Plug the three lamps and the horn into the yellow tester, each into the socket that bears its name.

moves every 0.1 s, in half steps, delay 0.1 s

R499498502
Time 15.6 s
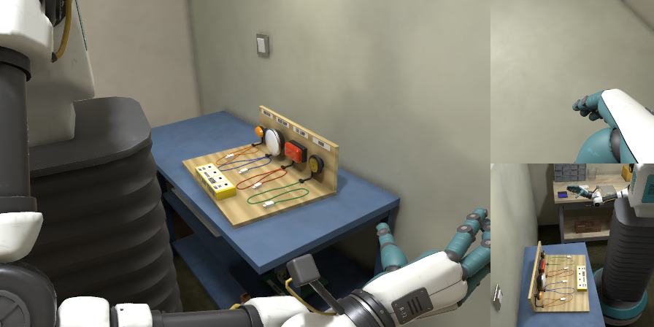C527 R556576349543492590581461457096t515488623i521606624m504606625r487607622l472604602e443565309

R499490502
R499476502e503482499
R501460503e501464503
R498446504e501452503
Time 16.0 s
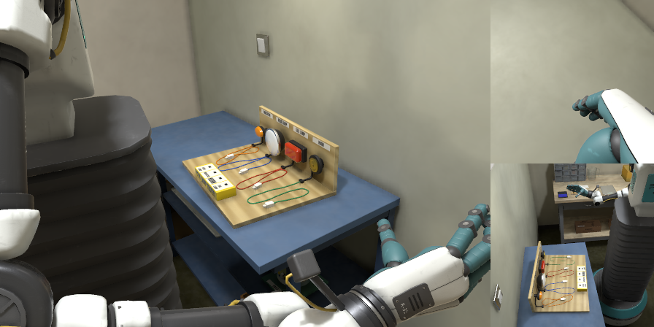C527 R556573348543492590581461457096t515488623i521606624m504606625r487607622l472604602e442564308

R498448504e500452500
R499452502e500456500
R500462500e502462505
R499478502e503474512
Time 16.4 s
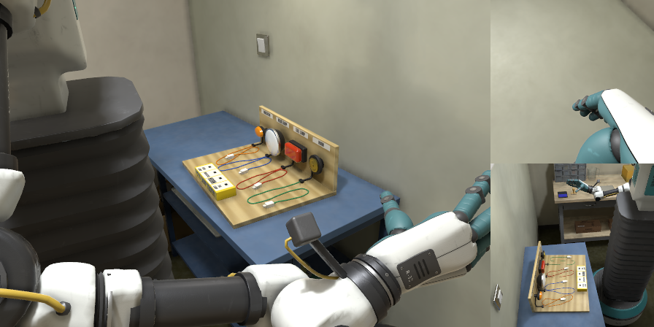C527 R556562349543492590581461457096t515488623i521606624m504606625r487607622l472604602e442554308

hold
hold
hold
hold
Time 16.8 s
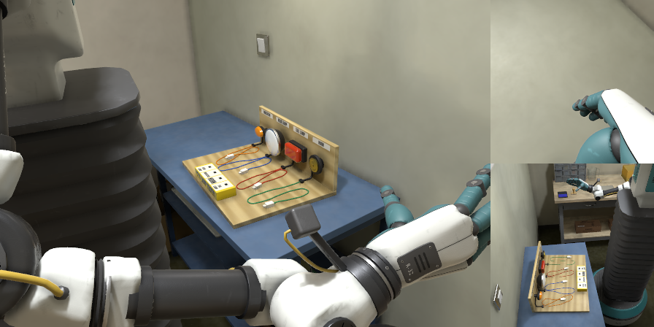C527 R556561349543492590581461457096t515488623i521606624m504606625r487607622l472604602e442550310

hold
B500501502
B500502508
B501504516
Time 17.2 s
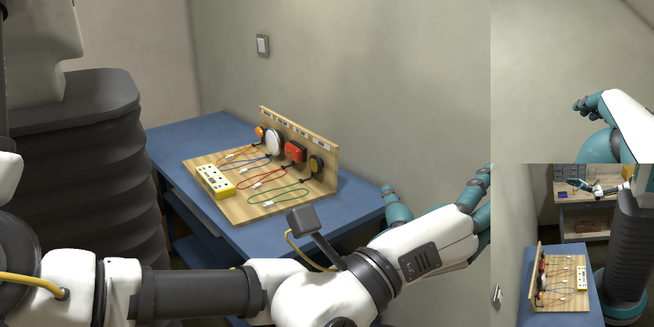C527 R556561349543492590582461458096t515488623i521606624m504606625r487607622l472604602e442551310

R501496503 B502506524
B502509532
B502511539
B502512546
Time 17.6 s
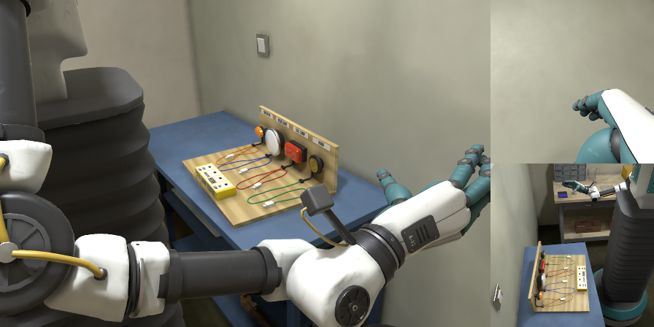C527 R559561364535492593585461464096t515488623i521606624m504606625r487607622l472604602e448551314

B503514553
B503516559
B503517565
B503518568
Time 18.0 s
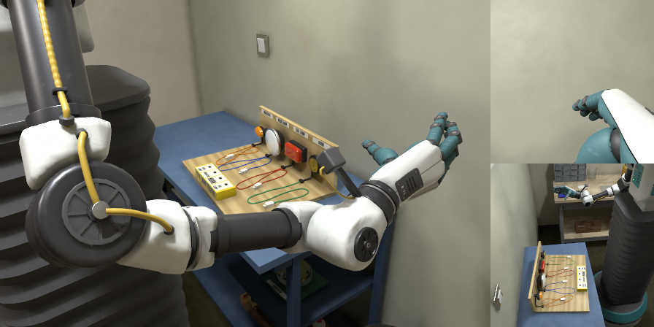C527 R562561394519492598590461479096t515488623i521606624m504606625r487607622l472604602e460551326

B504520573
B504521576
B503521580
B503521581
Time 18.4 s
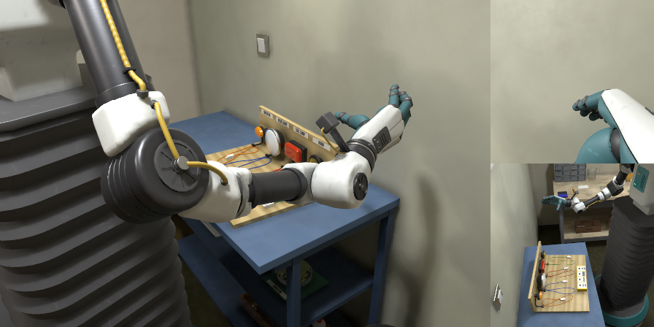C527 R557561435497492600592461500096t515488623i521606624m504606625r487607622l472604602e472551345

B504522582
B504522581
B503522581
B503522580
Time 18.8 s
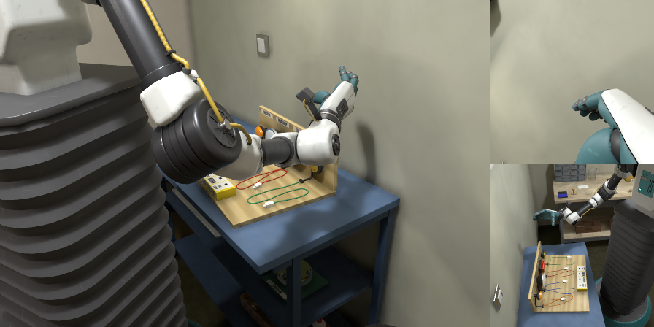C527 R541561477472492596589461523096t515488623i521606624m504606625r487607622l472604602e481551369

B504521579
B504520575
B503519572
B503518568
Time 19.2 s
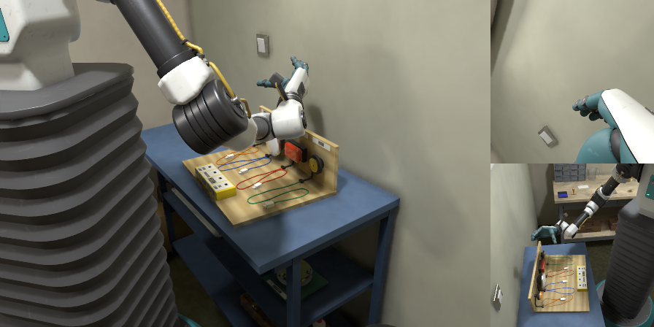C527 R516561513450492586581461543096t515488623i521606624m504606625r487607622l472604602e484551394

B503517563
B503516558
B502514551
B502512544
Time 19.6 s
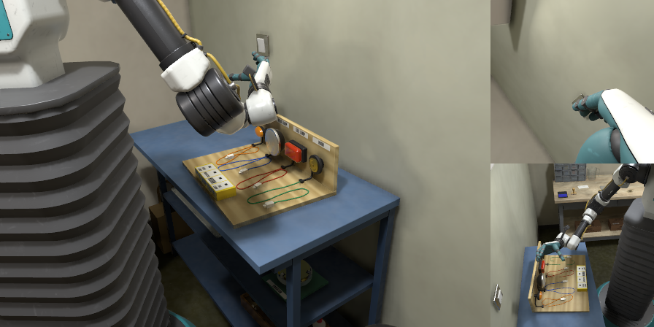C527 R492561536435492576572461557096t515488623i521606624m504606625r487607622l472604602e482551414

B502510538
B502508530
B501506522
B501504515
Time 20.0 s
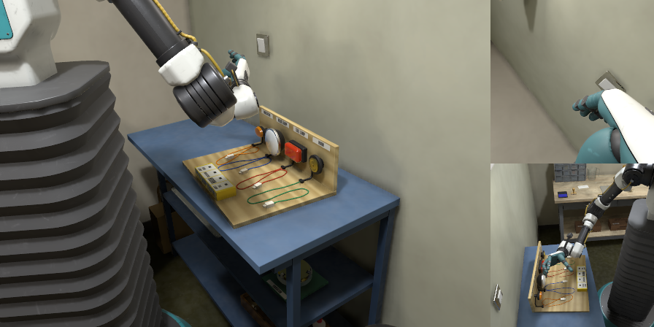C527 R476561547427492568565461565096t515488623i521606624m504606625r487607622l472604602e478551425

hold
hold
hold
hold
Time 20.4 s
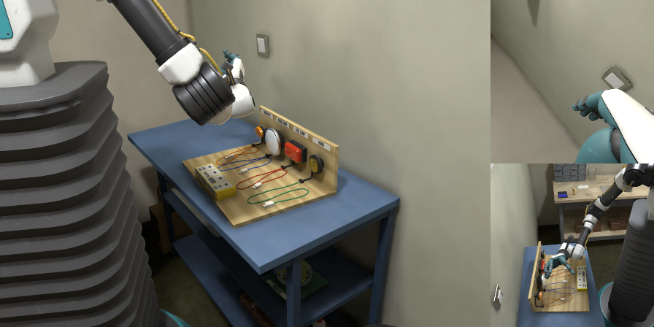C527 R473561548426492567564461566096t515488623i521606624m504606625r487607622l472604602e477551428

hold
hold
hold
Ri498500500m500487500r500495501
Ri496500500m500461491r500472499l501485506
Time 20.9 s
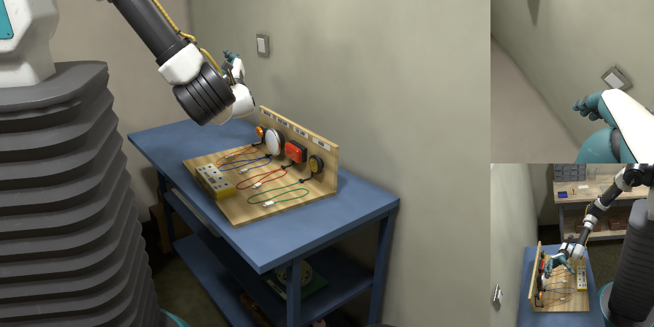C527 R473561548426492567564461566096t515488623i521606624m504606625r487607622l472604602e478551428

Ri495500500m501443468r501440477l505454502
Rm502453453r502441452l507437478
Ri498500500m502476459r505465447l506452454
Rr502491467l504480458
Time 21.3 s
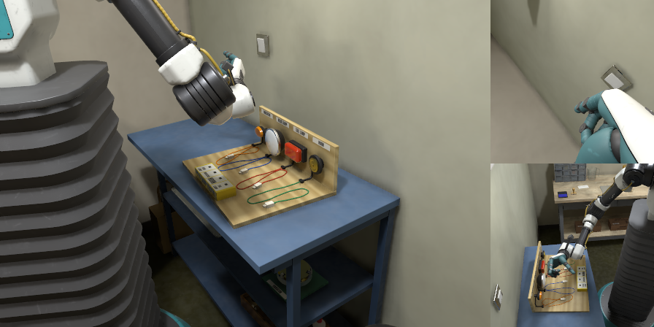C527 R473561548426492567564461566072t515488623i516604624m505546587r490542589l476547595e478551428

Rl501498479
Rr500501497l500501493
R498500504495502496500t500509501i499491501r500501498l501501496
R502510510487508485500t500512501i499489501
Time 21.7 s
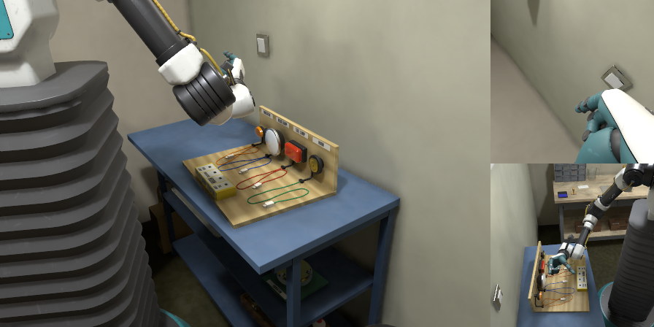C527 R473561548426492567564461566071t515488623i516605624m506543575r490540567l478538562e478551428

R504518515481512475500t500513501i500487501
R503522517476512471500t500512500i500487500
R502522519476508471500t500513500i500487500
R502524519475504470500t500513500i500488500
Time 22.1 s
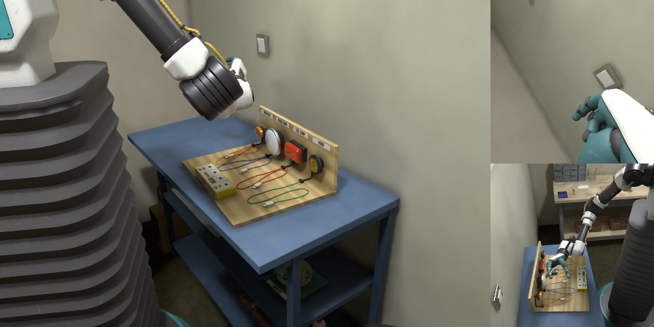C527 R474566551432514572562459567046t515504624i515588625m506543575r490541566l479539560e481548426

R502526519475500470500t500512500i500488500
R498526517475496470500t500511500i500488500e525480512
R499524515476494468500t500509500i500493500e522482515
R499524511475492470500t500508500i500495500
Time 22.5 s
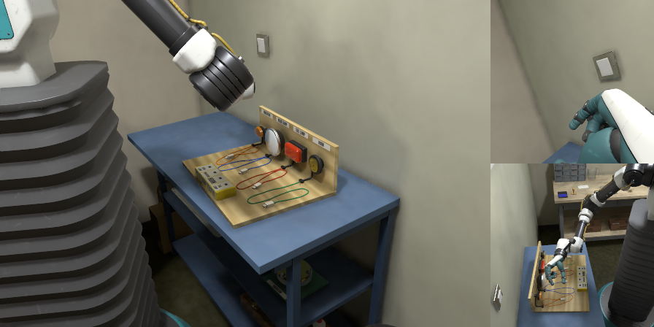C527 R475573555437541566553459575024t515519624i515573625m506543575r490541566l479539559e486544428

R500524509476488473500t500501499i500495499
R499522506477484473500t500499500i500499500
R498522504477482473500t501505499i501494499m500500499
R501524498477480473500t500499500i500501500m500501500
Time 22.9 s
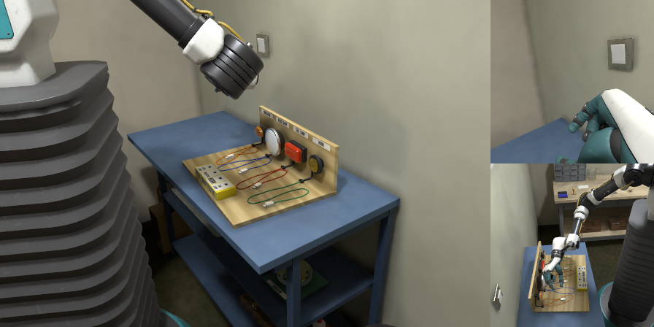C527 R476580556442563552537464586019t515522624i515569625m506543574r490541566l479539559e491539432

R503522495479478474500t500505499i500495499
R504520491480476477500t499499501i499502501
R504520487481474480500t500506499i500496499m500500499
R507518481483470480500t500499501i500502501m500499500
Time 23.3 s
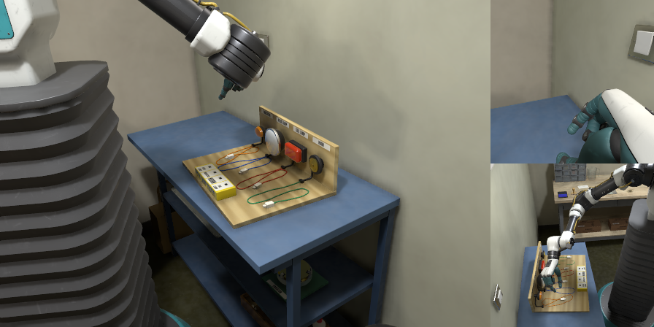C527 R477586554448579532516473595016t515525624i515567625m506544574r490541566l479539559e495535437

R510520476483468480500t500499500
R512518470484468483500t500498501m500500501
R515520465485468486500
R517520457486466489500
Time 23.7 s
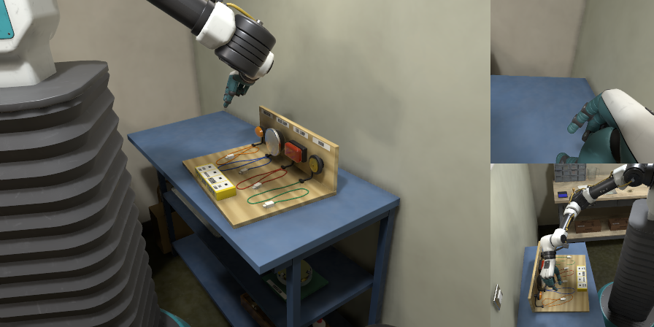C527 R480591548454588510491484598016t515525624i515568626m507543574r490541566l479539559e498531442

R517522451486464491500
R519524443488462492500
R522530433489462495500
R524536423490462497500
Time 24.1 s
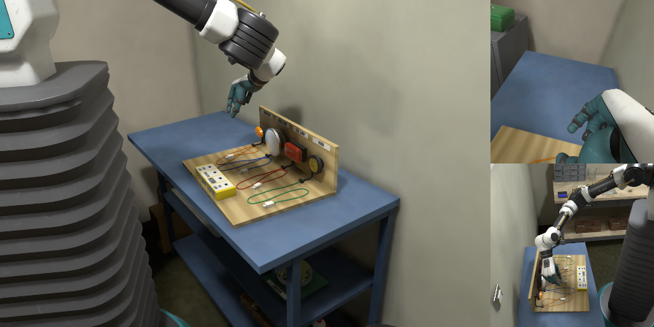C527 R484597536459591491465494593016t515525625i515569626m507544575r490541566l479539559e500529444

R528542416492464498500
R528548411492468498500
R522546419494474499500
R509526453496484500500
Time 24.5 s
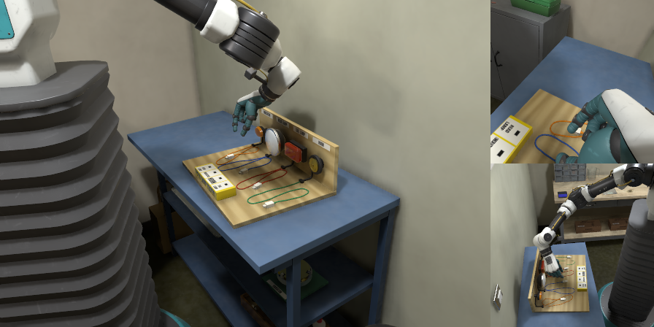C527 R490607517464590476443499582016t515525625i515569626m507544575r490541566l479539559e500528444

hold
R498496499
hold
hold
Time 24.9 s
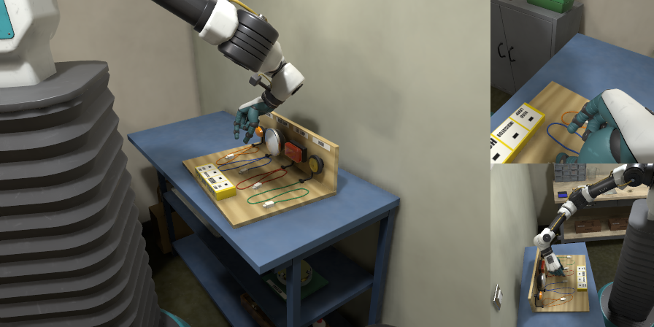C527 R491609513465590473439500579016t515525625i515569626m507544575r490541566l479539559e500529443

hold
hold
R497496501
R495494502
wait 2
R503534490504500495500
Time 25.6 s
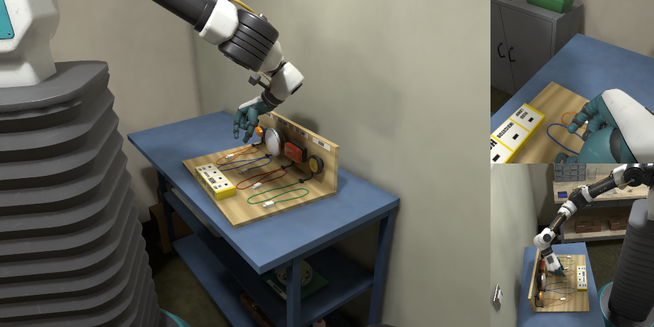C527 R491609514465590473439500579016t515525625i515569626m507544575r490541566l479539559e500529443

R508570484508498493500
R506588478509498491500
R505580480508498488500
R503550486
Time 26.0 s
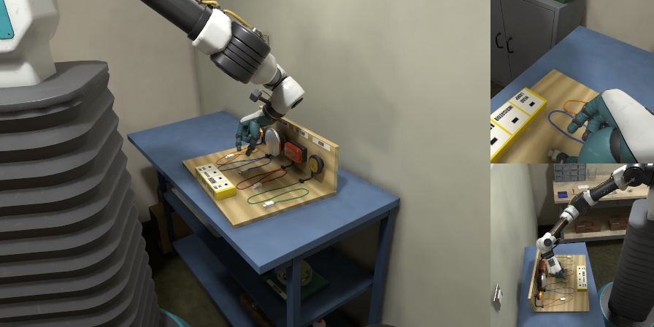C527 R493621511469592477439499579016t515525625i515569626m507544575r490541566l479539559e494536444

R500516496
R498498499501500498500
hold
hold
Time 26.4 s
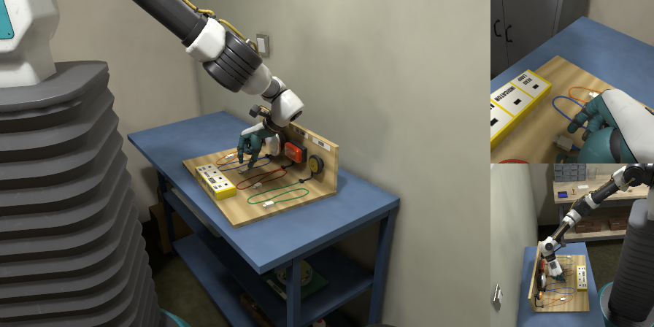C527 R493628510473594479438500579016t515525625i515569626m507544575r490541566l479539559e491539445

R497512512t500502500i500498500
R495528520t500506499i500494499m500500499r500500499
R492532516t500504500i500496500r500499500
R495524506t500505499i500496499
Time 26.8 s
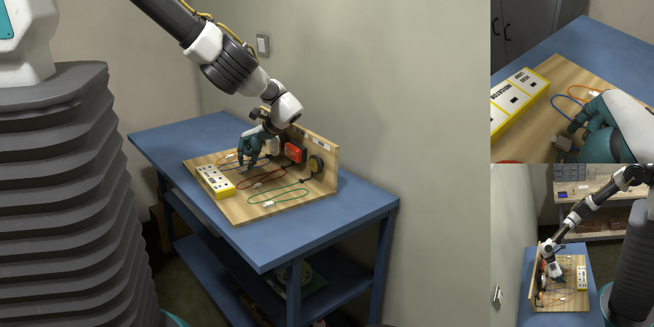C527 R493632511473594479438500579013t515527625i515567626m507544574r490541566l479539559e488542449

R496512500t500499500i500501500r500500501
Rt500499500i499500500m500500501
Rt499499500
Rt499503500i500496500
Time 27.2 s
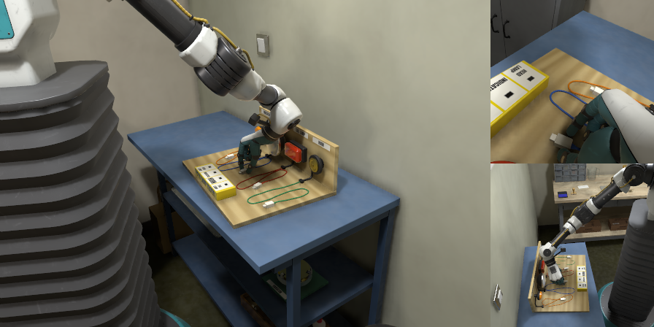C527 R493635512473594479438500579009t516530624i515564625m507544574r490540566l479539559e485543454

hold
Rt500504500i501495500
Rt500504500i501495500
Rt500504500i501496500
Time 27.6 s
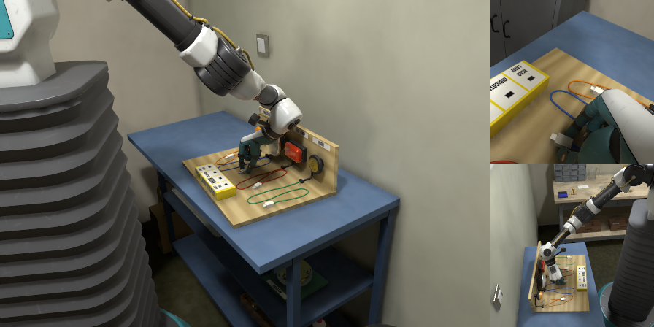C527 R493635512473594479438500579005t515532624i516561625m507544575r490540566l479539559e485543453

Rt500502500i500499500
Rt500504499i500496499m500500499r500500499
Rt500508497i501492497m500500497r500500497l500500498
Rt501511496i502488496
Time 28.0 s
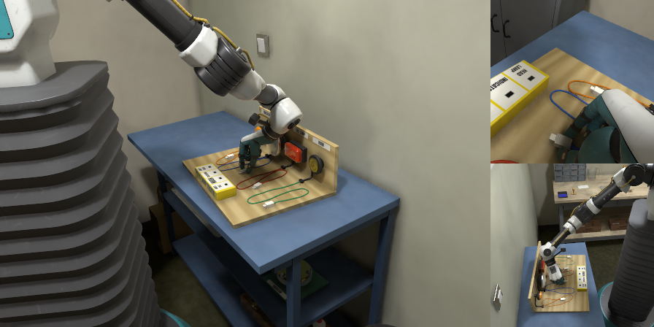C527 R493635512473594479438500579004t515532625i516560626m507544574r490540566l479539559e485543453

Rm500500497r500500497l501500497
Rt501512497m500500497r500500497
Rm500500497r500500497l501500498
Rm500500497r500500497l500500498
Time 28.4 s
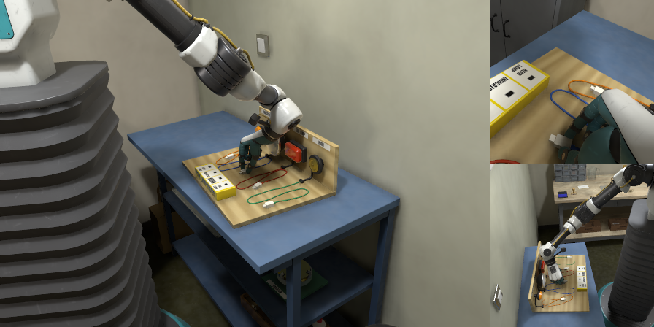C527 R493635512473594479438500579003t515533624i516557625m507544571r490540563l479539556e485543453

R498496499501500498500t501515496i501488496m500500497r500500497l500500498
R497482501502500492500t502520493i503483493m500500497l500500498
R496466500505502485500t501517494i502486494m500500497r500501497l500501498
R492456498509504478500t501509497i502491497m500500497l500501498
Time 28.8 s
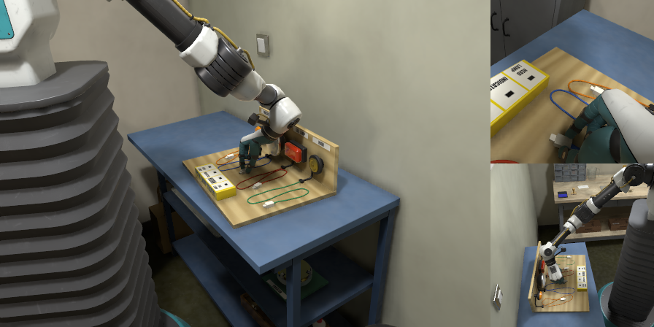C527 R493634512475595479438501579002t515534624i516558625m507544567r491540559l479539554e486543450

R485456499510506474500i501492497m500500497l500501498
R477460502514506471500t501508498m500501498r499501499
R470466501519506469500m500501498l500501499
R466470501523506471500t501510497i501489497r499501499
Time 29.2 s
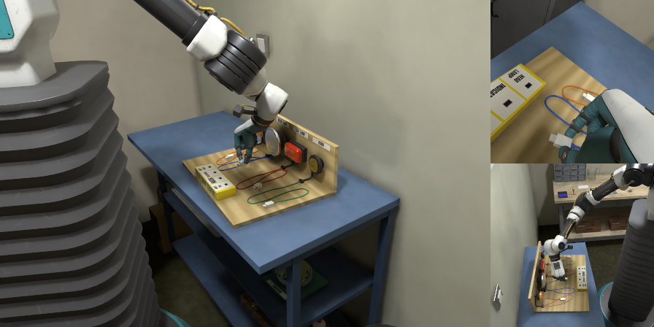C527 R491626513493599487442507581002t515534624i517558625m507544564r490541557l479541552e494537434

R463474502525506472500i501491497r500501499
R462476499526506475500t502512496i501489496r500502499
R463478498527508476500t502514496i502487495
R464480496528508474500t502515495i502485494
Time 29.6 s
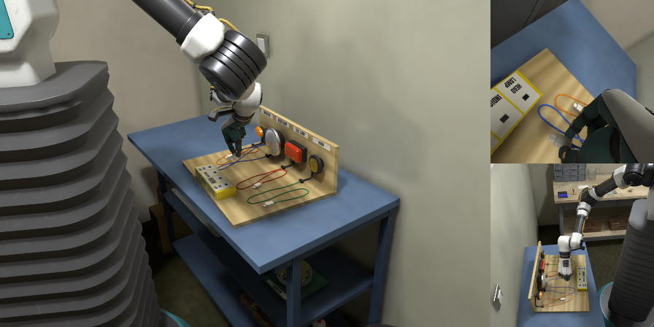C527 R485621513512599504447503585002t515534624i516558625m507545562r490542556l478541551e492537420

R464482496528508474500t502517494i503483493
R463482493527508473500t502519493i503481492
R463482493527508473500
R463486493524508474500
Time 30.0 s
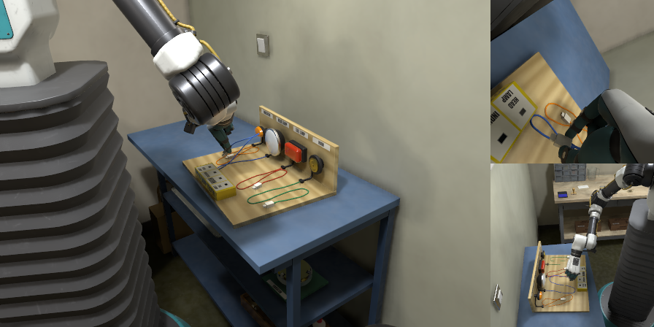C527 R478617513531593522452495588002t515534624i516558625m507545562r490543556l478542551e478544408

R462490495519506474500
R462494497518504473500t502516494i503484494
R465504499514502476500t502510497i502490497
R467514499511502478500t501509497i501491497
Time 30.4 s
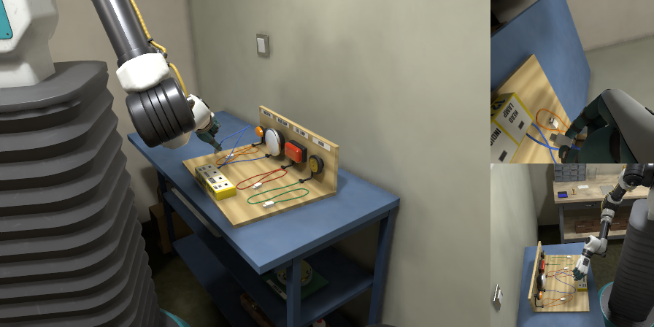C527 R471615511549581533456490589002t515534624i516558625m507545562r490543556l478542551e461550401

R470516499508500479500t501508498i501492498
R472522498507500481500i501491497
R478532496508500484500
R482532496506500487500t501510497i502489496
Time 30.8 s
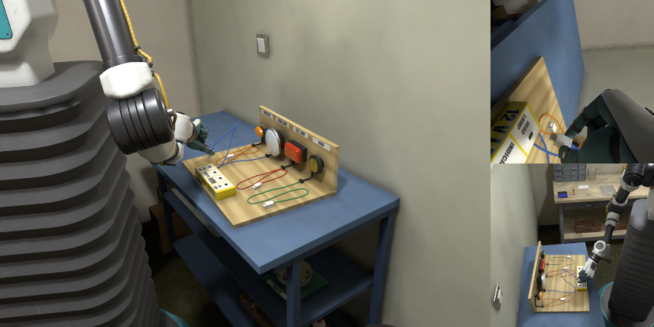C527 R465618511561570537455491589003t516534624i516559626m507545562r490543556l478542551e453553400

R489516499t501513496i502488496
R496502503t501511496i502489496
R499496502500498500500t501509497i501492497
R499496502
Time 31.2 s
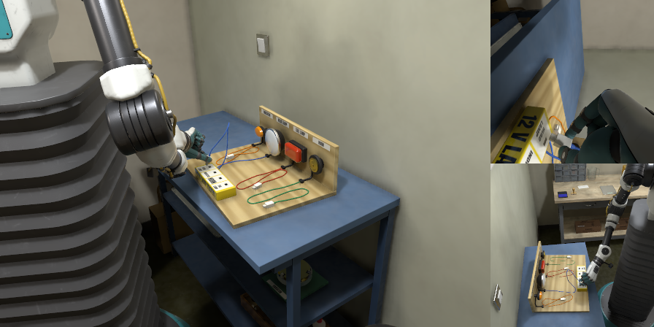C527 R463623510564566539455491589002t516534624i516558625m507545562r490543556l478542551e453554402

hold
hold
hold
R498500499504502493500
R498504499508504488500
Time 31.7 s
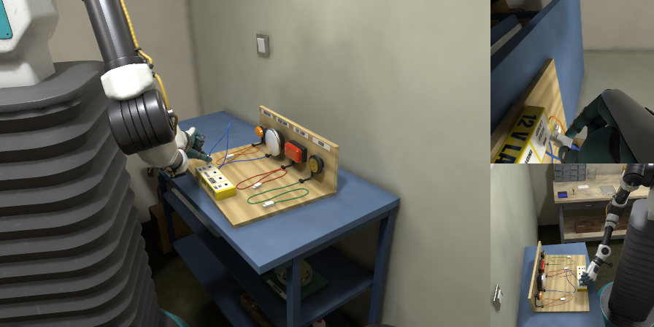C527 R463623510564566540454491588003t516534624i516558625m507545562r490543556l478542551e453554402

R498506499510504485500
R496504498510504485500
R496504498508504484500
R498504499509502486500
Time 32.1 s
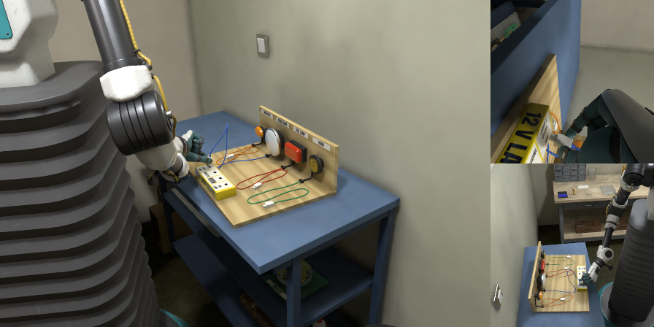C527 R464624509571556542456490589003t516534624i516558625m507545562r490543556l478542551e452555403

R500504500512500495500
R503504499514500503500
R505502498
R505500498504500502500
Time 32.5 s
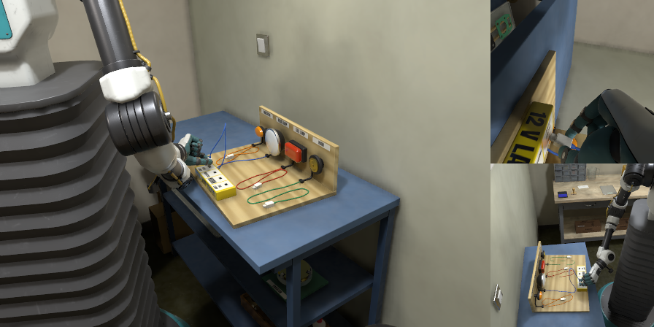C527 R464624509574549545456484589003t516534624i516558625m507545562r490543556l478542551e452555404

R504500500
R504502502
R501502503493500496500
R496502503487500496500
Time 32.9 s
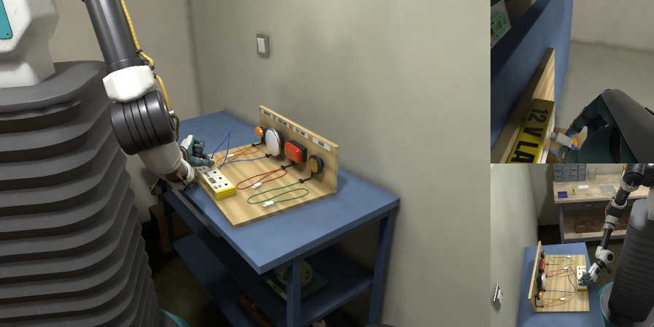C527 R465625509574549546457482588003t516534624i516559625m507545562r490543556l478542551e453555405

R494504504479500501500t500509498i502490497
R492504503473500509500t500511497i502488496
R493504501474500516500t501513496i502486495
R494504499480498519500t503515495i503484494
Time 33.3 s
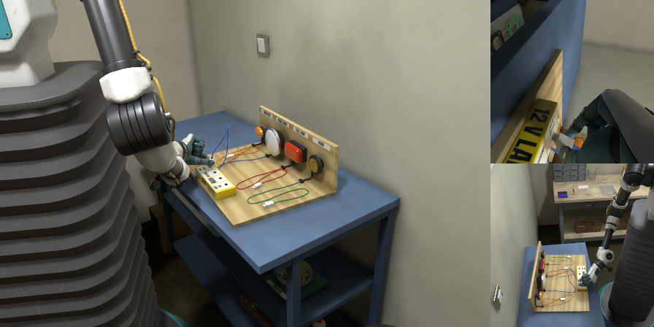C527 R465626509573555539457494590002t514534624i516559625m507545562r490543556l478542551e451556404

R495504497488498512500t503516494i503482493
Rt505518494i504480492
hold
Rt505517494
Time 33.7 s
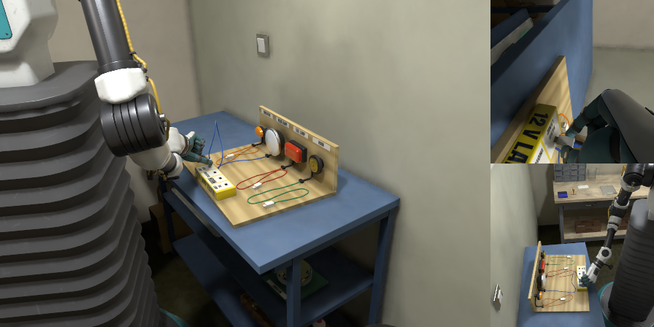C527 R464626509568565535456498590001t513536623i516559625m507545562r490543556l478542551e449556403

Rt504516494
hold
hold
hold
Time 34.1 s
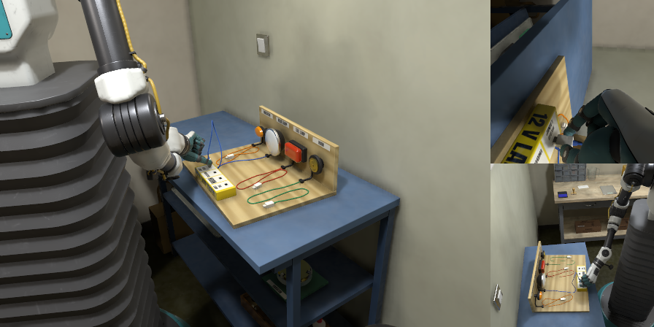C527 R464626510568564535456498590001t514536623i519559626m507545562r490543556l478542551e449556403

R501510494t505516494i501478491
R501512489t505517494
R502518487
R503524486t501517493i493480491
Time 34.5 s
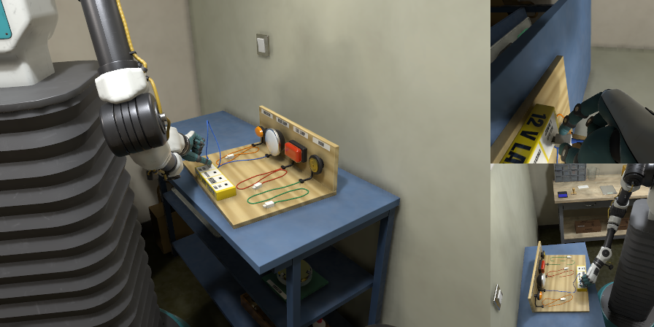C527 R463626510568564535456497590000t516537623i528558626m507545562r490543556l478542551e449556404

R506522492t503515494i491484493
R507522490
R511518496i497481491
R513512500
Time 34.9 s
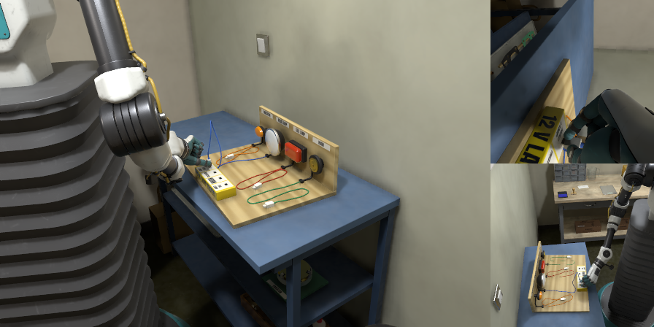C527 R462628508567565536455497589000t506539622i517557625m507545562r490543556l478542551e450555403

hold
hold
hold
hold
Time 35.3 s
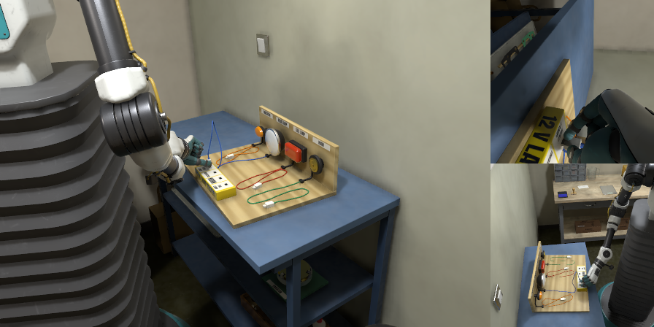C527 R462628508567565536455497589000t506539622i518557625m507545562r490543556l478542551e450555404

hold
R514512498
Rt511515495
R509506500t510511497i501484494m500500502r500499501l500500501
R502500501496504500500t510502500i500494497m500499507r500498504l501499503
R502492505493504505500t508494502i498503500m499500508r500499506l501498507
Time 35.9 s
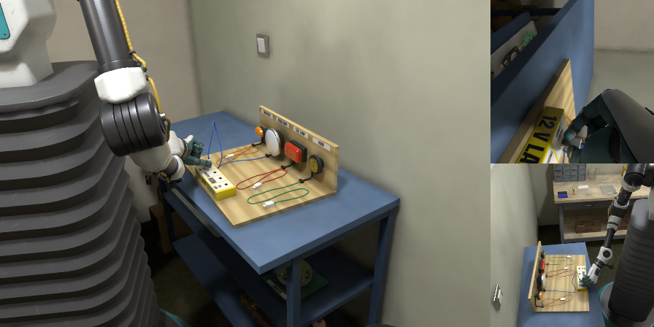C527 R462628508567565535455498589000t506539622i517557625m507545563r490543557l478541551e450556404

R505486507491502514500t508493502i498505500m499499506r500498508l500499504
R508480506490502515500t508494502i498507501m500500502l500499502
R507480508490502515500t504497501i498508501m500500502l500500502
R508482511490500515500t501499501i497508502m500500502r500500502
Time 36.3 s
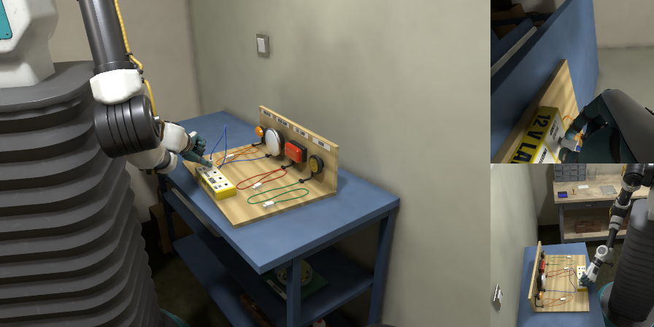C527 R463626508561573530456499590005t515531624i516558624m506544570r490540565l478540556e447556402

R509480513491500518500t499501500i497507502m500500502
R508480511489500522500i498504501m500500502l500500501
R505480507488500521500i500499500l500500501
R502480505488500521500i501497499
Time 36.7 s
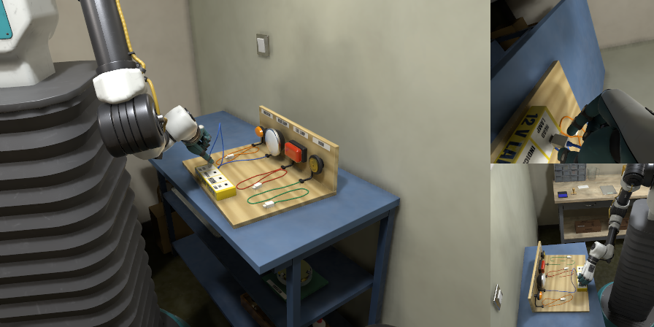C527 R465623510549583525456499590008t515531625i515565626m506544573r490540566l478540559e448556403

R500486504491500514500m500499501
Rl501499501
Ri500499500
R497496501500500500500
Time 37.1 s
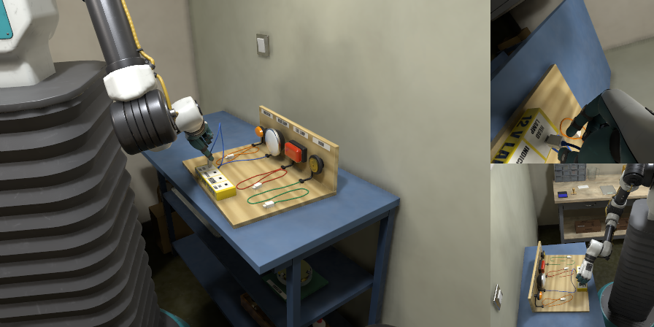C527 R465622510542588521456500590006t515532624i516563625m506543574r490540566l479539560e454555404

hold
hold
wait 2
R498500504
hold
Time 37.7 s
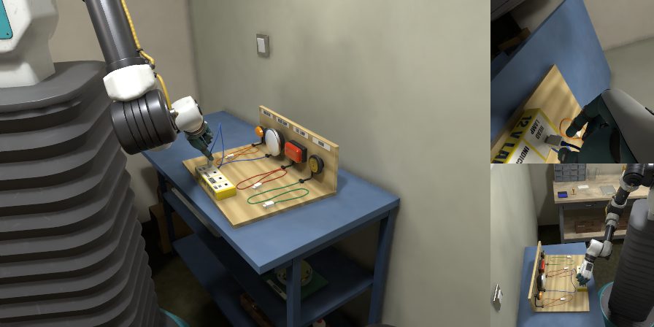C527 R465621510542588521456500590006t515532624i516562626m506543574r490540566l479539560e454555404

hold
hold
R501498498t500505500i500495500
hold
R501496498t500505500i500494500
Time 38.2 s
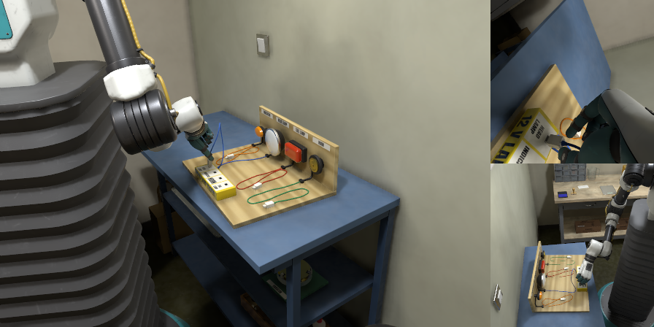C527 R465622510542588521456500590003t515534624i516560626m506543574r490540566l479539560e454555404

R500498500t500505500i501494500
R497502501t500505500i501494500
R494506499t500505500i501494499
R495512497t501505498i501494498
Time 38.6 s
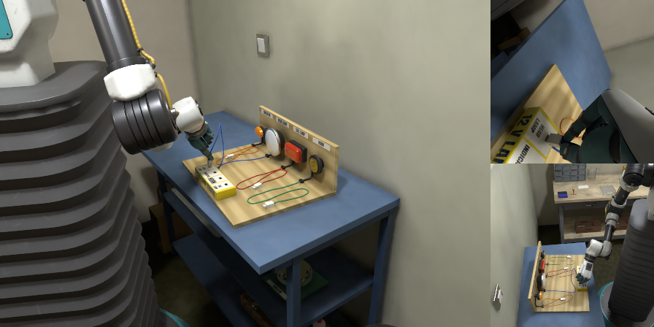C527 R465622510542588521456500590000t514538625i516555626m506543574r490540566l479539560e454554404

R498518495t501512496i502486495m500500498r500500498l500501498
R501522494t503519493i504480492m500500497r500500497l501500497
R504524493t503520493i504479492m500500497
R503522490m500500497r500500497l501500497
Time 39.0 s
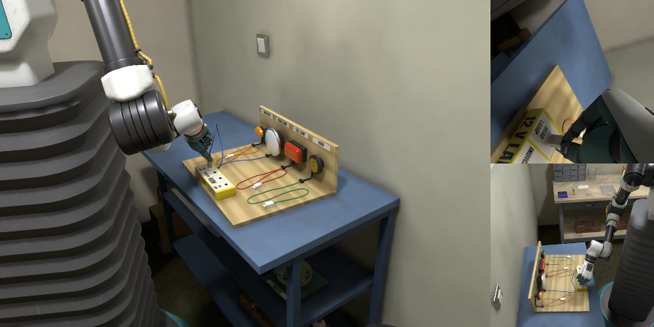C527 R465623510542588522456499590000t514540624i516554626m506543572r490540564l479539558e453555404

R503526486m500500497r500500497
R507528486m500500497l500500497
R511528487m500500497r500500497l500500498
R511530492
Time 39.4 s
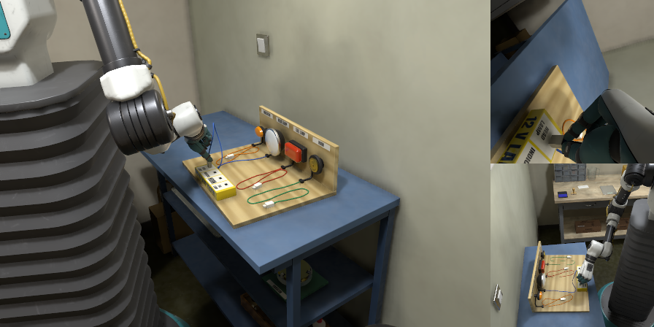C527 R464623509542588524455497589000t513541624i516555627m506543569r490540561l479539555e453555404

R510530494m500500497r500501497l500501498
R507530490
R505530489m500500497r500501498l500501498
R506530487
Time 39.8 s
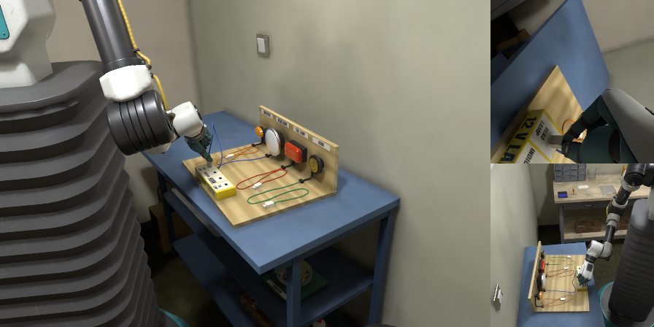C527 R464623510542587524455497589000t513540624i516554626m506543565r490541558l479540552e453555404

Rm500501498r499501498l500501499
hold
hold
R504522491m500501499r500502499
R503514495t504518493r500501500l500501500
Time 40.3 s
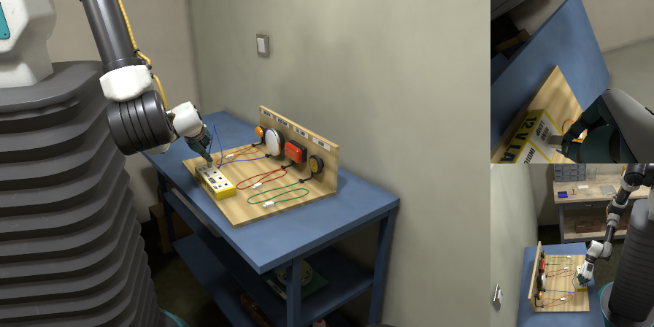C527 R464623510542587524455498589000t513540624i516554626m506544563r490542556l478541551e453555404

R500508500t503511496i502486495m500500502r500500501l500500501
R499502502t502499499i500500499m500499506r500498506l500499503
R499502502t502491500i499511500m500497509l500499505
Rt501490500i498514500m500499509l500499504
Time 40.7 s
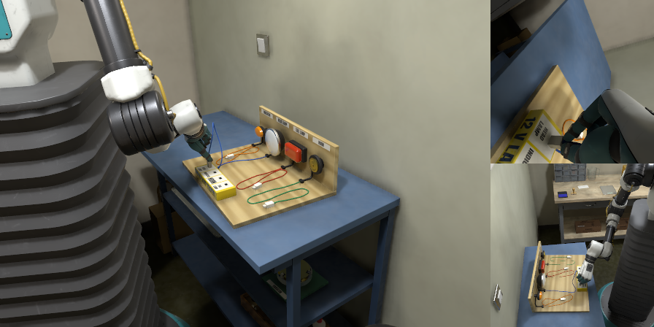C527 R464623510542588521456500590000t514538624i516555626m506544567r490541559l478541553e453555404

Rt501490500i499512499m500498504r500500502
Rt500495500m500500502r500500502l500500502
Rt500499500i500500499m500501501r500500502
Ri500498500r500500502
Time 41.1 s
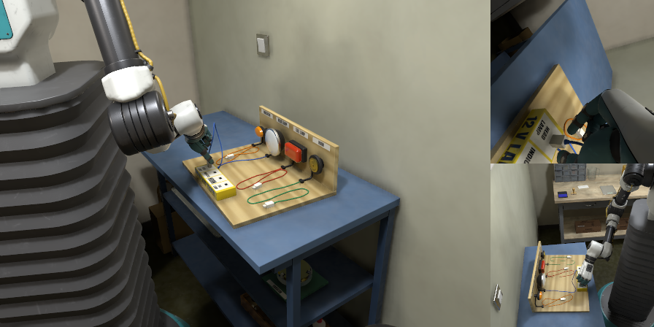C527 R465624510542588521456500590011t515528624i515567625m507542573r490541563l478540557e452555404

Rr500500502l501500501
R496492500r500500502
R487468496
R476442490499500502500l500499501
R468420489496498507500
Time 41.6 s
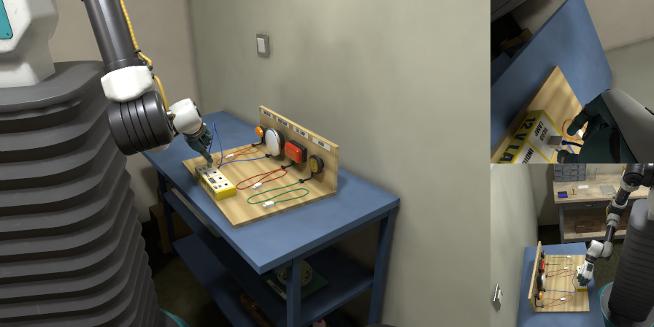C527 R464621509542588521456500590010t515529624i515565625m507544574r490541566l478540558e452555403

R470416494491496514500t500496500i500504500
R481432515487496522500
R494458535482494527500t500496500l501500501
R509482554480494528500
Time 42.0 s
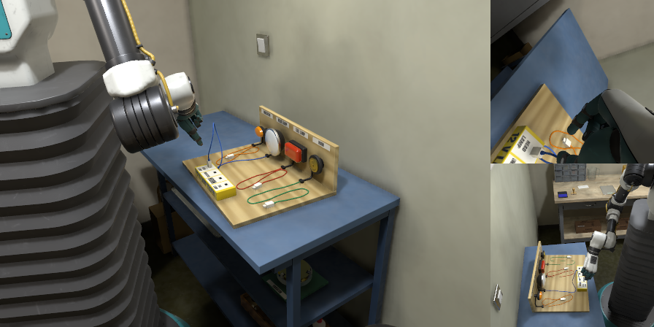C527 R458606508533593517454500589014t515526624i515567625m507544574r490540566l478539559e458552402

R522500564480494528500
R533516565479496530500
R540526560479498530500
R548532557481498531500
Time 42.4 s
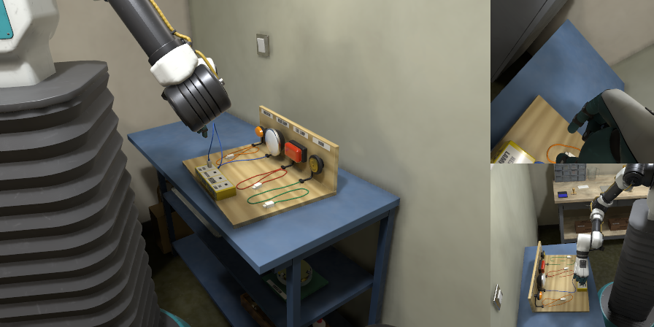C527 R461606520512599504450503586016t515525624i515569625m507544574r490541566l479539560e478549420

R553534555482500531500
R556534550483500530500
R557534543485502531500
R551530536489502528500
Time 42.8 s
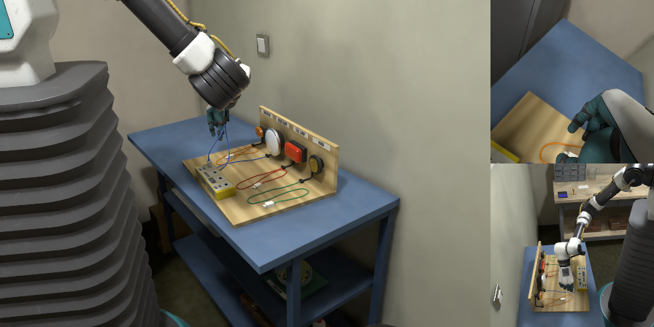C527 R472614531491599490448504585016t515525624i515569625m507544574r490541566l479539560e485546439

R546526529490502524500
R535520519492502521500
R516508508497502512500
R502500501
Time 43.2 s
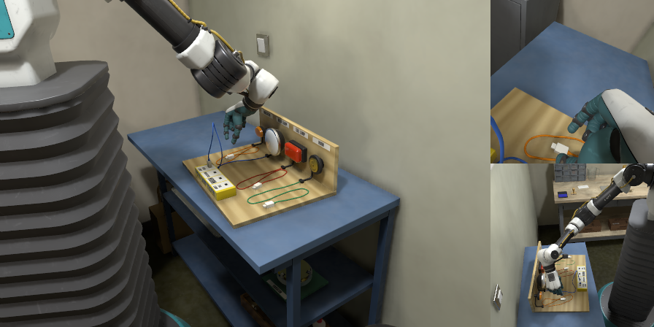C527 R482620537472594483449501586016t515525624i515569625m507544574r490541566l479539560e483544457

hold
hold
hold
hold
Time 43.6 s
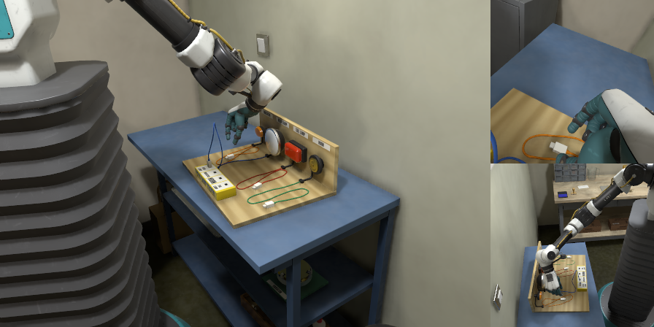C527 R482620537470594483449500586016t515525624i515569625m507544574r490541566l479539560e482544458

hold
R497496496
hold
hold
hold
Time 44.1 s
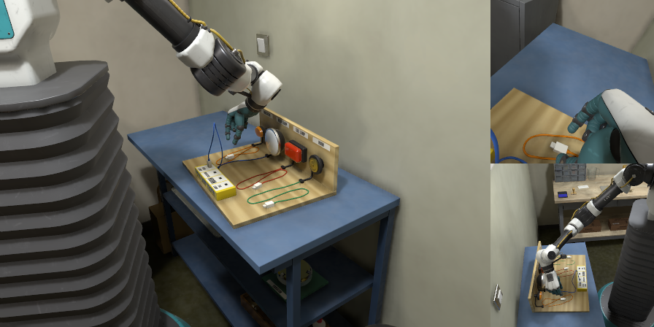C527 R482620537471594483449500586016t515525624i515569625m507544574r490541566l479539560e483544458

R498500499
R498512499e500514504
R498526499e501530503
R498534499e504540502
R500524500e504530500
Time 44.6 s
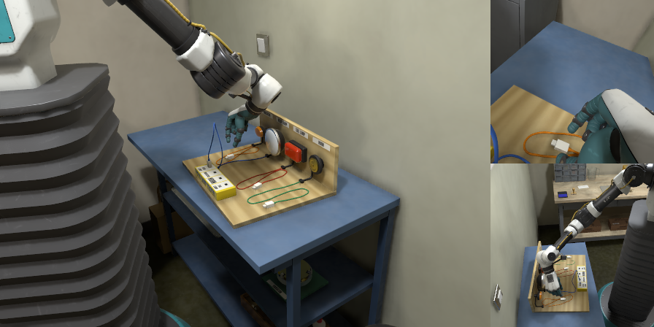C527 R482623537471594482449500586016t515525624i515569625m507544574r490541566l479539560e482547458

Re504514502
R498496499
hold
hold
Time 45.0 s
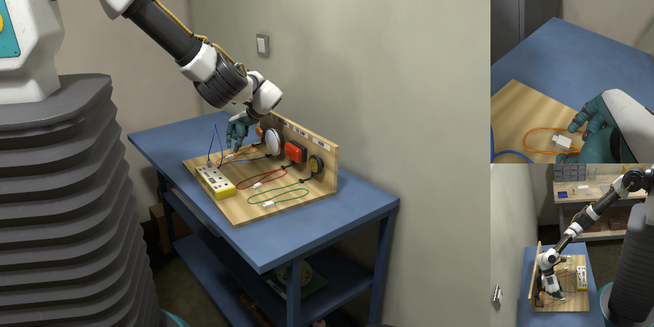C527 R482627537471594483449500586016t515525624i515569625m507544574r490541566l479539560e483551458

hold
R495520511500498500500t500505500i499496500
R492538521500496500500
R489540519i500496500
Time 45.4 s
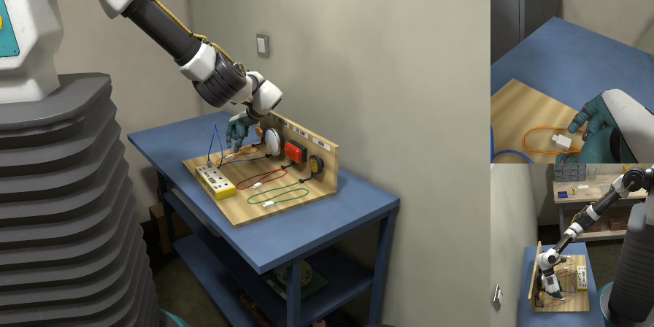C527 R482628538471594482449500586015t515525624i515568625m507544574r490541566l479539560e481552460

R494528508t501504499
R496514498t501508498i501493498m500500498r500500498l500500498
R499502497t500502500i500498500m499500500r500499500l500499500
Rt500505499i501496499m500500499r500500499l500500499
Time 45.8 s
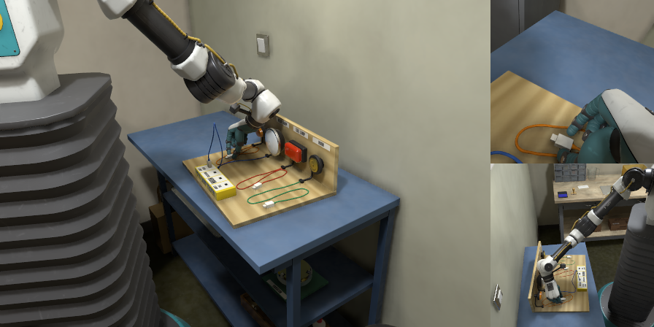C527 R481635541471594482448500585008t516530624i515563625m507544574r490541566l479539559e476552469

Rt500506498i501496499m500500497r500500497l500500497
Rt500509498i501492498r500500497l501500497
Rt500510497i501493498m500500497r500500497l501501497
Rm500500497r500500497l501501498
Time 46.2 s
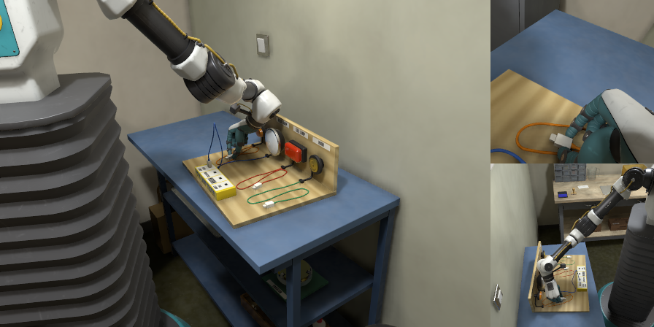C527 R481635540471594482448500585004t516532624i516559624m506544571r490540563l479539557e476552469

Ri501494498m500500497l500501498
Rm500500497r500500497l500500498
Rm500500497r500501497l500500498
Rm500500497l500501498
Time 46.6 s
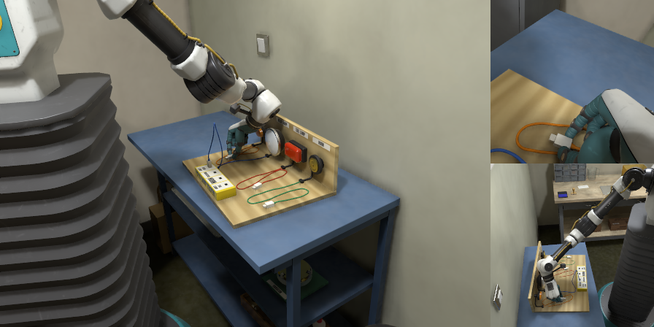C527 R481635540471594482448500585003t516533624i516558624m507544567r490540560l479540554e476552469

Rm500500497r500501498l500501498
R496494500t500512497i501492498m500501498r500501498
R496478498503500495500t501517494i502487495l500501499
R495460496504500487500t501518494i502486495m500501499r499501499
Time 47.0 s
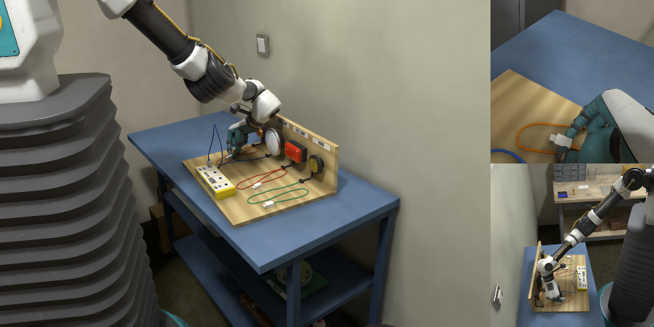C527 R481635540471594482448500585003t516533624i516558624m507544564r490541557l478541552e476552469

R492446489505502480500t500512497i501490497r499501499
R487440485507502477500t500506499i500495499
R485436481510502474500r500501499
R480432477514504471500i501493498
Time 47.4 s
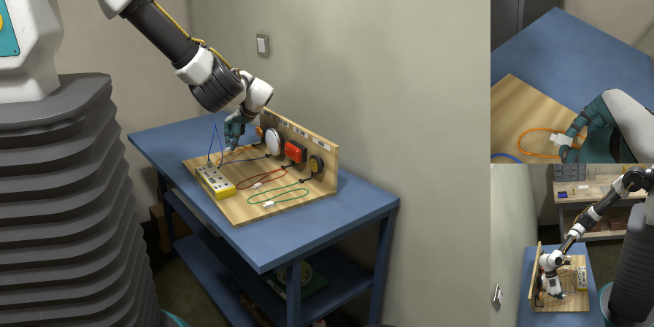C527 R480626539483598485449504586002t515535624i516560625m507545563r490542556l478542551e482553454

R476428471515506469500t501509497i502490497r500501500
R475428465514506467500t501512496i502489496
R475430461515506465500t501514495i502487495
R476436457517506466500t501515494i502485494
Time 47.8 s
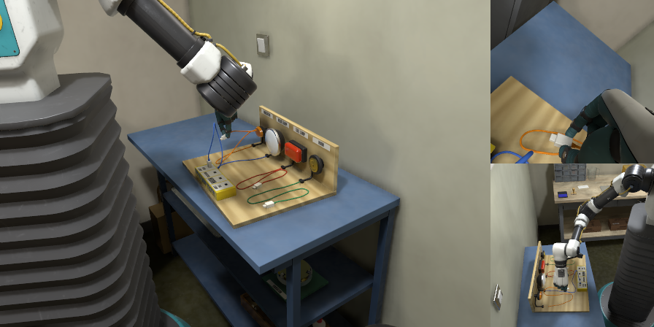C527 R477612533506600495453507588002t515535624i516559625m507545563r490543556l478542551e488550436

R478442454518506467500t502517494i503484494
R480448450520508468500
R482452442522508468500
R486462433524508469500i502484493
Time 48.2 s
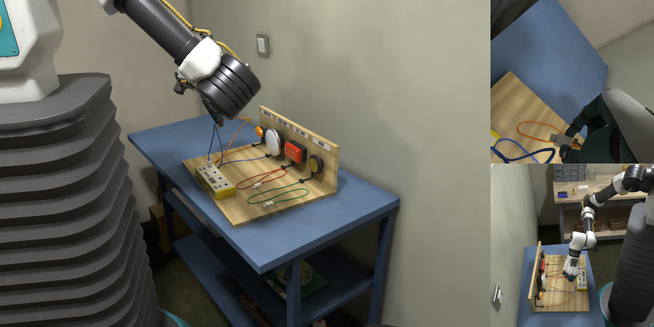C527 R474599524529595508459505591001t515535623i517559625m507545563r490543556l478542551e489547421

R492476425524508469500
R498502421523506471500
R500526422522502473500
R499550439519498476500
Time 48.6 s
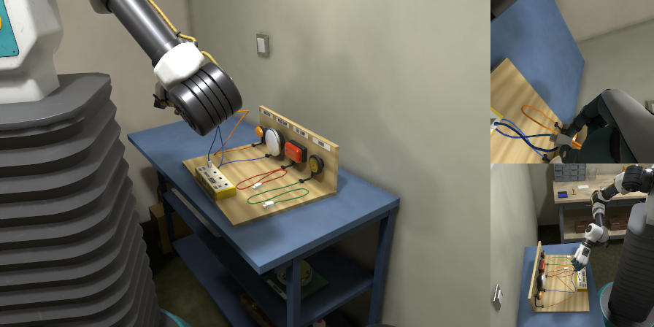C527 R473594509549584522464496593001t515535623i517559624m507545563r490543556l478542551e479546401

R496564462513494482500
R494570475510492485500t502514495i501486495
R491576487509492486500t502510497i501490497r500500499l500500499
R484582497507490486500t502507498i501494498
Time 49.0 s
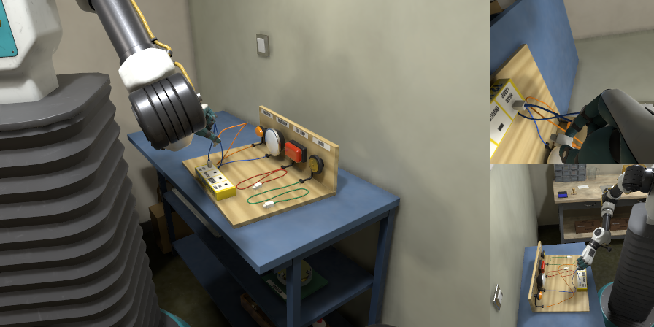C527 R473605499560573533461491591001t515535623i516559624m507545563r490543556l478542551e468546389

R481574506506490487500t502509497i502491497
R482560509503494490500t502511496i502489496
R487536509t501513495i502487495
R493514505t501515495i502485495l501500501
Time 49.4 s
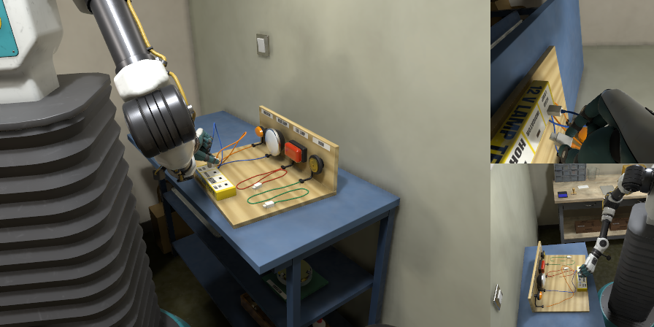C527 R470621500564566539455491589002t516535624i516560625m507545563r490543555l478542550e463551393

Rt501509497i501491497
Rt500505498i500494498
hold
hold
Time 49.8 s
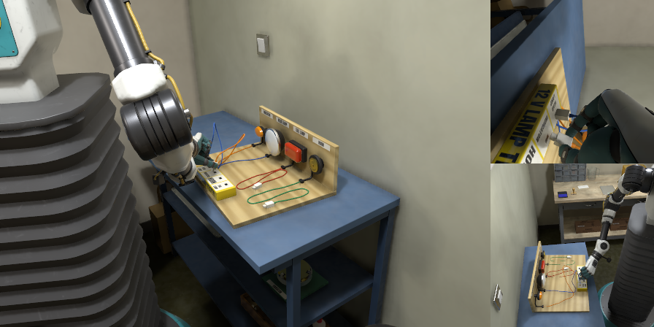C527 R469623500564566539455491589002t516535623i516560625m507545563r490543555l478542551e462552394

Rt501507498
R498496504
hold
hold
R498498504501500498500
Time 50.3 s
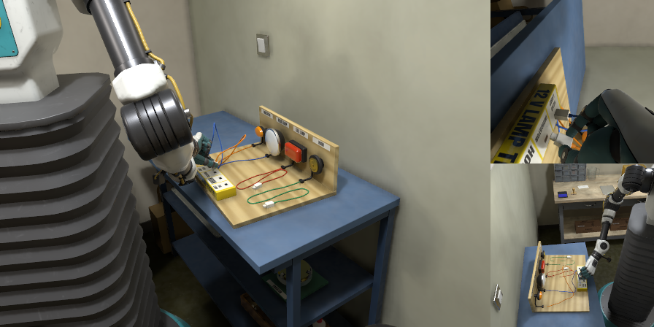C527 R469623500564566539455491589003t516534623i516560625m507545563r490543555l478542551e462552394

R496500503506500492500
R494502499509500486500
R493504496511500483500
R495504497512502484500
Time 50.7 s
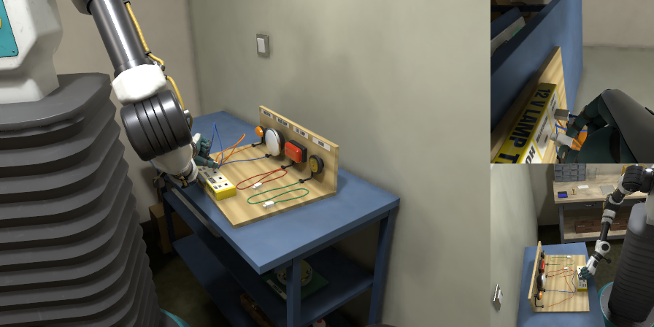C527 R469623500567561542454490588003t516535623i516560625m507545563r490543555l478542551e461553394

R494504499512502484500
R496504500511502486500t500506498
R501504498512502493500
R504504497514500503500
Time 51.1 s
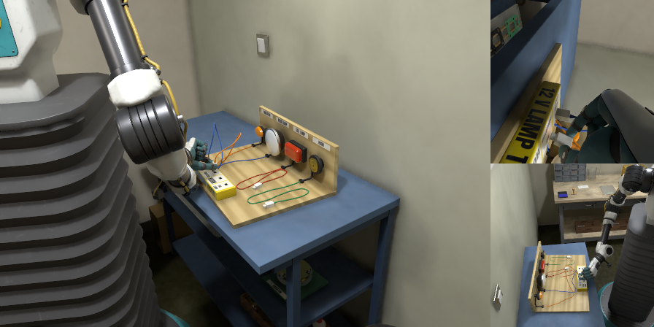C527 R469624500574549546454488588003t516534623i516560625m507545563r490543555l478542551e458555395

R504502500
R504500500504500502500
R504500500
R504500500
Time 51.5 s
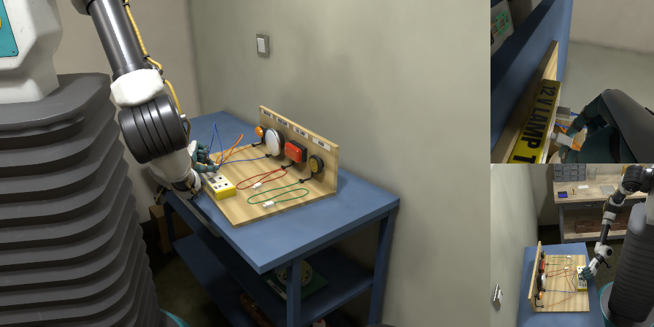C527 R470625499574547549454481587003t516534623i516560625m507545563r490543555l478542551e460555396

R501502503493500496500
R498502504487500496500
R494502504479500503500t499507499i501493498
R492504503472498511500t500509498i501491497
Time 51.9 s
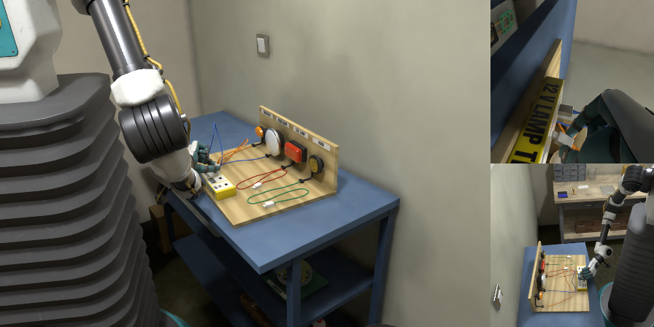C527 R470625499575547547454485588003t516535623i516560625m507545563r490543555l478542551e460555396

R493504501473498518500t501511497i502489496
R494504499476498522500t503513496i503487496
Rt504514495i503485494
R498506499495500506500t504516494i503483493
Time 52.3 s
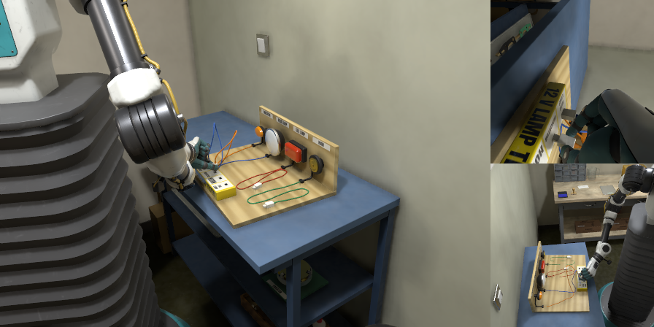C527 R469626500568562538454495589002t513536623i516560625m507545563r490543555l478542551e459554394

Rt504515495
R500508500497500501500
Ri503483494
hold
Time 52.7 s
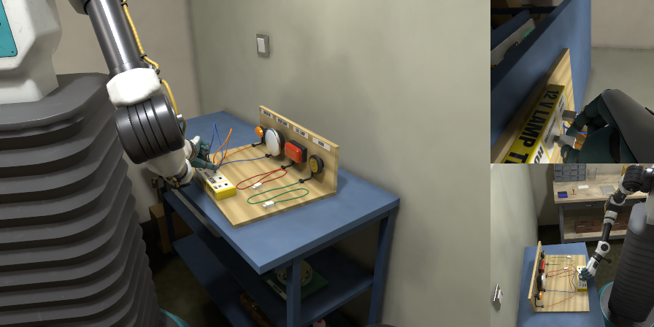C527 R469626500567565538454496589001t514536623i516560624m507545563r490543555l478542551e459554394

hold
hold
R499500502
R499492502
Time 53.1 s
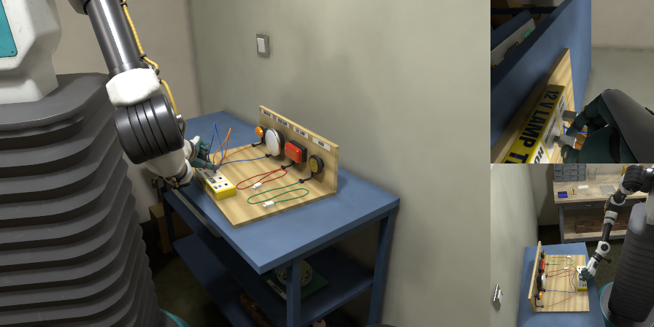C527 R468626500567564537454496589001t513536623i516560625m507545563r490543555l478542551e459554394

R500488500496500503500
R498486499497500505500
R496488498t503514495i503485494
Rt502508498i501491497
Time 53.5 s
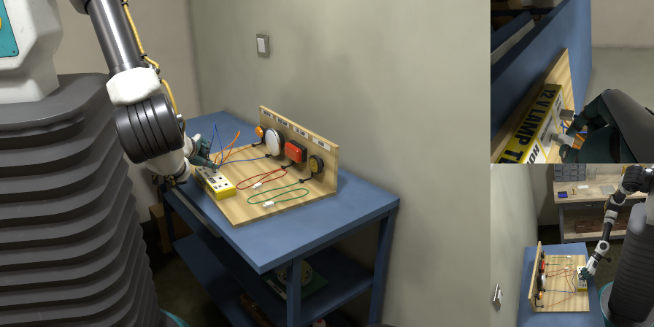C527 R469624500565567536454496589001t515536623i516560625m507545563r490543555l478542551e458554393

Rt501505499i500494498
hold
hold
Rt501508498
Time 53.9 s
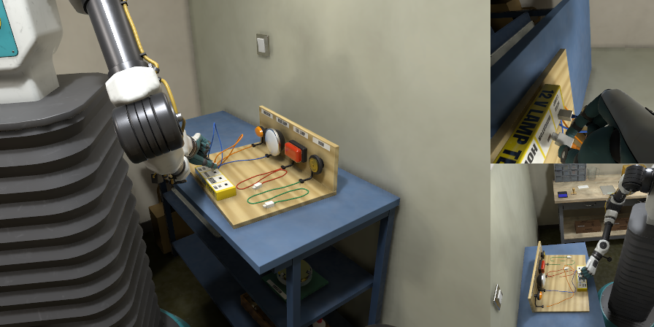C527 R469624499565567536454496589003t516534624i516560625m507545563r490543555l478542551e459553393

hold
hold
R499496502498500499500
R502496505492502494500
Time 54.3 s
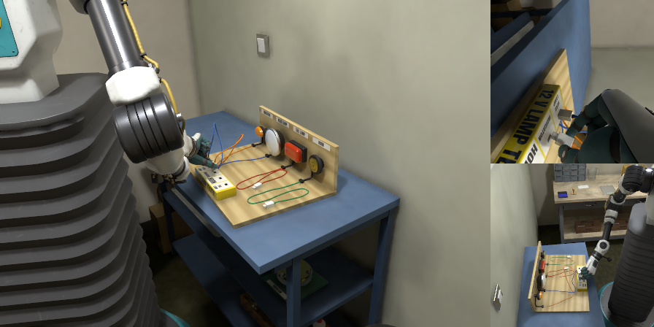C527 R469624499565567536454496589002t516535624i516560625m507545563r490543555l478542551e459553393

R500496509487504489500
R498496508488504492500
hold
hold
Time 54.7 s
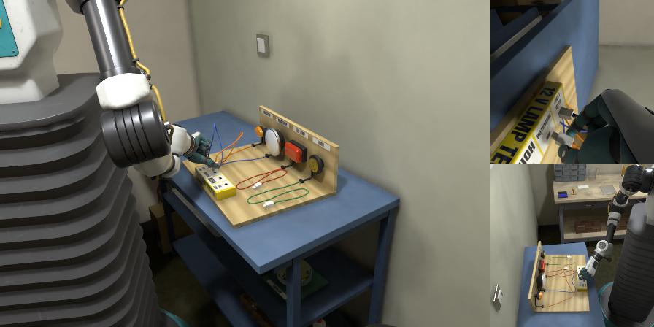C527 R469623500569566531456504590002t516535624i516560625m507545563r490543555l478542551e452556393

hold
Rt500507498i501492498
R498498499501500498500
R498498499507502495500
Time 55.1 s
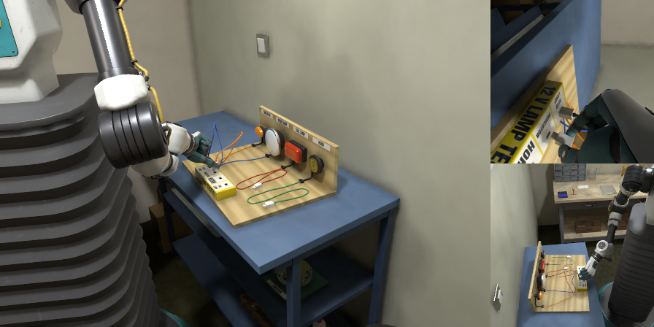C527 R469623500569566530456505590002t516535624i516560625m507545563r490543555l478542551e452556393

R496502498512502493500
R495506497513500491500
R495506497515500492500
R498504499516500499500
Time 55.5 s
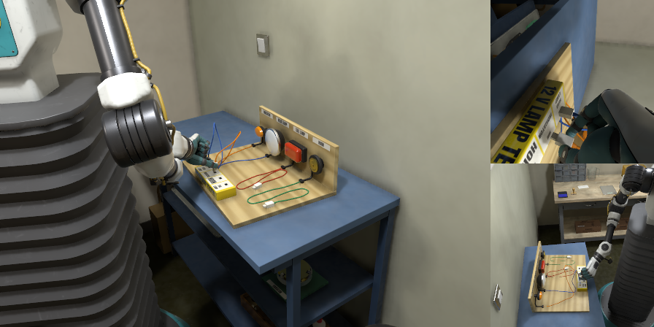C527 R469624499572560534457501590002t516535624i516560625m507545563r490543555l478542551e454556393

R503504499515500505500
R504502500511500505500
R504500500
R504500502
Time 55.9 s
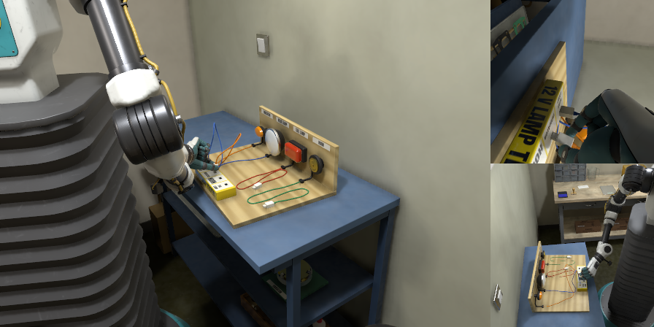C527 R470625499572557540457491590002t516535624i516560625m507545563r490543555l478542551e458555394

R504500502498500499500
R501502503493500496500
R496502503487500496500
R494504504481500498500
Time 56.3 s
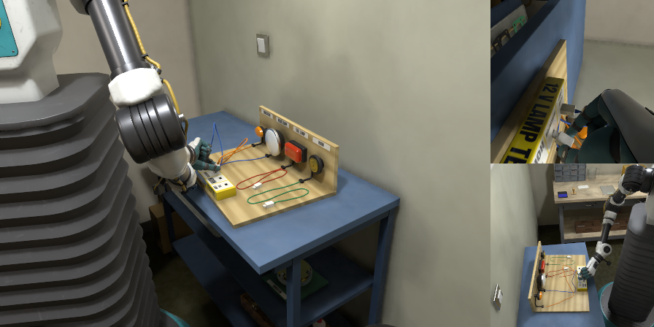C527 R471625499572557539457492590002t516535624i516560625m507545563r490543555l478542551e459555395

R492504503479500501500t500509497i502490497
R493504501479500506500t500511496i502488496
R492506498483498507500t501513495i502486495
Rt502514495i503484494
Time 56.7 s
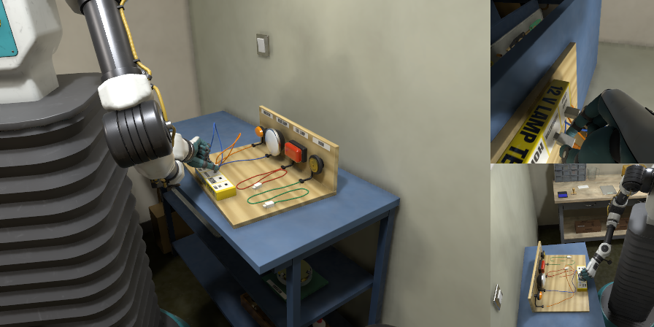C527 R469626500572562531457504590002t515536624i516560625m507545563r490543555l478542551e453557394

Rt502515495i503482493
Rt503515495i504480493
hold
hold
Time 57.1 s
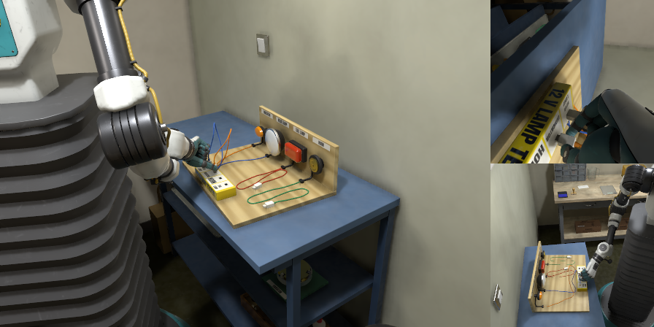C527 R469626500570565530456506590001t514537623i516561625m507545563r490543555l478542551e451557394

R499504497497502501500
hold
hold
hold
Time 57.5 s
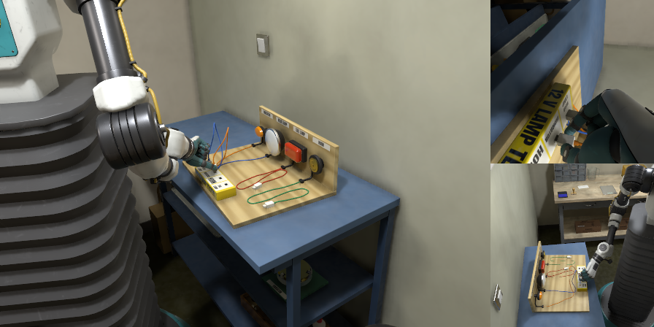C527 R469626500570565530456506590001t514537623i518561626m507545563r490543555l478542551e451557394

R502510492
R502514487
R504516487t504514495i501481492
R504514491
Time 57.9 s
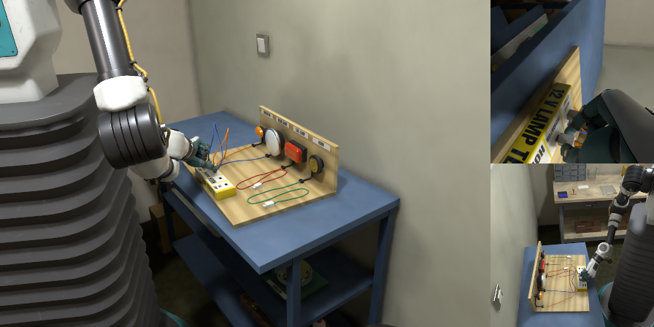C527 R469627499570565530456506590001t515538623i518561626m507545563r490543555l478542551e451557394

R504514491
R502510492
R501504494
R501498494t503510497i502485495
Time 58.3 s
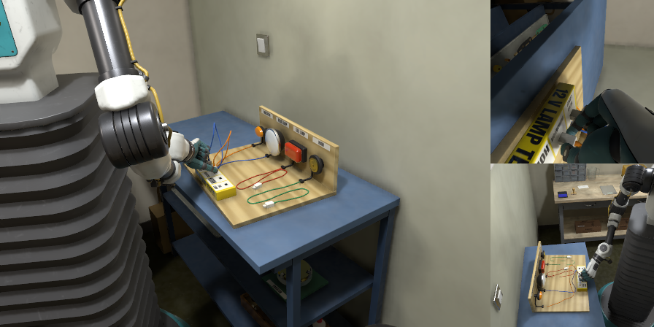C527 R469628499570565530456506590000t514538623i515562625m507545563r490543555l478542551e452557394

R500494496t501503499i501495499
R499490497497500501500t499499500i500501500
R502484501497502512500
R505480504493502523500
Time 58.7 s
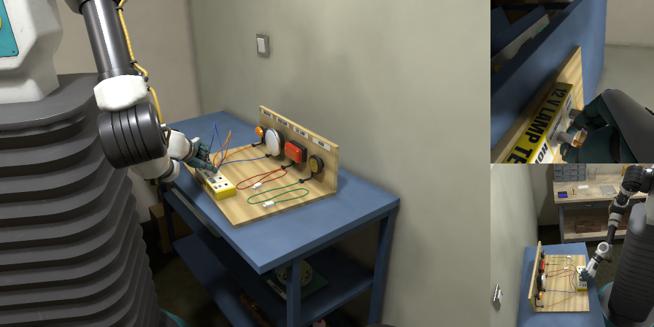C527 R469627499570566529456506590002t515538623i515564626m507545563r490543555l478542551e451557394

R505480507490500531500
R505480509490500533500i500497499
R503482508490502533500
R503484508490502531500t500498500i500498500m500500502r500499502l500499501
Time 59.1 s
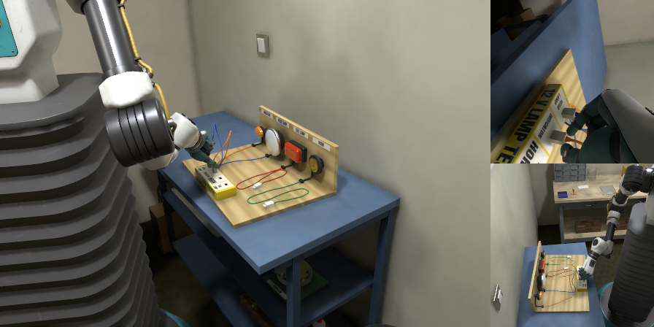C527 R470624499555580525456502590002t514537623i515564625m507545563r490543555l478542551e456555393

R499488506493500519500t500496501m500499505r500499504l501498503
Rt501496501m500497506r500498507l501498506
R497498501499500502500t501496501m500499507r500500505l500499504
Rr500499503
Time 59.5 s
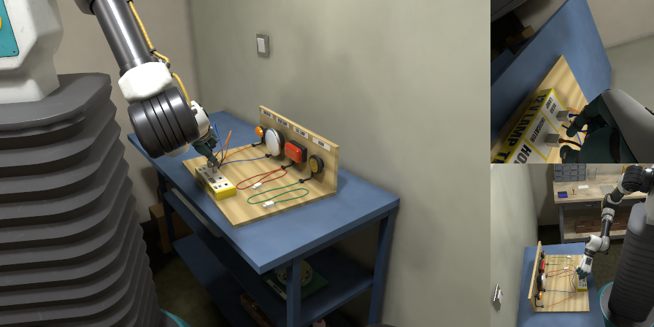C527 R470622500542588521456500590003t514534624i515562625m507543567r490541559l479540554e464552395

Rm499501504r500500502l500500502
Rr500500502
Rm500500502r500500502
Rm500500502r500500502l500500502
hold
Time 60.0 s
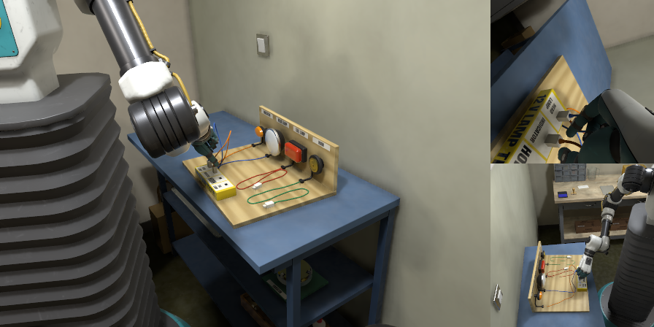C527 R470622500542588521456500590005t515532624i515562625m506543573r490541564l478540558e465552395

Rr500499501
Rr500499501l501499501
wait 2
R497500501t500495500i500504500
hold
R497500501
hold
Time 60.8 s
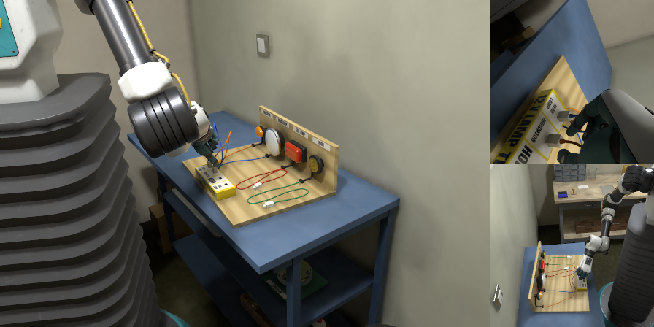C527 R470622500542588521456500590010t515529624i516564625m506543574r490540566l479539560e464552395

hold
R499498502
R497494501
R487470496
R477442489
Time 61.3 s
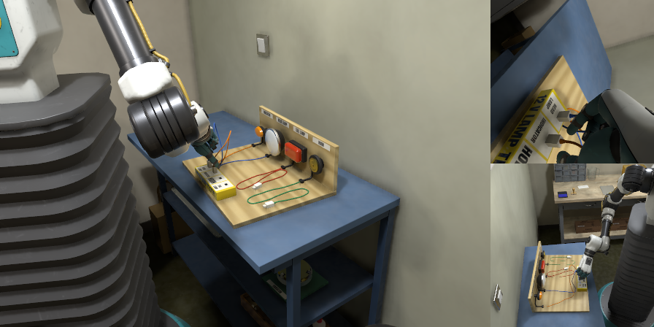C527 R469622500542588521456500590012t515527624i516566625m506543574r490540566l479539560e464552395

R472428484491496505500
R472432480481492511500t500497500i499503500
R478452476472490515500
R487480472469490514500t500498500
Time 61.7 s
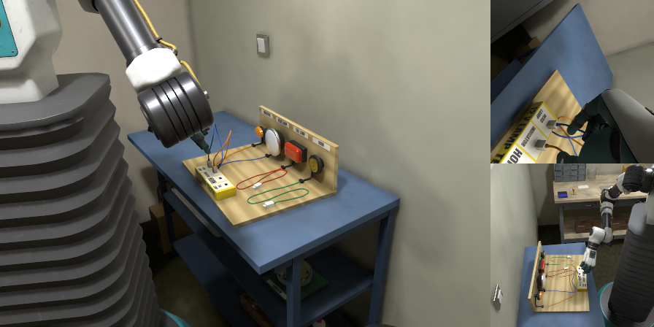C527 R464608496537592515452505588014t515526624i515567625m506543574r490540566l479539560e471546392

R498502472467490513500
R506516474467490513500i500501500
R517528479467488513500
R527534486467488513500
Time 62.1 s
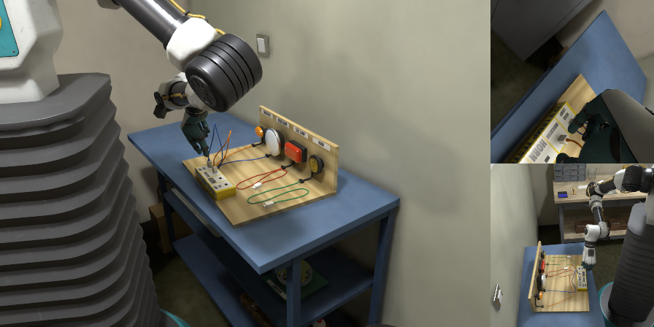C527 R464610489527596495444520581016t515525624i515569625m506543574r490540566l479539560e490535401

R537536492469490518500
R546534496470492521500
R555530500474496521500
R559526502481498522500
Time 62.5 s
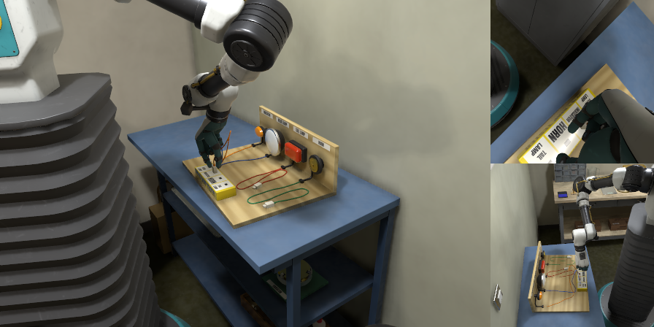C527 R473617486516596475435529570016t515525624i515569625m506543574r490540566l479539560e504523417

R562522501486500524500
R564518502490502526500
R565516503494504526500
R568516502498504528500
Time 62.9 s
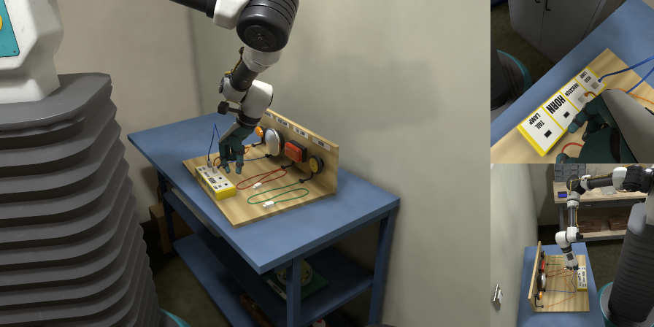C527 R486623486499594466431524568016t515525624i515569625m506543574r490540566l479539560e509517428

R568516502499506530500
R561514503502506532500
R555512500504506529500
R550510498506506525500
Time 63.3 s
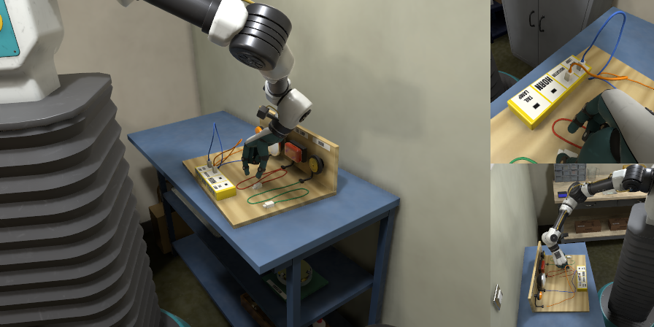C527 R500626487477592467430508571016t515525624i515569625m506543574r490540566l479539560e505526432

R530504497504504515500
R510500498
hold
hold
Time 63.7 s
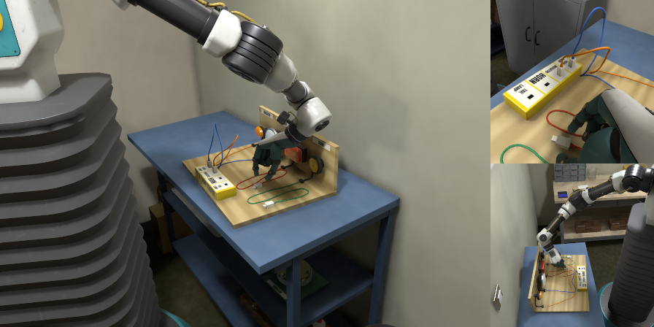C527 R505628487468590470431500573016t515525624i515569625m506543574r490540566l479539560e501534438

R498496499
R498496499500500500500
hold
R494504504t500504500i500495500
R487520509500498500500
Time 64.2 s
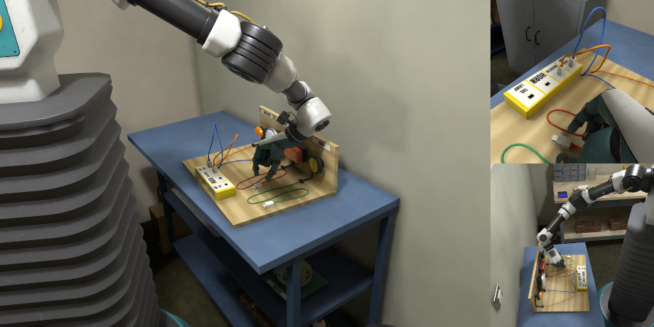C527 R505628486468590470431500573016t515525624i515569625m506543574r490540566l479539560e501534438

R483534512500496500500t500504500
R487534509t500503500i500496499l500500499
R493522505t500501500i500499500
R497508501t500502499i500497499
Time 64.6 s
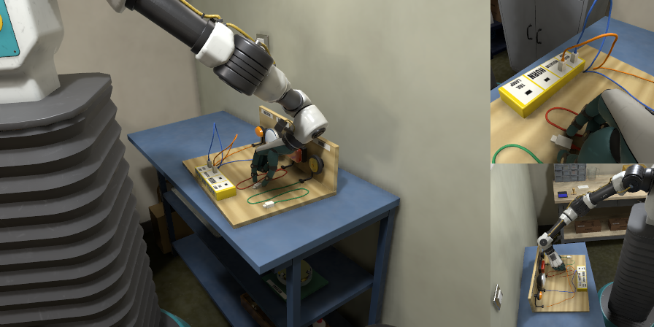C527 R503634488468590470430499572009t515529624i515564625m506543574r490540566l479539560e496541443

Rt500500501i500501500
R496498498t499500500
Rt499503501i500497501l500500501
Rt499505500i500497501
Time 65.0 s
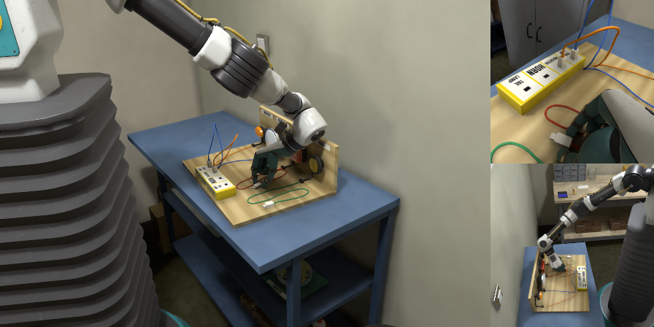C527 R503635489468590470430500571008t516530624i515563625m506543574r490540566l479539559e495542444

Ri500495500
Rt499507499i501493499
Rt499507499i501493499
Rt499503499i500499500
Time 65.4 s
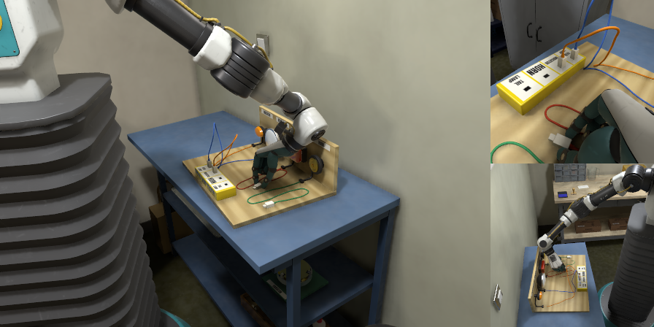C527 R504635488469590469430500571005t516531625i516559626m506543574r490540566l478539560e495542444

Rt500508498i501495498m500500499r500500499l500500499
Rt500512496i502491496m500500497r500500497l501500497
Rt500515496i502489496
Rm500500497r500500497l501501497
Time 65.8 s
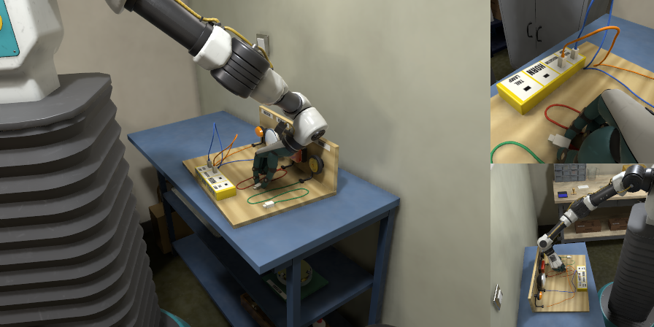C527 R504635488469590469430500571004t516532625i516557625m506544573r490540565l478539559e495542444

Rt500514496m500500497r500500497l501501497
Rm500500497
Rm500500497r500500497l500500498
R496494500500500496500t501518494i502486495m500500497r500500497l500500498
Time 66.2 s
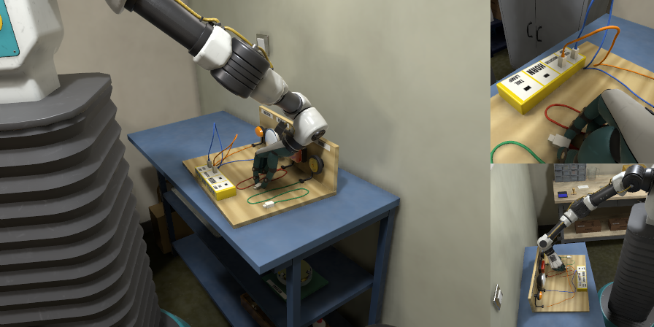C527 R504635488469590469430500571003t516532625i516557625m506544569r490540561l479540555e495542444

R495478502499500488500t501522492i503483493m500500497l500500498
R493464501496500480500t501519494i502484494m500500497r500501498l500501498
R488458503496500471500t501512496i501490496m500500497r500501498l500501498
R482462505499500466500t502509497i501491497
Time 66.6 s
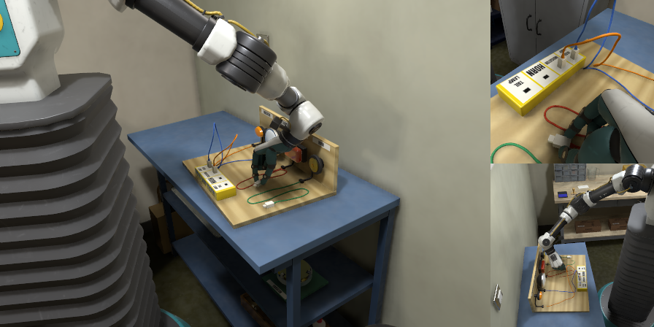C527 R503632489476592468430507571001t515534624i517558625m506544566r490540558l479540553e499537437

R479470507500500464500m500501498r499501499l500501499
R474478507502502463500
R472482507509502464500r499501499
R469484505514502467500
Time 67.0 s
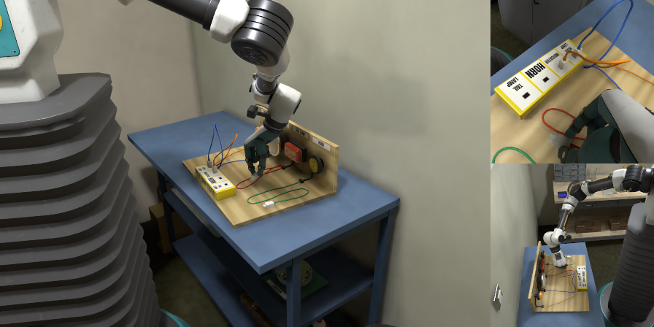C527 R501626490500595467435525571003t516534624i516558626m506545563r490541557l478541551e507523430

R467488504517502470500t501510497i501490496r500502499
R468488502518504473500t501511497i501489496
R472488498519504474500t501514496i502487495
R475486497521504475500t500513496i502488496
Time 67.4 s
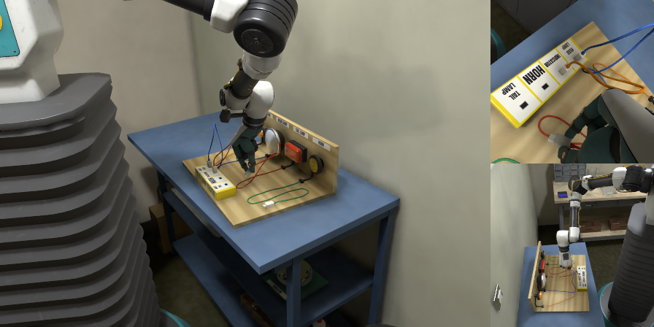C527 R495624491521595477442531576003t516534624i516558625m506545563r490543556l478541551e508519424

R478486494525506476500t500514496i502487496
R479482492527506476500t501516495i502485495
R479480488527506476500t502517494i503483493
R478478487527506476500t502520493i503480492
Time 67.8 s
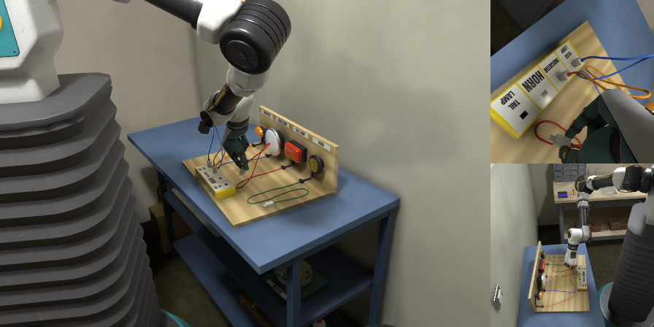C527 R491621490537593493451526583002t515534624i516558626m506545563r490543556l478541551e502524411

R477478484529506476500i504479492
R475478483531504477500i504480492
R473482482530502479500
R473488482527500482500
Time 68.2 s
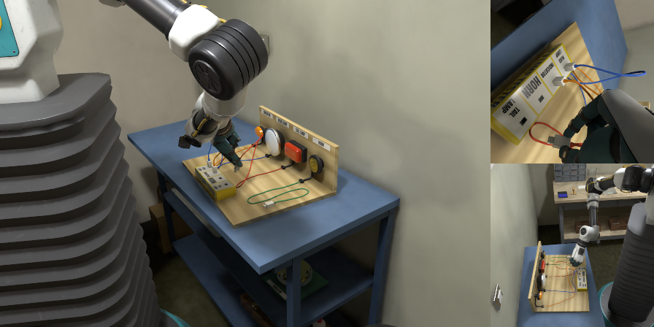C527 R487617487552585510458515590001t514535624i521557626m506545563r490543556l478541551e491530396

R475494483526498484500t507519493i498480491
R474506485527496486500t508517494i498481492
R474516485524494487500t509518493i498481491
R476526486523492489500t508517494i498482492
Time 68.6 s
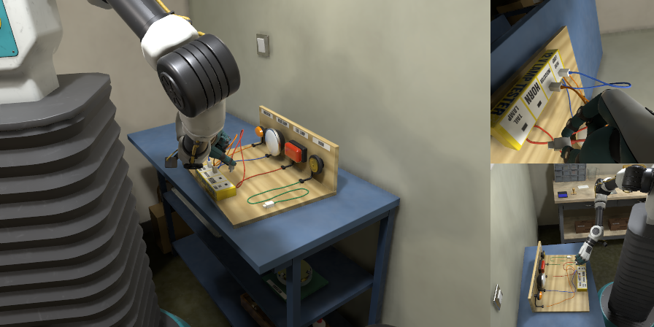C527 R482616483561575525459502591000t512536624i521557626m506545563r490543556l478541551e481533387

R478534489522492491500t508519493i499480491
R485530495515494496500t506521493i502480492
R492512498507496499500t503521492i503481492
Rt501521492
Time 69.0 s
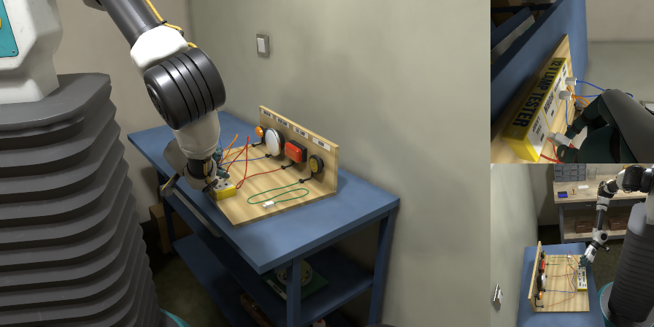C527 R478622481565566539455492589002t518534624i517558626m506545563r490543556l478541551e476537386

Rt500514495i500485494
Rt499509497i501491497m500500499
hold
hold
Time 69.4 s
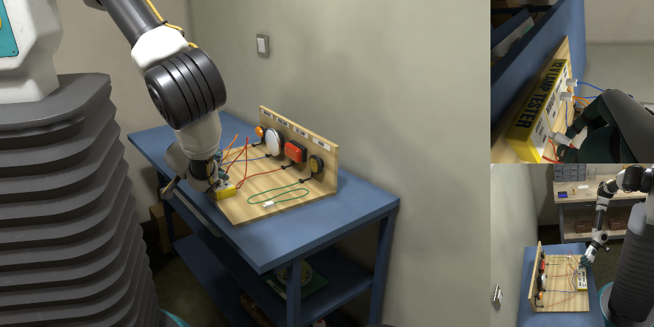C527 R478622480564566540454491588002t518534624i516558626m506545563r490543556l478541551e477536387

hold
R496496503
hold
hold
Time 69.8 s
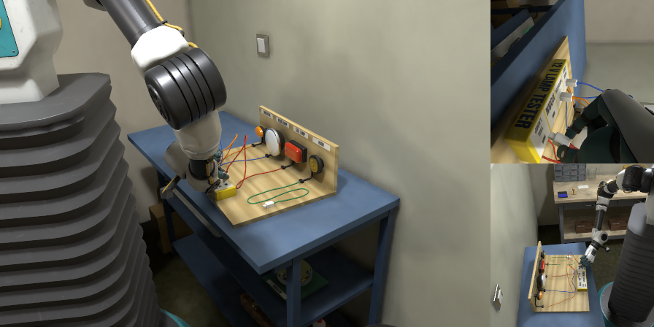C527 R478622481564566540454491588002t518534624i516558626m506545562r490543556l478541551e477536387

Rt499510498i502490497
hold
R499498502496498498500
R499498502489498495500
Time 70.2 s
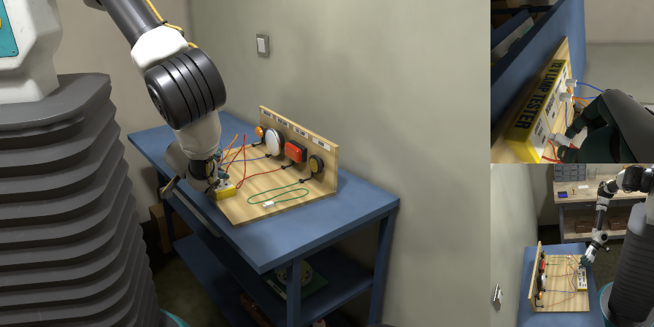C527 R478622481564566540454491588003t516534625i516558626m506545562r490543556l478541551e476536387

R499498502485496490500
R498500504483496489500
R498498504486496491500t499510497
hold
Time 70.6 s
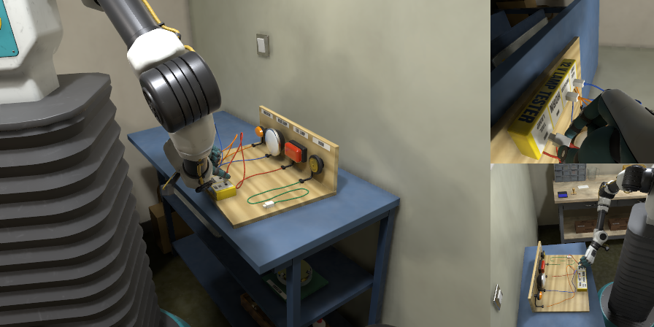C527 R479622481567566535452503587003t516534625i516559626m506545562r490543556l478541551e475537386

hold
R497498501
hold
R497498501502502501500
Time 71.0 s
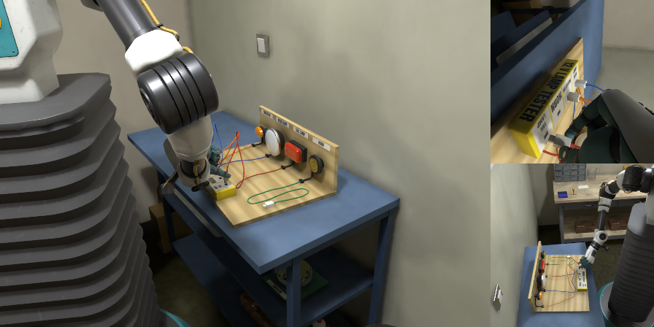C527 R479622481567566534451505587002t515534625i516559626m506545562r490543556l478541551e474538386

R497500501513506502500
R496504500524508501500
R495506497529510501500
R495504497528510502500
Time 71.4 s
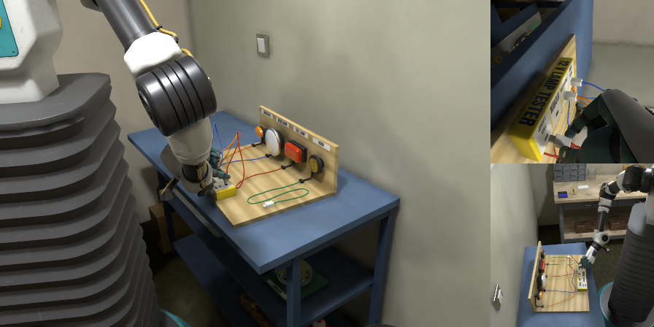C527 R478623480569562538455495589002t515534625i516559626m506545562r490543556l478541551e473539386

R498502499522506504500t501511496i501488496
R503504499517500506500t501510497i501489497
R504502500
R504500500503500504500
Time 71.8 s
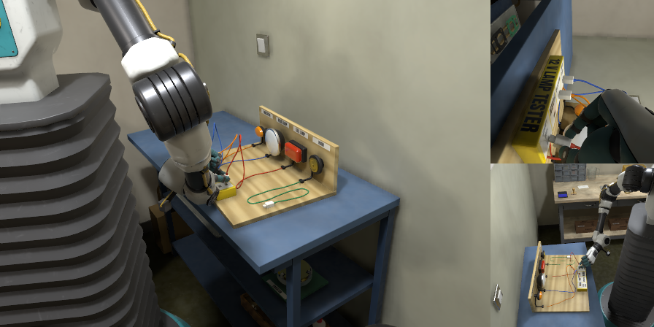C527 R478624480568557545458480588002t515534625i516559626m506545562r490543556l478541551e471541387

R504500500m500500501
R503500499498500499500
R499502502493500496500
R496504505487500494500
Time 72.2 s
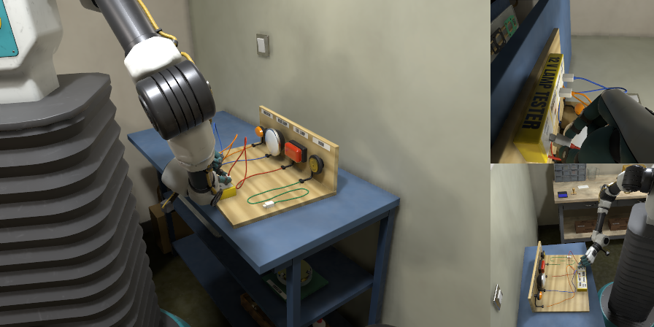C527 R479625480568558545458480589002t515534625i516559626m506545563r490543556l478541551e472541387

R493504505482500496500t501511497i502488496
R494504504478500500500t502513496i502486495
R493506501480500504500t503515495i503484494
R492506498485500504500t504516495i503482493
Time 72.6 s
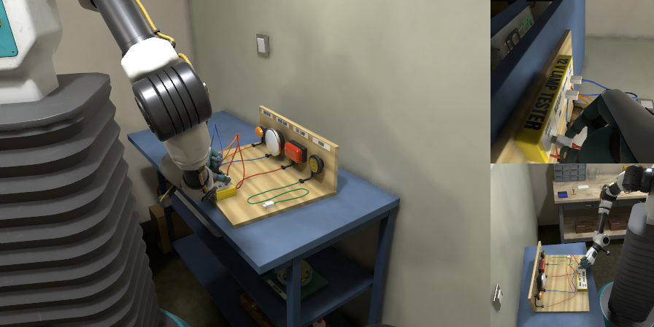C527 R478625480569562538458491590002t513535624i516559626m506545563r490543556l478541551e471541387

R495504497491500505500t505518494i504480492
Rt505520493i504478491
hold
Rt505519493
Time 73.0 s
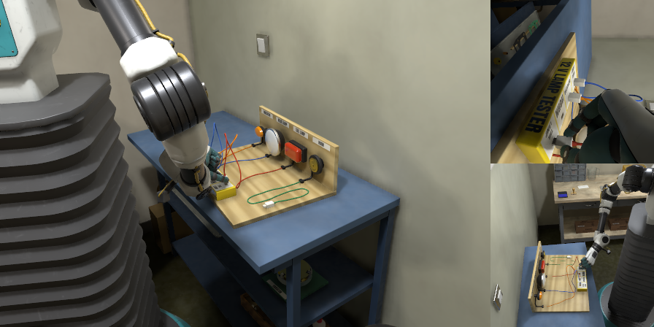C527 R477625480567565535458494591001t513536624i518559626m506545563r490543556l478541551e471541386

Rt505518493
R500506496
R504510493
R506514492
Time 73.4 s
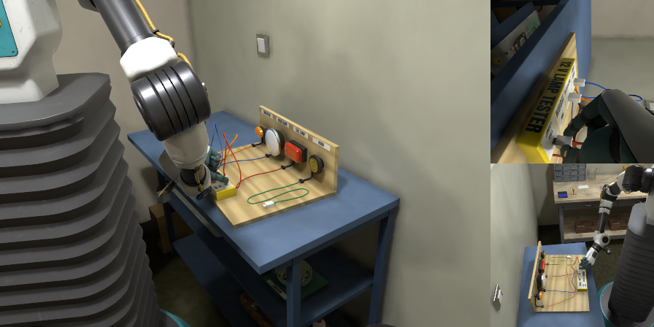C527 R477626480567565536458494591001t514536624i518559626m506545563r490543556l478541551e471541386

R506516492
R506516492
R505514494t506516494
hold
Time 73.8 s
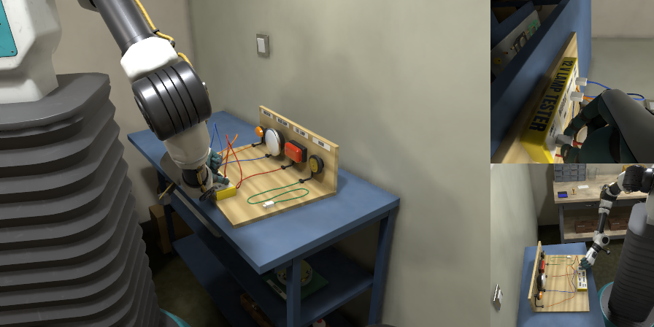C527 R478627480567565536458493590000t514537624i518560627m506545563r490543556l478541551e471541387

R503504495
R502500496t504512496i500483493
R499496497t501504499i500495499
R498492499495500502500t499499500i501501500
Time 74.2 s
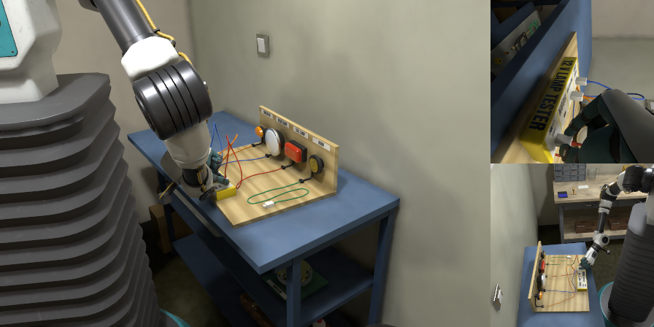C527 R478626480567565535458494590001t515536624i516560626m506545563r490543556l478541551e472541387

R502486501490500511500t499497500i502503500
R503482504485498522500t499497500i501502500
R504480506482498527500
R504480506482498529500t499500500
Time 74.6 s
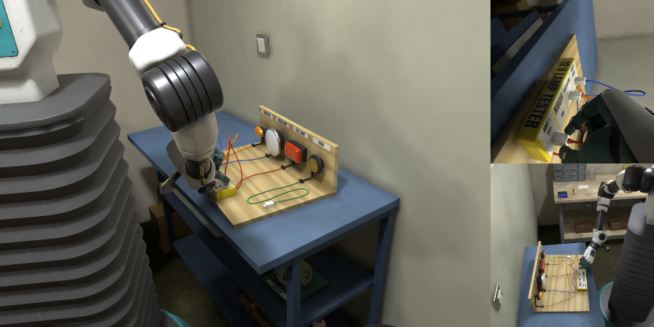C527 R479624480559575530457497590006t515534624i518564627m506545563r490543556l478541551e475537386

R503482508482496529500
R503484508483496525500t500499500i498500499m500499505r500499502l500499503
R500490504489500514500i498499499m500500506r500498506
R496494503i498499499m500500506r500499504l501498506
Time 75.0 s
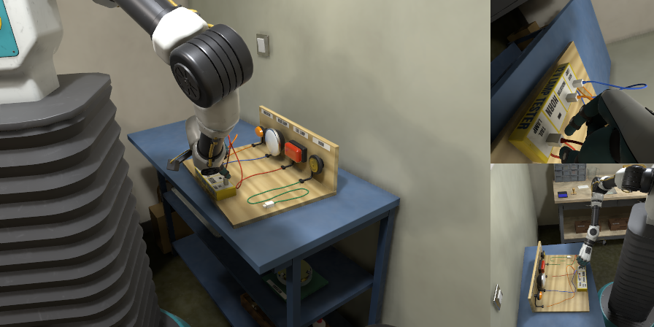C527 R479622480542588522455500589005t514533624i517564626m506544565r490542557l478541552e486529390

Rm500500506r500497504
R496498503501500498500t501499500m500499505r500498504l500500503
Ri499499500l500500502
R498498504m500500502l500500502
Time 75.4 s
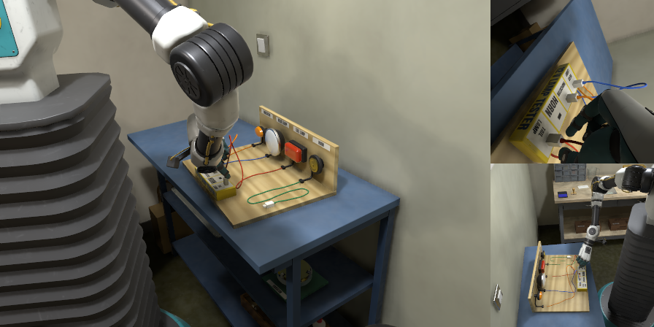C527 R479622480542588521456500590006t515532624i516563626m507543573r490539563l478540557e487529390

Rr500500502
Rr500501501
Rr500501501
Rr500501501
hold
R494498504
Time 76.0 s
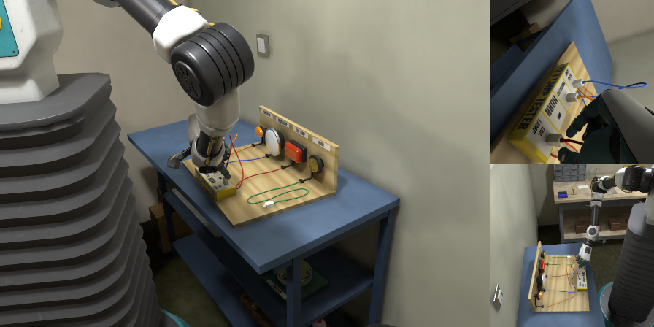C527 R479622480542588521456500590006t515532624i515562626m507544574r490540566l478539559e487529390

hold
R496498505
hold
Rt500499500i500501499
R496498503t500496500i500504499
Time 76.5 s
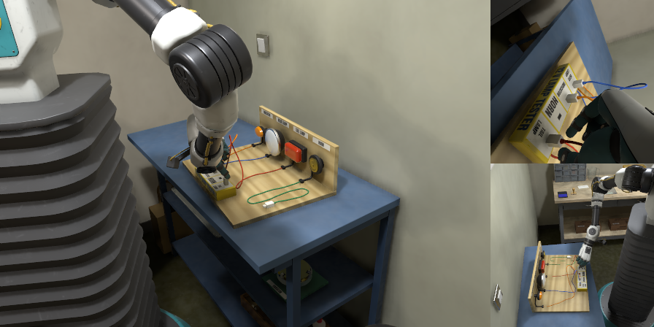C527 R479622480542588521456500590006t515532624i515562626m507544574r490540566l478539559e486529390

R495500502
hold
hold
hold
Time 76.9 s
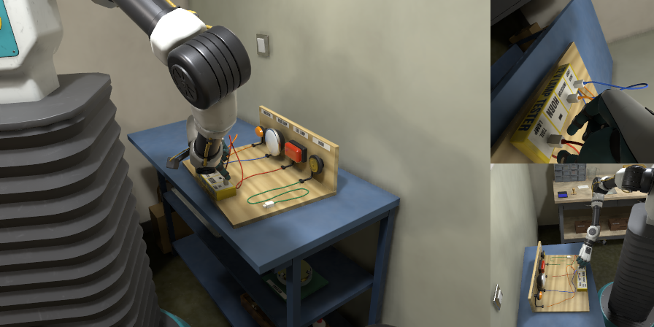C527 R479622480542588521456500590011t515528624i515565625m507544574r490540566l478539559e485530390

R495492502
R483468503
R470444503
R466440501493504501500
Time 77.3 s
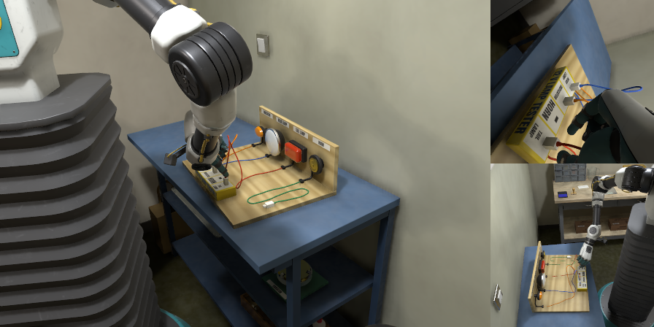C527 R477618480542588521456500590012t515528624i515566625m507544574r490540566l478539559e486529389

R471450499486508502500
R472460498481508502500t500497500i500503500
R474474490474506503500
R477488480469504509500
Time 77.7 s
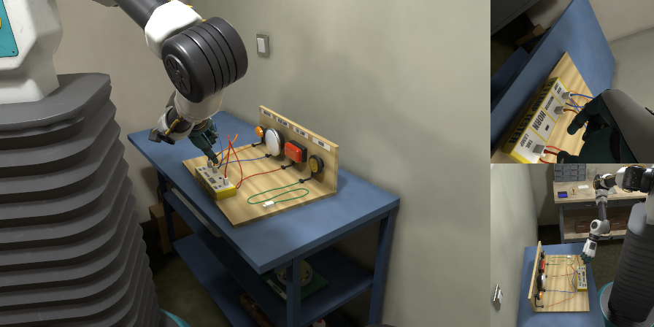C527 R471608479541591510460509591014t515527624i515567625m507544574r490540566l478539559e485526386

R484504470465502512500
R491518464464502514500
R499530462464502514500
R506538461463500516500
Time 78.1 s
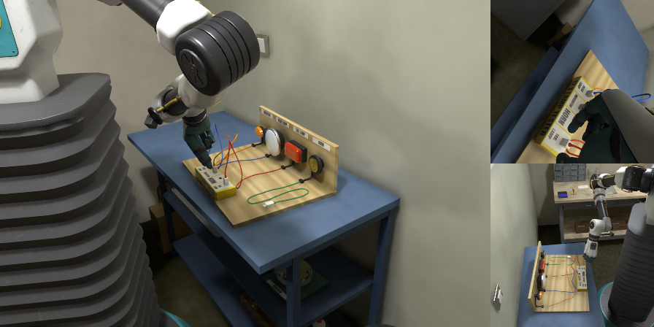C527 R468611471533593486460527587016t515525624i515569625m507544574r490540566l478539559e489525390

R515546460465500516500
R526548461467500517500
R535544466470500521500
R544540470471500524500
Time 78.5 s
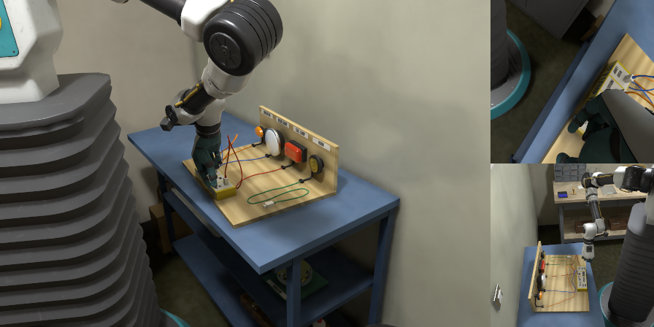C527 R472620461522590463455543578016t515525624i515569625m507544574r490540566l478539559e499520400

R547532481479502525500
R546522491486506524500
R546514496489506522500
R546508498493506519500
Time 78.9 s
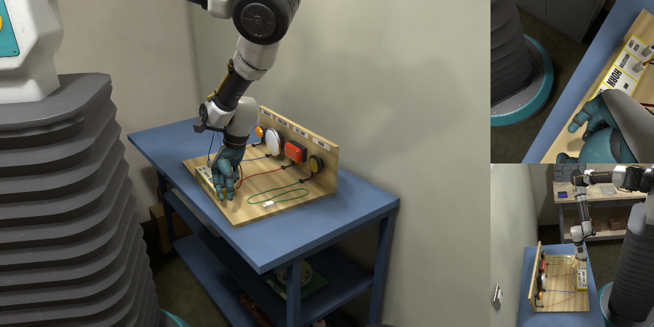C527 R482627457505587450448545573016t515525624i515569625m507544574r490540566l478539559e508512416

R546504502500508518500
R547504505504510515500
R546502507504510515500
R542498505506510516500
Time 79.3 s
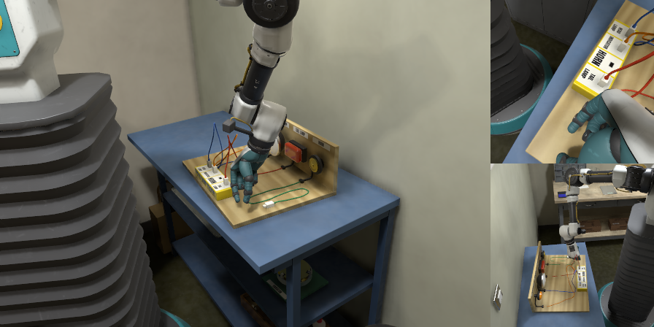C527 R492629457492587451448538576016t515525624i515569625m507544574r490540566l478539559e512506428

R539496506512510517500
R539496506514512516500
R542494505518512518500
R547490503523512522500
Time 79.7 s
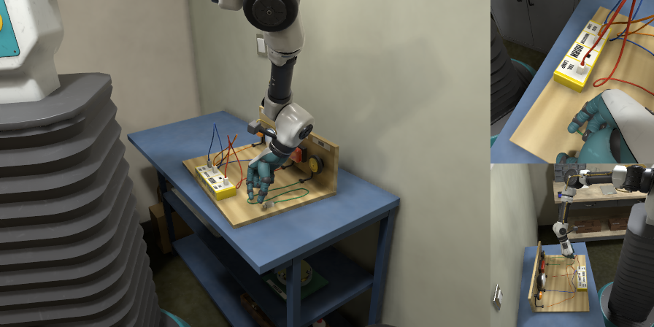C527 R501629459478589459450526583016t515525624i515569625m507544574r490540566l478539559e512508429

R548488501527514522500
R546488498528516520500
R530490497520510514500
R510494498508504506500
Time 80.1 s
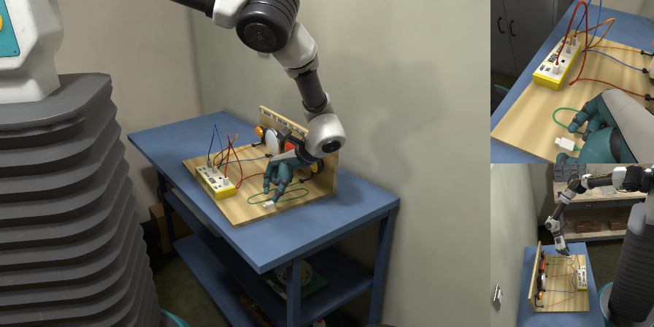C527 R511628460462590480457502590016t515525624i515569625m507544574r490540566l478539559e509516425

hold
hold
hold
hold
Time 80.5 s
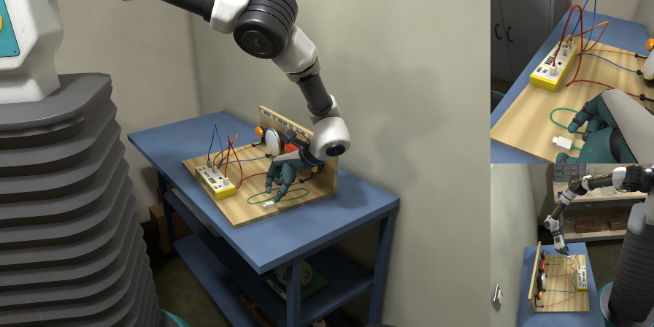C527 R512628460460590482458500591016t515525624i515569625m507544574r490540566l478539559e508519425

R500494500
hold
R498494499
hold
hold
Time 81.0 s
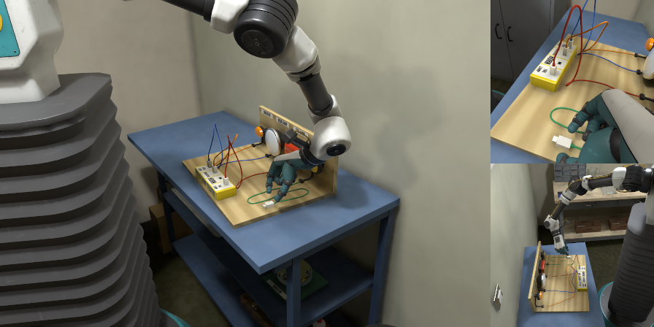C527 R512627459460590482458500591016t515525624i515569625m507544574r490540566l478539559e508519425

R492514512500498500500t500503500i499499500
R488534521500496500500t500504500i499497500
R489536517
R494526508t500503500i500497500
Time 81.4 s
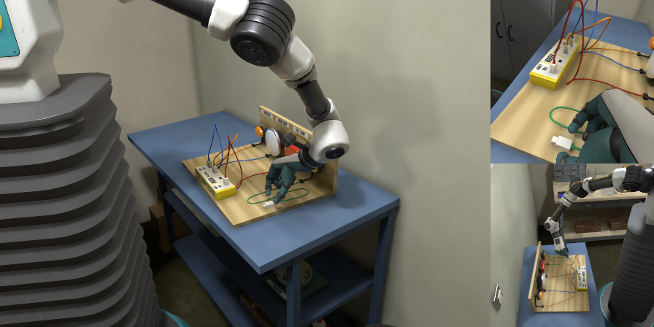C527 R511631461460590481456500590014t515527624i515568625m507544574r490540566l478539559e506524425

R496514503
Rt500506499i501494499m500500498r500500498l501500499
Rt499500500i500499500m499500500r500499500l501500500
Rt500505499i501496499m500500499r500500499l500500499
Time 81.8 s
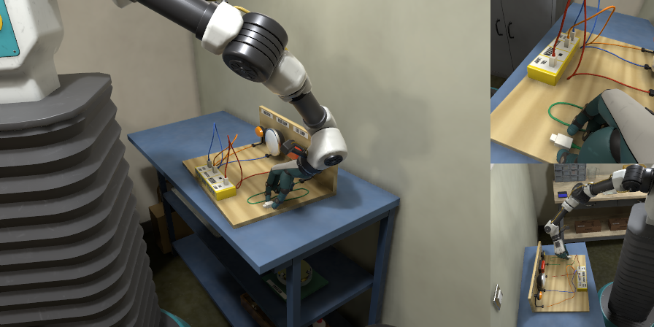C527 R511635462460590481456500590009t516529624i515565625m507544574r490540566l478539559e503530426

Rt500509498i501493498m500500497r500500497l500500497
Rt500510498i501491498r500500497
Rt500508498m500500497r500500497
Rt500506498i501496499m500500497r500500497l501501498
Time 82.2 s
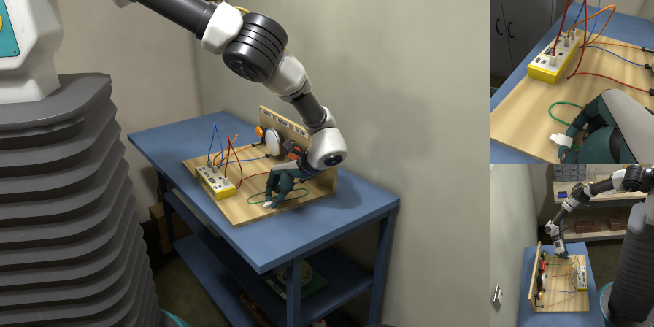C527 R511636462460590481456500590003t516534623i516560624m507544570r490540563l479539556e503530426

Rt500507498i501495498m500500497l501501498
Rt500505499i501496499m500500497r500500497l501501498
Rt499503500i500498500m500500497r500501497l500500498
Rt499502500r500501498l500501498
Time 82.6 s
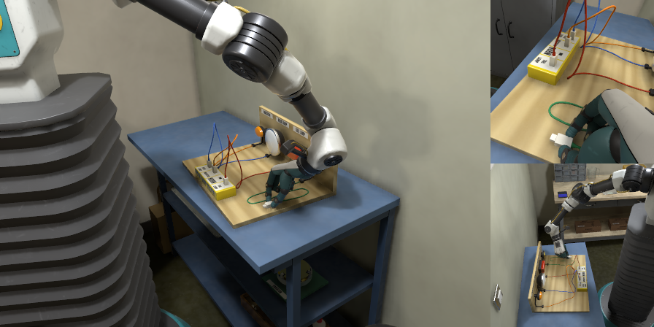C527 R511636462460590481456500590002t516534623i516560624m507544567r490540560l479540554e503530426

Rt499503499i500497499m500501499
R497494501499498497500t500506498i501494498m500501499r499502499
R495480502491494491500t501511496i502489496
R490466502483488485500t501507498i501493498m500500499r500501499l500500499
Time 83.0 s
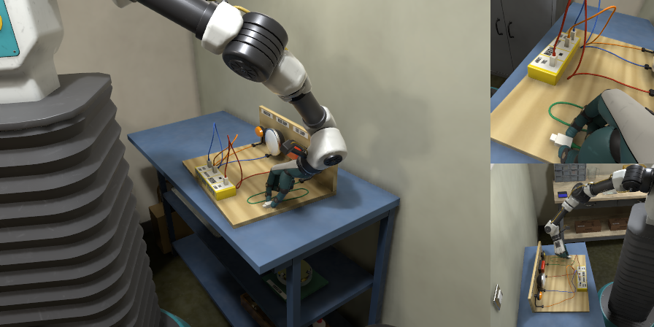C527 R511635462461590480455500590003t516534624i516560624m507545565r490541558l479541552e503529425

R483464503477484480500t500505499i500494499m500500498r500501499
R479472503473482478500t500506498i500493498
R474478503473480478500t500506499i500494498r500501499
R472482502475478479500t501507498i501493498
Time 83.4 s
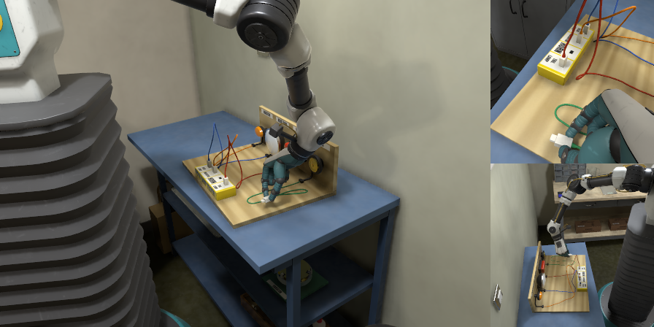C527 R509630462476590463448520583003t515534624i516560625m507545563r490543557l478541551e510515427

R467486499477478478500
R461488494481478475500
R455492492489478472500
R453494491493480472500
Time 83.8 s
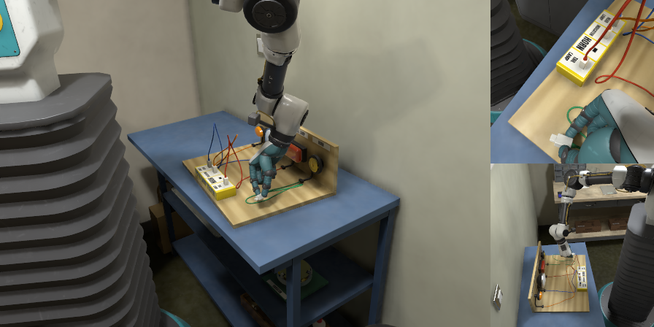C527 R503627461498584446440542568002t516534624i516560625m507545563r490543556l478541551e512508431

R453494492501484471500
R453492495509486473500
R454490498516488472500
R456486503522492473500
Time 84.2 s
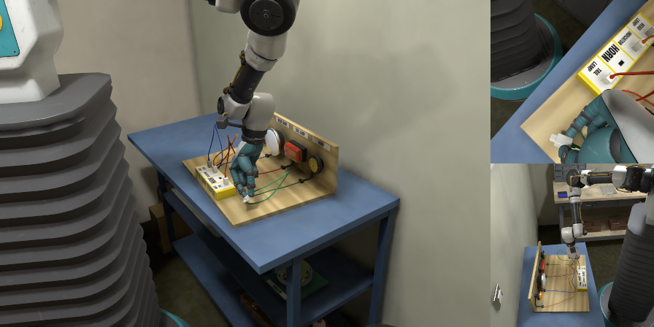C527 R494626459521582447442554561002t516534624i516560625m507545563r490543556l478541551e511510424

R458480508527494473500t500509498i501491497
R460474514530496475500t501511497i502489496
R463470517534498476500t501513496i502487495
R465466521536500480500t501515495i502485494
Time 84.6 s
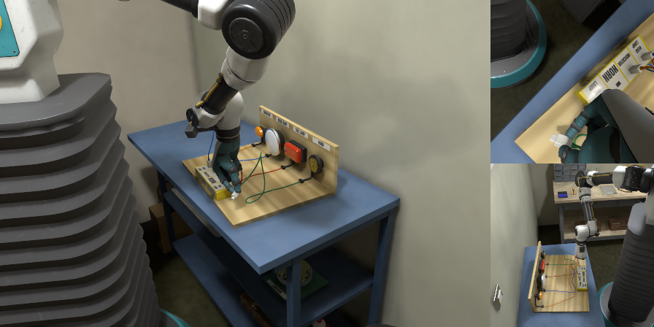C527 R486623461539585463449553568002t516535624i516559625m507545563r490543556l478541551e503517407

R467464526537500483500t502516494i503484494
R469462532537500484500t502517494i503483494
R471462537536500486500
R474464541536500486500i503483493
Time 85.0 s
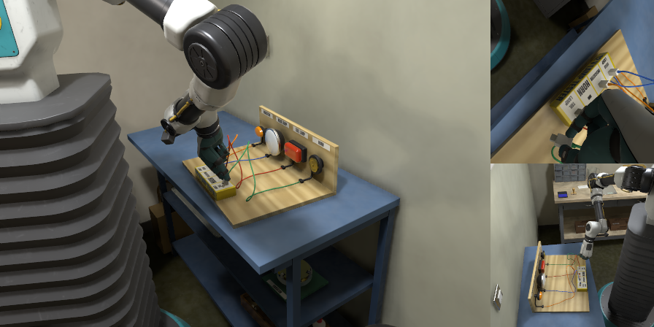C527 R480616467550586486456539581001t516535624i516559625m507545563r490543556l478541551e490524391

R474468543537500487500t501512496i502487495l500501499
R480474546537500487500t501513496
R483482549537498487500t501515495i502485494
R486494551537496487500t501511497i502489496
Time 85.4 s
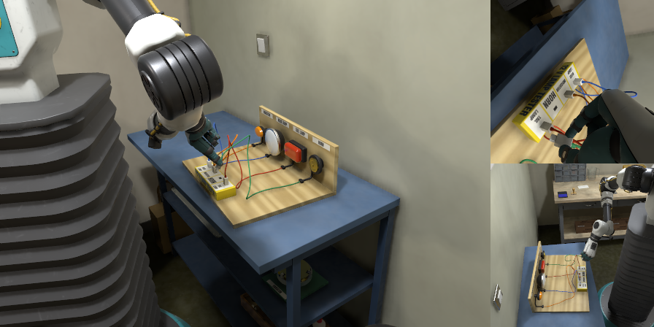C527 R475609476558581508459520589002t516535624i516559625m507545563r490543556l478542551e474532381

R490510548533494487500t501512496
R492532539528492487500t501514495i502487495
R497546530523490489500t502516494i502485494
R500550518521492494500t502514495i502487495
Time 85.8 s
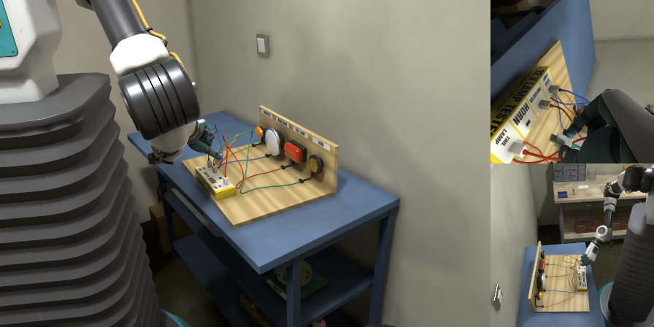C527 R474611486564571529457502590002t516535624i516559625m507545563r490543556l478542550e468539383

R502548510518496500500t502515495i503485494
R500536504512498503500t501517494i503483493
R498514504
hold
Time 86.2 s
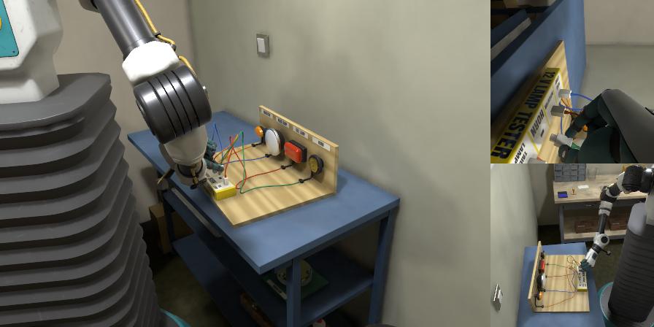C527 R474621489564565540454492588001t516535624i516559625m507545563r490543556l478542550e471543388

Rt501511496i502489496
Rt501506498i501493498
R499498502
R498502504501502498500
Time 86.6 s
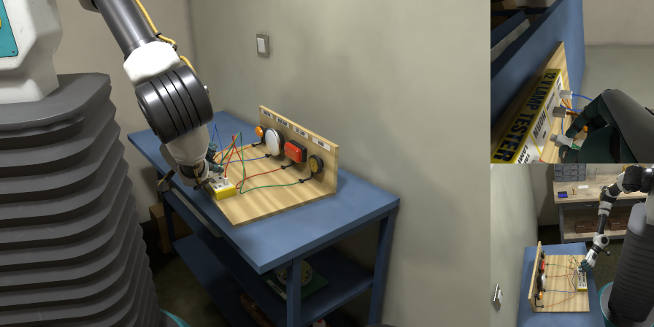C527 R474621489564566540454491588002t516534624i516559625m507545563r490543556l478542550e471543389

R496506505504504497500t500507498i501493498
R493508505504506495500
R492508507505504494500
R496508505508504497500
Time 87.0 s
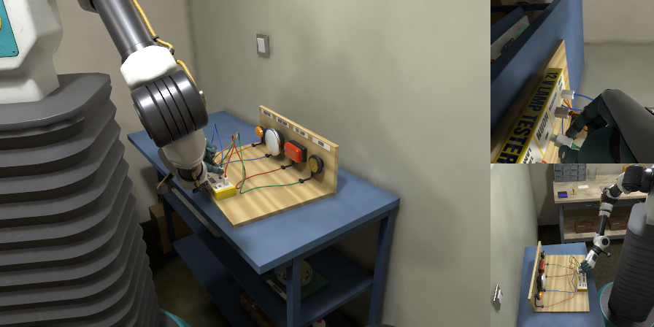C527 R474623489566564540456490589003t516534624i516559625m507545563r490543556l478542550e468545389

R502506501513502504500
R504502500511500505500
R504500500
R503500499
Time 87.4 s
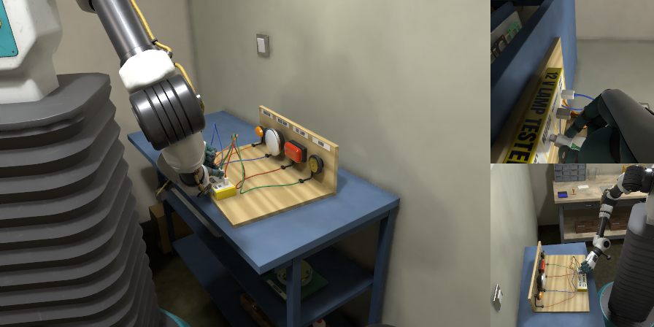C527 R474624490566561543458483589003t516534624i516559625m507545563r490543556l478542550e468546390

R503500499
R502500501496500498500
R498502504491500496500
R494504504485500495500
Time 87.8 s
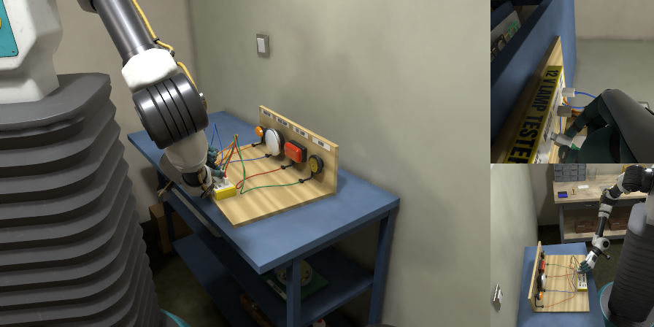C527 R475625489566561543458483589003t516534624i516560625m507545563r490543556l478542550e469546390

R492506503480500495500t500507498i501491497
R490506502481498498500t501509497i502489496
R491506500487498500500t502511497i502487496
R494506499491500500500t502513496i502486495
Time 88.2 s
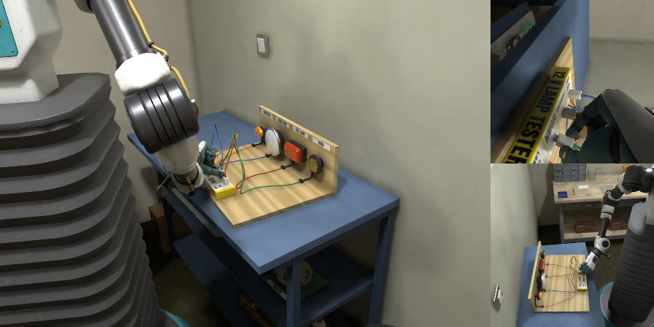C527 R474626490568564536457495590002t515535624i516559625m507545563r490543556l478542550e465548390

Rt503515495i503484494
Rt503516494i503482492
hold
Rt504516495i503482493
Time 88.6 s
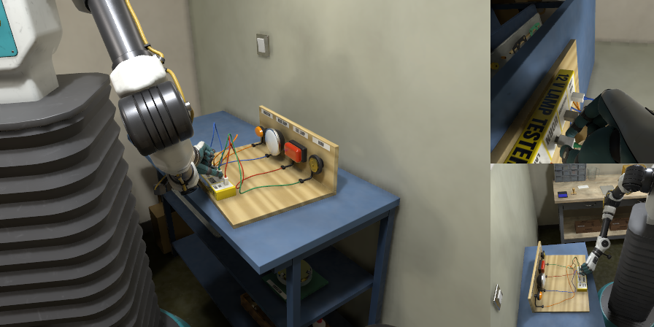C527 R473626490568565534457498590001t514535623i516559625m507545563r490543556l478542550e463548389

R501506498
R501510498
R503514499
R504516497
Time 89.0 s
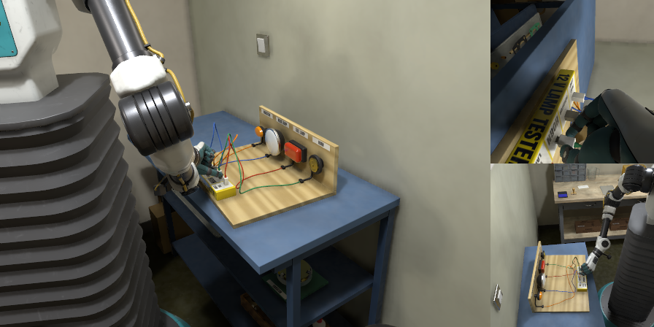C527 R473626490568564535457498590001t514536623i516560625m507545563r490543556l478542550e464548389

R504514497
R504512497
R503508499
R503500499t505514495i503483493
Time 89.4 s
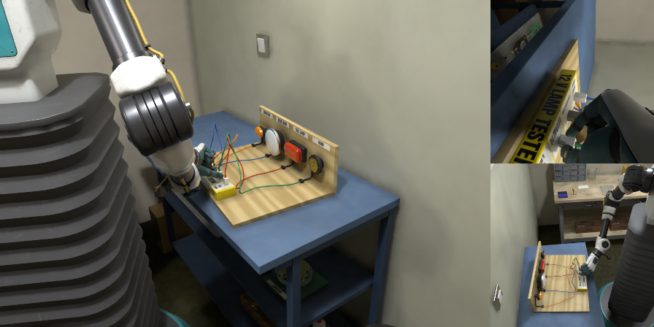C527 R473627490568564535457497590001t513536623i516560625m507545563r490543556l478542550e464549390

R500496500t502507498i501491497
R499492502t499500500i500501500
R499488502494500508500t498500500
R503482504489500519500
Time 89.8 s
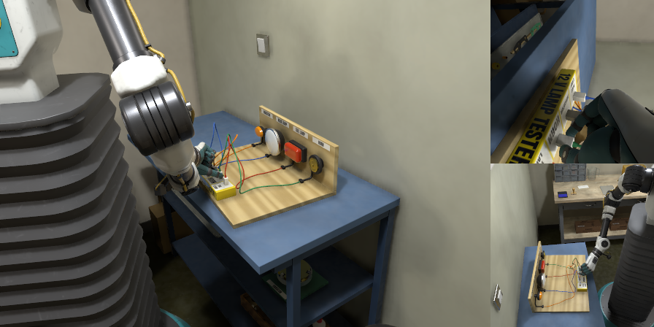C527 R473627490568566534457498590003t515535624i515561625m507545563r490543556l478542550e464548389

R505478507486500524500
R505478507485500526500
R504480506486500524500
R504484506486498524500t500499500i500498500m500500502r500499501l500499501
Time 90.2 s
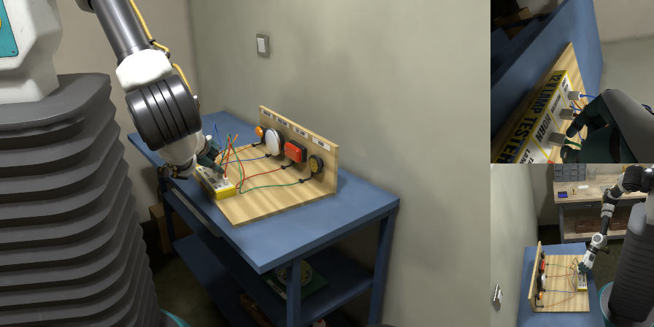C527 R474623490554580527457499590003t513535624i516561625m507545563r490543556l478542550e467546389

R504486506486498524500t501497500i500499500r500500503l501497503
R500490504490500515500i500500501m500499507r500498506l500498504
Ri500501500m500499504r500499504l501498506
Rm499499507r500497504
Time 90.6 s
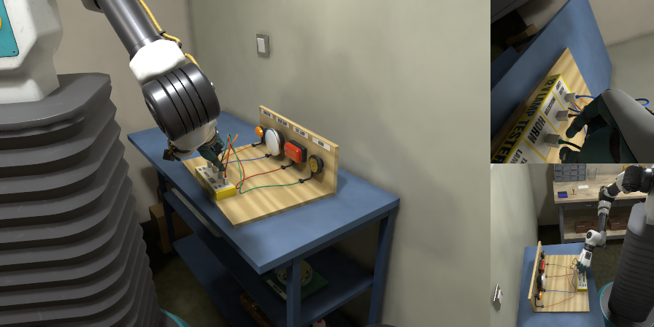C527 R475622491542588521456500590004t514533624i516561625m507544567r490542560l478540554e474542390

R497498501500500500500t501499501m499500505r500498503l501500504
Rm500500505r500499503l500500502
Rl500500502
Rr500500502
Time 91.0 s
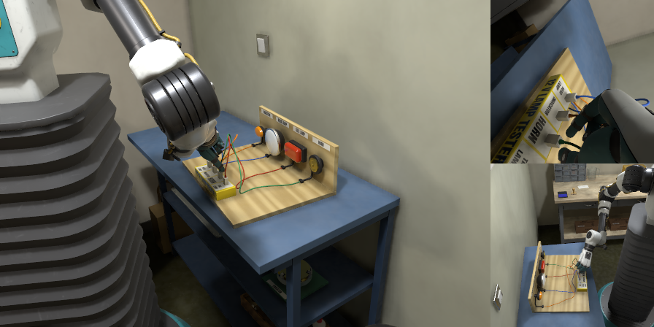C527 R474622491542588521456500590006t515532625i516562625m506543573r490540564l479539558e474542390

R496498503r500500502
Rt500506500i500497501
R497498501
R498500499t500495500i499505500
hold
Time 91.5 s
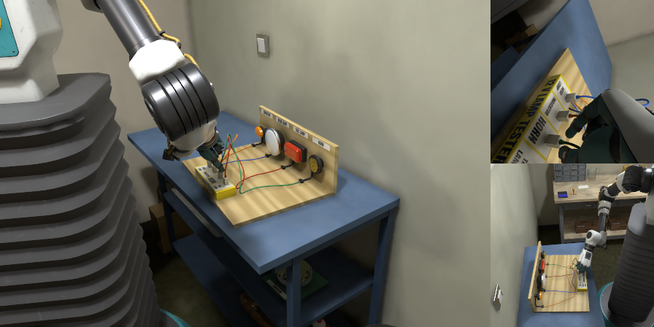C527 R474622491542588521456500590001t515535625i516560626m507543574r490540566l479539559e473542390

hold
hold
hold
hold
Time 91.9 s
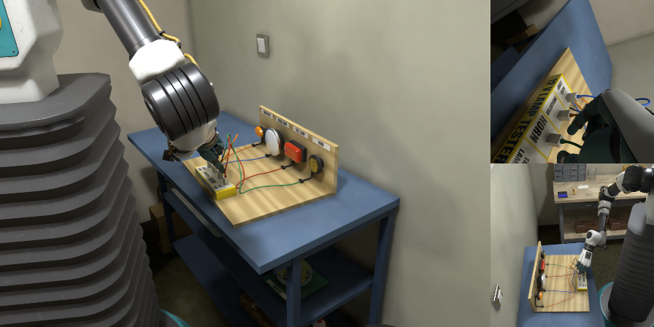C527 R475622490542588521456500590012t515528625i515566625m507543574r490540566l479539559e473542390

R493486501
R487468498
R479446492
R472428489
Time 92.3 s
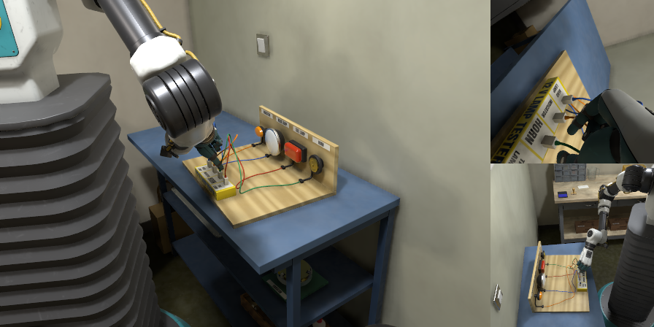C527 R473618490542588521456500590012t515528625i515566625m507543574r490540566l479539559e474541389

R463418484t500489500i500511500
R456414481t500486500i500513500
R462430486
R480466495
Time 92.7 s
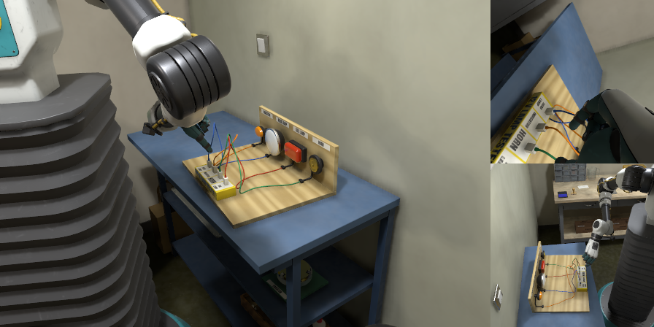C527 R466601486542588521456500590027t515518625i515576625m507543574r490540566l479539559e478532384

R493492501
hold
hold
hold
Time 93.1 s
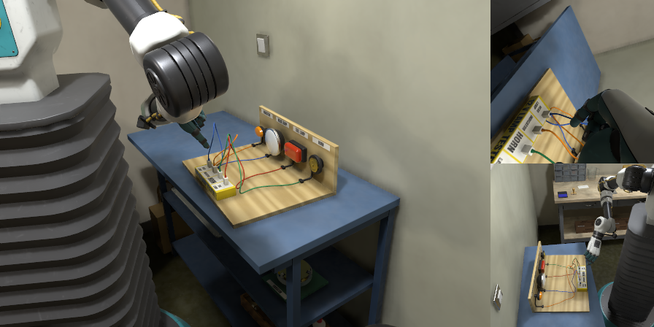C527 R465599485542588521456500590032t515514625i515579625m507543574r490540566l479539559e478530383

hold
R494500504
R493500505
hold
hold
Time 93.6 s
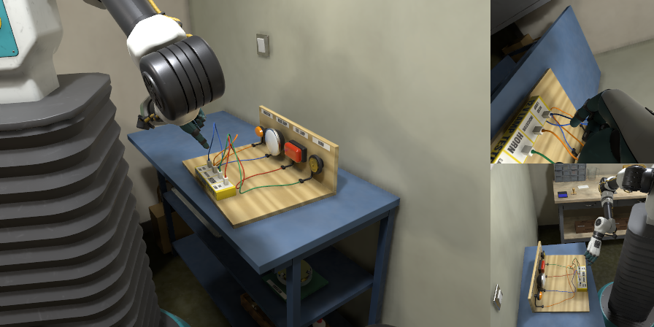C527 R464599486542588521456500590032t515514625i515579625m507543574r490540566l479539559e476532383

hold
R506526505t500514500i500488500
R514554511
R519576516t500514500i500488500
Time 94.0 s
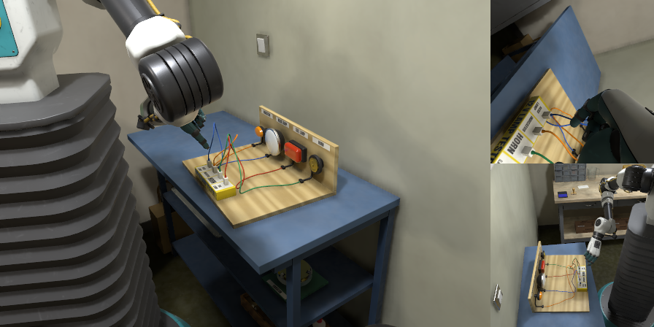C527 R465601486542588521456500590029t515516625i515577625m507543574r490540566l479539559e476533383

R521580517t501505499i501496499
R523572516t501510497i501490497m500500498r500501498l500500498
R524552514t500502499i500496499m499500500r500501500l501500500
R522534513t501508498i501491498m500500498r500501498l500500499
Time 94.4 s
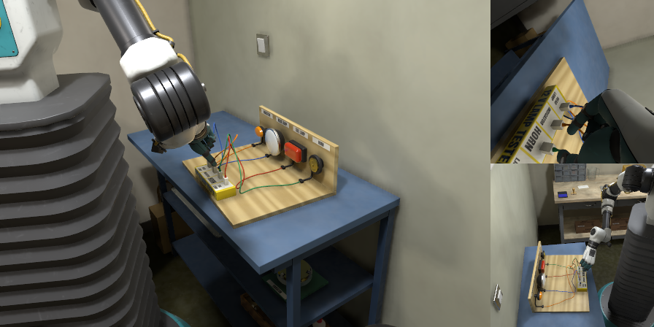C527 R470617489542588521456500590008t515530624i516564624m507543573r490540566l479539559e470542387

R519518511t501512496i502488496m500500497r500500497l501500497
R509506509t499496501i499505501m500500501r500500501l500500501
Rt499499500i499502501m500500501r500500501l500500501
Rt498489504i498511504m500500502
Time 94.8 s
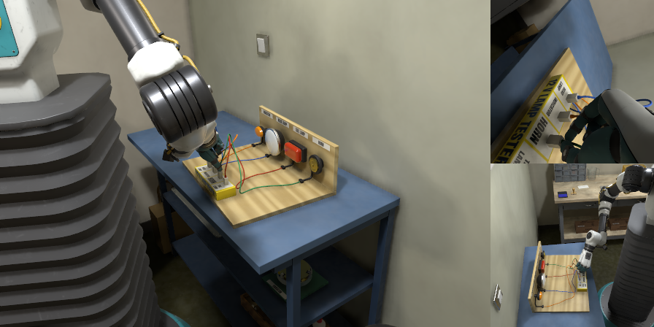C527 R474622491542588521456500590000t516539621i517555622m507543571r490540564l479539557e472543390

Rt499494502i499504502m500500502r500500501l500500501
Rt500501501i500499501
R499498502t500507500i500495500
Ri501494500
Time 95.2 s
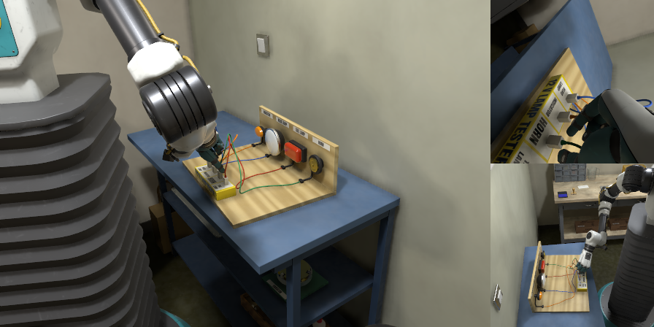C527 R474622491542588521456500590008t515530625i515563626m507543574r490540566l479539559e472543390

Rt500505500i501495500
R497500501t500505500i500495500
R496504498t500504500i500495500
R497506496i500495500
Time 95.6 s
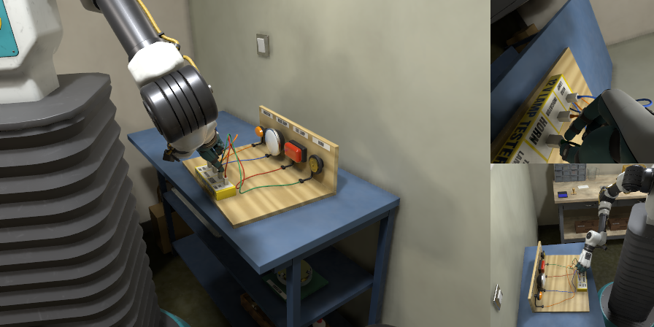C527 R474623491542588521456500590000t515538625i516556626m506543575r490540566l479539560e473543390

R498510495t501505498i501494498
R501516494t502512496i502487495m500500497r500500498l500500498
R504520493t503519493i503481492r500500497l501500497
R504524491t504519493i504479492m500500497
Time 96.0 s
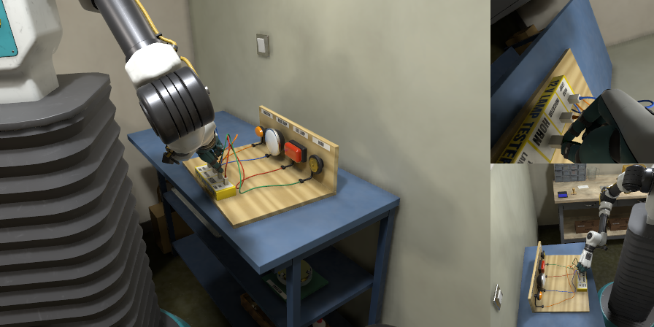C527 R474623491542588522455499589000t513540624i516556626m506543574r490540566l479539559e471544390

R505528489t504519493m500500497r500500497l501501497
R507532486m500500497r500500497
R510534485m500500497l500500498
R513536486m500500497r499500497l500500498
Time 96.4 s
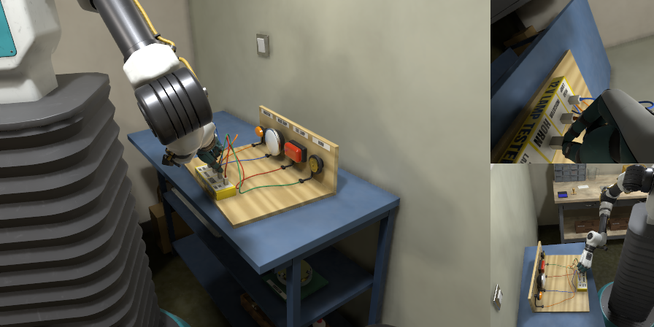C527 R473624490542587524455498589000t512540624i516554626m506543570r491540562l479540555e471544390

R514536489
R513538491m500500497r500501497l500501498
R510538489
R509536486m500500497r500501498l500501498
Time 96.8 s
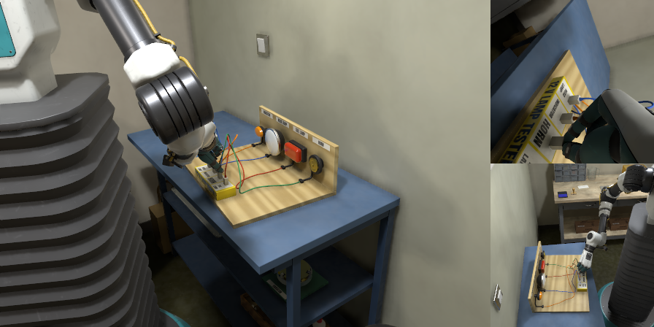C527 R473624491542587524454497589000t512539624i516553626m507543567r490540559l479540553e472544390

R509536486
hold
Rm500501499r500501499l500501499
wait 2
R507528490
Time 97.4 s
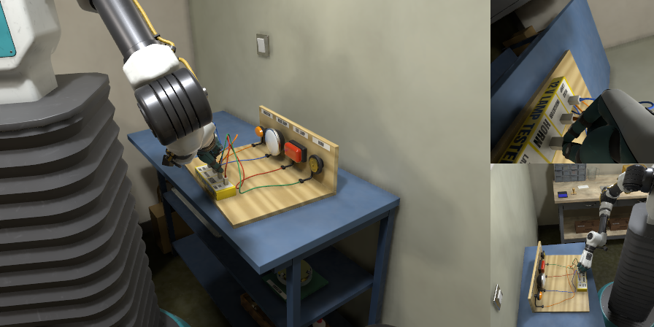C527 R473624491542587524454498589000t511539624i516553626m507544563r490542556l478542551e471544390

R505518494
R501510498
R497502501r499501500
R497502501t504513495i502488495m500500502r500500501l500499501
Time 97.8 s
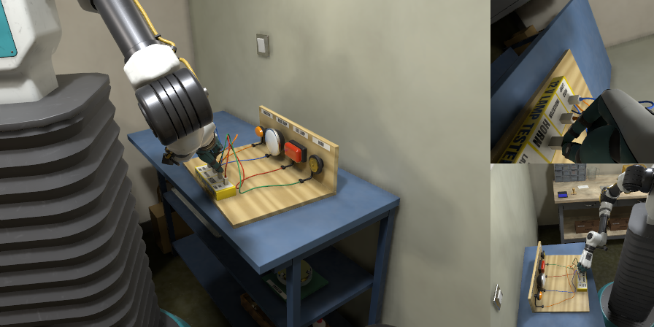C527 R473623491542588522455499589000t512539624i516553626m507544563r490542556l478542551e471544390

Rt503500499i500502499m500500504r500499503l501498505
R498502499t503492500i499513501m500499510r500498508l500499506
Rt503491500i499512500r500499505l501498507
Rt503490500i499512500
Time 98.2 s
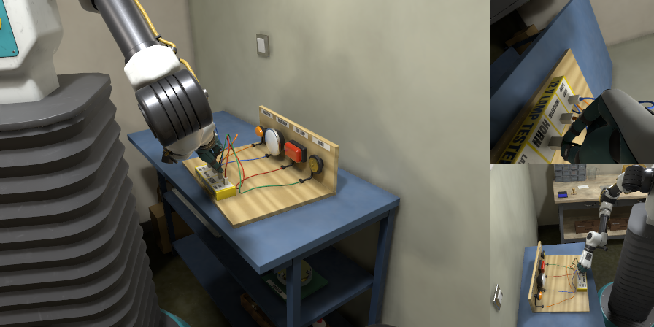C527 R473623491542588521456500590000t513537624i516555625m507544568r490541560l478540555e471544390

Ri499505499m500500502r500500502
Rt500498500i500501500l500500501
R497494501t499501500i500499500r500500502
R492478498i500498500r500500502
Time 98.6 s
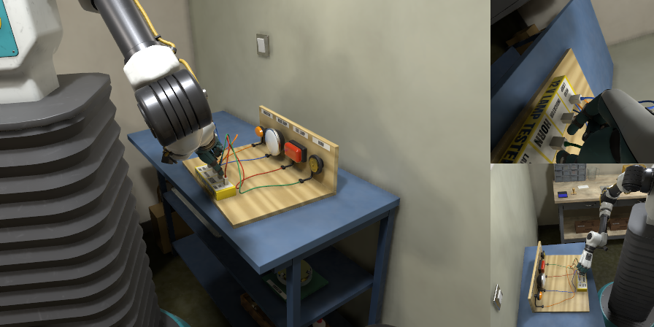C527 R473624491542588521456500590012t516527624i515566625m507543574r490540564l479539559e470545390

R484456497
R473432491
R466416488t500493500i500507500
R460408483t500485500i500515500
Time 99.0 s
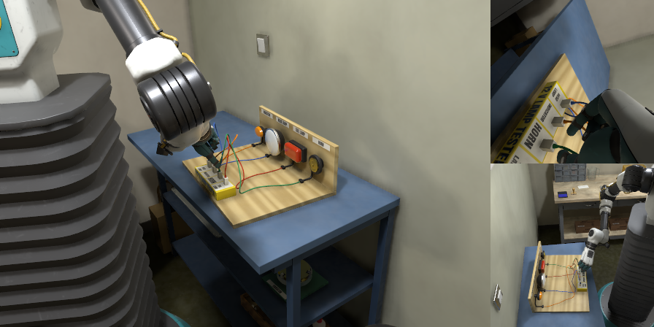C527 R471615489542588521456500590010t515529624i515564625m507543574r490540566l478539559e473540387

R458414482
R471444490
R487480498t500497500
hold
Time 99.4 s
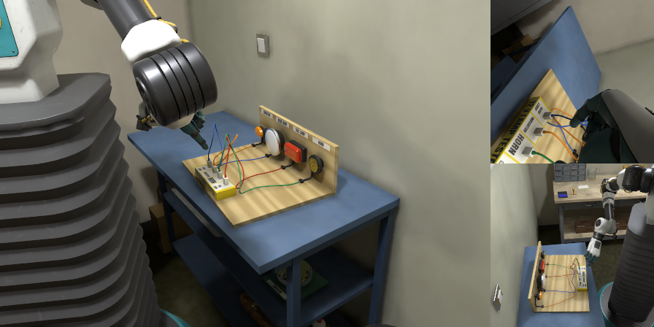C527 R464599486542588521456500590031t515515624i515579625m507543574r490540566l478539559e474533382

hold
hold
hold
hold
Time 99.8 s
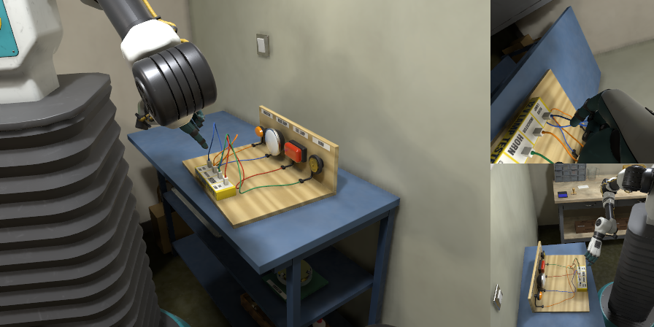C527 R464599486542588521456500590032t515514624i515579625m507543574r490540566l478539559e474533382

hold
R496498503
hold
hold
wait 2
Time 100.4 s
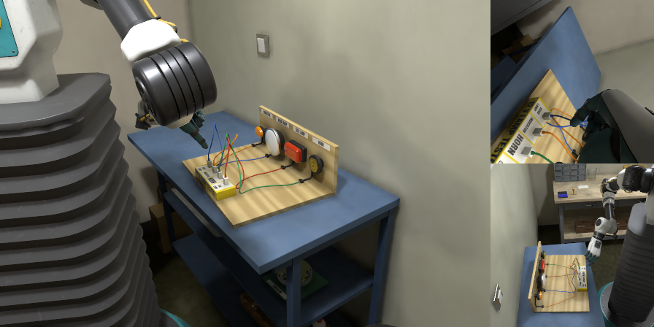C527 R464599486542588521456500590032t515514624i515579625m507543574r490540566l478539559e474533382

hold
hold
hold
hold
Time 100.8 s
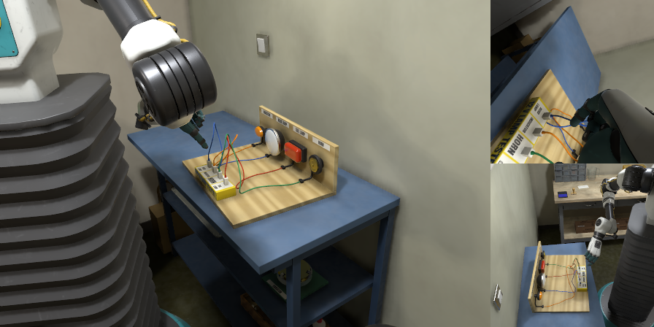C527 R464599486542588521456500590032t515514624i515579625m507543574r490540566l478539559e474533382

hold
hold
hold
hold
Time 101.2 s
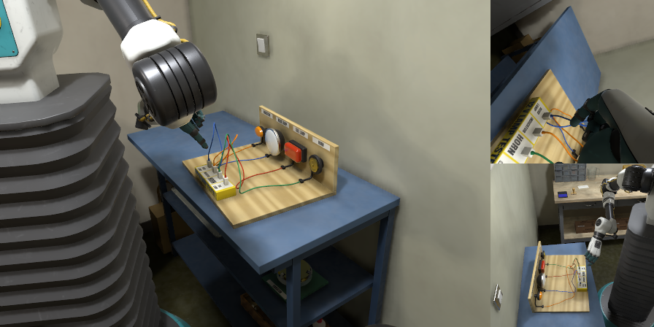C527 R464599486542588521456500590032t515514624i515579625m507543574r490540566l478539559e474533382

done
